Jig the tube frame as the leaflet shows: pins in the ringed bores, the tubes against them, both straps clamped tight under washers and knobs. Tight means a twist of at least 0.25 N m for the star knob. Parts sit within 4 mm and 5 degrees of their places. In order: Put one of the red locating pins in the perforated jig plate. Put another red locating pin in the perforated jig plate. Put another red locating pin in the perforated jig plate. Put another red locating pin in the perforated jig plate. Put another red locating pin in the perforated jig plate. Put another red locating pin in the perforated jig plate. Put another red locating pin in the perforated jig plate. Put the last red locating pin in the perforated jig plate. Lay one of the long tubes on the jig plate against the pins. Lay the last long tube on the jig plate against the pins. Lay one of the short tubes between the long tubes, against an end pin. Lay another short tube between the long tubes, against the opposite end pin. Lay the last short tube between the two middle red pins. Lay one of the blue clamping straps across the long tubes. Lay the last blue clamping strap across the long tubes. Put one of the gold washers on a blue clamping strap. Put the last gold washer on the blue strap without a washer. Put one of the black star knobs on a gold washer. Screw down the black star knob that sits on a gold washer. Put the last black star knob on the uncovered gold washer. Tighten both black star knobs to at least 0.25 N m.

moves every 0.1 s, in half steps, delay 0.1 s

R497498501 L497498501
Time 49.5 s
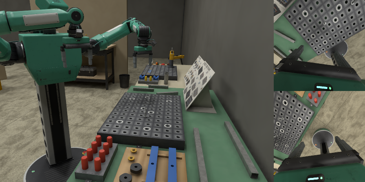C518 R431542489500600500418500442110e347499452 L511562582500600500419500442110e490499672

B500500503
B501501510
B502502520
B503503530
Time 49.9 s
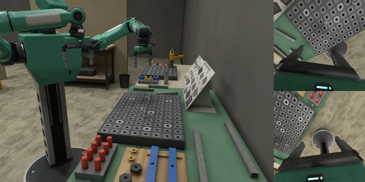C518 R433542491500600500419500441110e349499452 L511562585500600500420500440110e489499674

B504504539
B505505548
B506506556
B506506563
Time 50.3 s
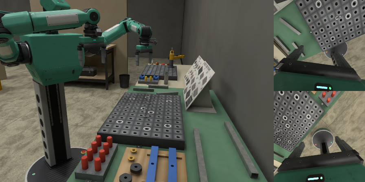C518 R449542501500600500428500431110e368499452 L513562605500600500428500430110e480499689

B506507568
B507507573
B507508576
B507508578
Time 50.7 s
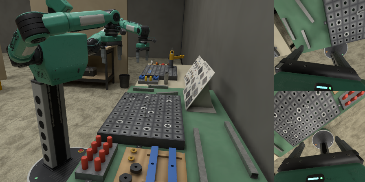C518 R470542523500600500445500417110e400499456 L511562638500600500445500416110e462499711

B508508578
B508508578
B507508576
B507507572
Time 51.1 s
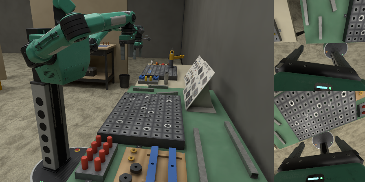C518 R488542551500600500466500406110e436499470 L500562672500600500467500406110e435499732

B506506567
B506506561
B505506554
B505505547
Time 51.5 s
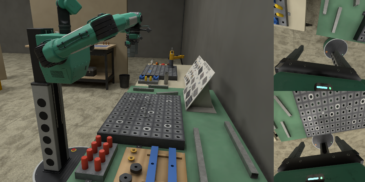C518 R497542578500600500485500401110e463499489 L485562699500600500486500401110e408499745

B504503538
B503502528
B501502518
B501501509
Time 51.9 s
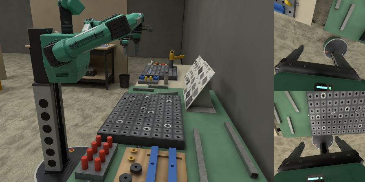C518 R500542592500600500496500400110e477499502 L475562711500600500497500400110e391499749

hold
hold
hold
hold
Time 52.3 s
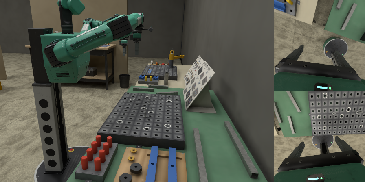C518 R500542593500600500497500400110e479499504 L474562712500600500498500400110e389499750

hold
R495504482500502500460
R490512460500506500460
R485524434500512500460
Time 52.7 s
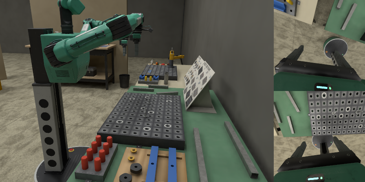C518 R500543591500600500496500400087e479500502 L474562713500600500498500400110e389499750

R480532412500516500461
R478536401500518500500e463524408
R476536400500518500500e456524408
R476536400500518500500e451528412
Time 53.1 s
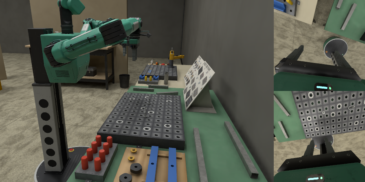C518 R496551572500600500483500401037e473504485 L474562712500600500498500400110e389499750

R478538401500518500500e446532414
R476538400500518500500e439532417
R477538398499518502500
R477538398499518502500
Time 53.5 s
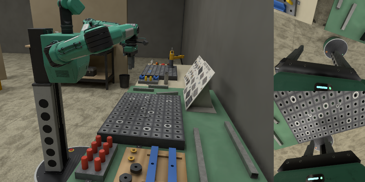C518 R491559550500600500470501405037e460511465 L474562712500600500498500400110e389499750

R477538398500518500500
R476536400500518500500
R478536401500518500500e414532441
R478538401500518500500e410530448
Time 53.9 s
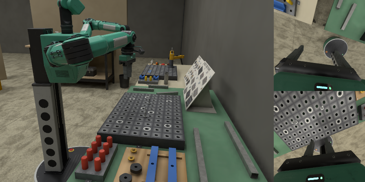C518 R487568528500600501457501410037e443520449 L474562712500600500498500400110e389499750

R476538400499516502500e410532455
R479538399497518501500
R479536399498518499500
R478538401500518500500
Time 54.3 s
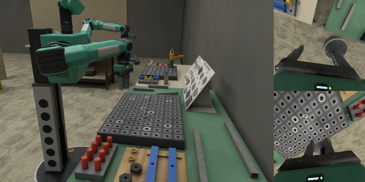C518 R483577505500600500445500417037e422527438 L474562712500600500498500400110e389499750

R478538401500518500500
R478538401498518499500
R478536401498518499500
R478536401500518500500
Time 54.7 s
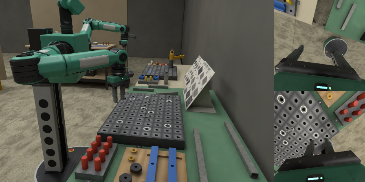C518 R478586483500600501434501425037e402534433 L474562712500600500498500400110e389499750

R478538401500518500500
R479540402498518499500
R478544403498518499500
R478550411498516499500
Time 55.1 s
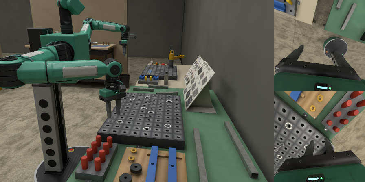C518 R474595461500600501424501435037e386537432 L474562712500600500498500400110e389499750

R481554422497514501500e473508505
R487548449499510502500e486506503
R494536475e496504502
R498518492498502499500
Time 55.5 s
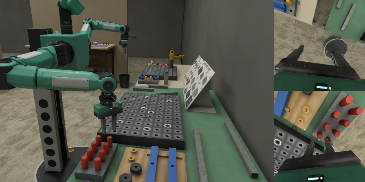C518 R470606446500600501419500442037e380539433 L474562712500600501498501400110e389499750

R498504499
hold
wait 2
R499498502
R498496503
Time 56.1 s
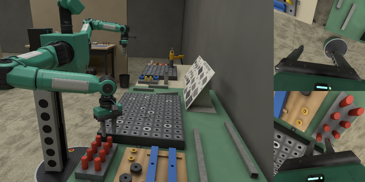C518 R470608446500600500418500443037e379539433 L474562712500600500498500400110e389499750

hold
hold
hold
R501514498
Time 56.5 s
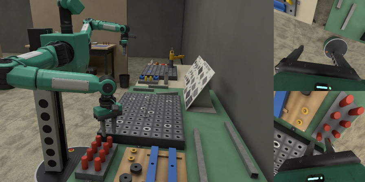C518 R470608446500600500418500442037e379539433 L474562712500600500498500400110e389499750

R502530497
R501538498
R498540499
R497526501
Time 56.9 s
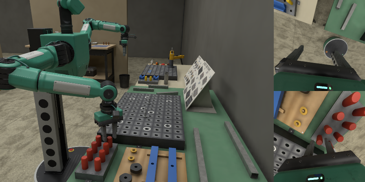C518 R471615446500600500418500442037e381539433 L474562712500600500498500400110e389499750

R497512501
hold
hold
R499498502500500500463
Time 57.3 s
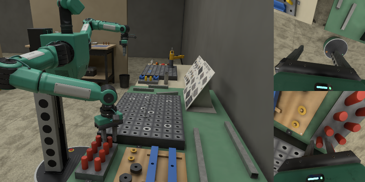C518 R471617445500600500418500443037e382538432 L474562712500600500498500400110e389499750

hold
R497498501
hold
R497496501
R497482501
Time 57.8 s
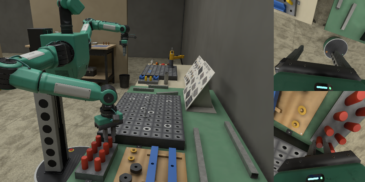C518 R471617446500600500418500443023e382538432 L474562712500600500498500400110e389499750

R500462504
R507444523
R515434547
R522446573
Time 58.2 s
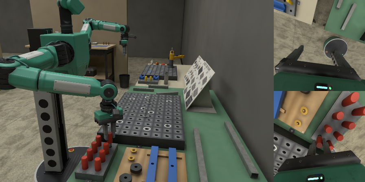C518 R471611447500600500418500443023e381538433 L474562712500600501498501400110e389499750

R529464592
R534478600
R535486602
R532492603
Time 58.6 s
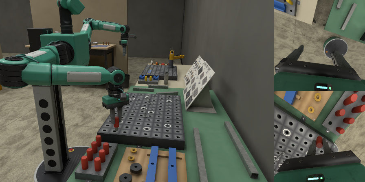C518 R478602466500600499418500443023e392537432 L474562712500600501498501400110e389499750

R532494603e585488511
R533496601e592484516
R533496601e594486519
R533498601e597490526
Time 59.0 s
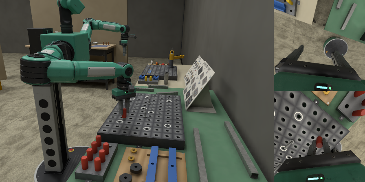C518 R486601489500600500418500443023e412534434 L474562712500600501498501400110e389498750

R533498601e601488535
R533498601e599488539
R533494601e597492545
R533496601e598490555
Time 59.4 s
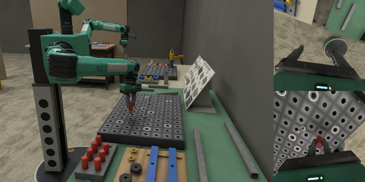C518 R493601511500600499418499443023e434532442 L474562712500600500498500400110e389499750

R533500601e593494559
R533496601e590498567
R533496601e585498571
R531498600e579498574
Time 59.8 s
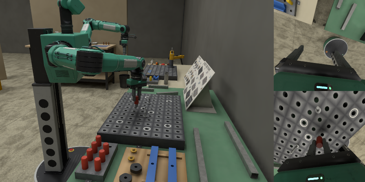C518 R501601534500600500418499443023e455530456 L474562712500600500498500400110e389499750

R531498600e575500580
R531496600e570500587
R533496601e563500587
R534496600e556502587
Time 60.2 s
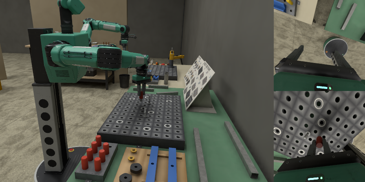C518 R508601557499600499418499443023e472530474 L474562712500600500498500400110e389499750

R532500599e551506591
R532504596e546508595
R529508589
R520512562
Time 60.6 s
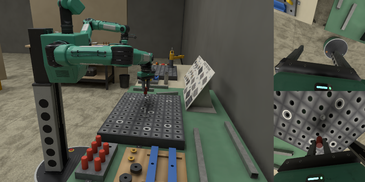C518 R516602580499600500418499443023e483531495 L474562712500600500498500400110e389499750

R511514535
R504508512
hold
hold
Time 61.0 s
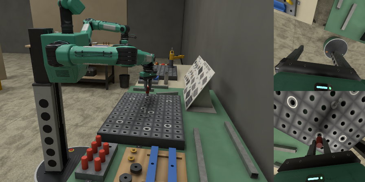C518 R520605590500600500418500443023e487533504 L474562712500600500498500400110e389498750

hold
hold
hold
R498498496
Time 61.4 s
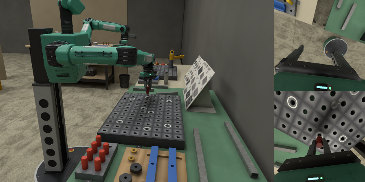C518 R520605590500600500418500443023e487533504 L474562712500600500498500400110e389499750

R496498495
hold
hold
hold
R498506499
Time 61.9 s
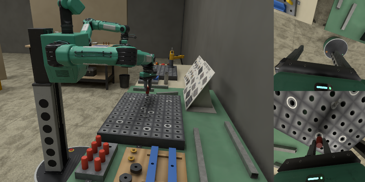C518 R519605589500600500418500443023e487533504 L474562712500600500498500400110e389499750

R498514499
R499520497
R499522497
R497522498
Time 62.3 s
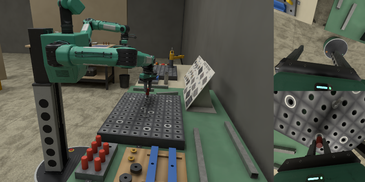C518 R520608589500600500418500443023e487535504 L474562712500600500498500400110e389499750

R497518498
R497510498
hold
hold
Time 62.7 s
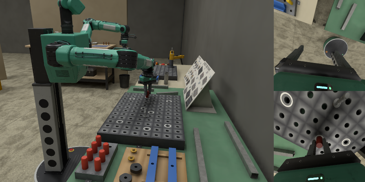C518 R519612589500600500418500443023e487537504 L474562712500600500498500400110e389499750

R497500498500500500515
R497500498500500500510
hold
hold
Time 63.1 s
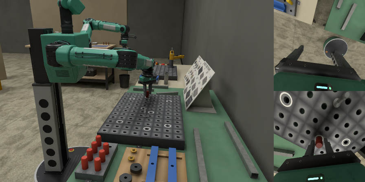C518 R519613589500600500418500443033e487538504 L474562712500600500498500400110e389499750

R499490497
R499474497
R495452492
R488430481
R478434456
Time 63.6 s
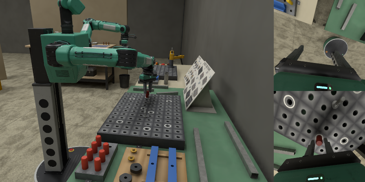C518 R519607589500600500418500443033e486535503 L474562712500600500498500400110e389499750

R467464425
R458488405
R456496401e453492409
R455498403e449490413
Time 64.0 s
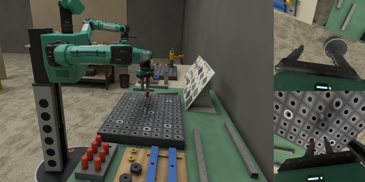C518 R513598574500600500418500443033e480530488 L474562712500600500498500400110e389499750

R457498404
R457500404
R456500401
R456500401
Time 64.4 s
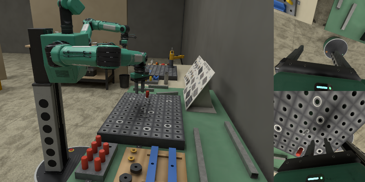C518 R504598553500600500418501442033e467529468 L474562712500600500498500400110e389499750

R456500401
R457500404e417500433
R457498404
R457498404500500500504
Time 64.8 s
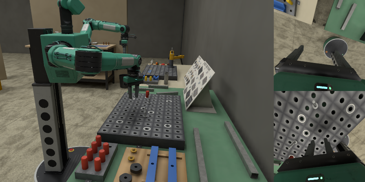C518 R495598531500600500418501443033e449530451 L474562712500600500498500400110e389499750

R457500404
R457500404
R457500404
R457498404
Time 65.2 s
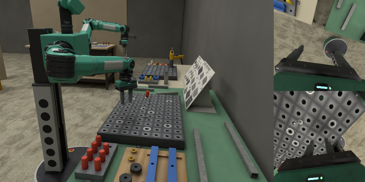C518 R485598510501600501418501442037e426532439 L474562712500600500498500400110e389499750

R457498404
R457500404
R457500404
R457498404
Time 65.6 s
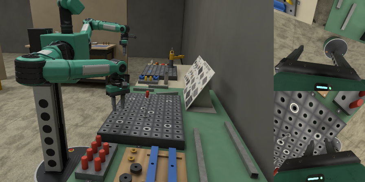C518 R476598488501600501418501442037e402536433 L474562712500600500498500400110e389499750

R458498405
R458502405e417516507
R457506404e420520511
R459514408
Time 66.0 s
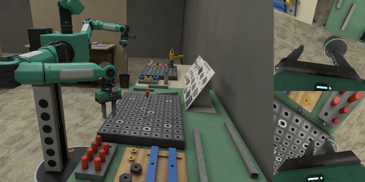C518 R467599467500600501418501442037e380539433 L474562712500600500498500400110e389499750

R461528416
R470536436
R484534466
R493524489
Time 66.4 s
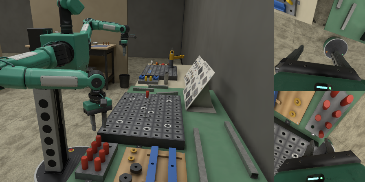C518 R459604449500600501418501443037e367541435 L474562712500600500498500400110e389499750

R497510498
hold
hold
hold
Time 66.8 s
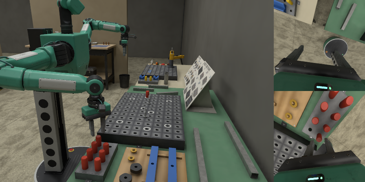C518 R458608447500600500418500443037e367540435 L474562712500600500498500400110e389499750

hold
R501498503
hold
hold
R499498502
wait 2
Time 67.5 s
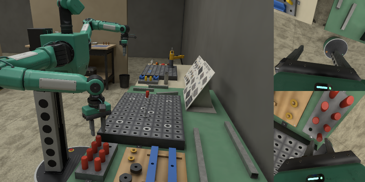C518 R459608448500600500418500443037e367540435 L474562712500600500498500400110e389499750

R497514501
R497530501
R500538500e508502498
R500538500e513506499
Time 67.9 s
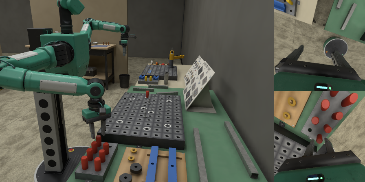C518 R458612448500600500418500443037e368540435 L474562712500600500498500400110e389499750

R497526501
R497510501
R497502501
hold
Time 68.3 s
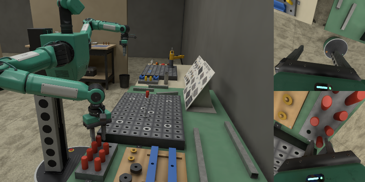C518 R459617448500600500418500443037e369541434 L474562712500600500498500400110e389499750

R499498502500500500463
hold
hold
hold
R498496499
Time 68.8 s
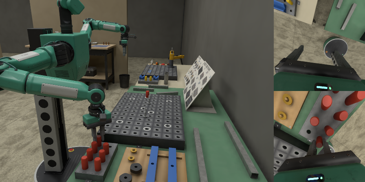C518 R459617448500600500418500443023e369540434 L474562712500600501498500400110e389499750

R498482499
R499462502
R503434507
R509414513
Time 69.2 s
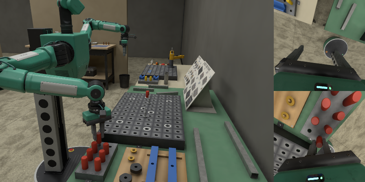C518 R459612448500600500418500443023e368541435 L474562712500600501498501400110e389499750

R521408527
R533412545
R546428562
R556448573
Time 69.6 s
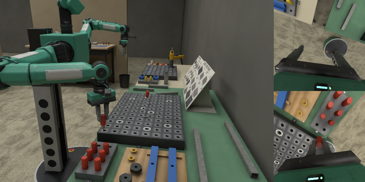C518 R465593455500600500418500443023e372540434 L474562712500600501498501400110e389499750

R561466579
R562480585
R564488586
R564494586
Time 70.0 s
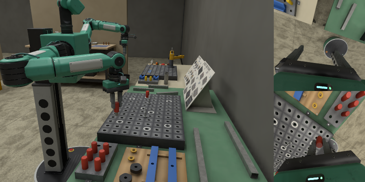C518 R478587473500600500418500443023e392536432 L474562712500600501498501400110e389499750

R562498585e605476517
R562498585e607474522
R565494584e605478529
R564498586e605484536
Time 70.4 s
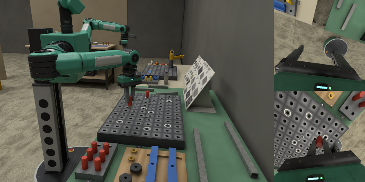C518 R493586492500600500418500443023e416531435 L474562712500600501498501400110e389498750

R565496584e604482545
R562496585
R562496585
R564496583
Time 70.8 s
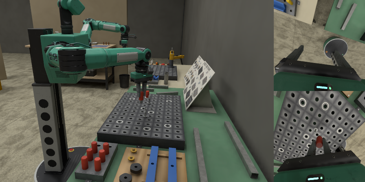C518 R508586511500600500418500443023e439528445 L474562712500600500498500400110e389499750

R564498583
R565498584
R565496584e579492574
R564496583e574494578
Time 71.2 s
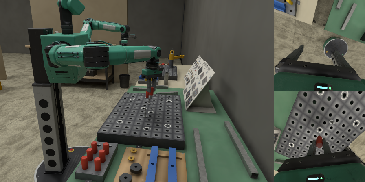C518 R523586530500600500418500443023e458526459 L474562712500600501498500400110e389499750

R564498583e569498582
R564498583e566498589
R565498581
R565502581
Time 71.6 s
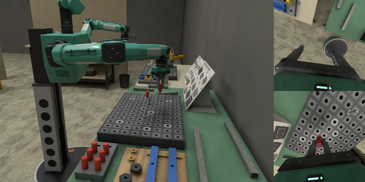C518 R537586549499600500418500443023e474525478 L474562712500600500498500400110e389499750

R561516579
R558534572
R547556556
R532572539
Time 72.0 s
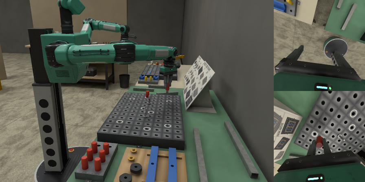C518 R551592567499600500418500443023e485528499 L474562712500600500498500400110e389499750

R517562518
R505542503
R499520494
R498504496
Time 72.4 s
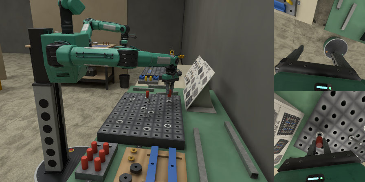C518 R554605571500600500418500443023e488536507 L474562712500600500498500400110e389499750

hold
hold
hold
hold
R496496495
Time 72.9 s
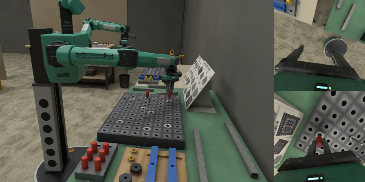C518 R554605571500600500418500443023e488536507 L474562712500600500498500400110e389499750

R496496495
hold
R498498496
hold
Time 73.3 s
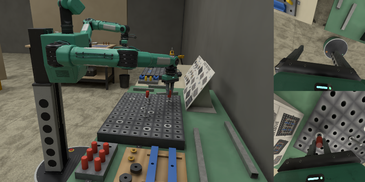C518 R554605571500600500418500443023e487536507 L474562712500600500498500400110e389499750

hold
R496504500
R496514500
R498520499
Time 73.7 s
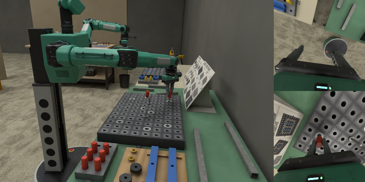C518 R554606571500600500418500443023e487537507 L474562712500600500498500400110e389499750

R498522499
R497522498
R497520498
R497510498
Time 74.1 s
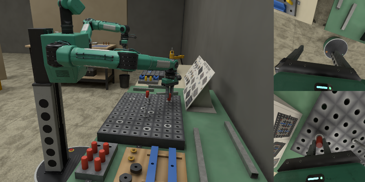C518 R554611571500600500418500443023e488540507 L474562712500600500498500400110e389499750

hold
hold
R497500498500500500515
R497500498500500500510
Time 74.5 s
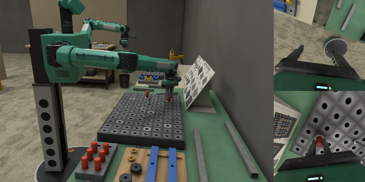C518 R554612571500600501418500443023e487540507 L474562712500600500498500400110e389499750

hold
hold
R499488497
R498472499
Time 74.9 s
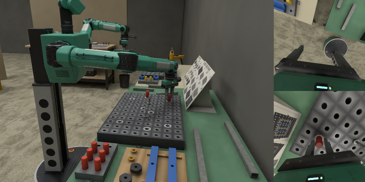C518 R554613571500600500418500443033e487541507 L474562712500600500498500400110e389499750

R492450490
R483428475
R469434452
R453466425
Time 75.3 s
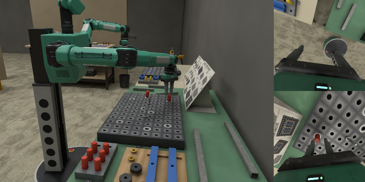C518 R552600567501600500418501443033e486535503 L474562712500600500498500400110e389499750

R444490410e461488409
R440498405e455488410
R440500405
R440500405
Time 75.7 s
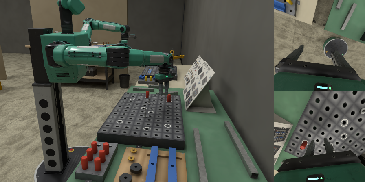C518 R540598548501600500418501443033e478531483 L474562712500600500498500400110e389499750

R440500405
R440500405
R440500405
R441500406499500502500
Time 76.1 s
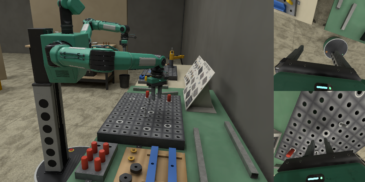C518 R527598527501600501418501442033e463531464 L474562712500600500498500400110e389499750

R440500408e425500438
R440498408e422496444
R440498408500500500504
R440498408
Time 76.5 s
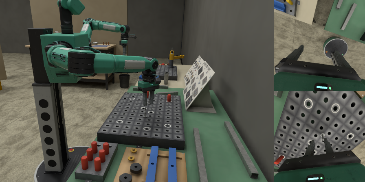C518 R514598507501600500418501442033e446531449 L474562712500600500498500400110e389499750

R441500406
R441500406499500502500
R440500408
R440498408
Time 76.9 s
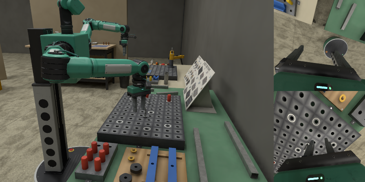C518 R502598486501600500418501442037e425533438 L474562712500600500498500400110e389499750

R440498408
R440498408
R442500409
R442500409
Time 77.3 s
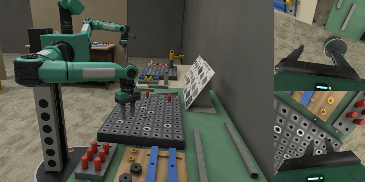C518 R489598465500600500418501442037e404536433 L474562712500600500498500400110e389499750

R442500409
R442502409
R442514411
R445528418
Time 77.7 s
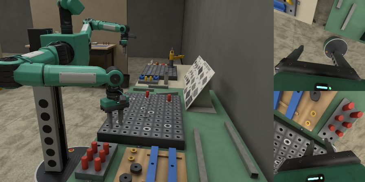C518 R476599445500600500418501442037e386538432 L474562712500600500498500400110e389499750

R458534436e462510504 Le502498501
R475536465
R491526487
hold
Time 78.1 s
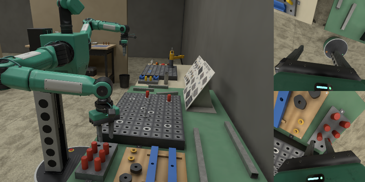C518 R469607433500600500418500442037e377539433 L474562712500600501498501400110e389499750

hold
hold
hold
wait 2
R501498503
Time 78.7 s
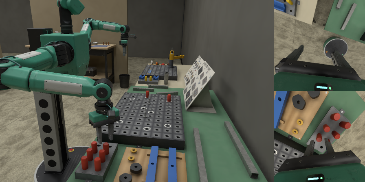C518 R469608433500600500418500442037e377539433 L474562712500600500498500400110e389499750

hold
hold
hold
R499514502
R498530503
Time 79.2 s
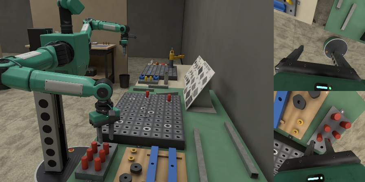C518 R469608433500600500418500442037e377539433 L474562712500600500498500400110e389499750

R497538501
R497538501
R497526501
R497512501
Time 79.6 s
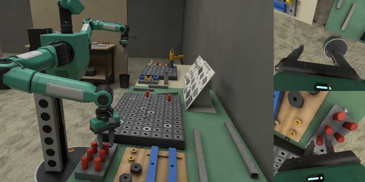C518 R469616433500600500418500442037e379539433 L474562712500600500498500400110e389499750

hold
hold
R499498502500500500463
hold
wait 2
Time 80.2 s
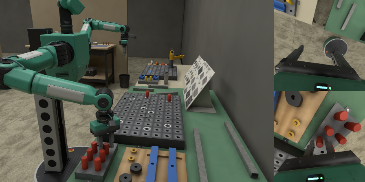C518 R469617433500600500418500442037e379538433 L474562712500600500498500400110e389499750

hold
hold
hold
hold
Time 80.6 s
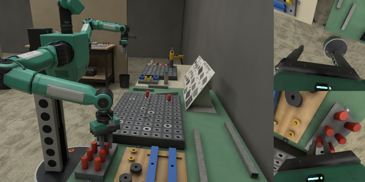C518 R469617433500600500418500442023e379538433 L474562712500600500498500400110e389499750

R498494499
R498482499
R500464504
R502444523
R506434546
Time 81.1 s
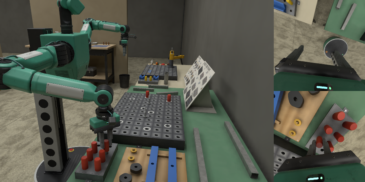C518 R469612434500600500418500443023e378538433 L474562712500600501498501400110e389499750

R511446576
R516462595
R516478602
R516486605
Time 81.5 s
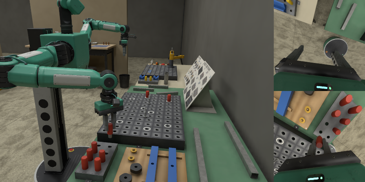C518 R472602451500600499418500442023e380538433 L474562712500600501498501400110e389499750

R515492607
R515496607
R515498607
R516498605
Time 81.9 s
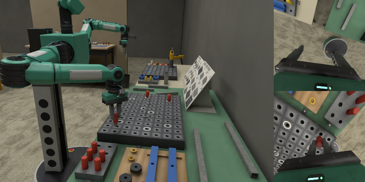C518 R476601475500600499418500442023e392537432 L474562712500600501498501400110e389499750

R515498604e585488509 Le503500499
R515496604e590482515
R516494605
R515498607
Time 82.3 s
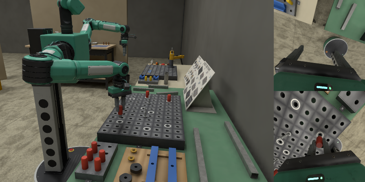C518 R479601498500600499418500442023e410535434 L474562712500600501498501400110e389499750

R516498605
R515498604
R515496604e604488549
R515496604e603486558
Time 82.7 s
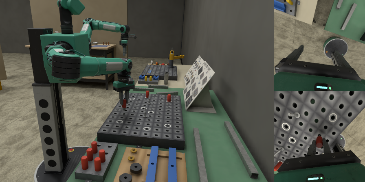C518 R483601522500600499418500442023e433533442 L474562712500600501498501400110e389499750

R516498605
R515498604
R515496604
R515498604e586498585
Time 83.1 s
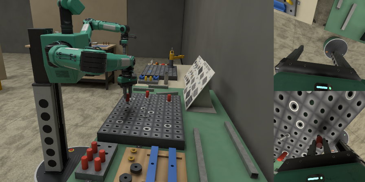C518 R487601545500600499418499442023e456531456 L474562712500600500498500400110e389499750

R517498603e577496587
R516500602e569500589
R515504600e563506592
R513506591e553508588
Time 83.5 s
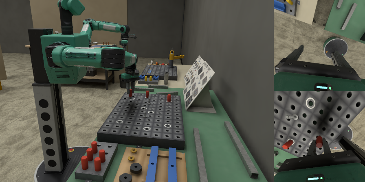C518 R491602569500600500418499442023e473531476 L474562712500600500498500400110e389500750

R509512565e535512567
R504516535e519514538
R501510513
R499500502
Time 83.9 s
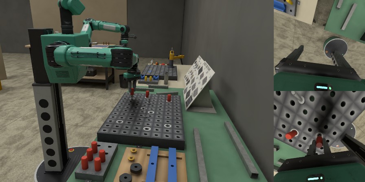C518 R493605582500600500418500442023e482533491 L474562712500600500498500400110e389499750

R497498498
hold
hold
hold
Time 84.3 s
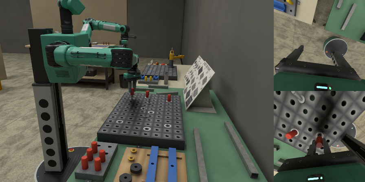C518 R493605582500600500418500442023e482534491 L474562712500600500498500400110e389499750

R498498496
R496498495
hold
hold
hold
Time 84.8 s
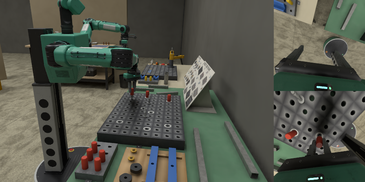C518 R493605581500600500418500442023e482534491 L474562712500600500498500400110e389499750

R499506497
R498514499
R498520499
R497522498
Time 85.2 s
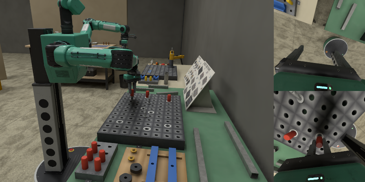C518 R493608582500600500418500442023e482535491 L474562712500600500498500400110e389499750

R497522498
R498520499
R498512499
hold
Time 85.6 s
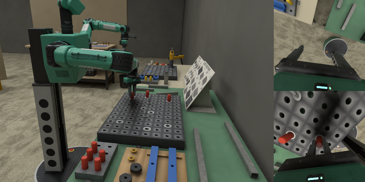C518 R493612582500600500418500442023e482538491 L474562712500600500498500400110e389499750

hold
R497502498500500500515
R497502498500500500510
hold
hold
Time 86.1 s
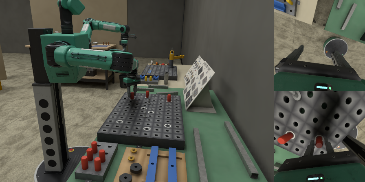C518 R493613582500600500418500442033e482538491 L474562712500600500498500400110e389499750

R499494497
R499480497
R498462496
R493440481
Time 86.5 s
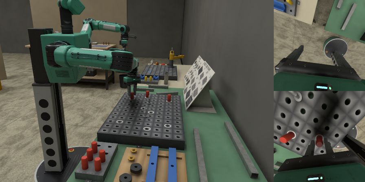C518 R493610581500600500418500442033e482537491 L474562712500600500498500400110e389499750

R488426459
R481448429e462468433
R474480403e446484414
R471496392e433498403
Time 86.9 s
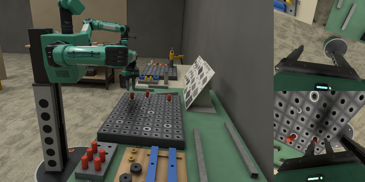C518 R490598570501600500418500442033e477530482 L474562712500600500498500400110e389499750

R471498392e425502405
R470500394e420502414
R472500395e411504416
R472500395e404506420
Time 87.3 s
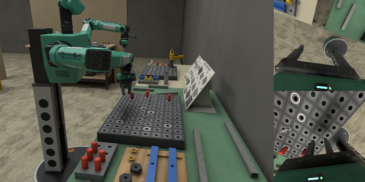C518 R484598546501600500418501442033e460530460 L474562712500600500498500400110e389499750

R470500394e398508429
R471498392e389508432
R471500392500500500504e384510441
R470500394
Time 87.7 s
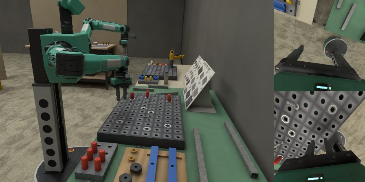C518 R478599522501600500418501442036e437531443 L474562712500600500498500400110e389499750

R472498395
R472500395
R472498395
R472498395
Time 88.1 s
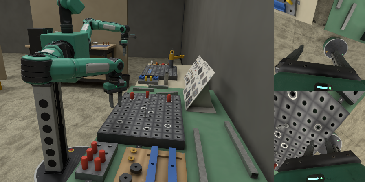C518 R472599499501600501418501442037e410534434 L474562712500600500498500400110e389498750

R472498395
R473500393e406516502
R472500395e416518506
R472498395e424516508
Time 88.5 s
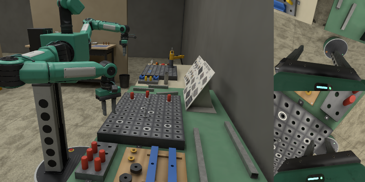C518 R466599475500600501418501442037e386537432 L474562712500600500498500400110e389499750

R472498395e434514510
R472502395
R471508396
R473520400
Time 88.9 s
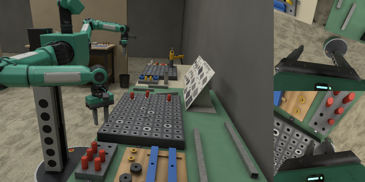C518 R460599452500600501418501442037e370541434 L474562712500600500498500400110e389499750

R477532412
R484536443e491504504
R493532474e494506501
R497518493
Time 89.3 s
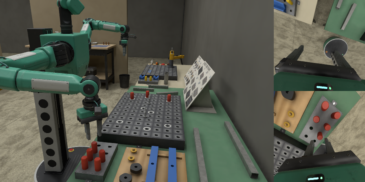C518 R456606436500600501418501442037e364541436 L474562712500600500498500400110e389499750

R498504499
hold
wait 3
R500498504
hold
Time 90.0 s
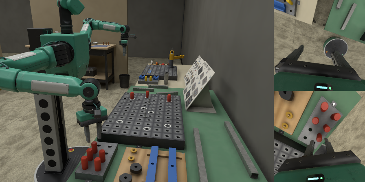C518 R456608435500600500418500442037e364541436 L474562712500600500498500400110e389499750

hold
hold
R497514501
R497530501
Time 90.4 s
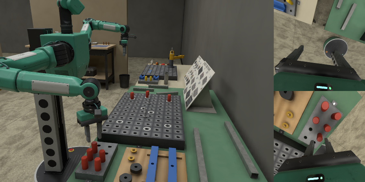C518 R456608435500600500418500442037e364541436 L474562712500600500498500400110e389499750

R497538501
R499538502
R499526502
R498510499
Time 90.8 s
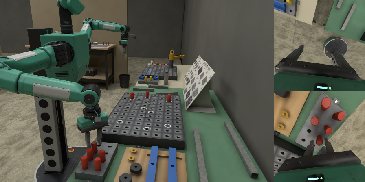C518 R456616436500600500418500442037e366540435 L474562712500600500498500400110e389499750

R498502499
hold
hold
R497498501500500500463
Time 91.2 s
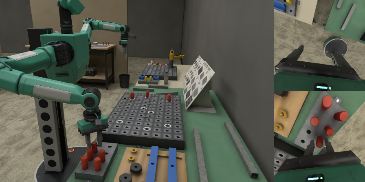C518 R457617435500600500418500442037e366540435 L474562712500600500498500400110e389499750

hold
hold
hold
R499496502
R499482502
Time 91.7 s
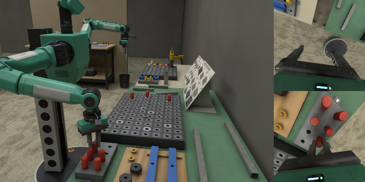C518 R456617435500600500418500442023e366540435 L474562712500600500498500400110e389499750

R500462504
R509442523e504508500
R522434547500500500500
R536446570
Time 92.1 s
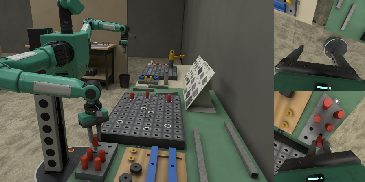C518 R458608439500600500418500442023e365541435 L474562712500600501498501400110e389499750

R544464587
R551478596
R549488598
R549494598
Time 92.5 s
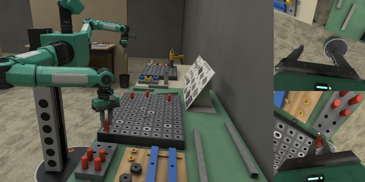C518 R468602458500600500418500442023e377539433 L474562712500600501498501400110e389499750

R548496597
R548496597
R549496598
R549498598e607486514 Le500500500
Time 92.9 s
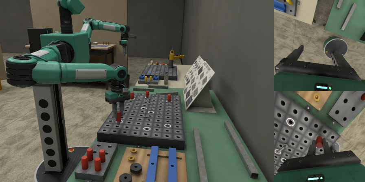C518 R480601479500600500418500442023e397536432 L474562712500600501498501400110e389498750

R549496598e609482522
R548496597
R548496597
R548496597
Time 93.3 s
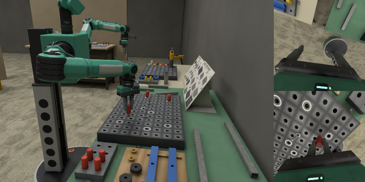C518 R491602501500600500418500442023e421533437 L474562712500600501498501400110e389499750

R549498595
R549500595e601488557
R551498596
R547500594
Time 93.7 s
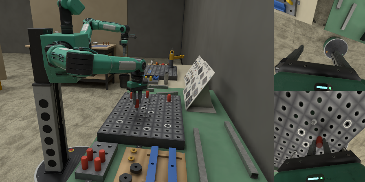C518 R502602523500600500418500442023e444531448 L474562712500600501498501400110e389499750

R541508588
R531512563
R518514535
R506508513
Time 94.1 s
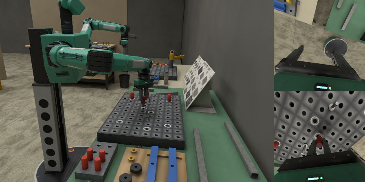C518 R511604540500600500418500442023e461532461 L474562712500600500498500400110e389499750

R499502502
hold
hold
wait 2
R498498496
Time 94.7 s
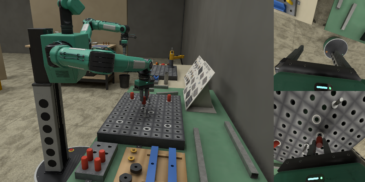C518 R511605541500600500418500442023e463533463 L474562712500600500498500400110e389499750

R496498495
hold
hold
hold
R498504499
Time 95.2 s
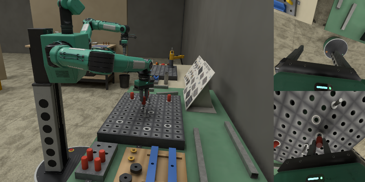C518 R511605540500600500418500442023e463533463 L474562712500600500498500400110e389499750

R498514499
R498520499
R498522499
R498522499
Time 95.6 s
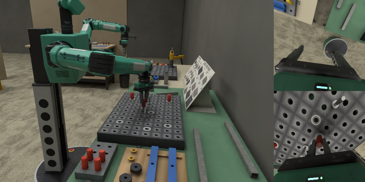C518 R511609540500600500418500442023e463534463 L474562712500600500498500400110e389499750

R497520498e504506505
R497510498e506502506
Re502500504
hold
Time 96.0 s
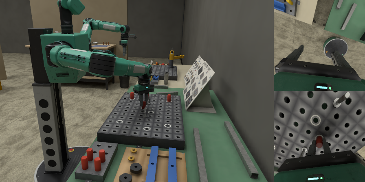C518 R511612540500600500418500442023e463535463 L474562712500600500498500400110e389498750

hold
R498502499500500500515
R498502499500500500510
hold
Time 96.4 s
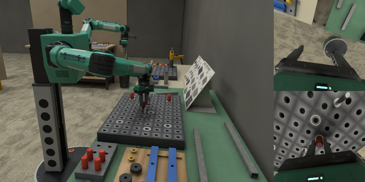C518 R511613540500600500418500442033e463535463 L474562712500600500498500400110e389499750

hold
R498494499
R498480499
R496462495
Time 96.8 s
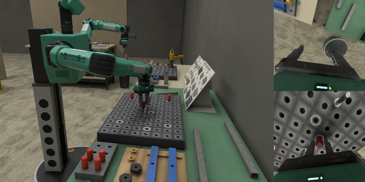C518 R511612540500600500418500442033e463535463 L474562712500600500498500400110e389499750

R491440480
R482426460
R473448431
R463482405e428492442
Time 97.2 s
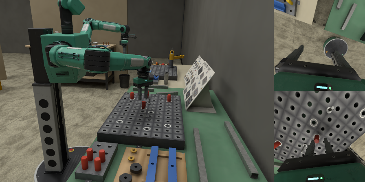C518 R509599534500600500418501442033e459531459 L474562712500600500498500400110e389499750

R460498394
R460500394
R459500396
R458498398
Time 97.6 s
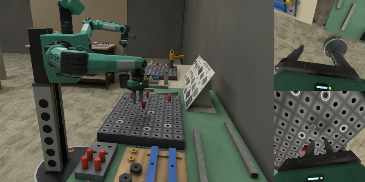C518 R501598511500600500418501442033e440531445 L474562712500600500498500400110e389499750

R458498398
R459500396500500500504
R459500396
R461498397
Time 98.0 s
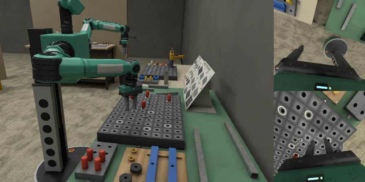C518 R492598488500600501418501442037e418534436 L474562712500600500498500400110e389499750

R461498397497500501500
R460498399
R460498399
R459500396
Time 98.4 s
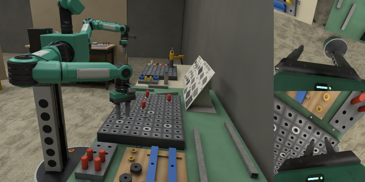C518 R483598466500600500418500442037e399536432 L474562712500600500498500400110e389499750

R458500398
R460498399
R460502399e450512504 Le503498499
R460506399e456514505
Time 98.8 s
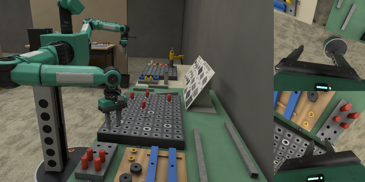C518 R475599442500600500418500442037e384538432 L474562712500600500498500400110e389499750

R461518404e466510505
R466532415
R477538443
R488532474
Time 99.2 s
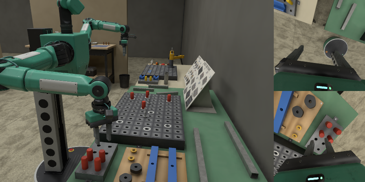C518 R467604423500600501418500442037e376540433 L474562712500600500498500400110e389498750

R496518495
R497504501
hold
hold
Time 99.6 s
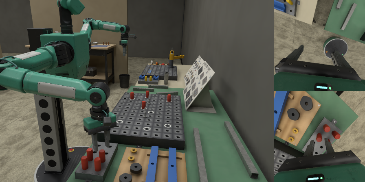C518 R466608421500600500418500442037e375540433 L474562712500600500498500400110e389498750

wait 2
R501498503
hold
R501498503
hold
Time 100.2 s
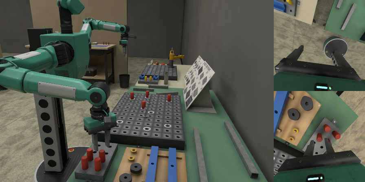C518 R467608421500600500418500442037e375539433 L474562712500600501498501400110e389498750

hold
hold
R496512502
R496528502
R497538501
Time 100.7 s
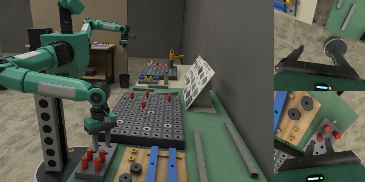C518 R467609421500600500418500442037e376539433 L474562712500600500498500400110e389498750

R498538499
R499526502
R499510502
R499502502
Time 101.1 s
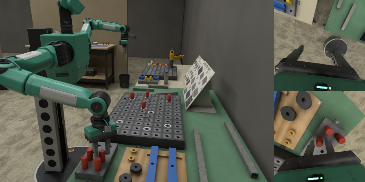C518 R467617421500600500418500442037e377539433 L474562712500600501498501400110e389498750

hold
hold
R497498501500500500463
hold
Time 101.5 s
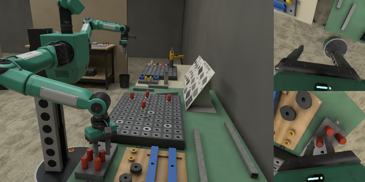C518 R467617421500600500418500442037e378539433 L474562712500600501498501400110e389498750

hold
hold
R499494502
R499482502
R499462502
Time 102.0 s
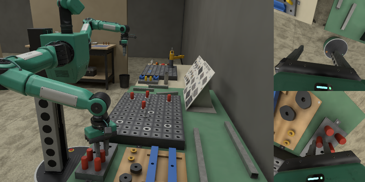C518 R467617421500600500418500442023e377539433 L474562712500600501498501400110e389498750

R501434506
R505414515e492506502
R513408532e504510500
R524412548
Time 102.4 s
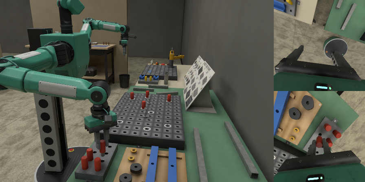C518 R467605422500600500418500442023e375539433 L474562712500600501498501400110e389498750

R535428567
R541448581
R545464590
R547478594
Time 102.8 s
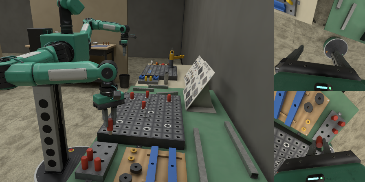C518 R475589436500600500418500442023e382539432 L474562712500600501498501400110e389498750

R547488594
R547494594
R549496595
R548496597
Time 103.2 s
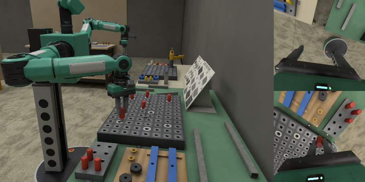C518 R485586457500600500418500442023e396535432 L474562712500600501498501400110e389498750

R547496594e581480514
R547496594
R547496594
R546498595
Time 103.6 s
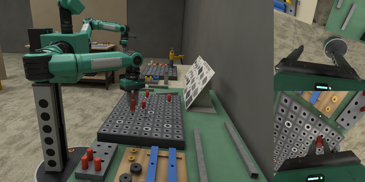C518 R497586478500600500418500442023e414532435 L474562712500600501498501400110e389498750

R547496594
R547498594e588486537
R547500594e590484545 Le503506502
R547504594e588486551
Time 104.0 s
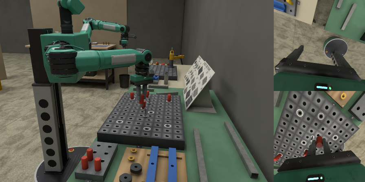C518 R507586499500600500418499442023e434529442 L474562712500600501498501400110e389498750

R545516590
R542532583
R535558565
R523572546
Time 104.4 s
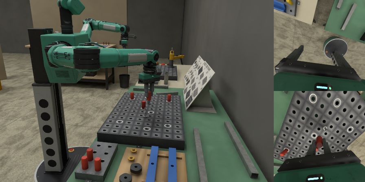C518 R518591519500600500418499442023e452528454 L474562712500600500498500400110e389499750

R509562523
R501542506
R498520499
hold
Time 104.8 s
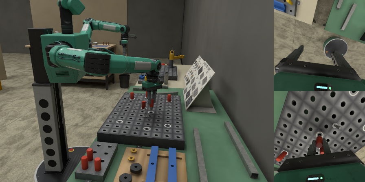C518 R522604526500600500418500442023e459533459 L474562712500600500498500400110e389499750

hold
hold
hold
R498498496
R496498495
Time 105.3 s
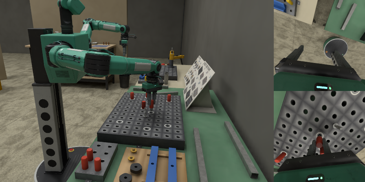C518 R522605526500600500418500442023e459534459 L474562712500600500498500400110e389499750

hold
hold
hold
R497504501
R497512501
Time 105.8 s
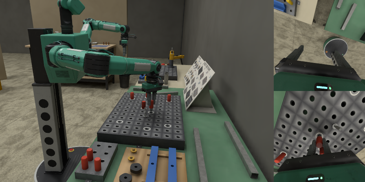C518 R521605526500600500418500442023e459534459 L474562712500600500498500400110e389499750

R498520499
R498524499e505506503
R497524498e505506503
R497518498e503506502
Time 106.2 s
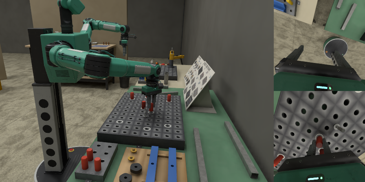C518 R521610526500600500418500442023e459536459 L474562712500600500498500400110e389498750

R498510499
R498500499
hold
hold
R497500498500500500515
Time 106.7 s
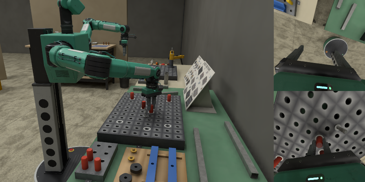C518 R521612526500600500418500442023e459536459 L474562712500600500498500400110e389499750

R497500498500500500510
R498500499
hold
R498490499
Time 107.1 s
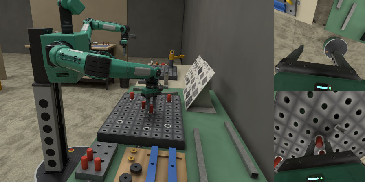C518 R521613526500600500418500442033e459536459 L474562712500600500498500400110e389499750

R498474499
R494450494
R487426483
R472432458
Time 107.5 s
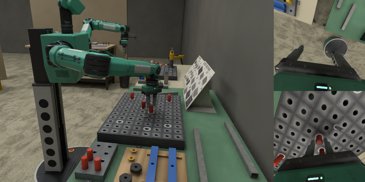C518 R521607525500600500418500442033e458534459 L474562712500600500498500400110e389499750

R452466430
R440494412
R438500407e412500444
R437500408e409502449
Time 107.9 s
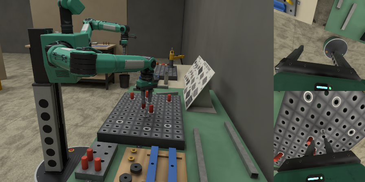C518 R512598512500600500418500442033e445532448 L474562712500600500498500400110e389499750

R438498411e406508454
R439498409e406508462
R439498409e404508468
R439500409500500500504
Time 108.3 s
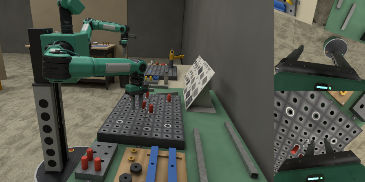C518 R499598491500600500418500442033e423533438 L474562712500600500498500400110e389499750

R439500409
R439498409
R439498409
R439500409
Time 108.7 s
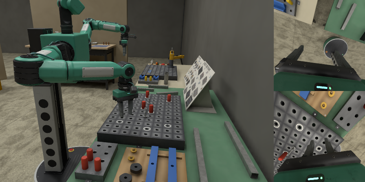C518 R486598471501600500418501442037e401536433 L474562712500600500498500400110e389499750

R439500409
R438498411
R438498411e425512510
R439498409e431516511
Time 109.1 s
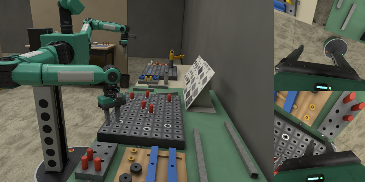C518 R472598451501600500418501442037e381538433 L474562712500600500498500400110e389499750

R439498409e438516513
R443510414
R447528424
R460538444
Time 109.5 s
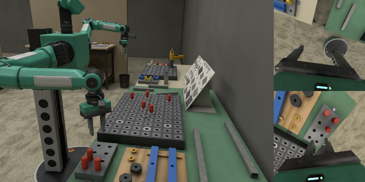C518 R459599431501600501418501442037e366541435 L474562712500600500498500400110e389499750

R479538473
R493528493
R498512499
hold
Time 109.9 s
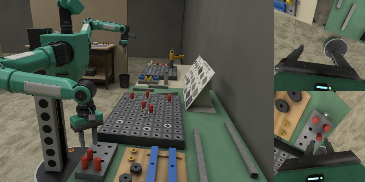C518 R454607423500600500418501442037e363541436 L474562712500600501498501400110e389499750

hold
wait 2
R499498502
R500498504
hold
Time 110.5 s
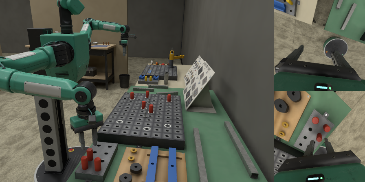C518 R454608423500600500418500442037e363541436 L474562712500600501498500400110e389499750

hold
hold
R498514499
R498530499
R499538502e508504498
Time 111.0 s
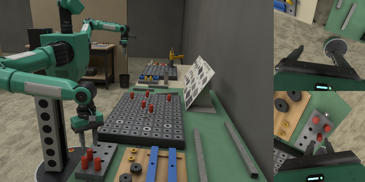C518 R454609423500600500418500442037e363540436 L474562712500600500498500400110e389499750

R499538502e508506498
R497524501
R497510501
hold
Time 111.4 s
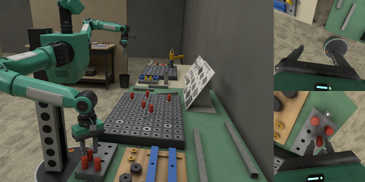C518 R454617423500600500418500442037e364541436 L474562712500600501498500400110e389499750

hold
R500498500500500500463
hold
hold
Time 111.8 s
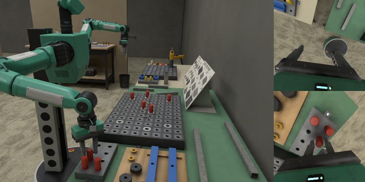C518 R454617423500600500418500442031e365541436 L474562712500600500498500400110e389499750

hold
R497496501
R497482501
R502462504
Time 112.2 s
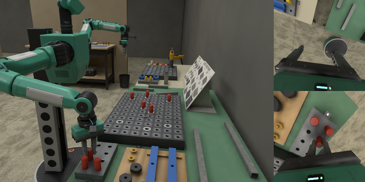C518 R454617423500600500418500442023e365541436 L474562712500600501498501400110e389499750

R518444516
R540432530
R563444547
R577464558
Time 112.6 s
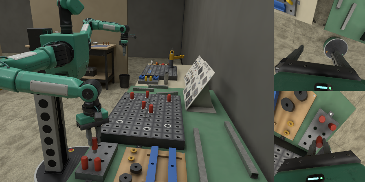C518 R460605427500600500418500442023e367540435 L474562712500600501498501400110e389499750

R584480562
R585488563
R587492565
R587494565
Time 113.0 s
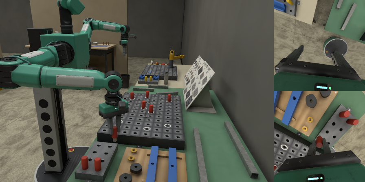C518 R480602441500600500418500442023e385538432 L474562712500600501498501400110e389499750

R585496563
R585496563e600484511 Le502502501
R585496563
R588494563
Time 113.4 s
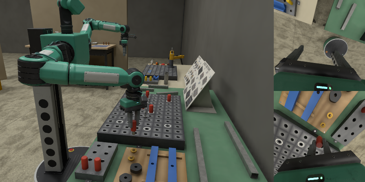C518 R499601455500600500418500442023e407535433 L474562712500600501498501400110e389499750

R585498563
R585498563
R585498563
R585498563e598490548
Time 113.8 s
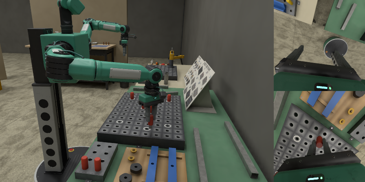C518 R519602470500600500418500442023e429533440 L474562712500600501498501400110e389499750

R584502562
R578504556
R555512540
R531514522
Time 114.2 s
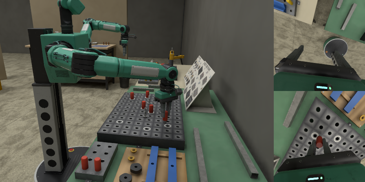C518 R537603483500600500418500442023e449532451 L474562712500600500498500400110e389499750

R511508509
hold
hold
hold
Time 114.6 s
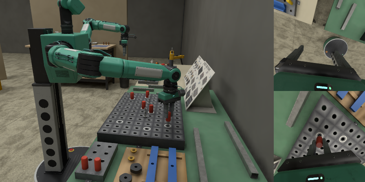C518 R540605485500600500418500442023e453533454 L474562712500600500498500400110e389499750

R498506499
R498514499
R498520499
R497522501
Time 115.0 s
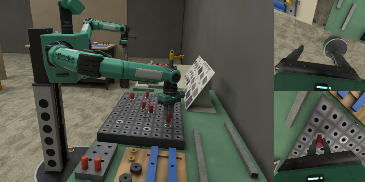C518 R540607485500600500418500442023e453534454 L474562712500600500498500400110e389499750

R497522501
R498520499
R498510499
hold
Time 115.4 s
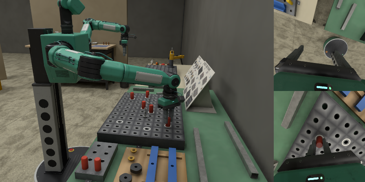C518 R540612485500600500418500442023e454536455 L474562712500600500498500400110e389499750

hold
R497502501500500500515
R497502501500500500510
R498500499
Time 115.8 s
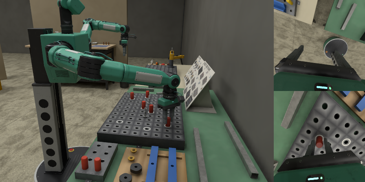C518 R540613485500600500418500442038e454537454 L474562712500600500498500400110e389499750

hold
R498494499
R497482501
R496466500
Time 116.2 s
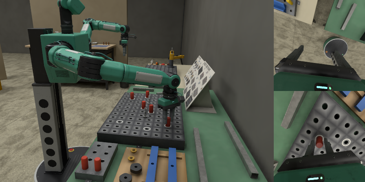C518 R540612485500600500418500442033e454537455 L474562712500600500498500400110e389499750

R488440490
R476426478
R453446454
R433478434e432486457
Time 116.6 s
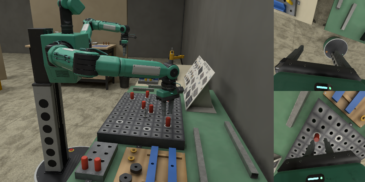C518 R536599481500600500419501442033e450533452 L474562712500600500498500400110e389499750

R427494425e424494456
R426498427
R426500427
R426498427
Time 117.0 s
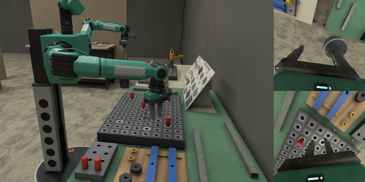C518 R520598465501600500418501442033e433532442 L474562712500600500498500400110e389500750

R423498427
R424498426499500502504
R426500427
R426500430
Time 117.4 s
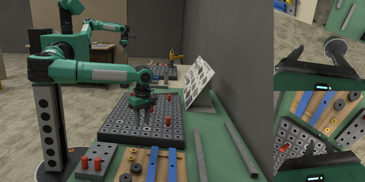C518 R504598448500600500418500442037e414534435 L474562712500600500498500400110e389499750

R426498427
R426498427
R425498429
R425500429
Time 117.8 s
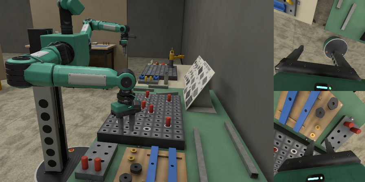C518 R488598432500600500418500442037e397537432 L474562712500600500498500400110e389499750

R426504427
R427508428
R431520433
R439532443
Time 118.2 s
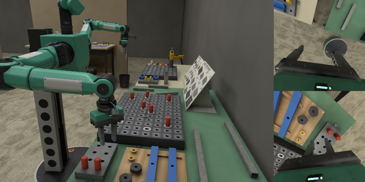C518 R472600416500600500418500442037e382539432 L474562712500600500498500400110e389500750

R460534463
R482530484
R493516496
R497504501
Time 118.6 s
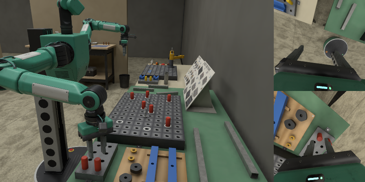C518 R464607409500600500418500442037e376539433 L474562712500600501498501400110e389500750

hold
hold
R499512502
R499528502
R497538501
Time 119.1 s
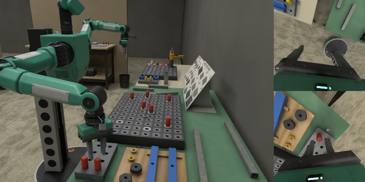C518 R464609409500600500418500442037e376539433 L474562712500600500498500400110e389500750

R497538501
R499526502
R499510502
R499502502
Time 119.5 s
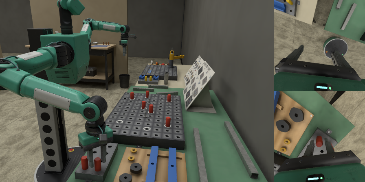C518 R464617409500600500418500442037e378539433 L474562712500600501498501400110e389500750

hold
hold
R497498501500500500463
hold
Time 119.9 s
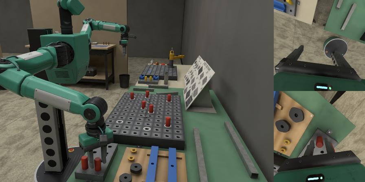C518 R465617409500600500418500442037e378539433 L474562712500600501498500400110e389500750

hold
hold
R499494502
R499482502
R500464504
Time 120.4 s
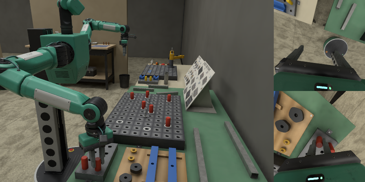C518 R464617409500600500418500442023e378539433 L474562712500600501498501400110e389500750

R502446520e488506504
R505434544e486508503
R510444570e492504502
R513462591e497502501
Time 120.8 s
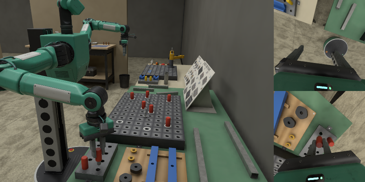C518 R465607413500600500418500442023e375540433 L474562712500600501498501400110e389499750

R515478600
R516486602
R515492604
R515494604
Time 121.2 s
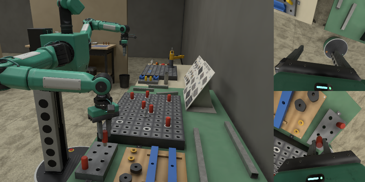C518 R469602434500600499418499442023e376540433 L474562712500600501498501400110e389499750

R515496604
R515498604
R515498604
R515498604
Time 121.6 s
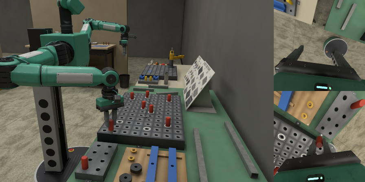C518 R472601457500600499418499442023e383538432 L474562712500600501498501400110e389499750

R516498602
R516500602
R515504600
R513508591e576488508 Le503500499
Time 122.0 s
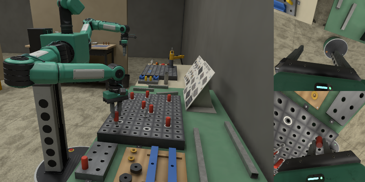C518 R476602480500600499418499442023e397537432 L474562712500600501498501400110e389499750

R508512566
R505512536501500498500
R498510515
hold
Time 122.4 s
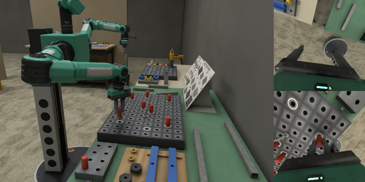C518 R478605495500600499418499442023e410535434 L474562712500600500498500400110e389499750

hold
hold
R500496500
hold
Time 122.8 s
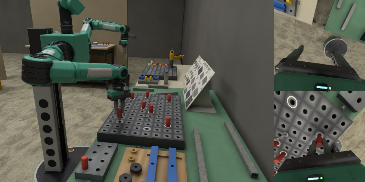C518 R478605495500600500418500442023e410535434 L474562712500600500498500400110e389499750

R498502499
R498510499
R497516501
R497520501
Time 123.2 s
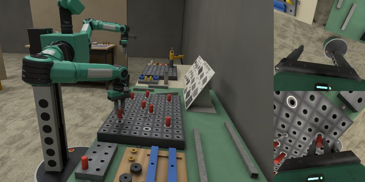C518 R478606495500600500418500442023e410535434 L474562712500600500498500400110e389499750

R497524501
R500524500
R500516500
hold
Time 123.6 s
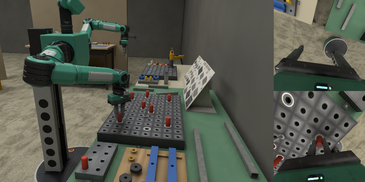C518 R478612495500600500418500442023e411536434 L474562712500600500498500400110e389499750

hold
hold
R498502499500500500515
R498502499500500500510
hold
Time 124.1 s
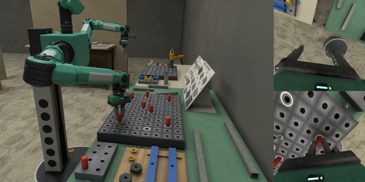C518 R478612495500600500418500442024e412537434 L474562712500600500498500400110e389499750

R497498501
R497488501
R497472501
R495452492
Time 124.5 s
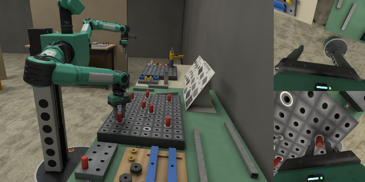C518 R478612495500600500418500442033e411537434 L474562712500600500498500400110e389499750

R492430476
R483434449
R473466419
R466490400
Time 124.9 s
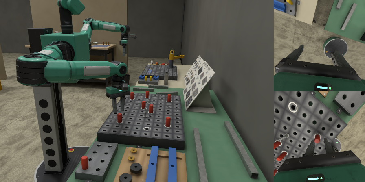C518 R476599489500600500418500442033e403536433 L474562712500600500498500400110e389499750

R465498395
R466500396
R467500399e426516508
R467498399498500499504e431518508
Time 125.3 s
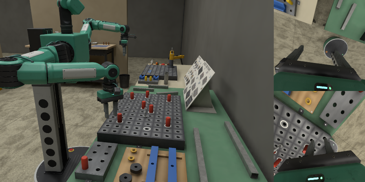C518 R469598467500600500418500442033e383538432 L474562712500600500498500400110e389499750

R466498396e444512510
R466498396e451508509
R465500398e459508509
R467500399e469510509
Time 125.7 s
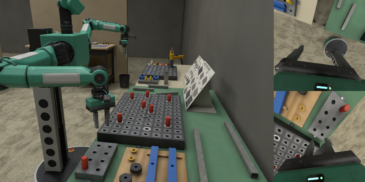C518 R462598444500600500419500442037e370541434 L474562712500600500498500400110e389499750

R467504399
R468514401
R469526407
R476534430
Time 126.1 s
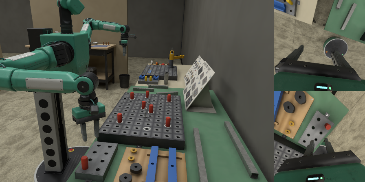C518 R455600421500600500418500442037e364542436 L474562712500600500498500400110e389499750

R486536463e503504499
R494526487
hold
hold
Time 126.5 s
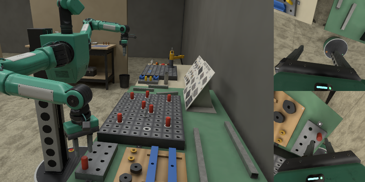C518 R452607411500600500418500442037e363542436 L474562712500600500498500400110e389499750

R499498502
hold
R499506502
R499520502
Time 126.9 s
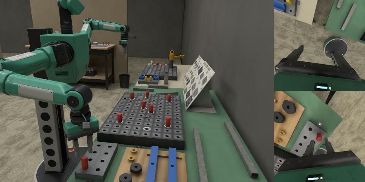C518 R452608411500600500418500442037e363542436 L474562712500600500498500400110e389499750

R499534502
R497540501
R498534499
R499518502
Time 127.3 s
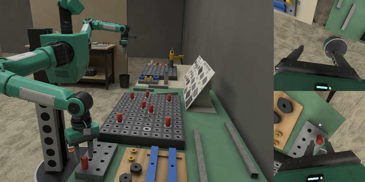C518 R452615411500600500418500442037e364541436 L474562712500600501498500400110e389499750

R499506502
hold
hold
R499498502500500500463
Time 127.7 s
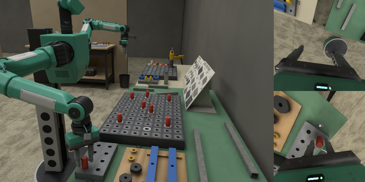C518 R452617411500600500418500442037e365541435 L474562712500600500498500400110e389499750

hold
hold
hold
R497494501
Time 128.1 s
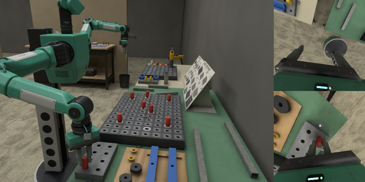C518 R452617411500600500418500442023e365541435 L474562712500600501498501400110e389499750

R497482501
R501464503e493510503
R514446516
R528434534
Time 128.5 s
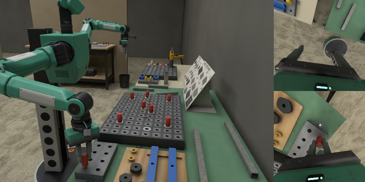C518 R452612411500600500418500442023e364542436 L474562712500600501498501400110e389499750

R547444556
R565462570
R571478575
R569486577
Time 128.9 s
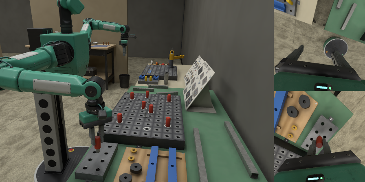C518 R465602424500600500418500442023e371541434 L474562712500600501498501400110e389499750

R568492576
R569494577
R570496580
R570496580
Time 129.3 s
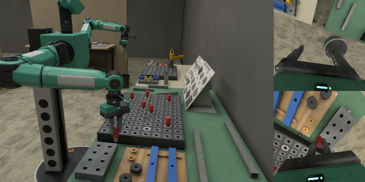C518 R480601441500600500418500442023e386537432 L474562712500600501498501400110e389499750

R569496577
R569496577
R569498577
R569500577e591484520
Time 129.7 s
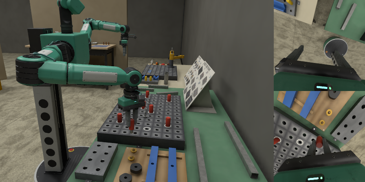C518 R496601458500600500418500442023e405535433 L474562712500600501498501400110e389498750

R566504575e589482523
R562504570
R544510549
R525514528
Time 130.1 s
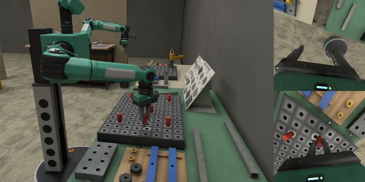C518 R511603474500600500419499442023e425532438 L474562712500600500498500400110e389499750

R508508510
hold
hold
R497498501
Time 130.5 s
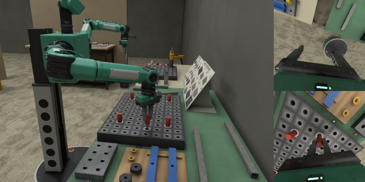C518 R513605476500600500418500442023e429533440 L474562712500600500498500400110e389499750

hold
hold
R497504501
R497512501
R498520499
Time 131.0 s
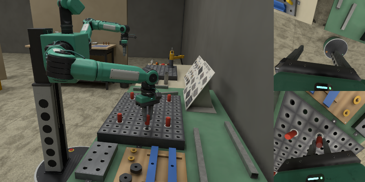C518 R513606477500600500418500442023e429533440 L474562712500600500498500400110e389499750

R500522500
R499522502
R497520501
R498510499
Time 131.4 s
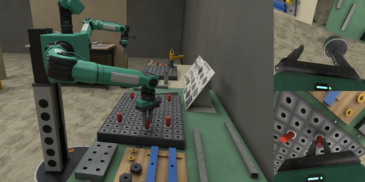C518 R513612477500600500418500442023e430534440 L474562712500600500498500400110e389499750

hold
R498500499
hold
R498502499500502500515
R498502499500500500510
R497500501500500500500
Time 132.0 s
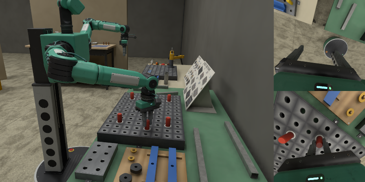C518 R513612477500600500418500443027e430535440 L474562712500600500498500400110e389499750

R497498501
R498494499
R498482499
R499466502500500500507
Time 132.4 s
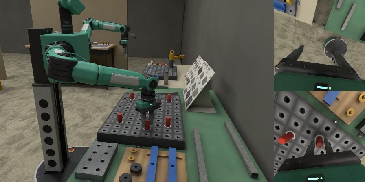C518 R513613477500600500418500442033e430535440 L474562712500600500498500400110e389499750

R499440502
R497420501
R497432501e494480498
R497456501e502484501
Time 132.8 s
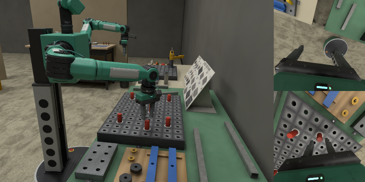C518 R513601477500600500418500443040e429532440 L474562712500600500498500400110e389499750

R498480499e502492501
hold
hold
hold
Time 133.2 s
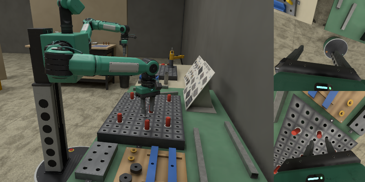C518 R513595477500600500418500442040e428530440 L474562712500600500498500400110e389499750

hold
B502495503
B505486508
B508476513
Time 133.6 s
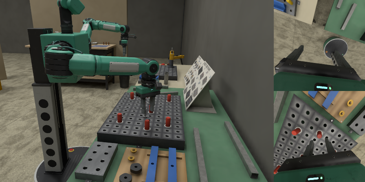C518 R513595477500600500418500442040e429530439 L474562712500600500498500400110e389499749

B512467517
B515459521
R499500497 B518452525
B520446528
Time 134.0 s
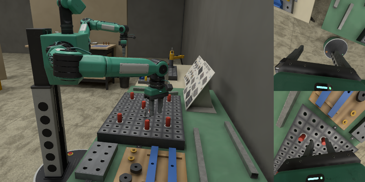C518 R524595470500600500421500438040e442530428 L472562703500600500503500400110e386499736

B522442530
B523439532
B523438533
B523439532
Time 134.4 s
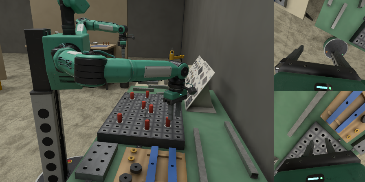C518 R544595459500600500428500431040e466530410 L471562686500600500512500401110e382499711

B522441531
B521444529
B519449526
B516456523
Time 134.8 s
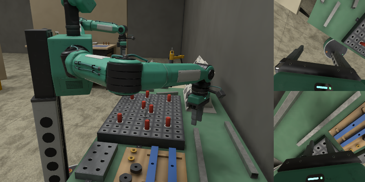C518 R567595449500600500434500424040e493530393 L472562668500600501522501402110e381499684

B513464519
B510473514
B507482510
B503492505
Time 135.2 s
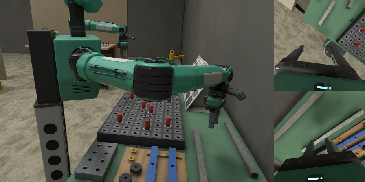C518 R581595444500600500439500421040e511530384 L474562657500600501527501404110e381499668

hold
hold
hold
hold
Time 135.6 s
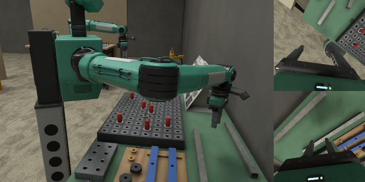C518 R582595444500600500440500420040e513530383 L473562656500600500528500404110e381499666

hold
hold
hold
R496500500500506500500
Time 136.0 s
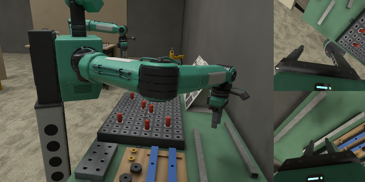C518 R583595444500600500440500420040e513530383 L474562656500600500528501404110e381499666

R492504497500512500500
R488510497501520498500
R486514496501528498500
R483516494500532500500
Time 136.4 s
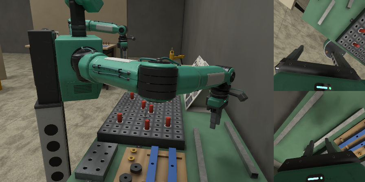C518 R581596444500600500433500426040e512531382 L473562656500600500528500404110e381499666

R482518495500534500500
R482518495500534500500
R482518495500534500500
R482518495500536500500
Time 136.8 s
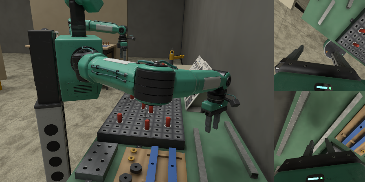C518 R578601443500600500416500446040e510532380 L473562656500600500528500404110e381499666

R482518495500536500500
R482518495500534500500
R482518495500534500500
R482516495500534500500
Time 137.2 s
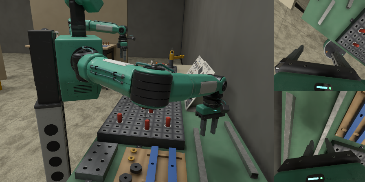C518 R574605442500600500405500470040e508534379 L473562656500600500528500404110e381499666

R482518495500534500500e492498495
R482520495500534500500
R482524495500534500500
R480534494500534500500
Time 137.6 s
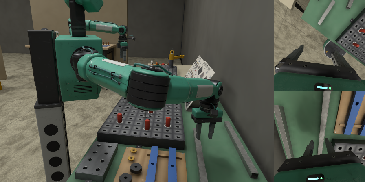C518 R571609441500600500400500497040e506534377 L473562656500600500528500404110e381498666

R483542494501530498500
R489540498501520498500
R494532498500510500500
R497516498
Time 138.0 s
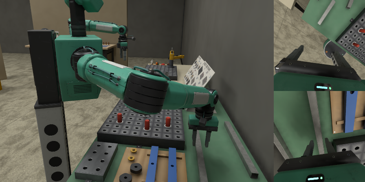C518 R567618440500600500402500518040e505536376 L473562656500600500528500404110e381498666

R498504499
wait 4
R498498499
hold
hold
R498510499
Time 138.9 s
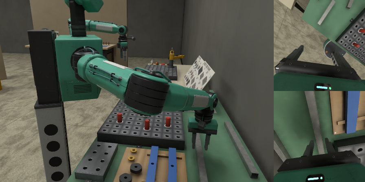C518 R567620440500600500402500520040e505537377 L473562656500600500528500404110e381498666

R501524498
R501532498
R498532499
R498520499
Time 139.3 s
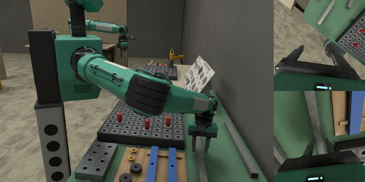C518 R568625440500600500402500520040e506538377 L473562656500600500528500404110e381498666

R497508501
R497502501
hold
hold
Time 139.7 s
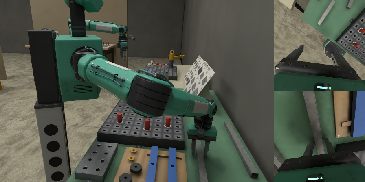C518 R568628440500600500402500520040e507539378 L473562656500600500528500404110e381498666

R498498499500500500460
hold
hold
hold
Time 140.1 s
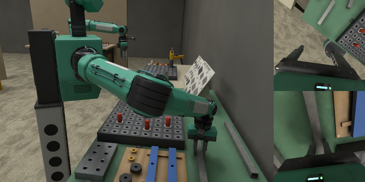C518 R568628440500600500402500520025e507539378 L473562656500600500528500404110e381498666

R498490499
R498474499
R498446506
R495418516e493478496 Le502500501
R488402530e497476498
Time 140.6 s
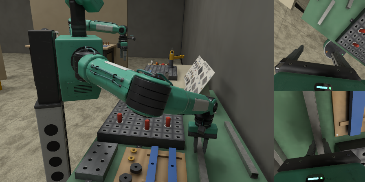C518 R567623440500600500402500520025e506538377 L474562656500600500528501404110e381498666

R483404546e509478508
R478420564
R475438581
R470456592
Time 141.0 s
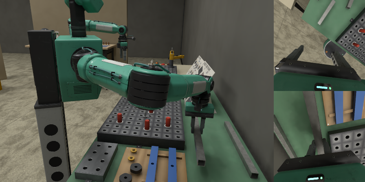C518 R564604449500600500402500520025e507533378 L473562656500600500528500404110e381499666

R467470597
R467482597e556484550
R467488597e560484559
R464492598500496500500e562488567
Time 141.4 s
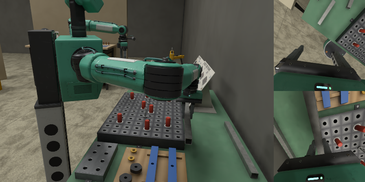C518 R558598470500600499402500520025e518530387 L473562656500600500528501404110e381499666

R466496599e561494572
R466496599e557494574
R466496599503498499500e555494582
R465494596e550492589
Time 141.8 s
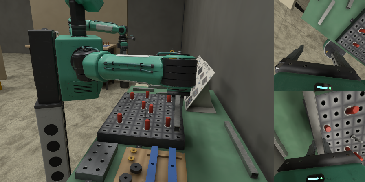C518 R550598493500600499402500519025e532528403 L473562656500600500528501404110e381498666

R467494597e547490594
R467498597
R467498597
R471518583500498500500
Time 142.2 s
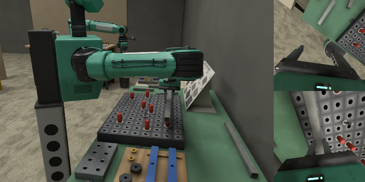C518 R543598515500600500402500518025e542527424 L473562656500600500528500404110e381498666

R478550562
R487560535
R494548510
R498526499
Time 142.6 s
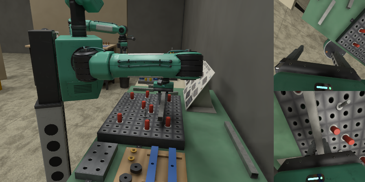C518 R538608530500600499402500518025e547532440 L473562657500600500528500404110e381498666

R498508496
hold
hold
hold
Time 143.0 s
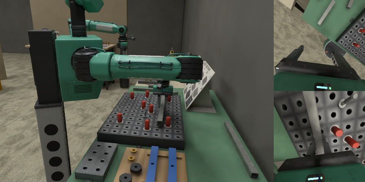C518 R538612530500600499402500518025e547535441 L473562656500600500528500404110e381498666

hold
hold
R499494494
hold
hold
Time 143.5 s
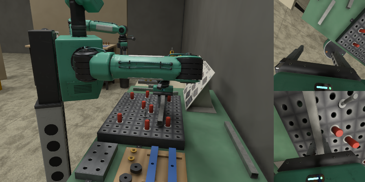C518 R538612530500600499402500518025e547535440 L473562656500600500528500404110e381498666

R499496497
hold
hold
R502500497
R505504496e500502500
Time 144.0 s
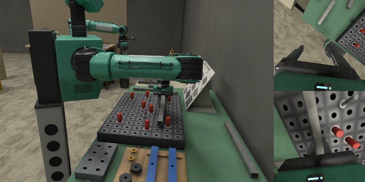C518 R538612530500600499402500518025e547535440 L473562656500600500528500404110e381498666

R508508495e501504498
R509508496e500500500
R509506496
R505504496
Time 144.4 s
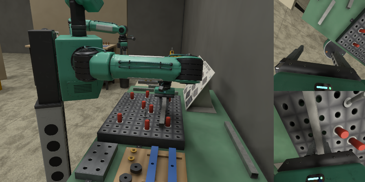C518 R541615529500600500402500518025e547536440 L473562656500600500528500404110e381498666

R502500497
R502498497
R502498497500500500500
hold
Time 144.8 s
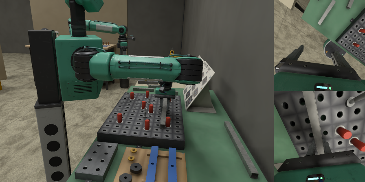C518 R541616529500600500401500517025e547536440 L473562656500600500528500404110e381498666

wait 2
L500498500
L503500507499500497500
L505504515496498495500e499526509
L507506526494496494500e496540514
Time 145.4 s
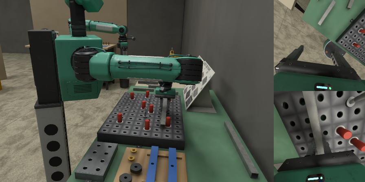C518 R541616529500600500401500517025e547536440 L474562657501600500528500404110e381499666

L511510535494496494500e498548518
L517516541494498491500e502558520
L520524546492498490500e508566521
L526530549489498491500e514574523
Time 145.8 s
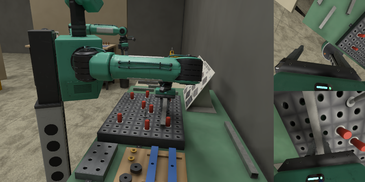C518 R541616529500600500401500517025e547536440 L476565665506600495530493405110e380509670

L531538548489500491500e523582524
L538546545491502492500e534586524
L546552543491504492500e544584523
L556558538492506495500e558584520
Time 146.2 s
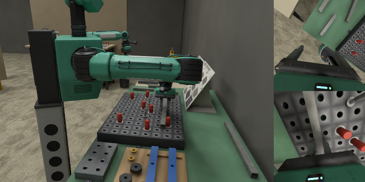C518 R541616529500600500401500517025e547536439 L483574677513598486530483406110e384525674

L566560530493510496500e573580520
L573558520497512498500e583570515
L580552513498514499500e593560509
L587546505500518500500e601548505
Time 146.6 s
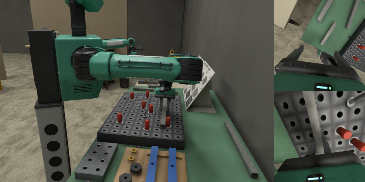C518 R541616529500600500401500517025e547536439 L498588684514597479522476406110e398542678

L590538500504520500500e606528501
L590526496508520503500e608518495
L590514493512520503500e608506490
L585504492514520504500e604498485
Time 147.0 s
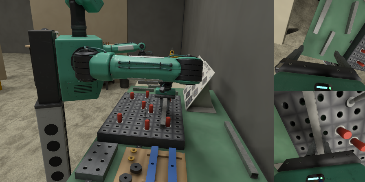C518 R541616529500600500401500517025e547536439 L517597685509597478509477403110e421549678

L578492493514518504500e596486483
L573484494515518502500e586476481
L563478497518516502500e577476480
L553474498517512503500e568472479
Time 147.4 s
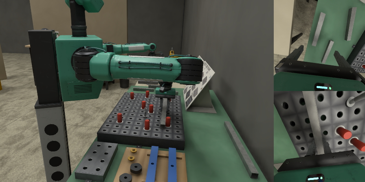C518 R541616529500600500401500517025e547536439 L535597684503599487494487401110e442546675

L544472497515510502500e555474480
L534472498512508503500e545480481
L523480501509506501500e537486486
L515484498506504499500e523490491
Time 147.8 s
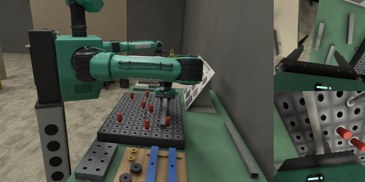C518 R541616529500600500401500517025e547536440 L546591685500600498486498401110e453541671

L506492499504502500500e516492494
Le510500495
hold
L498496496
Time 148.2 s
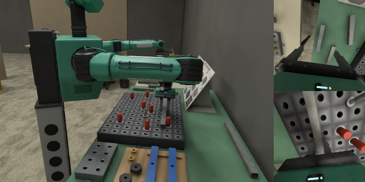C518 R541616529500600500401500517025e547536439 L548590685499600501485501401110e456539670

hold
hold
hold
L499496494
hold
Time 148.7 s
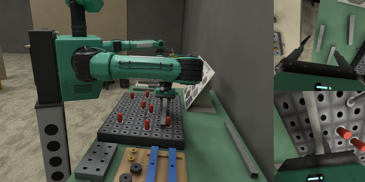C518 R541616529500600500401500517025e547536439 L548590685499600501485501401110e456539670

L498496496
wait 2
R501502498501500498515
R501502498501500498509
hold
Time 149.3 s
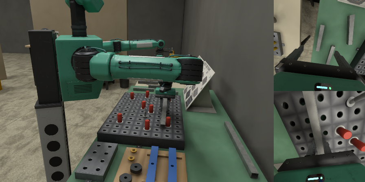C518 R541616529500600500401500517026e547536439 L548589684500600501485501401110e456539671

R498500496500500500500
R498496496 L498496496500500500460
R497484498 L496494495498500499460
R499468497 L498498496498500499460
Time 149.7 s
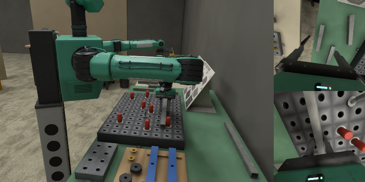C518 R542616529500600500401500517034e547536439 L548589684499600501485500401100e456539671

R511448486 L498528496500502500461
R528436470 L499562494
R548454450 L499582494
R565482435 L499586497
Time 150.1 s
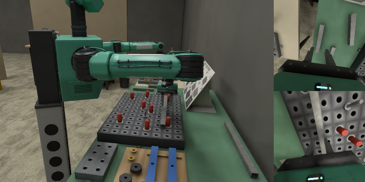C518 R545606526501600500401501517034e546531435 L548596684500600500484500401039e455542670

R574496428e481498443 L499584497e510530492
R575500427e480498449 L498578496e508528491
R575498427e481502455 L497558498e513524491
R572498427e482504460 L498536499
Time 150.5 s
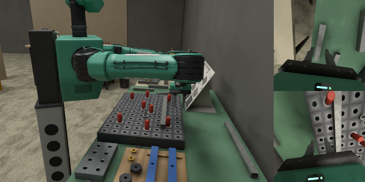C518 R561604511500600500401500517034e542530422 L548616684499600500484500401039e456549669

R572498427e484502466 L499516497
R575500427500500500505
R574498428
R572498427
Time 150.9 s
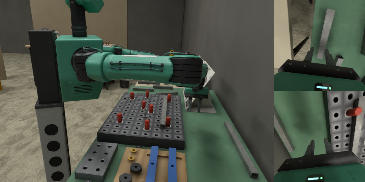C518 R577604496500600500401500517035e537530413 L548621684500600500484500401039e457551669

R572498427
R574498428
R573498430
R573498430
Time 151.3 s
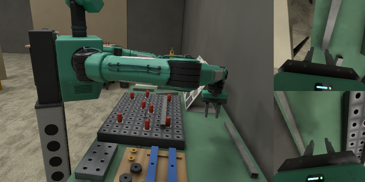C518 R594604480499600500401499517039e535532409 L548621684500600500484500401039e457551669

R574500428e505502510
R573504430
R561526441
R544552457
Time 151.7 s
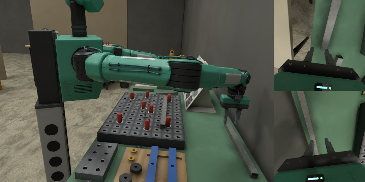C518 R611604464499600501401499517039e536533410 L548621684500600500484500401039e457551669

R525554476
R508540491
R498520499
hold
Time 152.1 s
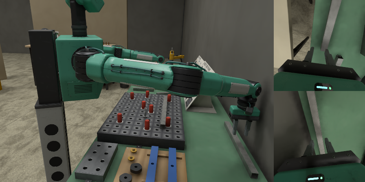C518 R618615458499600501401499517039e538539413 L548621684500600500484500401039e457551669

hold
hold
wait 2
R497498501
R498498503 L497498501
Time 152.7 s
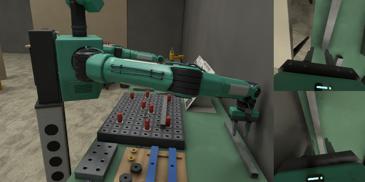C518 R617616458500600500401500517039e538539413 L548621684500600500484500401039e457551669

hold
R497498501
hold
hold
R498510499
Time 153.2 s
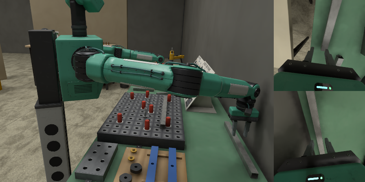C518 R617616458500600500401500517039e538539414 L548621684500600500484500401039e457551669

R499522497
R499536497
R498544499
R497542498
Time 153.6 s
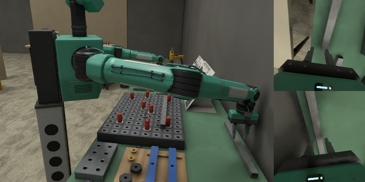C518 R618621458500600500401500517039e538541414 L548621684500600500484500401039e457551669

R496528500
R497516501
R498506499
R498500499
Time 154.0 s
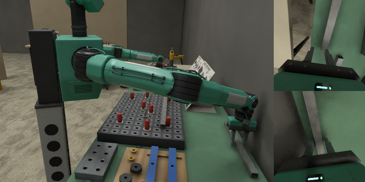C518 R617628458500600500401499517039e539545416 L548621684500600500484500401039e457551669

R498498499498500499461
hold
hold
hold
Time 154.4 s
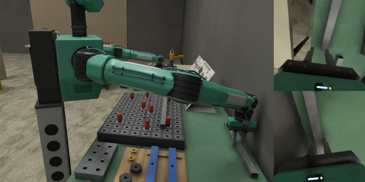C518 R617628458500600500401500517025e539545416 L548621684500600500484500401039e457551669

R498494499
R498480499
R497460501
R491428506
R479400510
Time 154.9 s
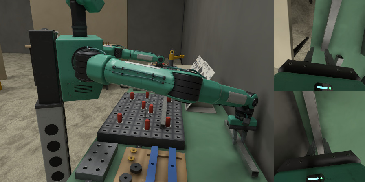C518 R618625458500600499401500517025e538543415 L548621684499600500484500401039e457551669

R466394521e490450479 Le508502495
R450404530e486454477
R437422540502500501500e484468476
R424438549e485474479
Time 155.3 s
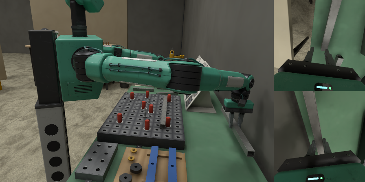C518 R611605462500600499401501517025e535533409 L548621684500600500484500401039e456551669

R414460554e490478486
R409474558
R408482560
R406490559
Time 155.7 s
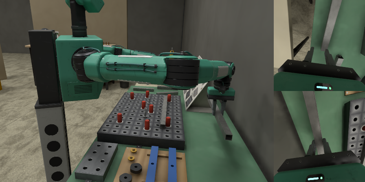C518 R593596474500600500402500517025e532529404 L548621684500600500484500401039e457551669

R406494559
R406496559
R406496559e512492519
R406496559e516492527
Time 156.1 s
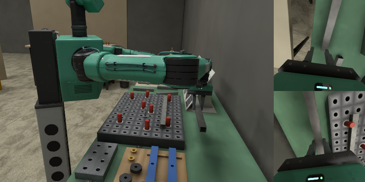C518 R573595487500600500402500517025e532528404 L548621684500600500484500401039e457551669

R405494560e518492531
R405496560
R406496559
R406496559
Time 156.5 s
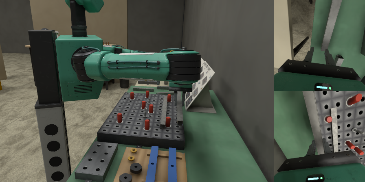C518 R553595500501600500402501518025e535526410 L548621684500600500484500401039e457551669

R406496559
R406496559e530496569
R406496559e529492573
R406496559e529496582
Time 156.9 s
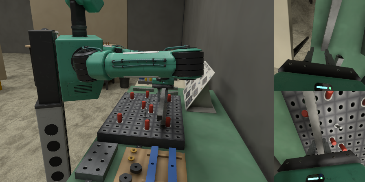C518 R533595513500600500402500518025e541525422 L548621684500600500484500401039e457551669

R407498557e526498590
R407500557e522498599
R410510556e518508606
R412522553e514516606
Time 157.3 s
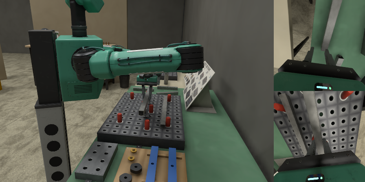C518 R512596526500600499402501518025e547524442 L548621684500600500484500401039e457551669

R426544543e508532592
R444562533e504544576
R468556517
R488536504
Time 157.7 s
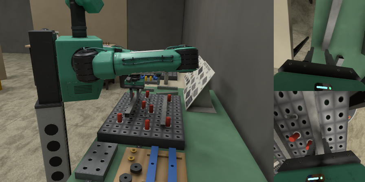C518 R496606537500600500402500517025e549531463 L548621684500600500484500401039e457551669

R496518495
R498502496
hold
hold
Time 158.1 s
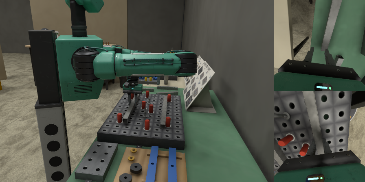C518 R495612537500600500401500517025e549535466 L548621684500600500484500401039e457551669

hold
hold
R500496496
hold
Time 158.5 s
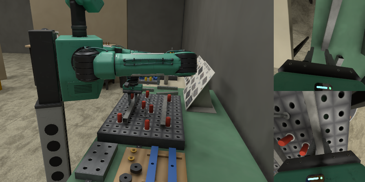C518 R495612537500600500401500517025e549535466 L548621684500600500484500401039e457551669

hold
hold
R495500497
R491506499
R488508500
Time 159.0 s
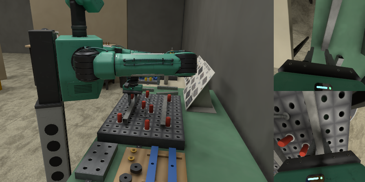C518 R494613537500600500401500517025e549535466 L548621684500600500484500401039e457551669

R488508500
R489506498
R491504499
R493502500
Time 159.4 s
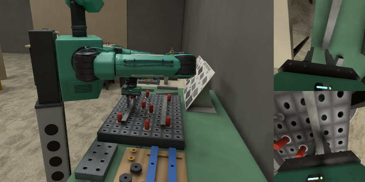C518 R492616537500600500401500517025e549538468 L548621684500600500484500401039e457551669

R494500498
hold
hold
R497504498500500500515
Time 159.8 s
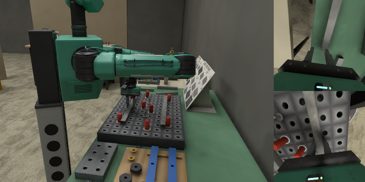C518 R492616538500600500401500517025e549538469 L548621684500600500484500401039e457551669

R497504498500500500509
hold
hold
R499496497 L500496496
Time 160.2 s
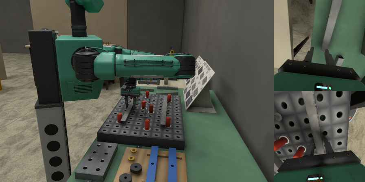C518 R491617538500600499401500517034e549539469 L548621684500600500484500401039e457551669

R499482497 L514490490
R500462496 L531486482
R506436490 L560488469
R516418479e500442462 L580494460
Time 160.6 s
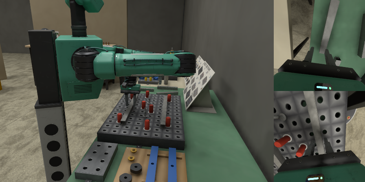C518 R492611537500600499401500517034e549536468 L553620682500600500484500401039e460551667

R534418462e498440432 L570502464
R549430446500500500506 L544508476
R559452433 L517506487
R564470425 L503498495
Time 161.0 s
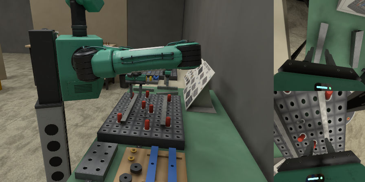C518 R501594528500600500401500517040e548524454 L566621676499600500484500401039e475552657

R568484422 L497496498501500498500
R571494422
R570500423e461504390
R565502427 L499498497
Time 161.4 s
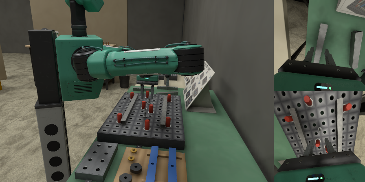C518 R516592511500600500401500517040e543523426 L566621675500600500484500401039e475552657

R549502446
R529504466
R511504486
R502500497
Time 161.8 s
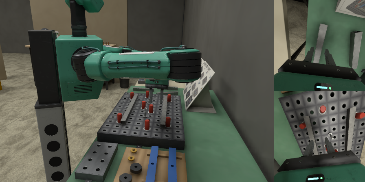C518 R526593501500600500401500517040e535525410 L567621675500600500484500401039e476552657

hold
hold
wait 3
R497498501
hold
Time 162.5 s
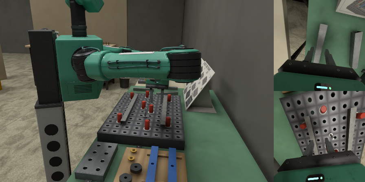C518 R526593501500600500401500517040e535525410 L567621675500600500483500401039e476552657

hold
R498500499
hold
L498504499
L498516499500502500500
L498526499
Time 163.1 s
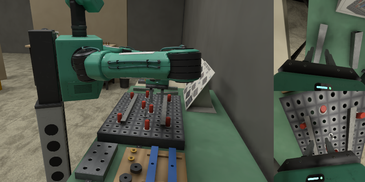C518 R526593501500600500401500517040e535525410 L567621675500600500484500401039e476553657

L498530499
L498524499
L497512498
L497502498
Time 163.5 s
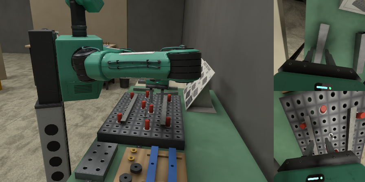C518 R526593501500600499401500517040e535525410 L567628675500600500483500402039e477556655

hold
L498498499501500498461
hold
R498498499
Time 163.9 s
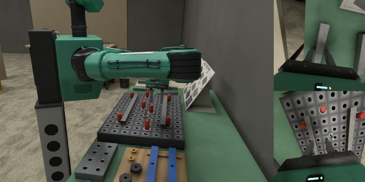C518 R526593501500600500401500517040e535525410 L567628675500600500483500402039e477556655

hold
L497494498
L498480496
L498460496
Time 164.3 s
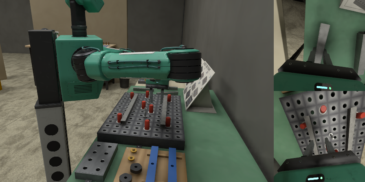C518 R526593501500600499401500517040e535525410 L566628675500600501483501402024e476556655

L492430490
L487406480e487460520
L480400461e482452524
L473410442
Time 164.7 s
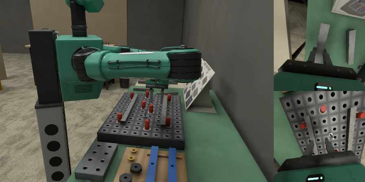C518 R526593501500600499401500517040e535525410 L565612672501600501483501401024e473550659

L466428426
L460446413498500499500
L456466406
L453478402498500499500
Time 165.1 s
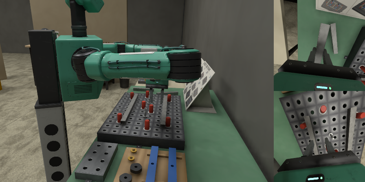C518 R526593501500600500401500517040e535525410 L558599656502600501483501401024e465544665

L453488399498500499500
L454496397498500499500e490500505
L454498397498500499500e500500500
L453498399498500499500e504502498
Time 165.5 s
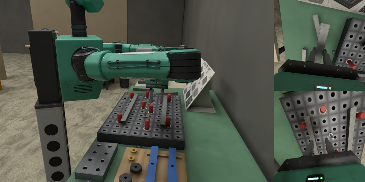C518 R526593501500600499401500517040e535525410 L548597634503600501483501401024e460544668

L453498399498500499500
L453498399498498499500
L453498399498498499500
L454498397498500499500
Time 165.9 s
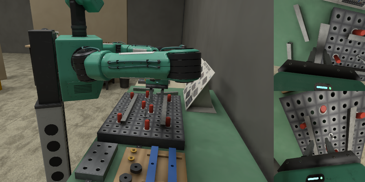C518 R526593501500600499401500517040e535525410 L539597612505600500484501401024e461545668

L454498397498500499500
L453500399498500499500e534508479
L456516408499500497500e537510476
L462532422
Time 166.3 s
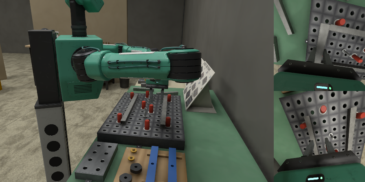C518 R526593501500600500401500517040e535525410 L529598590507600500484501401024e467546664

L476536452
L490532482
L496518495
hold
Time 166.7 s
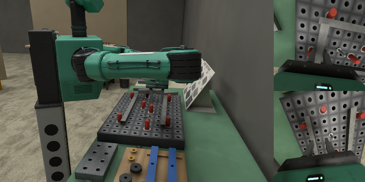C518 R526593501500600500401500517040e535525410 L525606581507600500484501401024e472551660

hold
L498504503
L500510504
L498514506
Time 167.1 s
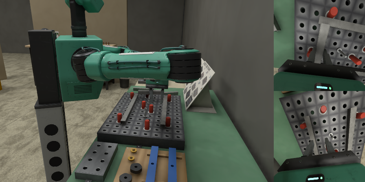C518 R526593501500600500401500517040e535525410 L525607582507600500484501401024e471552660

L495512504
L493510503501500503500
L494508501501500506500
L497508501500500507500
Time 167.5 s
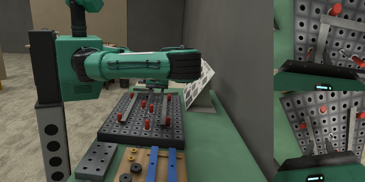C518 R526593501500600500401500517040e535525410 L525610583505600500484501401024e471553660

L500510500502500508500
L499512502
L499514502501500503500
L499516502
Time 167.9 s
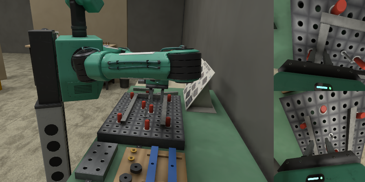C518 R526593501500600500401500517040e535525410 L525614583501600501484501401024e472554659

L499514502
L499508502
hold
hold
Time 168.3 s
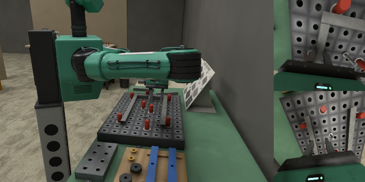C518 R526593501500600500401500517040e535525410 L525616583501600501484501401024e472556659

L497502501500500500515
L497502501500500500510
hold
L498498499
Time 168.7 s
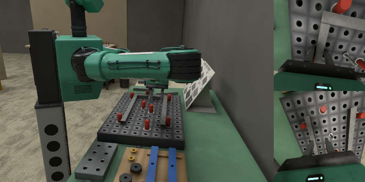C518 R526593501500600500401500517040e535525410 L525617583501600501484501401034e472556659

L498488499
L498470499
L498444499500500500506e506470502
L498416499e508456503
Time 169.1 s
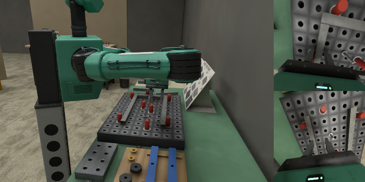C518 R526593501500600500401500517040e535525410 L525612583500600501484501401034e472555659

L497414501
L497436501
L498462499
L498484499
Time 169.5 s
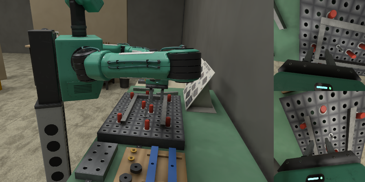C518 R526593501500600500401500517040e535525410 L525596583501600501484501401040e473547660

hold
hold
hold
B500506497
B501517492
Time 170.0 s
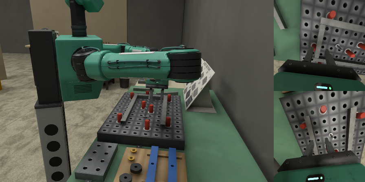C518 R526593501500600500401500517040e535525410 L525595583500600500484501401040e473546660

B503528486
B504538482
B504548478
B505555474
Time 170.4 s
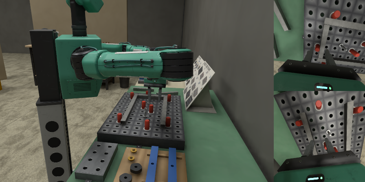C518 R523593508500600500402500521040e529525417 L526595590500600501480501402040e476546669

B506560471
B507563469
B507564469
B506562470
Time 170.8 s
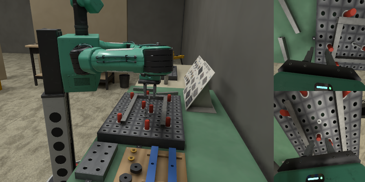C518 R518593524500600500404500529040e516525433 L527595606501600501472501404040e485546688

B506558472
B505552475
B504544479
B503534483
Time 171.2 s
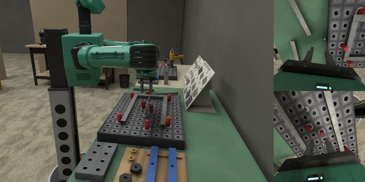C518 R514593541500600499407500537040e504525450 L530596622501600500464500407040e496546707

B502523489
B501512494
hold
L498498496
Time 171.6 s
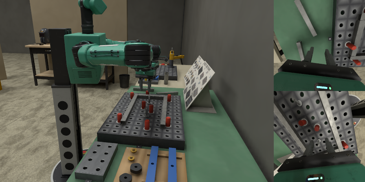C518 R513593549500600499409500541040e499525457 L532596628500600500460500408040e501546715

hold
hold
R500498504 L497500505
R506502513500504500500 L493504512500498500500
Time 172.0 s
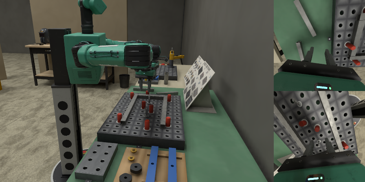C518 R513593548500600500409500541040e499525457 L532596628501600500460501408040e501546715

R513506527500508500500 L487510525500494500500
R526510552500516500500 L477522547500490500500
R537514573500522500500 L468532565500488500500
R542518583500524500500 L462538578500486500500
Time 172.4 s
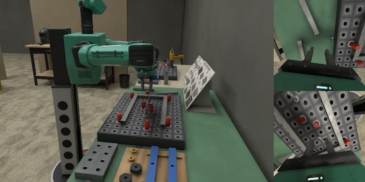C518 R517594554500600500412500547040e505526464 L530598633501600501464501407040e496547720

R545518585501526498500e555508585 L461540580500484500500
R545518585501526498500e550506589 L462542578500484500500
R546518584501526498500 L462546575500484500500
R548518585501526498500 L466552568500486500500
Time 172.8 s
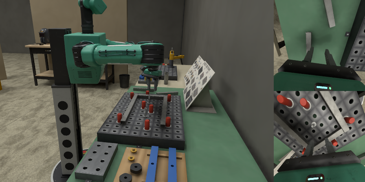C518 R527598573499600499423500563040e517527483 L522608651501600500475500403040e480550734

R547518587501526498500 L472552556500488500500
R546520584501526498500 L483544534
R547520582501526498500 L490532515
R547518582501526498500 L496514502500498500500
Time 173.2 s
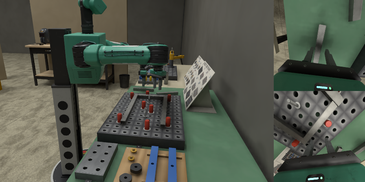C518 R537603593499600499437500578040e525531502 L516619663500600500483500401040e467551741

R546518584501526498500 L498502499
R546518584501526498500
R548518585501526498500
R547520582501526498500
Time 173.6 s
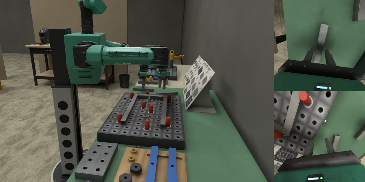C518 R548608612499600499454500589040e528536523 L516621664500600500484500401040e466552741

R546526581501526498500
R543534574499524497500
R536540566499522497500
R524536541502514497500
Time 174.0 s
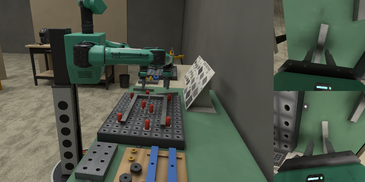C518 R558614630499600499472501596040e526542545 L516621664500600500484500401040e466552741

R511530516502506497500
R504516500
hold
hold
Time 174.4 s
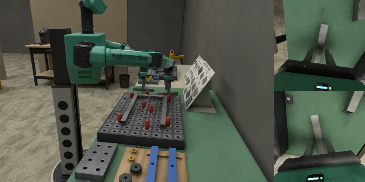C518 R562621636500600499479500598040e524546553 L516621664500600500484500401040e466552741

hold
hold
R499498497
hold
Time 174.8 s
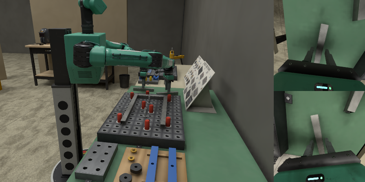C518 R562621636500600500478500598040e524546553 L516621664500600500484500401040e466552741

R499496497
hold
hold
hold
R497512498
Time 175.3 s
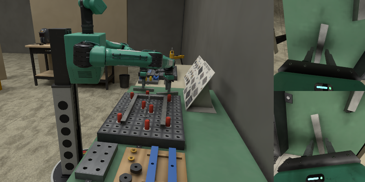C518 R562621636500600500478500598040e524546553 L516621664500600500484500401040e466552741

R495524497
R495530497
R497528498
R497520498
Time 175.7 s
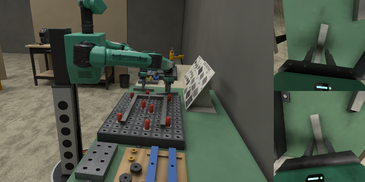C518 R562625636500600500478500598040e524549554 L516621664500600500484500401040e466552741

R498508499
hold
hold
R498498496500500500460
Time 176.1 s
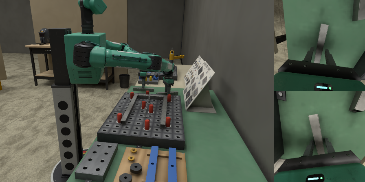C518 R562628636500600500478500598040e523551554 L516621664500600500484500401040e466552741

hold
hold
hold
R498494499
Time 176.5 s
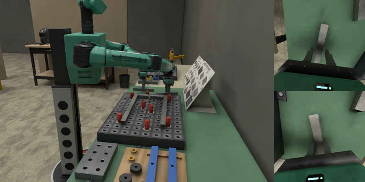C518 R562628636500600500478500598025e523551554 L516621664500600500484500401040e466552741

R498480499
R498460496
R495432490500502500500
R490410479
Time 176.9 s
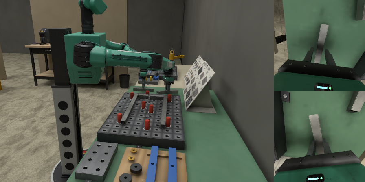C518 R562623636500600499479501598025e524548553 L516621664500600500484500401040e466552741

R485404460502502501500
R479412444501504503500
R473428426499506502500e510450421
R467444413499506502500e507460410
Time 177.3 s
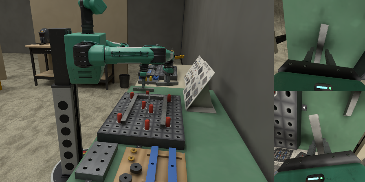C518 R558604626500600500481500598025e527537541 L516621664500600500484500401040e466552741

R464462404501508503500e502474400
R462476400501508503500e497480401
R461486397499508502500
R461494397498508503500
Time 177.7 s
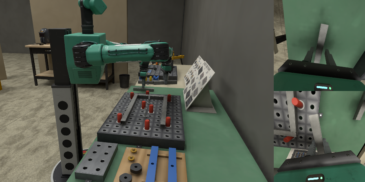C518 R551597606499600500486500599025e528529519 L516621664500600500484500401040e466552741

R461498397498508503500
R461498397499508502500
R462498395501506503500
R462498395501506503500
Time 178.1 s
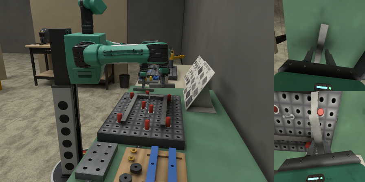C518 R543596583498600500492500600025e523528497 L516621664500600500484500401040e466552741

R461498397499508502500
R461498397499508502500
R461498397501508503500e442496409
R461498397501508503500 Le507494497
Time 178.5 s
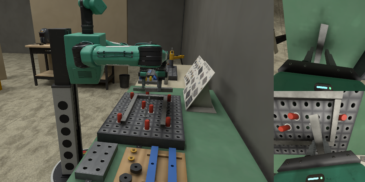C518 R535596561497600500498500600025e513528475 L516621664500600500484500401040e466552741

R461498397499508502500
R461498397498508503500
R461500397498508503500
R460498399499506502500
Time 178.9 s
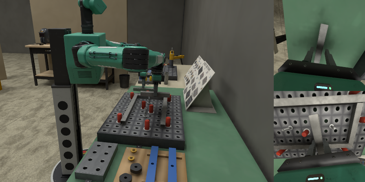C518 R527596539496600500504500600025e498528455 L516621664500600500484500401040e466551741

R460498399499506502500
R462498400501508503500
R462498400501508503500
R462498400499508502500
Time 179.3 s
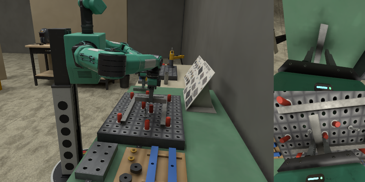C518 R519596516494600501509500600025e476531439 L516621664500600500484500401040e466551741

R462498400499508502500
R463500401499508502500
R465514409499506502500
R471530422500506500500
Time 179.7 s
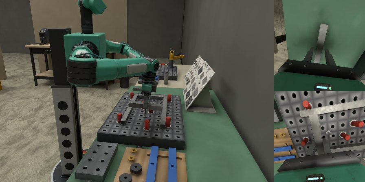C518 R511597494493600501515500599025e451534429 L515621664500600500484500401040e466551741

R482536453
R492532483
R497518498
hold
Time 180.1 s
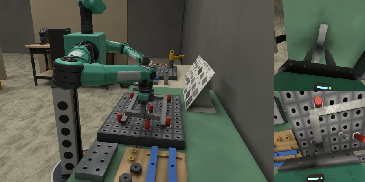C518 R508605485493600501517500599025e439536427 L516621664500600500484500401040e466551741

L497498501
hold
hold
hold
R500496504
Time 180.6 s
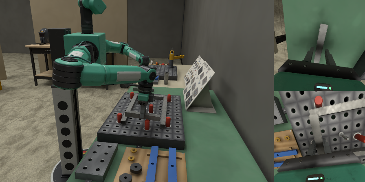C518 R507605485493600501517500599025e439537427 L516621664500600500484500401040e466551741

hold
R498498503
hold
hold
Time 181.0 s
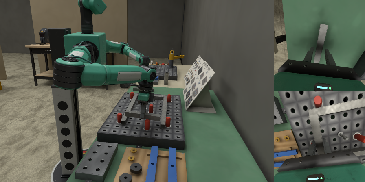C518 R508605486493600501517500599025e440537427 L516621664500600500484500401040e466551741

hold
R498502499 L497512501
R498508496 L499524502
R499512494 L499530502
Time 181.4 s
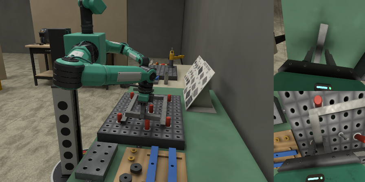C518 R508606485493600501517500599025e440537427 L515623664500600500484500401040e466552741

R500514496 L499528502
R501512498498500499500 L497520501
R501508498498500496500 L497508501
R498506499498500492500
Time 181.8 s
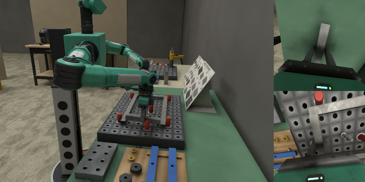C518 R508610485494600501517500599025e440537427 L515629664500600500484500401040e466554741

R497508498499500490500
R496512500500500493500
R497516498
R497516498498500499500
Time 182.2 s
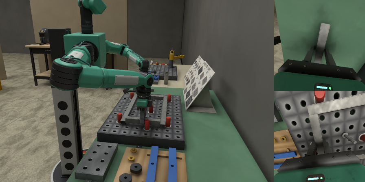C518 R508613484499600500517500599025e438537427 L515628664500600500484500401040e466554741

R498514499
R497506501
L497500501
hold
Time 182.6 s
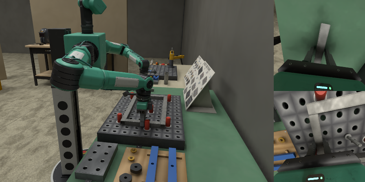C518 R508616484500600499517501599025e438537427 L515629664500600500484500401040e466554741

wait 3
L499498502
hold
L499500502
L499500502
hold
hold
R497498501500500500514 L497498501500500500460
R497498501500500500510
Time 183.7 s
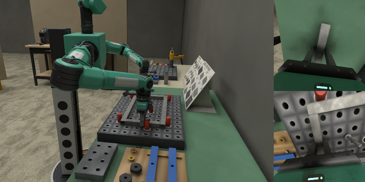C518 R508616484500600499517501599025e438537427 L516629664500600500484500401040e466554741

hold
hold
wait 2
R499490502 L499490502
R499476502 L498474499
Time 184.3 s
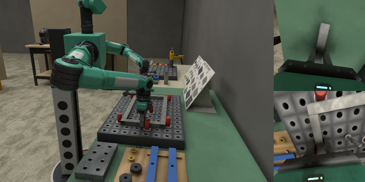C518 R508616484500600499517501599035e438537427 L515629664500600500484500401024e466554741

R499450497500498500500 L499446494
R498422492501496498500 L499416487
R499424478500486500500 L498402473
R502452463500474500500 L498406454e547472478
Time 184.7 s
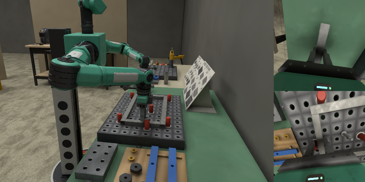C518 R508605483500600500515500599035e435537427 L516618663500600500484500401024e467551741

R505478451500468500500 L500420433
R506492445500464500500 L500434415501500498500
R504498446500464500500 L500452403
R503500447500464500500 L499470397
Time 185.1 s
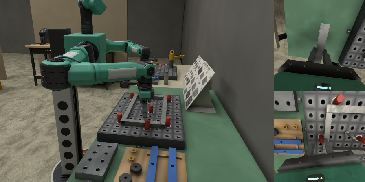C518 R509598473500600500492500600035e429537427 L516600648501600500484501401024e480547734

R503498447500464500500 L498482395499502497500
R503498447500464500500e486510500 L499492393e584502409
R503498447498464499500e487512501 L499496393
R504498448498464499500 L498498395498500499500
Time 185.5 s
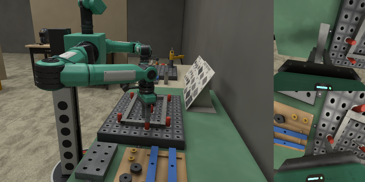C518 R510599461500600501465499594035e424538427 L516596625502600501484501401024e500547716

R503498450500464500510 L498498395
R503496450500464500500 L498496395498500496500
R503496450498466499500 L498496395
R503498450498466499500 L498498395
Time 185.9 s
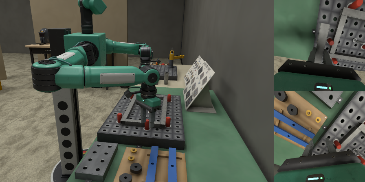C518 R512599449500600501440499580045e421539427 L517596600503600500484501401024e514549693

R504498448500464500500 L499498393
R504496448500464500500 L499498393498500496500e525496390
R503496450498464499500 L498496395e518490393
R503496450498464499500 L500496396
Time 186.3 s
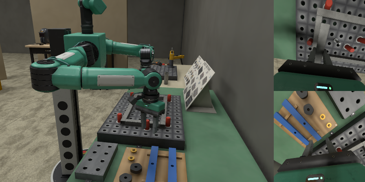C518 R513599437500600501421499561045e420538427 L517596576505600500484501401024e522549668

R503496450500464500500 L500496396
R503498450500464500500 L500498396498500496500
R503508450498466499500 L500504396
R504526453498468499500 L499512400
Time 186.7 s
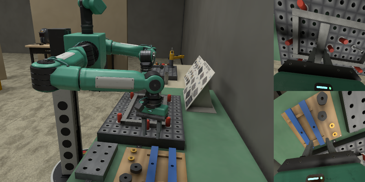C518 R514599426500600501407500537045e421538427 L517596552506600500484501401024e523548645

R502552463500474500500 L500520422
R499576478500484500500 L501524453
R498574492498492499500 L500520481
R498552499 L499508497498500499500
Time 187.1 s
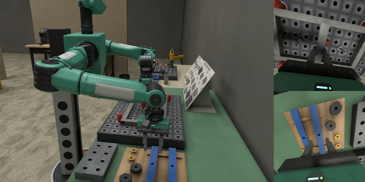C518 R515610417500600501402499518045e424538427 L517601534507600500484501401024e520550628

R496528502
hold
R497500501
hold
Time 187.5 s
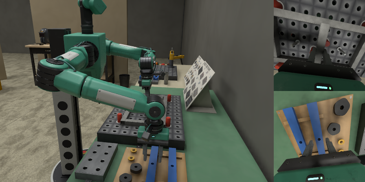C518 R515618417500600500401500517045e426537427 L517602534507600499484500401024e520551627

hold
hold
hold
R498494503 L498496503
hold
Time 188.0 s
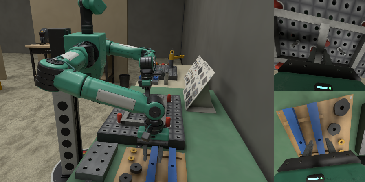C518 R515619417500600500402500517045e426537427 L518602534507600499484500401024e520551627

L498496503
Le500490496
Re506506502
hold
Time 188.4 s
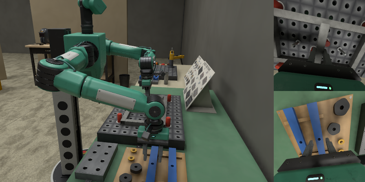C518 R515618417500600500402500517045e426537427 L518602534507600499484500401024e520550627

hold
R499508502 L496502502
R501522503 L496512502
R501526503 L497522501
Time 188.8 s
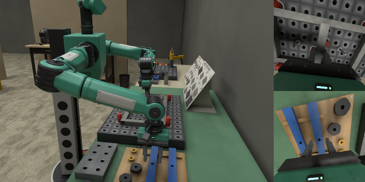C518 R515620417500600500402500517045e426538427 L517603534507600499484500401024e520550627

R498524503 L497526501
R496516502 L496522502
R498506503 L495516504
L493512503501500503500
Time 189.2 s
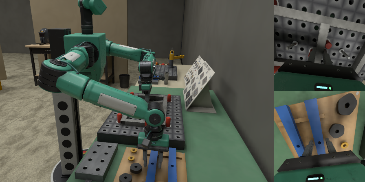C518 R515625417500600500402500517045e428538427 L517609534507600499484500401024e520554627

L495508504501500506500
L496506502501500506500
L498508503500500507500
R497496501 L498514503501500506500
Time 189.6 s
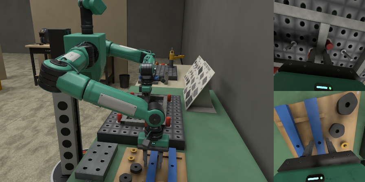C518 R515625417500600500402500517045e428538427 L517611534503600500484500401024e519556627

L498518503
L499516502502502501500
L499512502
L498506503500500500500
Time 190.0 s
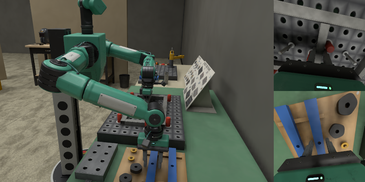C518 R515625417500600500402500517045e428538427 L517616534500600501484501401024e518559627

L498500503
hold
hold
R499498502500500500460 L499500502500500500514
R498498503500500500460 L498500503500500500510
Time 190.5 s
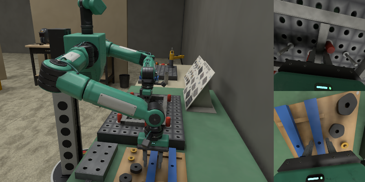C518 R515625417500600500402500517045e428538427 L517616534501600500484500401024e518559627

R498498503500500500460 L498500503
hold
R498488503 L499490502
R498472503 L499476502
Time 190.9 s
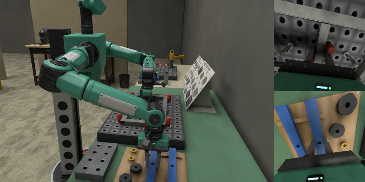C518 R515625417500600500402500517030e428538427 L517616534500600500484501401034e518559627

R498444506500498500500 L497450505e506470499
R499416516498494499500 L497422512500498500500
R501400536498490499500e485504502 L498412529500492500500
R500406559500482500500e491508504 L497416550500486500500
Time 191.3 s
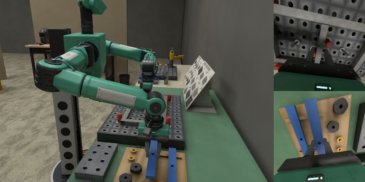C518 R515613419500600500401500514030e425537427 L517604535500600500485500401034e520553628

R505424579500476500500e500504500 L499436573500480500500
R503444592500472500500e510498499 L500462590500474500500
R502462601500468500500e517498499 L500482602500472500500
R504474606500466500500 L497494605500470500500
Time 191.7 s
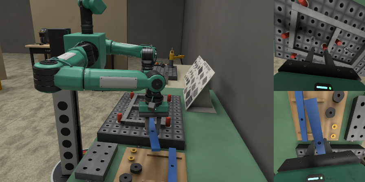C518 R516599437500600500400500495030e423538427 L517592552501600500502500400034e523548642

R503484608502466501500 L497500605502470501524
R503490608502466501500 L499500603502470501500
R503494608500466500500 L499500603502470501500
R503494608500466500500 L499500606500470500500
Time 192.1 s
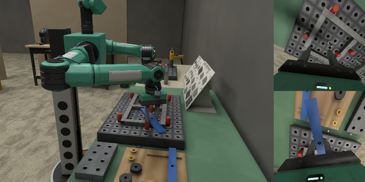C518 R517597460500600500405499469030e429537427 L517592575501600500525500403058e522550664

R503494608501466498500 L499500606500470500500e475500603
R503492608501468498500 L497500605501470503500
R503494608502468501500e577488513 L497500605501472503500
R503494608502466501500 L497500605500472500500
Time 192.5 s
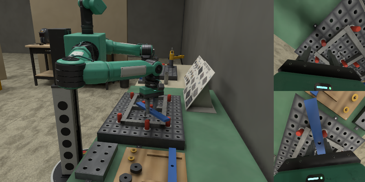C518 R518597483500600500416500446030e441536428 L517592598500600500546500411058e517550687

R503494608500466500500e589480523 L500500602501470498500
R501494607500466500500 L499502599502472501500
R502492605500466500500 L498502582502478501500
R502494605500466500500 L498504556500484500500
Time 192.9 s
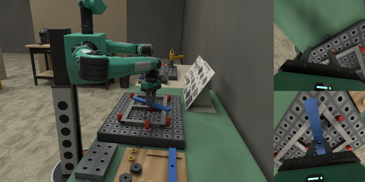C518 R519597507500600500433499426030e461532432 L517592620500600500564500423058e505551708

R502494605501466498500 L499504532500490500500
R504494606501466498500e602486560
R504496606500468500500e602486567
R502496605502468501500e597490578
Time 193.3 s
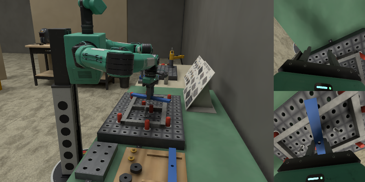C518 R520597530500600499454500411030e483530443 L517593625500600500568500427058e500551716

R500498604502466501500e589494580
R502502601501468498500e583500586
R501506584501474498500e564502571
R499510554501484498500
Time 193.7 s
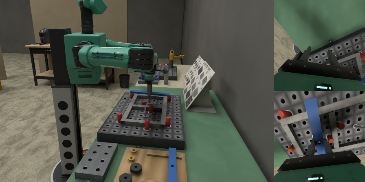C518 R520598553500600500477500403030e503529461 L517593625500600500568500427058e500551716

R498508525500492500500
R500500507
hold
hold
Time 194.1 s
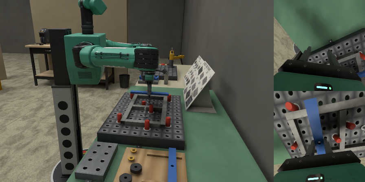C518 R521601558500600500483500401030e509530468 L517593625500600500568500427058e500551716

hold
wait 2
R498496496 L497498498
hold
hold
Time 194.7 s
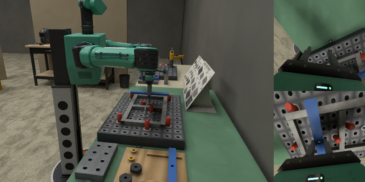C518 R521601558500600500483500401030e509530468 L517593625500600500568500427058e500551715

hold
R497502501
R496510500
R496518500
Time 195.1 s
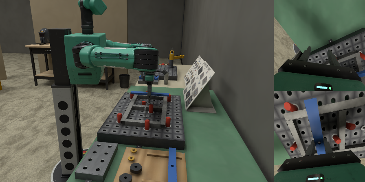C518 R521602558500600500483500401030e508530468 L517593625500600500568500427058e500551715

R497522501
R499522502
R499522502
R498520499
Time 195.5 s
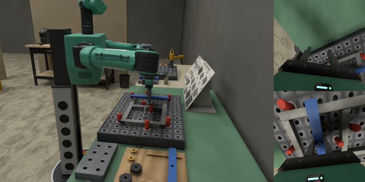C518 R521608558500600500483500401030e509534468 L517593625500600500568500427058e500551715

R497518498
hold
R497498501
hold
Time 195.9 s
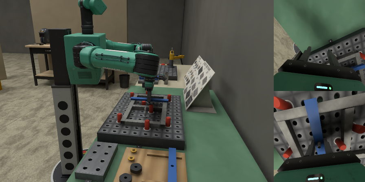C518 R520612558500600500483500401030e509536468 L517593625500600500568500427058e500551715

hold
R497502501500500500514
R497502501500500500509
hold
hold
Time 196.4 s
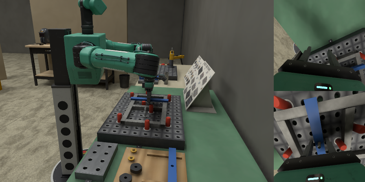C518 R520612558500600500483500401039e509536468 L517593625500600500568500427058e500551715

R498490499
R498474499
R500452493500502500500
R498430480500506500500e482460479
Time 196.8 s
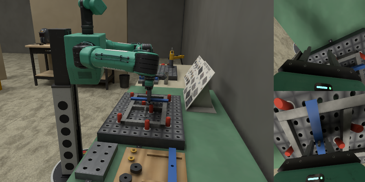C518 R520608557500600500483500401039e509535468 L517593625500600500568500427058e500551715

R501436453500514500500e462462455
R505468421500526500500e440484434
R506494397500532500500
R507498391500532500500
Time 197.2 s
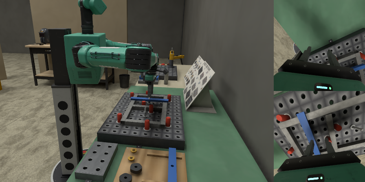C518 R522598544500600500469500405039e500529458 L517593625500600500568500427058e500551715

R508500394500532500500
R509500397499534502500
R507498396497534501500e420504451
R507498396498532499500e417502455
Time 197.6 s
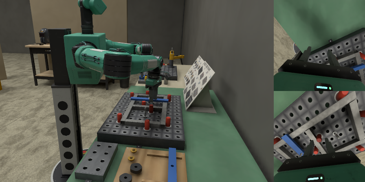C518 R524598521499600501446500416039e481531442 L517593625500600500568500427058e500551715

R507498396498532499500
R507498396498534499500
R509498397500534500500
R509498397500532500500
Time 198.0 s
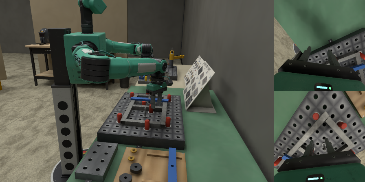C518 R526598497500600500426500433039e462533433 L517593625500600500568500427058e500551715

R508498398497532501505
R508498398497532501500
R509496397498534499500
R507496396498534499500
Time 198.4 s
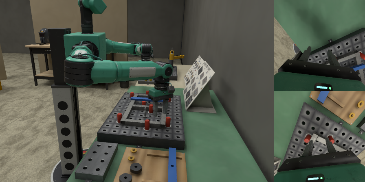C518 R528598474499600500412500453044e449535429 L517593625500600500568500427058e500551715

R507498396500532500500
R509498397500532500500
R508498398498532499500 L499500502
R508498398498532499500
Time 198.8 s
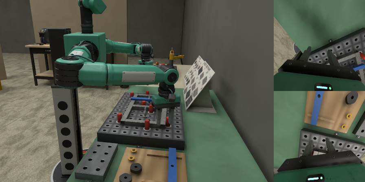C518 R530598450499600501403500477044e441535427 L517593625500600500568500427058e500551715

R509496397498534499500
R509496397498534499500
R507508403498530499500
R506530412498528499500
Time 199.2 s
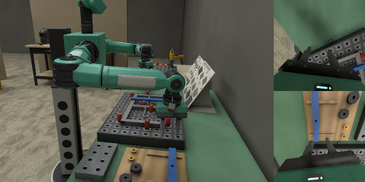C518 R532599426500600501400500503044e439536427 L517593625500600500568500427058e500551715

R505554432497522501500
R503578462497512501500
R501578484498506499500
R499556497e519500503 Le503500499
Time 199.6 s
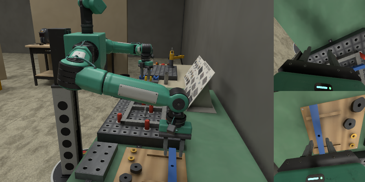C518 R534613414499600501401499516044e443537428 L517593625500600500568500427058e500551715

R497530501
hold
hold
hold
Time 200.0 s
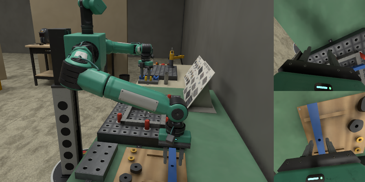C518 R534619413500600500401500517044e445537428 L517593625500600500568500427058e500551715

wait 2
R500496504
hold
R500496504
hold
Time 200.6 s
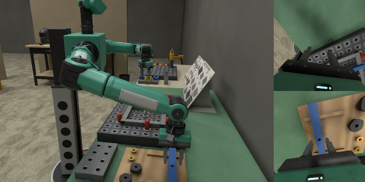C518 R534619413500600500401500517044e445537428 L517593625500600500568500427058e500551715

hold
hold
R498508503
R498520503
R499526502
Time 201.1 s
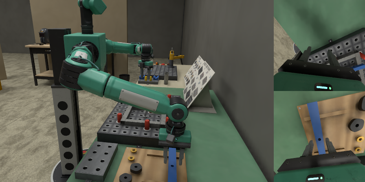C518 R534619414500600500401500517044e446537428 L517593625500600500568500427058e500551715

R497524501
R497516501
R497506501
hold
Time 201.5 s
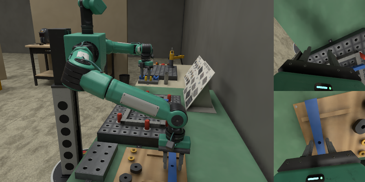C518 R534625414500600500401500517044e448538429 L517593625500600500568500427058e500551715

hold
R498496503500500500460
R498496503500500500460
R499496502500500500466
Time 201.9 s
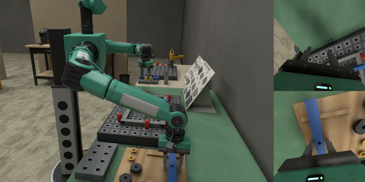C518 R534625414500600500401500517034e448538429 L517593625500600500568500427058e500551715

hold
R499494502
R499482502
R498462503
R496428510500504500500
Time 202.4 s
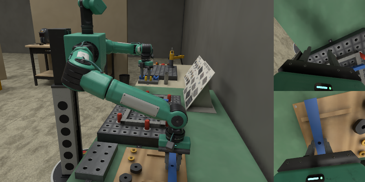C518 R534625414500600500401499517030e447538429 L517593625500600500568500427058e500551715

R494400520498508499500
R489398540498516499500
R485412557500526500500
R485434569502532501500
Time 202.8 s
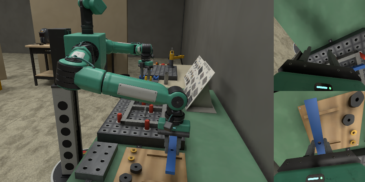C518 R533607418500600500403500524030e441536427 L517593625500600500568500427058e500551716

R483454575501534498500
R481472578501534498500
R480482580500536500500
R482488581500536500500
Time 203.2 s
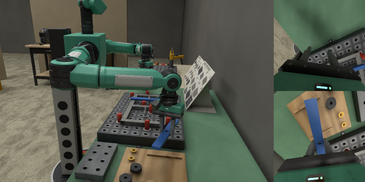C518 R529598433500600500412500548030e436536427 L517593625500600500568500427058e500551715

R482492581502536501500
R480494580502536501500
R480494580500534500500
R481494578500534500500
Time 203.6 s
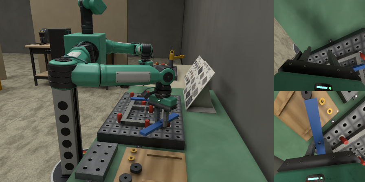C518 R525597450500600500429500571030e435536427 L517593625500600500568500427058e500551715

R481494578500536500500
R480494580500536500500
R480494580501534498500
R481492578501534498500
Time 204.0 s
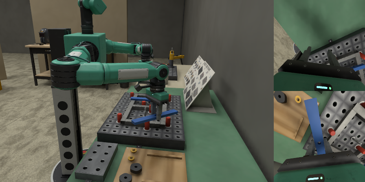C518 R521597467500600500452500588030e438536427 L517593625500600500568500427058e500551715

R480492577500536500500
R480494577500536500500e539490506
R481496578500534500500e543486506 Le501496498
R481496578502534501500
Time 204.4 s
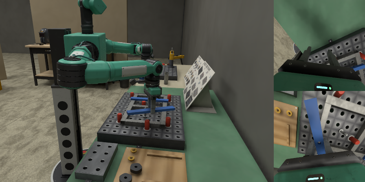C518 R518597484500600500478500598030e444535428 L517593625500600500568500427058e500550715

R481494578502534501500
R481498575500534500500
R482504569500532500500
R487510551500524500500
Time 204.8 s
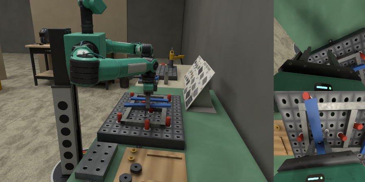C518 R514598501500600500505500600030e454534430 L517593625500600500568500427058e500550715

R490512531500514500500
R493506515
hold
hold
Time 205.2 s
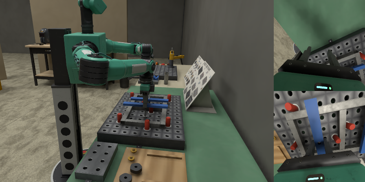C518 R512601508500600500517500599030e461534432 L517593625500600500568500427058e500550715

hold
R499500502
R498510503e508494505
R498518503
R499520502
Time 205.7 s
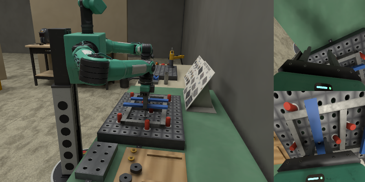C518 R512603509500600500517500599030e461534432 L517593625500600500568500427058e500550715

R497522501
R497522501
R498520503
R496516502
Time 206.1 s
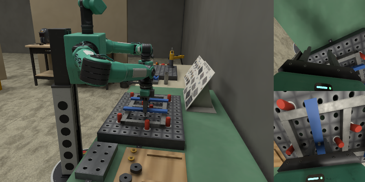C518 R512609508500600500517500599030e462535433 L517593625500600500568500427058e500550715

R497508501
hold
hold
hold
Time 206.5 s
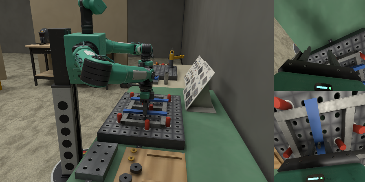C518 R512612509500600500517500599030e462536433 L517593625500600500568500427058e500550715

R499500502500500500515
R499500502500500500509
hold
hold
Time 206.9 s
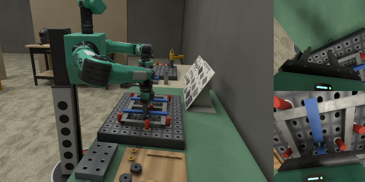C518 R512612509500600500517500599039e463536433 L517593625500600500568500427058e500550715

R496496502
R496484502
R498466499
R496442491500498500500
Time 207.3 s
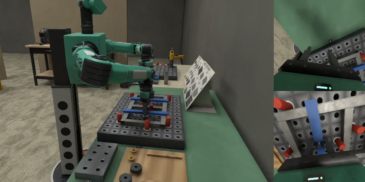C518 R512610509500600500517500599039e462536433 L517593625500600500568500427058e500550715

R492426479500494500500
R484448447500484500500
R477480417500474500500
R474496403500470500500
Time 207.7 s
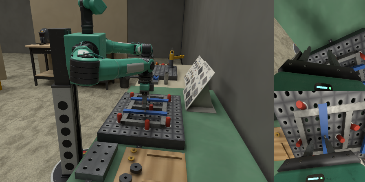C518 R510598500500600500508500600039e453534430 L517593625500600500568500427058e500550715

R475500401499470502500
R477500402497470501500
R477498405498470499500
R476498404500470500500e419516505
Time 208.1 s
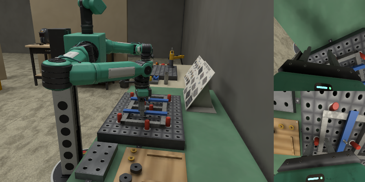C518 R505598478500600500485500599039e430537427 L517593625500600500568500427058e500550715

R474498403500470500500e429518507
R476498404498470499500e440514509
R476502407497470501500e450508508
R480526419498474499500e460504508
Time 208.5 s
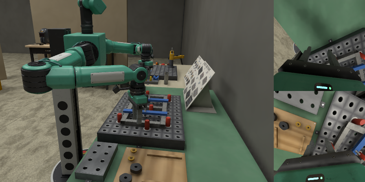C518 R500598456500600500463500593039e413540428 L517593625500600500568500427058e500550715

R482554434500480500500e475502506
R486574458500486500500
R494580480498492499500
R497564493
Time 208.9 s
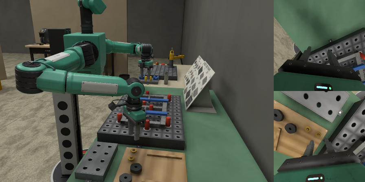C518 R497612443500600501450499587039e406541429 L517593625500600500568500427058e500550715

R497540501
R496516502
hold
hold
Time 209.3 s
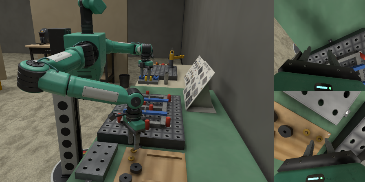C518 R497620442500600500450500586039e408540429 L517593625500600500568500427058e500550715

hold
R501508503
R501520503
R499524502
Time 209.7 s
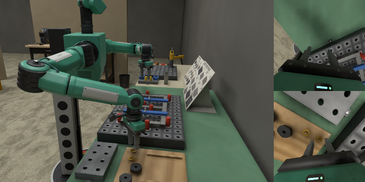C518 R497621443500600500450500586039e409539429 L517593625500600500568500427058e500550715

R497520501e510506499
R497512501
R499504502
hold
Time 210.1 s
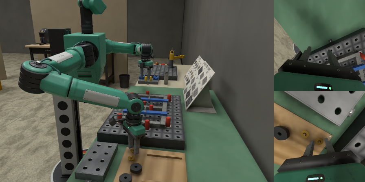C518 R497626442500600500450500586039e410540428 L517593625500600500568500427058e500550715

hold
R499498502500500500461
hold
R497498501
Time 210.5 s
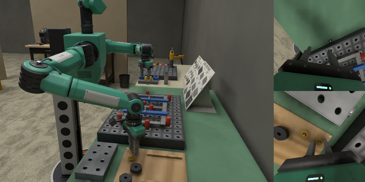C518 R497626443500600500450500586027e410540428 L517593625500600500568500427058e500550715

hold
R499496502
R499482502
R498462503
R500436512
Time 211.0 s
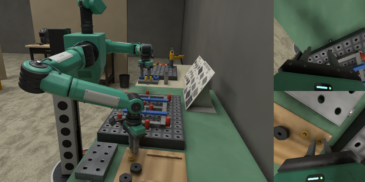C518 R497624442500600500450500586027e410540428 L517593625500600500568500427058e500550715

R502414523
R507412545e503508499
R511420564
R516438583
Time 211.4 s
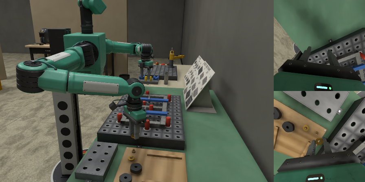C518 R498608448500600500450500586027e407541429 L517593625500600500568500427058e500550715

R518456594
R518472602
R519484604
R519492604
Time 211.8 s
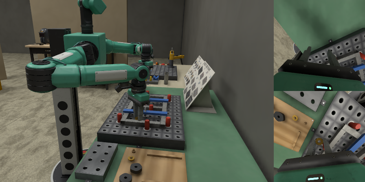C518 R502598467500600500450500586027e419539427 L517593625500600500568500427058e500550715

R519496604
R519498604
R519498604
R521498605e616480522 Le500502500
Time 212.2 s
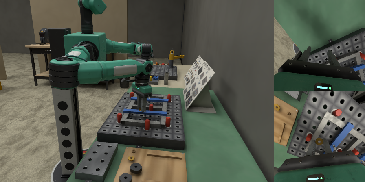C518 R507597490500600500450500586027e439536427 L517593625500600500568500427058e500550715

R518498606
R519496604
R519498604
R519498604e617484558
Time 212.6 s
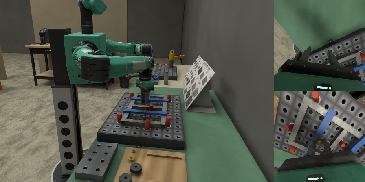C518 R511597513500600500450500586027e465532434 L517593625500600500568500427058e500550715

R519498604e614484570
R519498604e607488575
R520500603
R520504600
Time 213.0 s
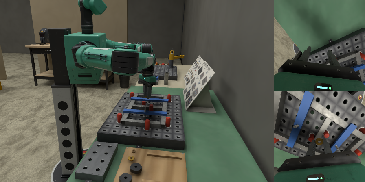C518 R516597537500600499450500586027e490529449 L517593625500600500568500427058e500551715

R517510593
R512514567
R506514539
R500508514
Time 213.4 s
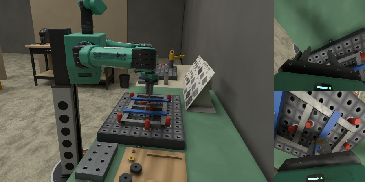C518 R520600556500600499450500586027e507530466 L517593625500600500568500427058e500550715

hold
R498498499
hold
hold
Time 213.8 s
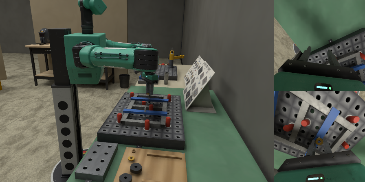C518 R521601558500600500450500586027e509531467 L517593625500600500568500427058e500550715

hold
R498500496
hold
hold
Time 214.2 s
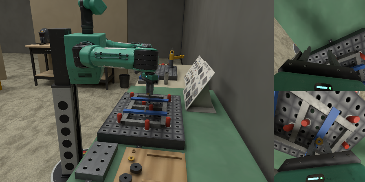C518 R521601558500600500450500586027e508531467 L517593625500600500568500427058e500550715

hold
R499504502
R499508502
R498512499e502502504
R498516499
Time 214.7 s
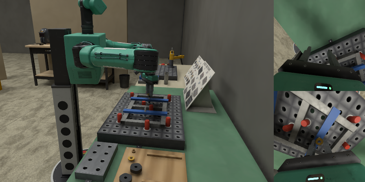C518 R521602558500600500450500586027e509531467 L517593625500600500568500427058e500550715

R497518501
R497518501
R498516499
R498514499
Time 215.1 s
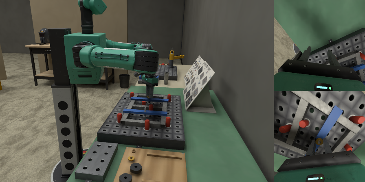C518 R521606558500600500450500586027e509533468 L517593625500600500568500427058e500550715

hold
hold
hold
R497500501500500500515
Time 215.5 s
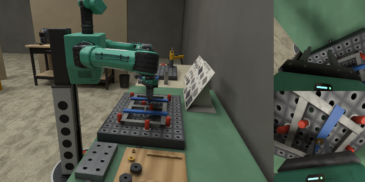C518 R521608558500600500450500586027e509534468 L517593625500600500568500427058e500550715

R497500501500500500510
hold
hold
R498490499
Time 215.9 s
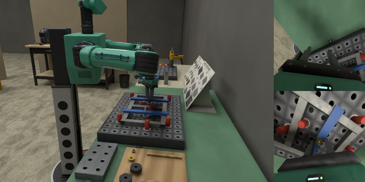C518 R521608558500600500450500586037e509534468 L517593625500600500568500427058e500550715

R498472499
R495452485
R490438460
R483446433e444472436
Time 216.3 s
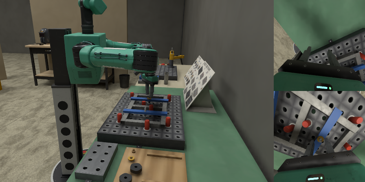C518 R520601555500600500450500586037e508531466 L517593625500600500568500427058e500550715

R479472406e423486423
R478494393
R476500392
R476500392
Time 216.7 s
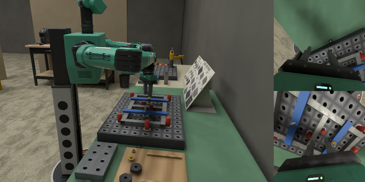C518 R516596535500600501450500586037e491528449 L517593625500600500568500427058e500550715

R476498392
R475498394
R475498394
R476498392
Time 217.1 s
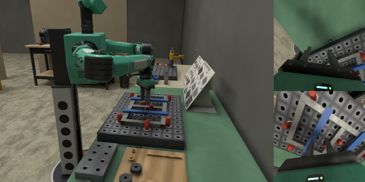C518 R511596510500600501450500586037e465532434 L517593625500600500568500427058e500550715

R478498393
R478498393498500499503
R476500392
R476498395e404518498
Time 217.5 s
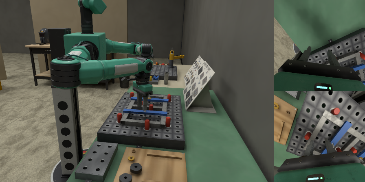C518 R506596486500600500449500586040e437536427 L517593625500600500568500427058e500550715

R476498395e414522505
R478498393e425520507
R478498393e437516510
R476502395
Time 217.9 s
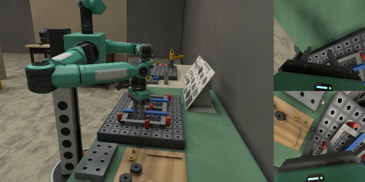C518 R501596462500600501449500586040e416540427 L517593625500600500568500427058e500550715

R476506395
R476522400
R480542409e477504507
R484564428e491506504
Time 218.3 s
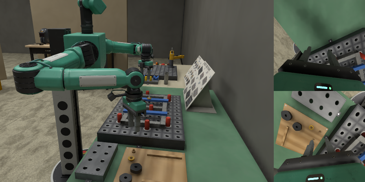C518 R496600439500600501450500586040e405542430 L517593625500600500568500427058e500550715

R487582449
R492580471
R496558491
R498532499
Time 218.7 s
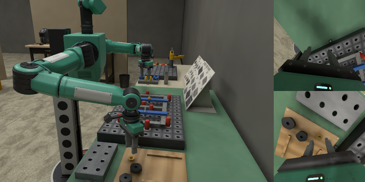C518 R495617429500600500450500586040e403542430 L517593625500600500568500427058e500550715

hold
R498500503
hold
hold
hold
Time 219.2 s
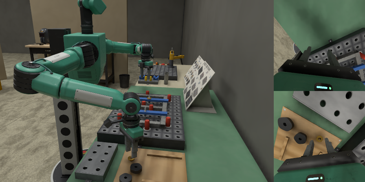C518 R495620429500600500450500586040e404541430 L517593625500600500568500427058e500550715

hold
R498496503
R500496504
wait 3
R497508501
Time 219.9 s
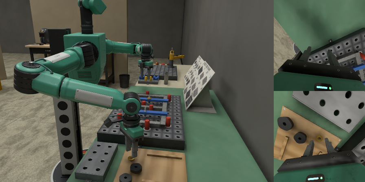C518 R495620429500600500450500586040e404541430 L517593625500600500568500427058e500550715

R497518501
R499522502e508504498
R499522502e508506498
R499514502
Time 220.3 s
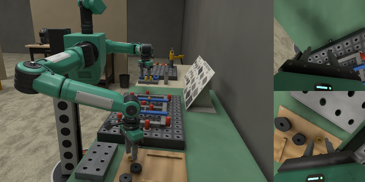C518 R495623429500600500450500586040e405541429 L517593625500600500568500427058e500550715

R497506501
hold
hold
R499498502500500500460
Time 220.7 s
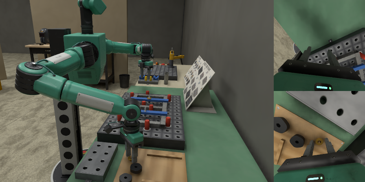C518 R495626429500600500450500586040e406541429 L517593625500600500568500427058e500551715

hold
hold
hold
R496494502
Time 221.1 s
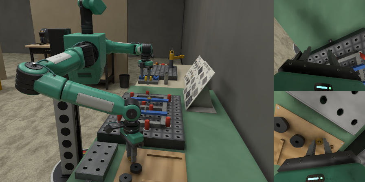C518 R495626429500600500450500586027e406541429 L517593625500600500568500427058e500551715

R496480502
R498462503
R502436511
R504416524e493508503
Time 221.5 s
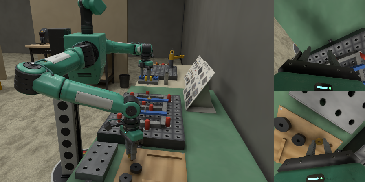C518 R495622429500600500450500586027e405541430 L517593625500600500568500427058e500551715

R507412545
R513420562
R516438579
R519456593
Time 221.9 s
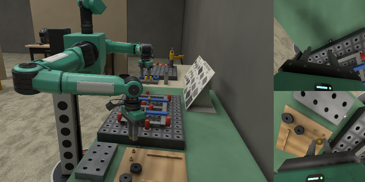C518 R496604438501600500450500586027e404542430 L517593625500600500568500427058e500550715

R520472600e549498491
R520484603
R522490604
R520496603
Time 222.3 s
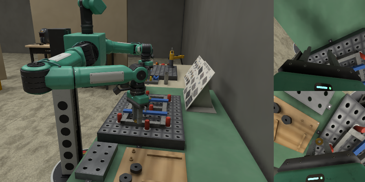C518 R501597459500600500450500586027e414541428 L517593625500600500568500427058e500550715

R520498603
R522498604
R521498605
R519500604
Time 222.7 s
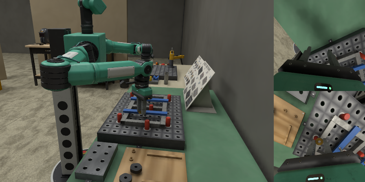C518 R506597482500600500450500586027e432537427 L517593625500600500568500427058e500550715

R520504600e607482518
R518508592e604482523
R512512567e577490520
R506514539e549496517
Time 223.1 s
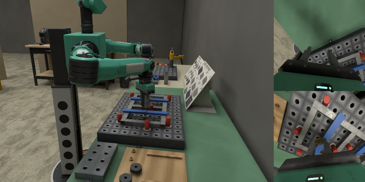C518 R511599503500600500450500586027e455533430 L517593625500600500568500427058e500550715

R501508517
hold
hold
hold
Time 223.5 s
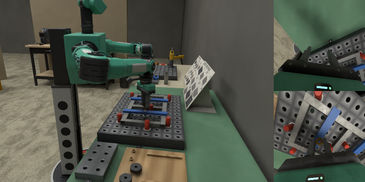C518 R512601509500600500450500586027e461533432 L517593625500600500568500427058e500550715

R499504502
R499510502
R499512502
R499514502
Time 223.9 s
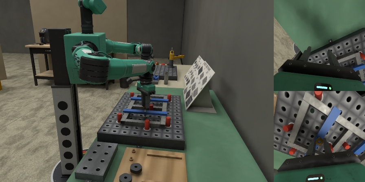C518 R512602509500600500450500586027e461533432 L517593625500600500568500427058e500550715

R499518502
R499520502
R499516502
R497512501
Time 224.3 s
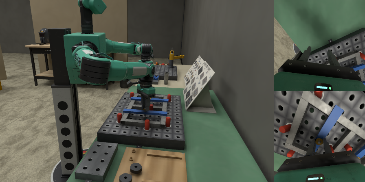C518 R512606509500600500449500586027e462534433 L517593625500600500568500427058e500550715

R497506501
hold
R499498502
hold
R499498502500500500515
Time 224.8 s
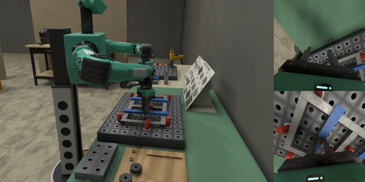C518 R512608509500600500450500586027e462535433 L517593625500600500568500427058e500550715

R499498502500500500510
hold
R497498501
R497496501
R497484501
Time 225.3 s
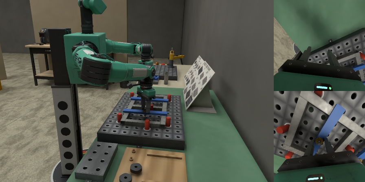C518 R512608509500600500450500586037e462535433 L517593625500600500568500427058e500550715

R496468495
R495450473
R492442450
R486456425
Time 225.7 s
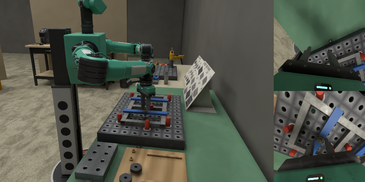C518 R512602506500600500450500586037e458534431 L517593625500600500568500427058e500550715

R485478408
R485492400
R485498400
R486498403
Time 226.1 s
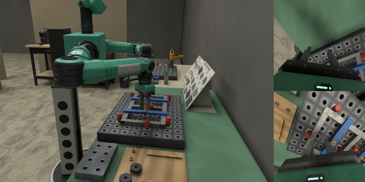C518 R509596486500600501449500586037e438536427 L517593625500600500568500427058e500550715

R486496403e431516501
R484498402e438518504
R485498400497500501521e447516505
R485498400
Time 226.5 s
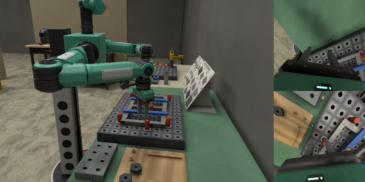C518 R506596464500600501449499586037e421539427 L517593625500600500568500427058e500551715

R484498402
R484498402
R486498403
R486506403e483508504
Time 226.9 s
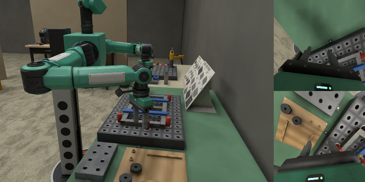C518 R503596442500600500449500586058e411541428 L517593625500600500568500427058e500550715

R486516403e489508502
R486534413e494502501
R488554426e503498499
R491570447e508496498
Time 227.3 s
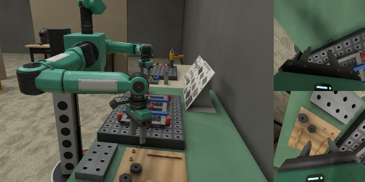C518 R500600421500600500449499586058e408542429 L517593625500600500568500427058e500550715

R494576468e514494497
R495562485e514496497
R498540496e511498498
R497516501e507504500
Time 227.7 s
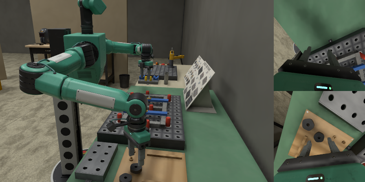C518 R499616412499600500449500586058e410541428 L517593625500600500568500427058e500551715

R498502503e503500499
hold
hold
R500508500
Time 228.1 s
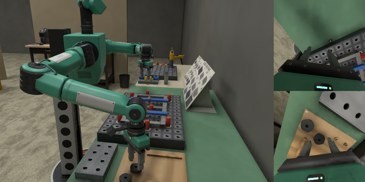C518 R499619412500600500449500586058e410541428 L517593625500600500568500427058e500551715

R499524502
R499530502
R499528502
R497518501
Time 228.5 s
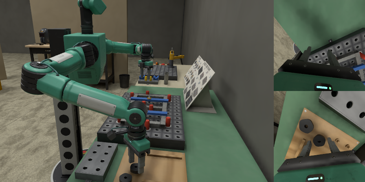C518 R499623412500600500449500586058e412541428 L517593625500600500568500427058e500550715

R496508502
hold
R499498502
R499496502500500500460
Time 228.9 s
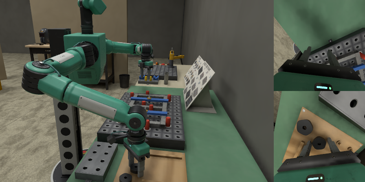C518 R499626412500600500449500586058e413540428 L517593625500600500568500427058e500551715

R499496502500500500460
R499498502500500500460
R499498502501500498490
R499494502501500498490
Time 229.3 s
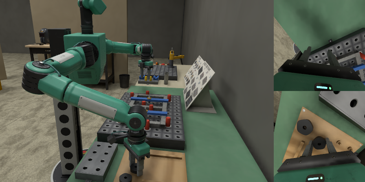C518 R499626412500600500450500586045e413540428 L517593625500600500568500427058e500551715

R497480501500500500490
R498460503
R499430513e483508504
R503408525e486510503
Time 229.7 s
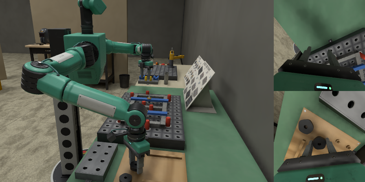C518 R499622412500600500449500586045e412540428 L517593625500600500568500427058e500551715

R506406546e492504502
R508416566e497504501
R511434587
R512454600
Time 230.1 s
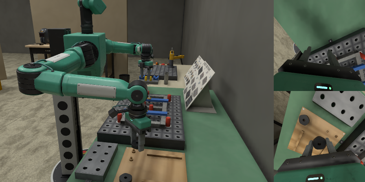C518 R501603421500600500449500586045e408542429 L517593625500600500568500427058e500550715

R514472606
R516484609
R515492611e542494493
R514496613e549494493
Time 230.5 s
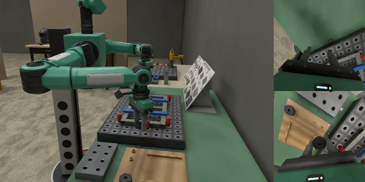C518 R504596444500600500450500586045e412540428 L517593625500600500568500427058e500550715

R514498613e558492494
R513498610
R515498611
R515498611
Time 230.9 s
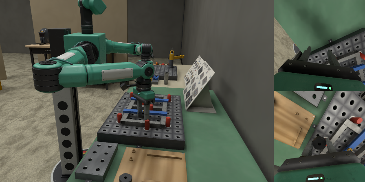C518 R508596468500600500450500586045e424539427 L517593625500600500568500427058e500550715

R515498611
R515496611
R513498610e608480521
R513498610e614474530
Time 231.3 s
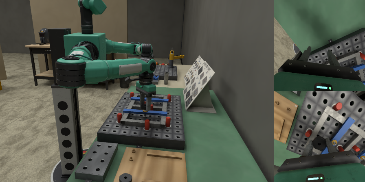C518 R511596492500600500449500586045e445535428 L517593625500600500568500427058e500550715

R513496610
R515496611
R515498611
R513500610
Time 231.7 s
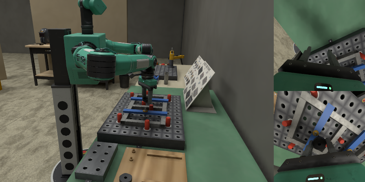C518 R515596517500600500449500586045e470530436 L517593625500600500568500427058e500551715

R514500608e609486574
R514500608e604486582
R513504607e597494590
R512508600e584502588
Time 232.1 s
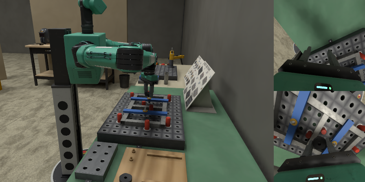C518 R518596541500600500449500586045e495527453 L517593625500600500568500427058e500550715

R509512572
R504516543
R501510517
hold
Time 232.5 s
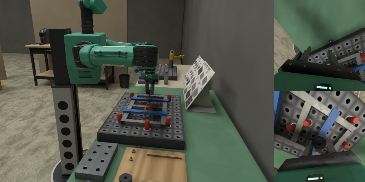C518 R521599558500600500449500586045e508528467 L517593625500600500568500427058e500550715

hold
hold
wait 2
R497498498
R498498496
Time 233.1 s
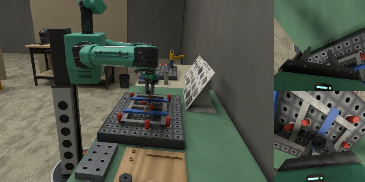C518 R521600558500600500449500586045e509528468 L517593625500600500568500427058e500550715

hold
hold
hold
R497504501
R497510501
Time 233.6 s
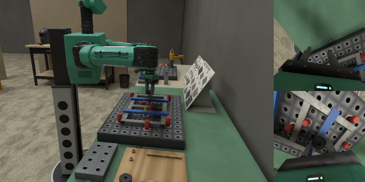C518 R521600558500600500449500586045e508528467 L517593625500600500568500427058e500550715

R497514501
R497514501
R498514499
R498514499
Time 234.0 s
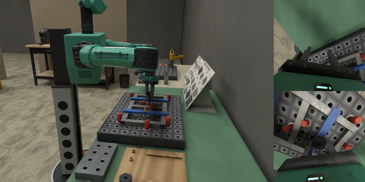C518 R521603558500600500449500586045e509530468 L517593625500600500568500427058e500550715

hold
R498502499
hold
hold
R498502499500500500514
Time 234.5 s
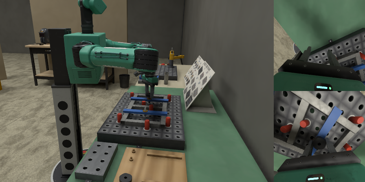C518 R520605558500600500449500586045e509531468 L517593625500600500568500427058e500550715

R498502499500500500510
hold
hold
R497490501 L497496493
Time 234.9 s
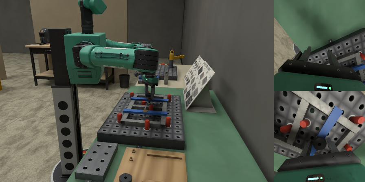C518 R521605558500600500449500586055e509531468 L517593625500600500568500427058e500550715

R497474501 L499492483
R497454486500496500500 L500490462
R492436464500490500500 L501492434
R484444435500480500500e446470442 L502494414
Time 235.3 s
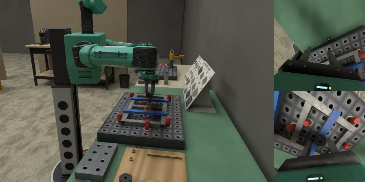C518 R520598556500600500447500585055e507529466 L517592619500600500568500427058e503550711

R480472409500472500500 L502496404
R478494396500468500500 L501498401
R478498393500466500500 L503498402
R478498393500466500500 L503498405
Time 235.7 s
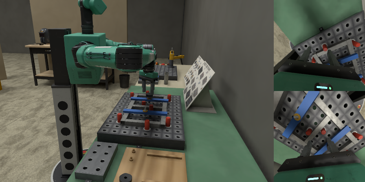C518 R516593535500600500430500572055e491526450 L519592598500600501568500427058e515551692

R479498395498468499500e390512435 L503498405
R478498396497468501500 L503500405
R478498396499466502500 L504502408
R478498396500466500500 L505508411
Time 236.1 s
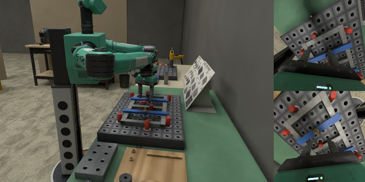C518 R512593511500600500414500552055e466530434 L520592576500600501568501427058e521551670

R476498395498466499500 L502514414e506500419
R476498395498466499500 L501520434
R478498396497466501500 L500522462
R479498399497466501503 L499518487
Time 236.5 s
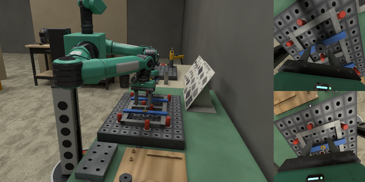C518 R507593487500600501404500528055e439535427 L521596559500600501568501427058e523551652

R479498399500466500500 L500508500
R478498396500466500500e423520506
R478498393497466501500e432522507
R479498395497466501500e445518508
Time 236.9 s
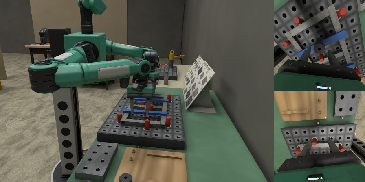C518 R503593464500600501400500502058e419540427 L521598558500600500568500427058e523553651

R478498396498468499500e451512509
R478498396498468499500e461508509
R478496396499466502500e470508507
R479496395499466502500
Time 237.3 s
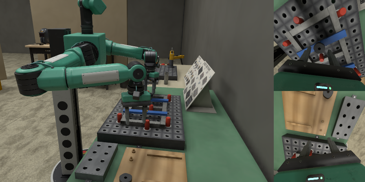C518 R498593440500600501403500477058e407543429 L521598558500600500568500427058e523553651

R479498395498466499500
R478504396498466499500e489500502
R479510399498466499500e497500501
R482528406498470499500e503500499
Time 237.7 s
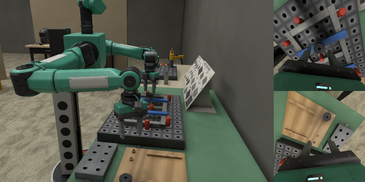C518 R494594416500600501412500453058e402544430 L521598558500600500568500427058e523553651

R484552417498474499500e508500498
R487572435497478501500e511498498
R492586457497484501500e520496494
R495580478e520494494
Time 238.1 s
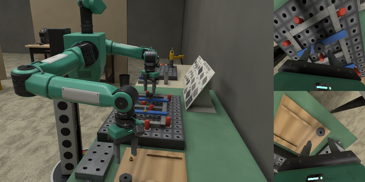C518 R490607399500600501422500437058e403544430 L521597558500600500568500427058e523553651

R499558494498498499500e514502497
R500532500e511500498
hold
R498500503
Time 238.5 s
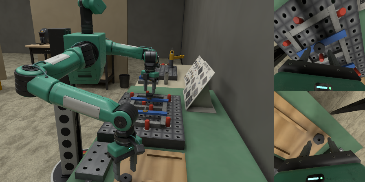C518 R490618397500600500423500436058e405544430 L521597558500600500568500427058e523553651

hold
hold
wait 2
R500496504
hold
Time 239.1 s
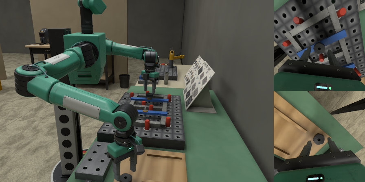C518 R490619397500600500423500436058e405543430 L521598558500600500568500427058e523553651

hold
hold
R499510502 L497510501
R499524502 L497524501
R498530503 L499532502
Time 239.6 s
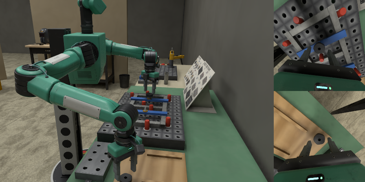C518 R490620397500600500423500436058e405543430 L521598558500600500568500427058e523553651

R499528502 L499530502
R497520501 L498520503
R496508502 L498508503
R498500503 L496502502
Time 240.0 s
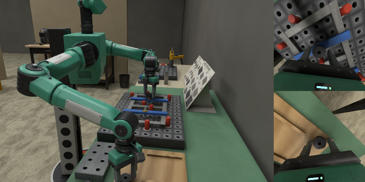C518 R491626397500600500423500436058e407543429 L521605558500600500568500427058e522557651

hold
hold
R499498502500500500460 L499498502500500500460
R499496502500498500460 L499498502500500500460
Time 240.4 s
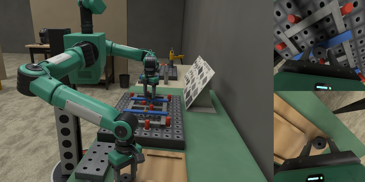C518 R491626398500600500423500436058e407543429 L521605558500600500568500427058e522557651

R499496502500498500460 L499498502500500500460
L499498502500500500490
R496498502 L499498502500500500490
L499498502500500500490
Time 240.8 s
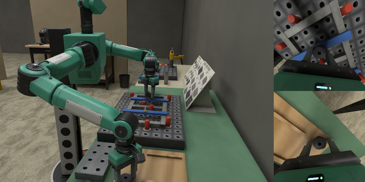C518 R491626397500600500424500435058e408542429 L521605558500600500568500427044e522557651

R499498502500502500490
R499498502500502500490
R499494502500500500490
R499480502
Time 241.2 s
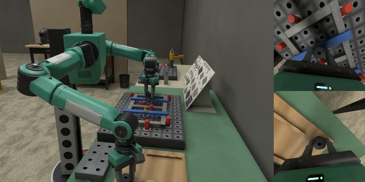C518 R491626398500600500423500436045e408542429 L521605558500600500568500427044e522557651

R498460503e492506502
R500432512498496499500e486508503
R502410520500492500500e486504503
R506404539500484500500e489498502
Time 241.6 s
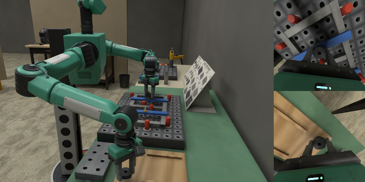C518 R491618398500600500424500435045e405543430 L521605558500600501568500427044e522557651

R509412560500476500500e492498502
R513432577500468500500e497498501
R515454588502464501500e506500499
R516472591502464501500e511500498
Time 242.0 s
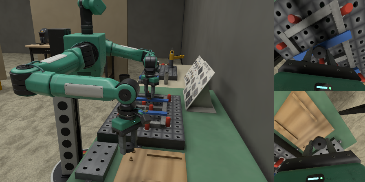C518 R493600410500600499437500422045e402543430 L521605558500600500568500427044e522558651

R518486592500462500500e517498496
R517494593500462500500e515496495
R515496592502462501500e523494493
R516498591502462501500e529492492
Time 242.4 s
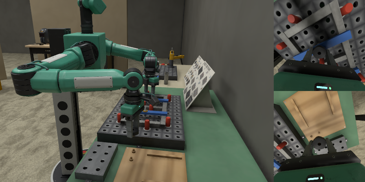C518 R497596430500600499461499408045e404543430 L521605558500600500568500427044e522557651

R516498591500462500500e533494493
R516496591501464498500e538494493
R516496591503464499500e543490492
R516498591502462501500e555488492
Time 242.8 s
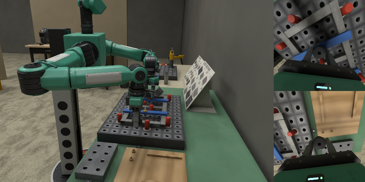C518 R501596450500600499489499401045e410542428 L521605558500600500568500427044e522557651

R518498592500462500500e558488491
R516498591500464500500
R514498590500464500500
R516496591503462499500
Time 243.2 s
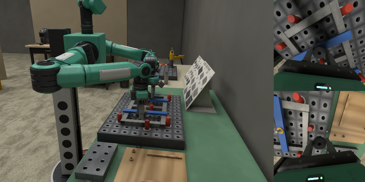C518 R504596470500600499518499402045e423539427 L521605558500600501568500427044e522557651

R516498591503462499500
R516498591500464500500
R516500591500464500500
R514504590500464500500e593480518
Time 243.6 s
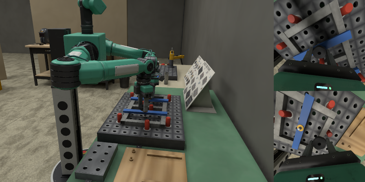C518 R508596489500600499545500411045e440536427 L521605558500600501568500427044e522557651

R514508582501466498500
R511512561501474498500
R504516538502484501500
R501508517
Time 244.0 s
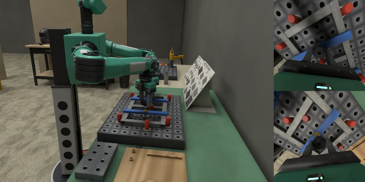C518 R512598507500600499566499425045e459533432 L521605558500600501568500427044e522557651

hold
R497498501
hold
hold
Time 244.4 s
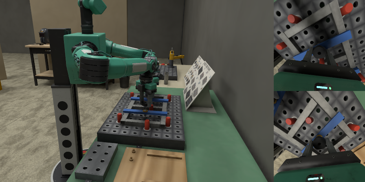C518 R512600508500600500568500427045e461533432 L521605558500600501568500427044e522557651

hold
R499502502
R499508502
R499514502
R499516502
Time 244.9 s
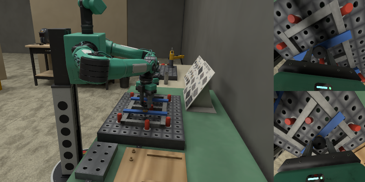C518 R512601508500600500568500427045e461533432 L521605558500600501568500427044e522557651

R499514502
R499512502
R499506502
hold
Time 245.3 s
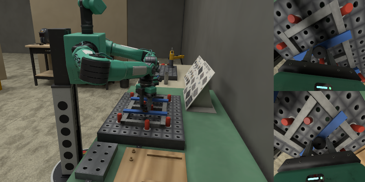C518 R512605508500600500568500426045e462534432 L521605558500600501568500427044e522557651

R499502502
hold
R499502502498508499500 L499498502498508499500
R499502502498544499500 L499498502498546499500
R499502502500584500500 L499498502500584500500e504480500
R499500502500604500500 L499498502500602500500
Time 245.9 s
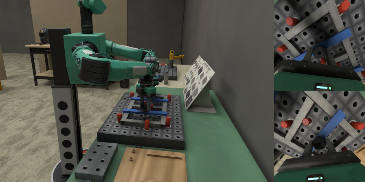C518 R512605508500600500557500418045e462534432 L521605558500600501557500418044e522557651

R499500502498608499500e505496503 L499498502498606499500
R499500502498608499500 L499498502498606499500
R499500502500608500500 L499498502500606500500
R499500502500608500500 L499498502500606500500e503482499
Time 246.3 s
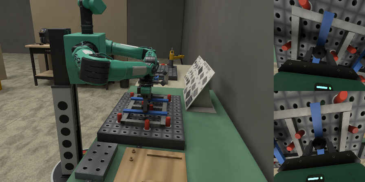C518 R512605508500600500480500402045e462534432 L521605558500600501481501402044e523553651

R499500502498608499500 L497498501498606499500
R499500502500606500500 L497498501500608500500
R499500502500606500500e502498501 L497498501500608500500
R499500502500608500500 L497498501499606502500
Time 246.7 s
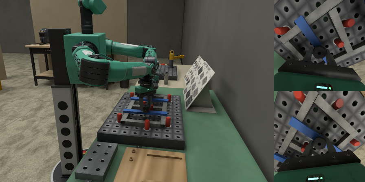C518 R512605508500600500415500447045e461535432 L521605558501600501415501447044e523549651

R499500502500608500500 L497496501500606500500
R501500503500606500500 L497496501500606500500e502484497
R501500503500606500500e505500503 L497496501499606502500
R501500503500606500500 L497496501500606500500
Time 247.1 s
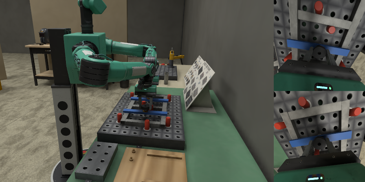C518 R512605508500600500403500526045e461535432 L521606558501600500403501526044e524546651

R501500503500608500500 L497496501500608500500
R501500503500608500500 L497496501500608500500
R501500503500606500500e504498500 L497496501500606500500e501490498
R501500503500606500500 L497496501500606500500
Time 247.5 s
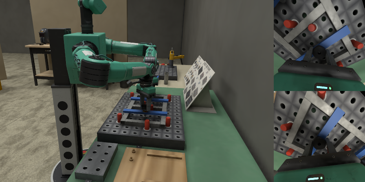C518 R512605508500600500453500588045e461536432 L521606558501600500453500588044e524545651

R501500503500608500500 L497496501500606500500
R501500503500608500500 L497496501500606500500e500492496
R501500503500606500500 L496496502500606500500
R501500503501606498500e503498499 L496496502500606500500
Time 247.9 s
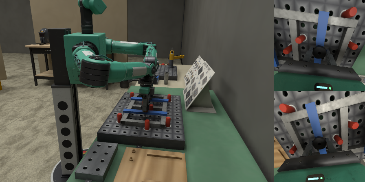C518 R512605508500600499533501595045e461536432 L521606558501600500532500595044e524543651

R501498503501606498500 L496496502500606500500
R499498502500606500500 L497496501500608500500
R499498502500600500500 L497496501500600500500e500492496
R499498502501562498500 L498496503500560500500
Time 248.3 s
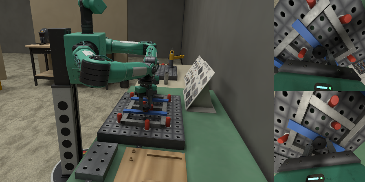C518 R512605508500600500591501542045e461536432 L521606558500600500591500542044e524542651

R499498502501522498500 L498496503500520500500
hold
hold
R499498502498500499515 L498496503500500500514
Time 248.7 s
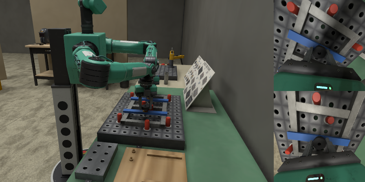C518 R512605508500600500599500515045e461536432 L521606558500600500599500516044e524541651

R499498502498500499510 L499496502501500498511
hold
L497498501500500500500
R499498502500492500500 L496498502500492500500
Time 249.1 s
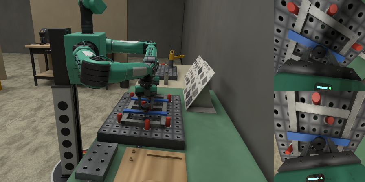C518 R512605508500600499599500514055e461536432 L521605558501600501599499516055e524540650

R499498502500454500500e504494500 L498498503500454500500
R498498503500412500500 L499498502500414500500
R498498503500396500500 L499498502500396500500
R499498502500394500500 L497500501500394500500e500506500
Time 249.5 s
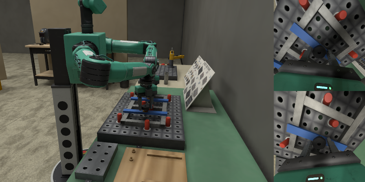C518 R512605508500600499588500548055e462536432 L521605558501600501588499548055e524541650

R497498501500392500500e500496500 L497500501500392500500e501498498
R497498501500392500500 L496498502500392500500
R499496502500392500500 L498496503500394500500
R498498503500392500500 L499498502501394498500
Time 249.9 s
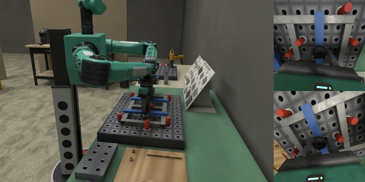C518 R512605508500600499525501597055e462536432 L521605558500600500524500597055e524542650

R498498503500394500500e502494501 L499500502501392498500
R497498501500394500500 L497498501500392500500
R497498501500392500500 L498498503498392499500
R499498502500392500500 L498498503500392500500
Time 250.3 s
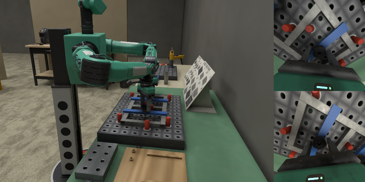C518 R512605508500600499446501584055e462535433 L521605558500600501445500584055e524544651

R498498503500394500500e500496500 L499498502500394500500
R498498503500394500500 L497500501500394500500
R499498502500392500500 L497498501500392500500
R497498501500392500500 L499498502500392500500
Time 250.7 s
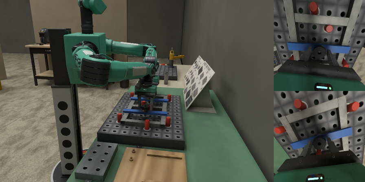C518 R512605509500600500402500517055e462535432 L521605558500600500401500516055e524546651

R497498501500392500500e502496501 L498498503500394500500e499510502
R499498502500392500500 L498498503500394500500
R499498502500394500500 L499498502500392500500
R496498502499394502500 L497498501500392500500
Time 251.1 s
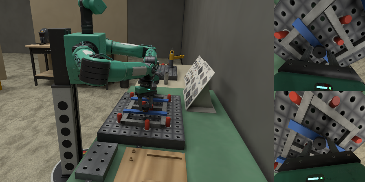C518 R512605508501600500421500439055e461535432 L521605558500600500421501439055e523549651

R497498501500392500500e506494502 L497498501500392500500e498512499
R499498502500392500500 L497498501500394500500
R499496502498394499500 L499498502500394500500
R498498503500394500500 L498498503500392500500
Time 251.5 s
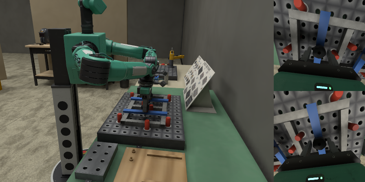C518 R512605508500600500491500400055e462534432 L521605558500600501492501400055e523552651

R496498502500392500500 L498500503500392500500e497516501
R497498501500400500500 L497498501498400499500
R499498502500438500500 L497498501499438497500
R499498502e503492502
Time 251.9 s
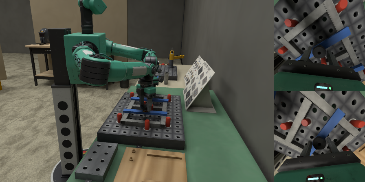C518 R512605508500600500565500424055e461535432 L521605558500600500566500425055e522556651

R499498502498498499500 L499498502500498500500
R499498502498500499460 L499498502500500500460
R496498502500500500460 L498498503500500500460
R497498501500500500460 L496498502500502500460
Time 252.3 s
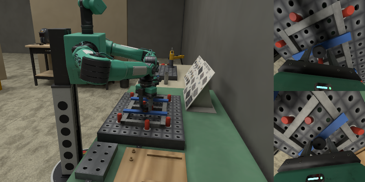C518 R512605509500600500572500431046e462534433 L521605558501600500573500431049e522557651

R497498501500500500490 L499498502500502500490
R497498501500508500490 L499498502500508500490
R497498501500548500490 L499498502500546500490
R497498501500588500500 L499498502500586500500
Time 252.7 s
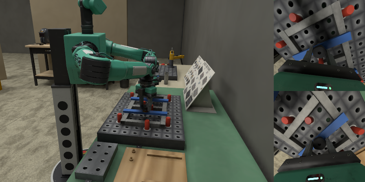C518 R512605509500600500571500429045e462534433 L521605558501600500571500429045e522557651

R497498501500604500500 L499498502500604500500e504476500
R497498501500608500500 L499498502500608500500
R497498501500608500500 L499498502500608500500
R498498503500608500500e503498502 L499498502500608500500
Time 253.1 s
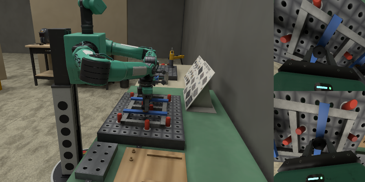C518 R512605508500600500504500400045e462535432 L521605558501600500505500400045e523553651

R498498503500608500500 L499498502500608500500
R498496503500608500500 L499498502500608500500e502482497
R498496503500608500500 L497498501500608500500
R498496503500608500500 L497498501500608500500
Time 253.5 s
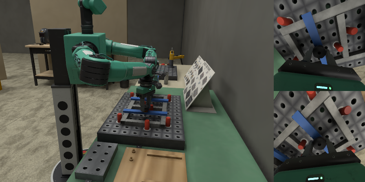C518 R512605508500600500429500429045e462535432 L521605558500600500430500429045e523550651

R498496503500608500500 L497498501500608500500
R498496503500608500500e504498500 L497498501500608500500e502486497
R500496504500608500500 L497498501500608500500
R500496504500608500500 L497498501500608500500
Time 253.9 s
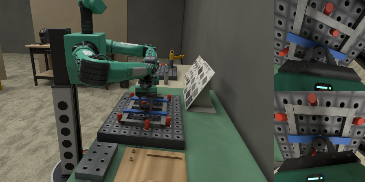C518 R512605508500600500400500505045e461535432 L521605558500600500400500504045e524547651

R500496504500608500500 L497498501500608500500
R500496504500608500500e506498502 L497498501500608500500e502484494
R501496503500608500500 L497498501500608500500
R501496503500608500500 L497498501500610500500
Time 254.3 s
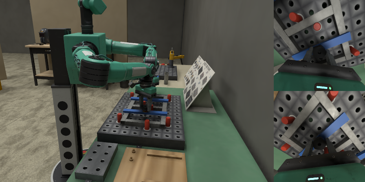C518 R512605508500600500436500577045e461535432 L521605558500600500435500576045e524544651

R501496503500608500500 L497498501500610500500
R501496503500608500500e506496502 L497498501500608500500e501488498
R501496503500608500500 L497498501500608500500
R501496503500608500500 L497498501500608500500
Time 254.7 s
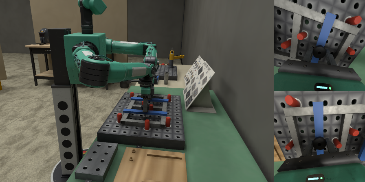C518 R512605508500600500513500599045e461535432 L521605558500600501513499599045e524542650

R502496501500608500500 L496498502500608500500
R502496501500608500500 L496498502500608500500e501492503
R502496501500608500500e506498499 L496496502500608500500
R502496501500602500500 L496496502500600500500
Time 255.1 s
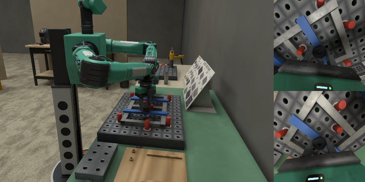C518 R512605509500600500582500557045e461536432 L521606558501600501582499557045e524541650

R500496500500564500500 L496496502500562500500
L497496501500522500500
hold
hold
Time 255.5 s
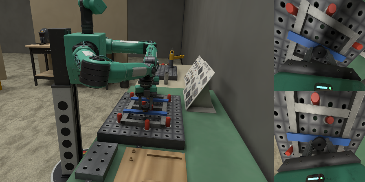C518 R512605509500600500599500512045e461536432 L521606558501600501599499512045e524540650

R500494500500500500514 L498496503500500500514
R500494500500500500510 L498496503500500500510
L499498502
hold
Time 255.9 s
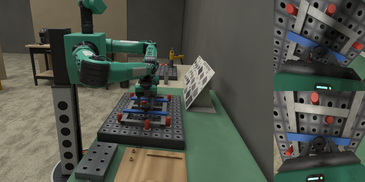C518 R512605508500600500599500511058e461536432 L521605558501600501599499512055e524540650

R498498503500492500500 L499500502500492500500
R498498503500454500500 L498498503500454500500
R498498503500412500500 L496498502500412500500
R499498502498394499500e504494500 L497498501498394499500e500504500
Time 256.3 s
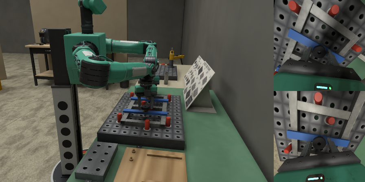C518 R512605508500600500596500526055e461536432 L521605558500600501596499527055e524541650

R497498501498392499500 L499498502498392499500
R499498502500392500500 L498498503500392500500
R499498502500392500500 L498498503500392500500
R497498501500392500500e502496501 L499498502500392500500e500504500
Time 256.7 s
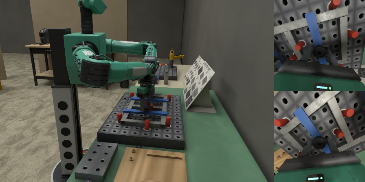C518 R512605508500600500546500589055e462536432 L521605558500600500546500589055e524542651

R496498502500392500500 L497498501500392500500
R498498503500392500500 L497498501500392500500
R499498502500392500500 L499498502500392500500
R499498502500392500500e502496501 L499498502500392500500e499506497
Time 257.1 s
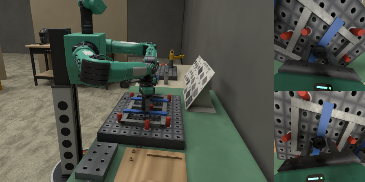C518 R512605508500600500466500594055e462536432 L521605558500600500465500594055e524544651

R497498501500394500500 L498500503500392500500
R497498501500392500500 L496498502500394500500
R496498502500392500500 L496498502500394500500
R498498503500392500500e503494502 L499498502500392500500e499510494
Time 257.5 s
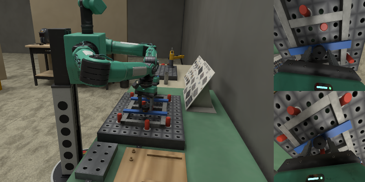C518 R512605508500600500408500538055e461535432 L521605558501600500407500538055e524546651

R499498502500392500500 L499498502500392500500
R499496502500392500500 L499498502500392500500
R497498501500392500500 L499498502500392500500
R499498502500392500500e503496502 L497498501500392500500e498510499
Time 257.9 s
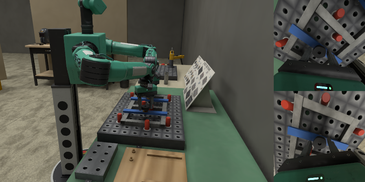C518 R512605508500600500409500458055e462535432 L521605558501600500410501457055e523548651

R499498502500392500500 L497498501500392500500
R498498503500392500500 L498498503500392500500
R496498502500392500500 L498500503500392500500
R497496501500392500500e503494502 L497498501500392500500e498514499
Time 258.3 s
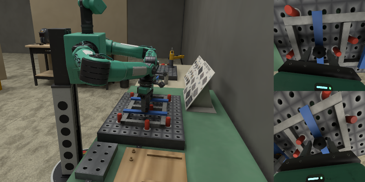C518 R512605508500600500470500405055e462535432 L521605558500600501471501404055e523551651

R497498501498392499500 L497498501498392499500
R499498502498392499500 L499498502498392499500
R498498503500400500500 L498498503500400500500
R499498502500440500500 L499498502500438500500
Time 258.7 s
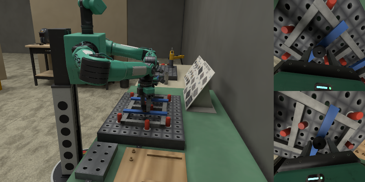C518 R512605508500600500551500414055e462534432 L521605558501600500551500414055e522555651

R497498501500480500500
L496498502500498500500
R499498502500500500460 L496498502500500500460
R499498502498500499460 L499498502500500500460
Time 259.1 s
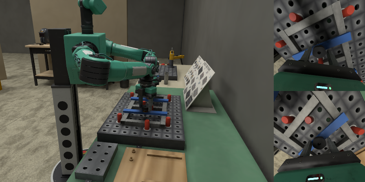C518 R512605508500600500572500431055e461534432 L521605558500600500573500431055e522557651

R499498502498500499460 L499498502500500500460
R499498502500500500490 L499498502500500500490
R499498502500508500490 L499498502500508500490e501492498
R499498502498546499490 L499498502500546500490e503484499
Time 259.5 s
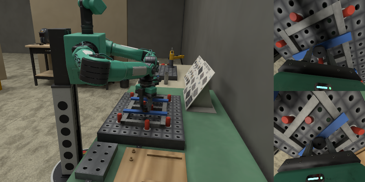C518 R512605508500600500572500431045e462534432 L521605558500600500573500431045e522557651

R499498502500588500500 L499500502500588500500
R499498502500606500500 L499500502500606500500
R499498502498608499500e503496502 L499498502500608500500
R499498502500608500500 L499498502500608500500
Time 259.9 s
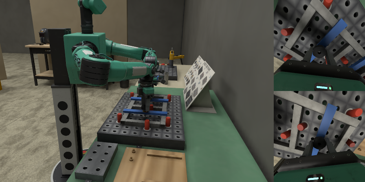C518 R512605508500600500525500403045e461535432 L521605558500600501525500403045e523554651

R499498502500608500500 L499498502500608500500e503480502
R499498502500608500500 L499498502500608500500
R499498502500608500500 L499498502500608500500
R499498502500608500500e503498502 L499498502500608500500
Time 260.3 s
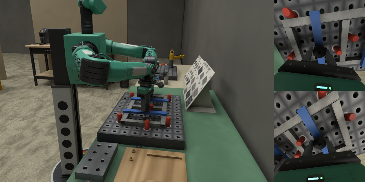C518 R512605508500600500445500416045e461535432 L521605558500600501446501416045e523550651

R498498503500608500500 L499498502500608500500
R498496503500608500500 L497498501500608500500
R498496503500608500500 L497498501500608500500e502486497
R499496502500608500500e506498502 L497498501500608500500e502490497
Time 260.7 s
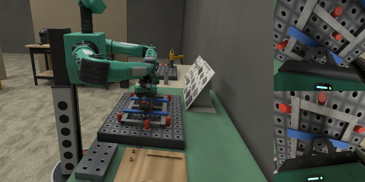C518 R512605508500600500401500484045e461535432 L521605558501600501401501483045e523548651

R501496503500608500500 L497498501500608500500e502488494
R501496503500608500500 L497498501500608500500
R501496503500608500500 L497498501500608500500
R501496503500608500500 L497498501500608500500
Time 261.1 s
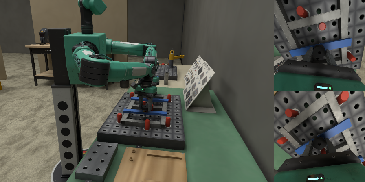C518 R512605508500600500422501562045e461535432 L521605558501600500421500561045e524545651

R501496503500608500500e503498502 L497498501500608500500e500490496
R501496503500608500500 L497498501500608500500
R501496503500608500500 L497498501500608500500
R501496503501608498500 L496498502500610500500e500492496
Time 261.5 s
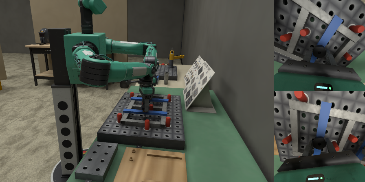C518 R512605508500600499493501600045e462535432 L521605558501600500492500600045e524543651

R501496503501608498500 L496498502500610500500
R501496503500608500500e503498499 L496498502500608500500
R501496503500610500500 L496498502500608500500
R501496503500610500500 L496498502500608500500
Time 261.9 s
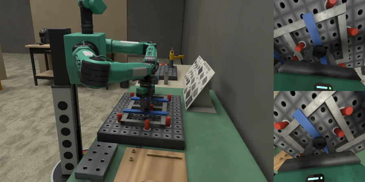C518 R512605508500600500568501573045e461536432 L521605558501600500568500573045e524541651

R499496502498600499500e502498501 L496498502500600500500e501492498
R499496502498562499500 L496498502500562500500
L498498503500522500500
hold
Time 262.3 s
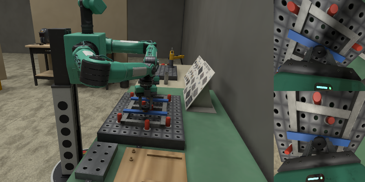C518 R512605508500600500599500513045e462536432 L521605558500600500599500514045e524540650

R499496502500500500500
hold
R499496502500500500514 L498498503500498500514
R499496502500500500511 L498498503500498500510
R499496502 L498498503500500500500
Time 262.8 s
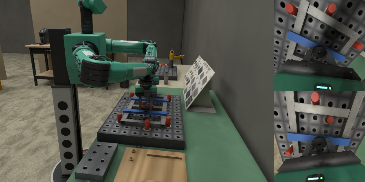C518 R512605508500600500599500512051e462536432 L521605558500600500599500513048e524540651

hold
R497498501500492500500 L497498501500492500500
R497498501500454500500 L497498501500454500500
R498498503500412500500 L499496502500414500500
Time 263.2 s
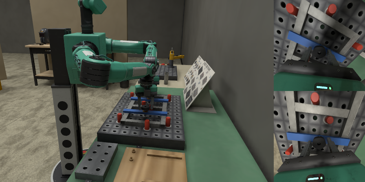C518 R512605508500600500599500514056e461536432 L521605558500600500599500515055e524540651

R498498503500394500500 L499498502500396500500
R499498502501392498500e502494501 L499498502500392500500e500504500
R497498501501392498500 L497498501501392498500
R497496501500392500500 L497498501501392498500
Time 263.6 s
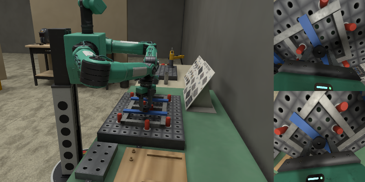C518 R512605508500600500564500577056e461536432 L521605558500600500563500577055e524541651

R499498502498392499500 L496500502500392500500
R498498503500392500500 L498498503500392500500e500504500
R498498503500392500500e502496501 L499498502500392500500
R497498501500392500500 L499498502500392500500
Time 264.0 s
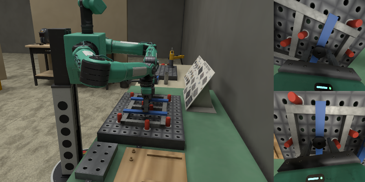C518 R512605508500600500486500599056e462536432 L521605558500600501486500599055e524543651

R497498501500392500500 L499498502500392500500
R499498502500394500500 L499498502500392500500
R499498502500392500500e502494501 L497498501500392500500e499510497
R499498502500392500500 L496498502500392500500
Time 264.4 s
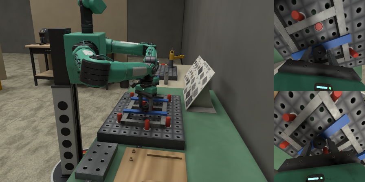C518 R512605508500600500418500557056e462536432 L521605558500600500417500556055e524545651

R498496503500392500500 L498498503501392498500
R496498502500392500500 L498498503500392500500
R497498501500392500500e502496501 L497498501500392500500e499512502
R499498502500392500500 L499498502500392500500
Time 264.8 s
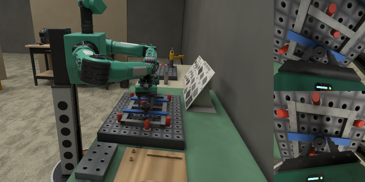C518 R512605508500600500403500477056e462535432 L521605558501600500403501477055e523547651

R499498502500392500500 L499498502500392500500
R496498502500392500500 L499500502500392500500
R499498502500392500500e503494502 L497498501500392500500e498512499
R499498502500392500500 L496498502500392500500
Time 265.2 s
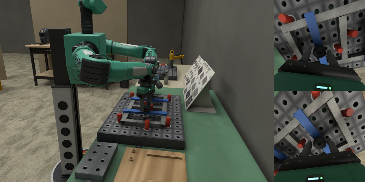C518 R512605508500600500451500413056e461535432 L521605558500600501452501412055e523550651

R499496502500392500500 L498498503500392500500
R496498502500392500500 L499498502500392500500
R497498501498392499500 L499498502498392499500e498512496
R497498501498400499500 L497500501498400499500
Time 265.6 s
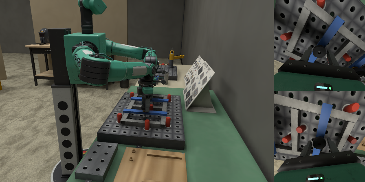C518 R512605508500600500532500405056e461534432 L521605558500600501532501405055e523554651

R498498503500438500500 L496498502500438500500
hold
L499498502
R497498501500500500460 L499498502500500500460
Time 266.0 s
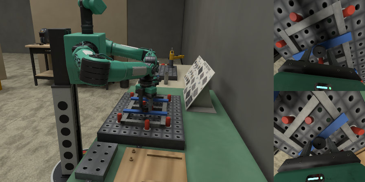C518 R512605509500600500572500431056e461535432 L521605558500600500573500431055e522556651

R497498501500500500460 L499498502500500500460
R499498502498502499460 L499498502500500500460
R499498502498500499490 L499498502500500500490
R499498502500508500490e503492502 L499498502500508500490
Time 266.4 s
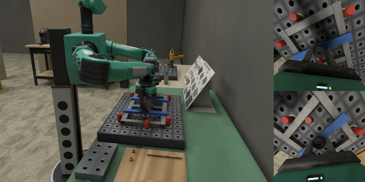C518 R512605508500600500572500431044e461535432 L521605558500600501573500431044e522556651

R499498502498546499490 L499498502500546500490
R499498502498586499500 L497498501498586499500
R499498502500604500500 L497498501498604499500
R499498502500608500500 L497498501498608499500e504480498
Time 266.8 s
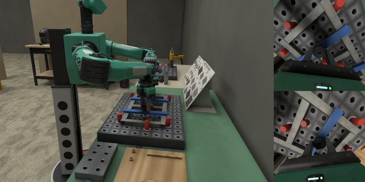C518 R512605508500600500544500410044e462534432 L521605558500600501545500411044e522554651

R499498502500608500500e503500502 L497498501498608499500
R499498502499608502500 L497498501498608499500
R498498503499608502500 L497498501500610500500
R498498503500608500500e502498501 L497498501500610500500
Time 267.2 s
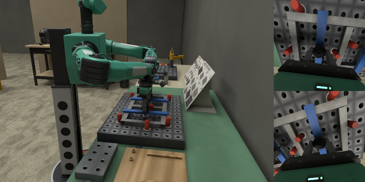C518 R512605508500600500464500407044e461535432 L521605558500600501465501406044e523550651

R498496503500608500500 L497498501500608500500
R498496503500608500500 L497498501500608500500e502488501
R498496503500608500500 L497498501500608500500
R500496504500608500500 L497498501500608500500
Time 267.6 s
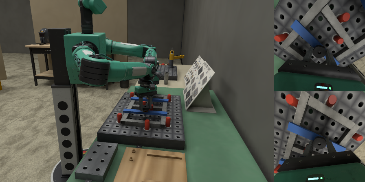C518 R512605508500600500407500463044e461535432 L521605558501600501407501463044e523548651

R500496504500608500500e506498502 L497498501500608500500e502486501
R500496504500608500500 L497498501500608500500
R500496504500608500500 L497498501500608500500
R500496504500608500500 L497498501500608500500
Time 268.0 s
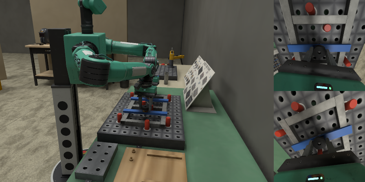C518 R512605508500600500410500544044e461535432 L521605558501600500410501544044e524545651

R501496503500608500500e506496502 L497496501500608500500e501488498
R501496503500608500500 L497496501500608500500
R501496503500608500500 L497496501500608500500
R501496503500608500500 L497496501502608501500
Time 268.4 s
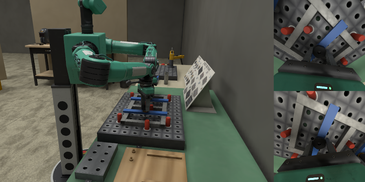C518 R512605508500600500472501596044e461535432 L521606558501600500471500596044e524543651

R501496503500608500500 L497496501502608501500e500492496
R501496503500610500500 L499496502500608500500
R501496503500610500500e504498500 L499496502500608500500e500492496
R501496503500608500500 L499496502500608500500
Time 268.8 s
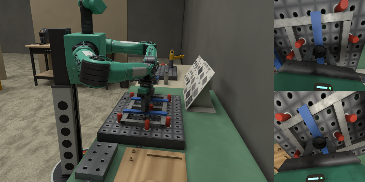C518 R512605508500600500552500585044e461536432 L521606558501600500551500586044e524542651

R502496501500608500500 L499496502500608500500
R502496501500600500500e502498504 L497496501500600500500e501490498
R500496500500562500500 L497496501500562500500
L497496501500522500500
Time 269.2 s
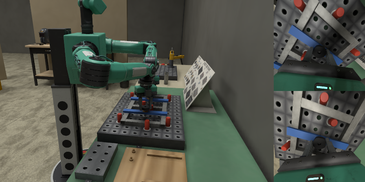C518 R512605508500600500598500522044e461536432 L521606558500600500597500523044e524540651

R500496500500504500500
hold
hold
R499496502500498500514 L499496502500500500514
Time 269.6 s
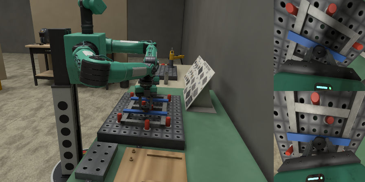C518 R512605508500600500599500512044e461536432 L521606558500600500599500513044e524540650

R500496500500498500511 L499496502500500500511
R499496502
L496498502
R498498503500494500500 L498498503500492500500
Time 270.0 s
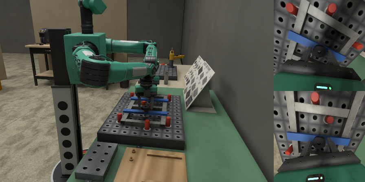C518 R512605508500600500599500512055e461536432 L521605558500600500599500513055e524540650

R499498502500458500500 L498498503501456498500
R497498501500418500500 L498498503501418498500
R497498501500402500500 L497498501500404500500
R498498503501400498500e502494501 L497500501500400500500e500506500
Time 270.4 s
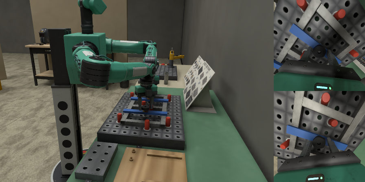C518 R512605508499600500590501543055e461536432 L521605558501600501590499544055e524540650

R498498503501400498500 L499500502500398500500
R497498501498398499500 L498498503500400500500
R497498501498398499500 L498498503500400500500
R499496502500400500500 L497498501500400500500e500502500
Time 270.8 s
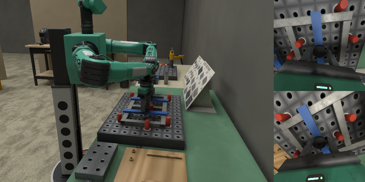C518 R512605508500600500534500594055e461536432 L521605558500600501534499594055e524542651

R499498502500400500500 L497498501500400500500
R498498503500400500500e503494502 L499498502501398498500e499506497
R496498502500400500500 L498498503501398498500
R499496502500400500500 L499498502500400500500
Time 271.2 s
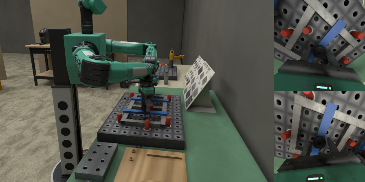C518 R512605508500600500459500591055e462535432 L521605558500600501458500591055e524543651

R497498501500400500500 L497498501500400500500
R499498502500398500500e502496501 L497498501500400500500e499506497
R499498502500398500500 L496498502500400500500
R498498503500400500500 L498498503500400500500
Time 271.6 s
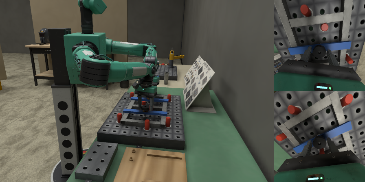C518 R512605508500600500407500536055e462535432 L521605558500600501407500536055e524545651

R496498502500400500500 L499498502500400500500
R497498501500400500500e502496501 L499498502500398500500e499508497
R499498502500400500500 L499500502500398500500
R499496502500400500500 L498498503500400500500
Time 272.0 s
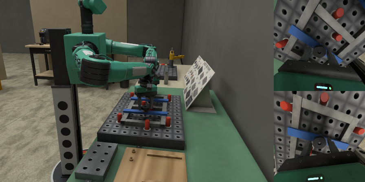C518 R512605508500600500408500461055e461535432 L521605558500600500408500460055e523547651

R497498501500400500500 L498498503500400500500
R497498501500398500500e504496505 L497498501500400500500
R498498503500398500500 L497498501501400498500
R498498503500406500500 L499498502501406498500
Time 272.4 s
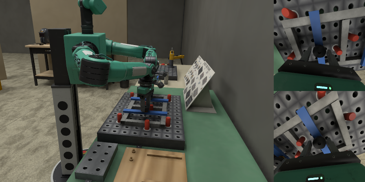C518 R512605508500600500462500408055e461534432 L521605558500600500462500407055e523550651

R499498502498444499500 L499498502498442499500
R499498502498482499500
L496498502500498500500
R497498501500500500460 L496498502500500500460
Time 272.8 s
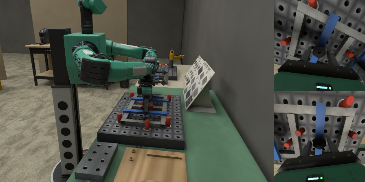C518 R512605508500600500506500400055e462534433 L521605558501600500507500400055e523552651

R497498501500500500460 L499498502500500500460
R496498502500500500460 L499498502500500500460
R496498502500500500490 L499498502500500500490
R498498503500508500490 L499498502500508500490
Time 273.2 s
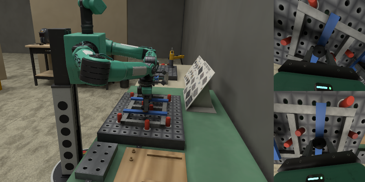C518 R512605508500600500506500400044e462535432 L521605558500600500507500400044e523553651

R498498503500544500490 L499498502500544500490e502490501
R498498503500582500500 L499498502500582500500
R498498503500600500500e503498502 L499498502500600500500
R498498503500604500500 L499498502500604500500
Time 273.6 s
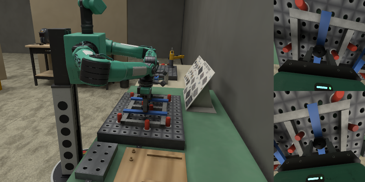C518 R512605508500600500474500403044e462535432 L521605558500600501475501403044e523551651

R498498503500604500500 L499498502500604500500e502484497
R498498503500604500500 L499498502500604500500
R498498503500606500500 L497498501500604500500
R498498503500606500500e503496502 L497498501500602500500e501490498
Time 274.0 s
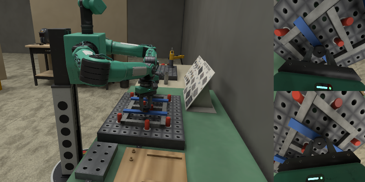C518 R512605508500600500413500450044e462535432 L521605558501600501413501450044e523548651

R500496504500604500500 L497498501500602500500
R500496504500604500500 L497498501500604500500
R500496504500604500500 L497498501500604500500e501488498
R500496504500604500500 L497498501500602500500
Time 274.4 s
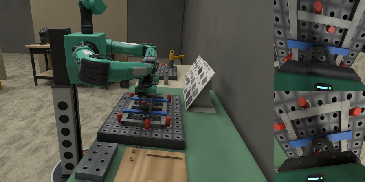C518 R512605508500600500404500527044e461535432 L521605558501600500404501527044e524546651

R500496504500604500500 L497498501500602500500
R501496503500600500500e503500502 L497498501500598500500
R501496503500576500500 L497498501500576500500
R501496503500548500500 L497498501500548500500
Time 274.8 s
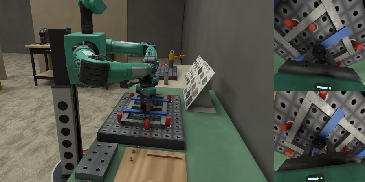C518 R512605508500600500450500587044e461536432 L521605558501600500450500586044e524544651

R501496503500524500500 L497498501500522500500
L496498502500506500500
hold
hold
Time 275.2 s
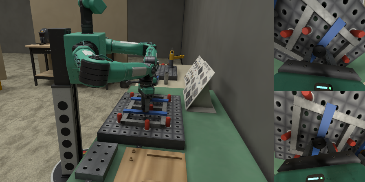C518 R512605508500600500470500595044e461536432 L521605558501600500470500595044e524543651

R501496503498542499500 L496498502500540500500
R501496503498578499500 L496498502500574500500e501490498
R501496503498556499500e506496502 L496498502500554500500
R501496503498522499500
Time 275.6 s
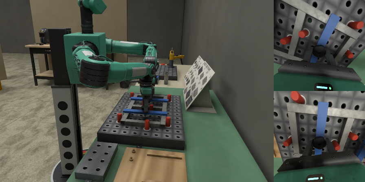C518 R512605508500600500497500600044e461536432 L521605558501600500498500600044e524542651

hold
hold
L496498502500540500500
L496498502500574500500
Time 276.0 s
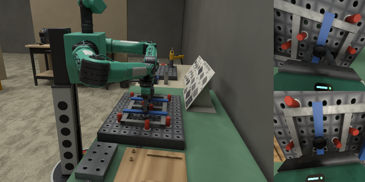C518 R512605508500600500505500600044e461535432 L521605558501600500506500600044e524541651

L496498502500554500500
hold
hold
hold
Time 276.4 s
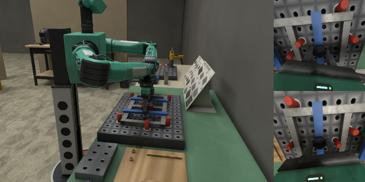C518 R512605508500600500505500600044e461535432 L521605558501600500541500591044e524541651

L496498502500540500500
L496498502500576500500
L496498502500554500500
L496498502500520500500
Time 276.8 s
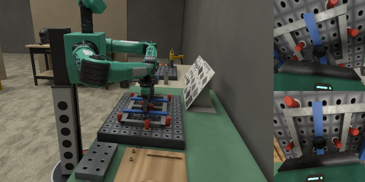C518 R512605508500600500505500600044e461535432 L521605558501600500565500576044e524541651

hold
hold
L496498502500526500500
L496498502500544500500
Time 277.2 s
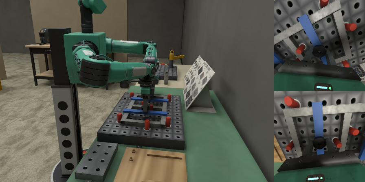C518 R512605508500600500506500600044e461535432 L521605558500600500571500570044e524541651

L496498502500532500500
L496498502500514500500
hold
hold
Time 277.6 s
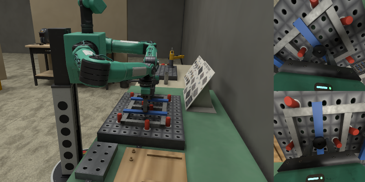C518 R512605508500600500506500600044e461535432 L521605558500600500583500556044e524541651

R501496503500502500514 L496498502500504500515
R501496503500502500511 L496498502500504500511
hold
hold
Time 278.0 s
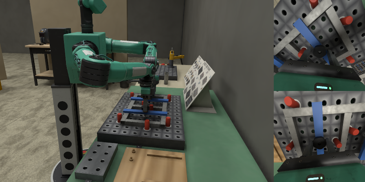C518 R512605508500600500506500600044e461535432 L521605558500600500584500554055e524541651

L501498503
hold
hold
R499498502
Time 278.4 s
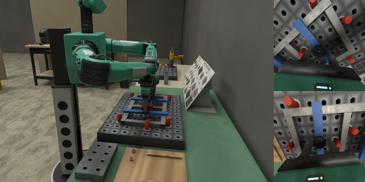C518 R512605508500600500506500600055e462535432 L521605558500600500584500554055e524541651

R497490501 L497490501
R497474501 L497474501
R497450498 L498450506
R495424492498496499500 L499424513500496500500
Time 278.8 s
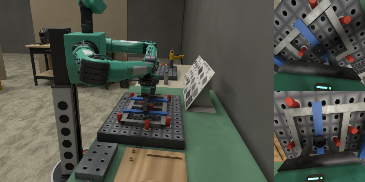C518 R512603508500600500507500600055e461535432 L521603558500600500584500554055e524540651

R494414475498488499500 L502414530500488500500
R489422450500480500500 L508422555500478500500e497450550
R485440431500472500525 L510440570500472500525
R483462423500468500500 L511460580500468500500
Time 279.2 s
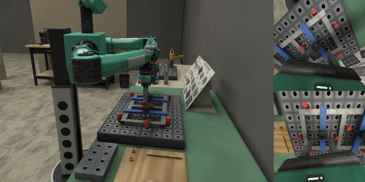C518 R511586502501600500498500600055e453533430 L522586565500600500579500561055e524530658

R486478432499472502500 L509478572500472500500
R491486454499480502500 L508488550502480501500
R494492475499488502500 L505494529502490501500
R498498489 L500498512500496500500
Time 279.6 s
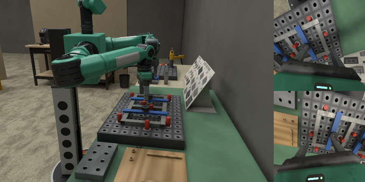C518 R508580488500600500478500597080e439535427 L524580579500600500565500576080e522527672

L498498503
hold
hold
hold
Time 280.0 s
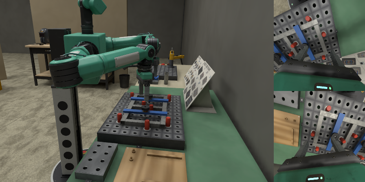C518 R508580486500600500476500597080e438535427 L525580580500600500564500577080e521527673

hold
hold
L498498503
hold
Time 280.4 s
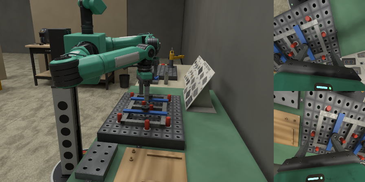C518 R508580486500600500476500597080e438535427 L525580580500600500564500577080e521527673

hold
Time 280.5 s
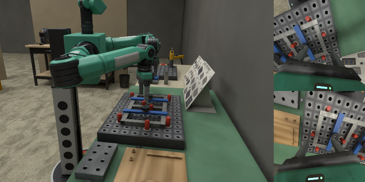C518 R508580486500600500476500597080e438535427 L525580580500600500564500577080e521527673

hold
hold
hold
hold
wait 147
done
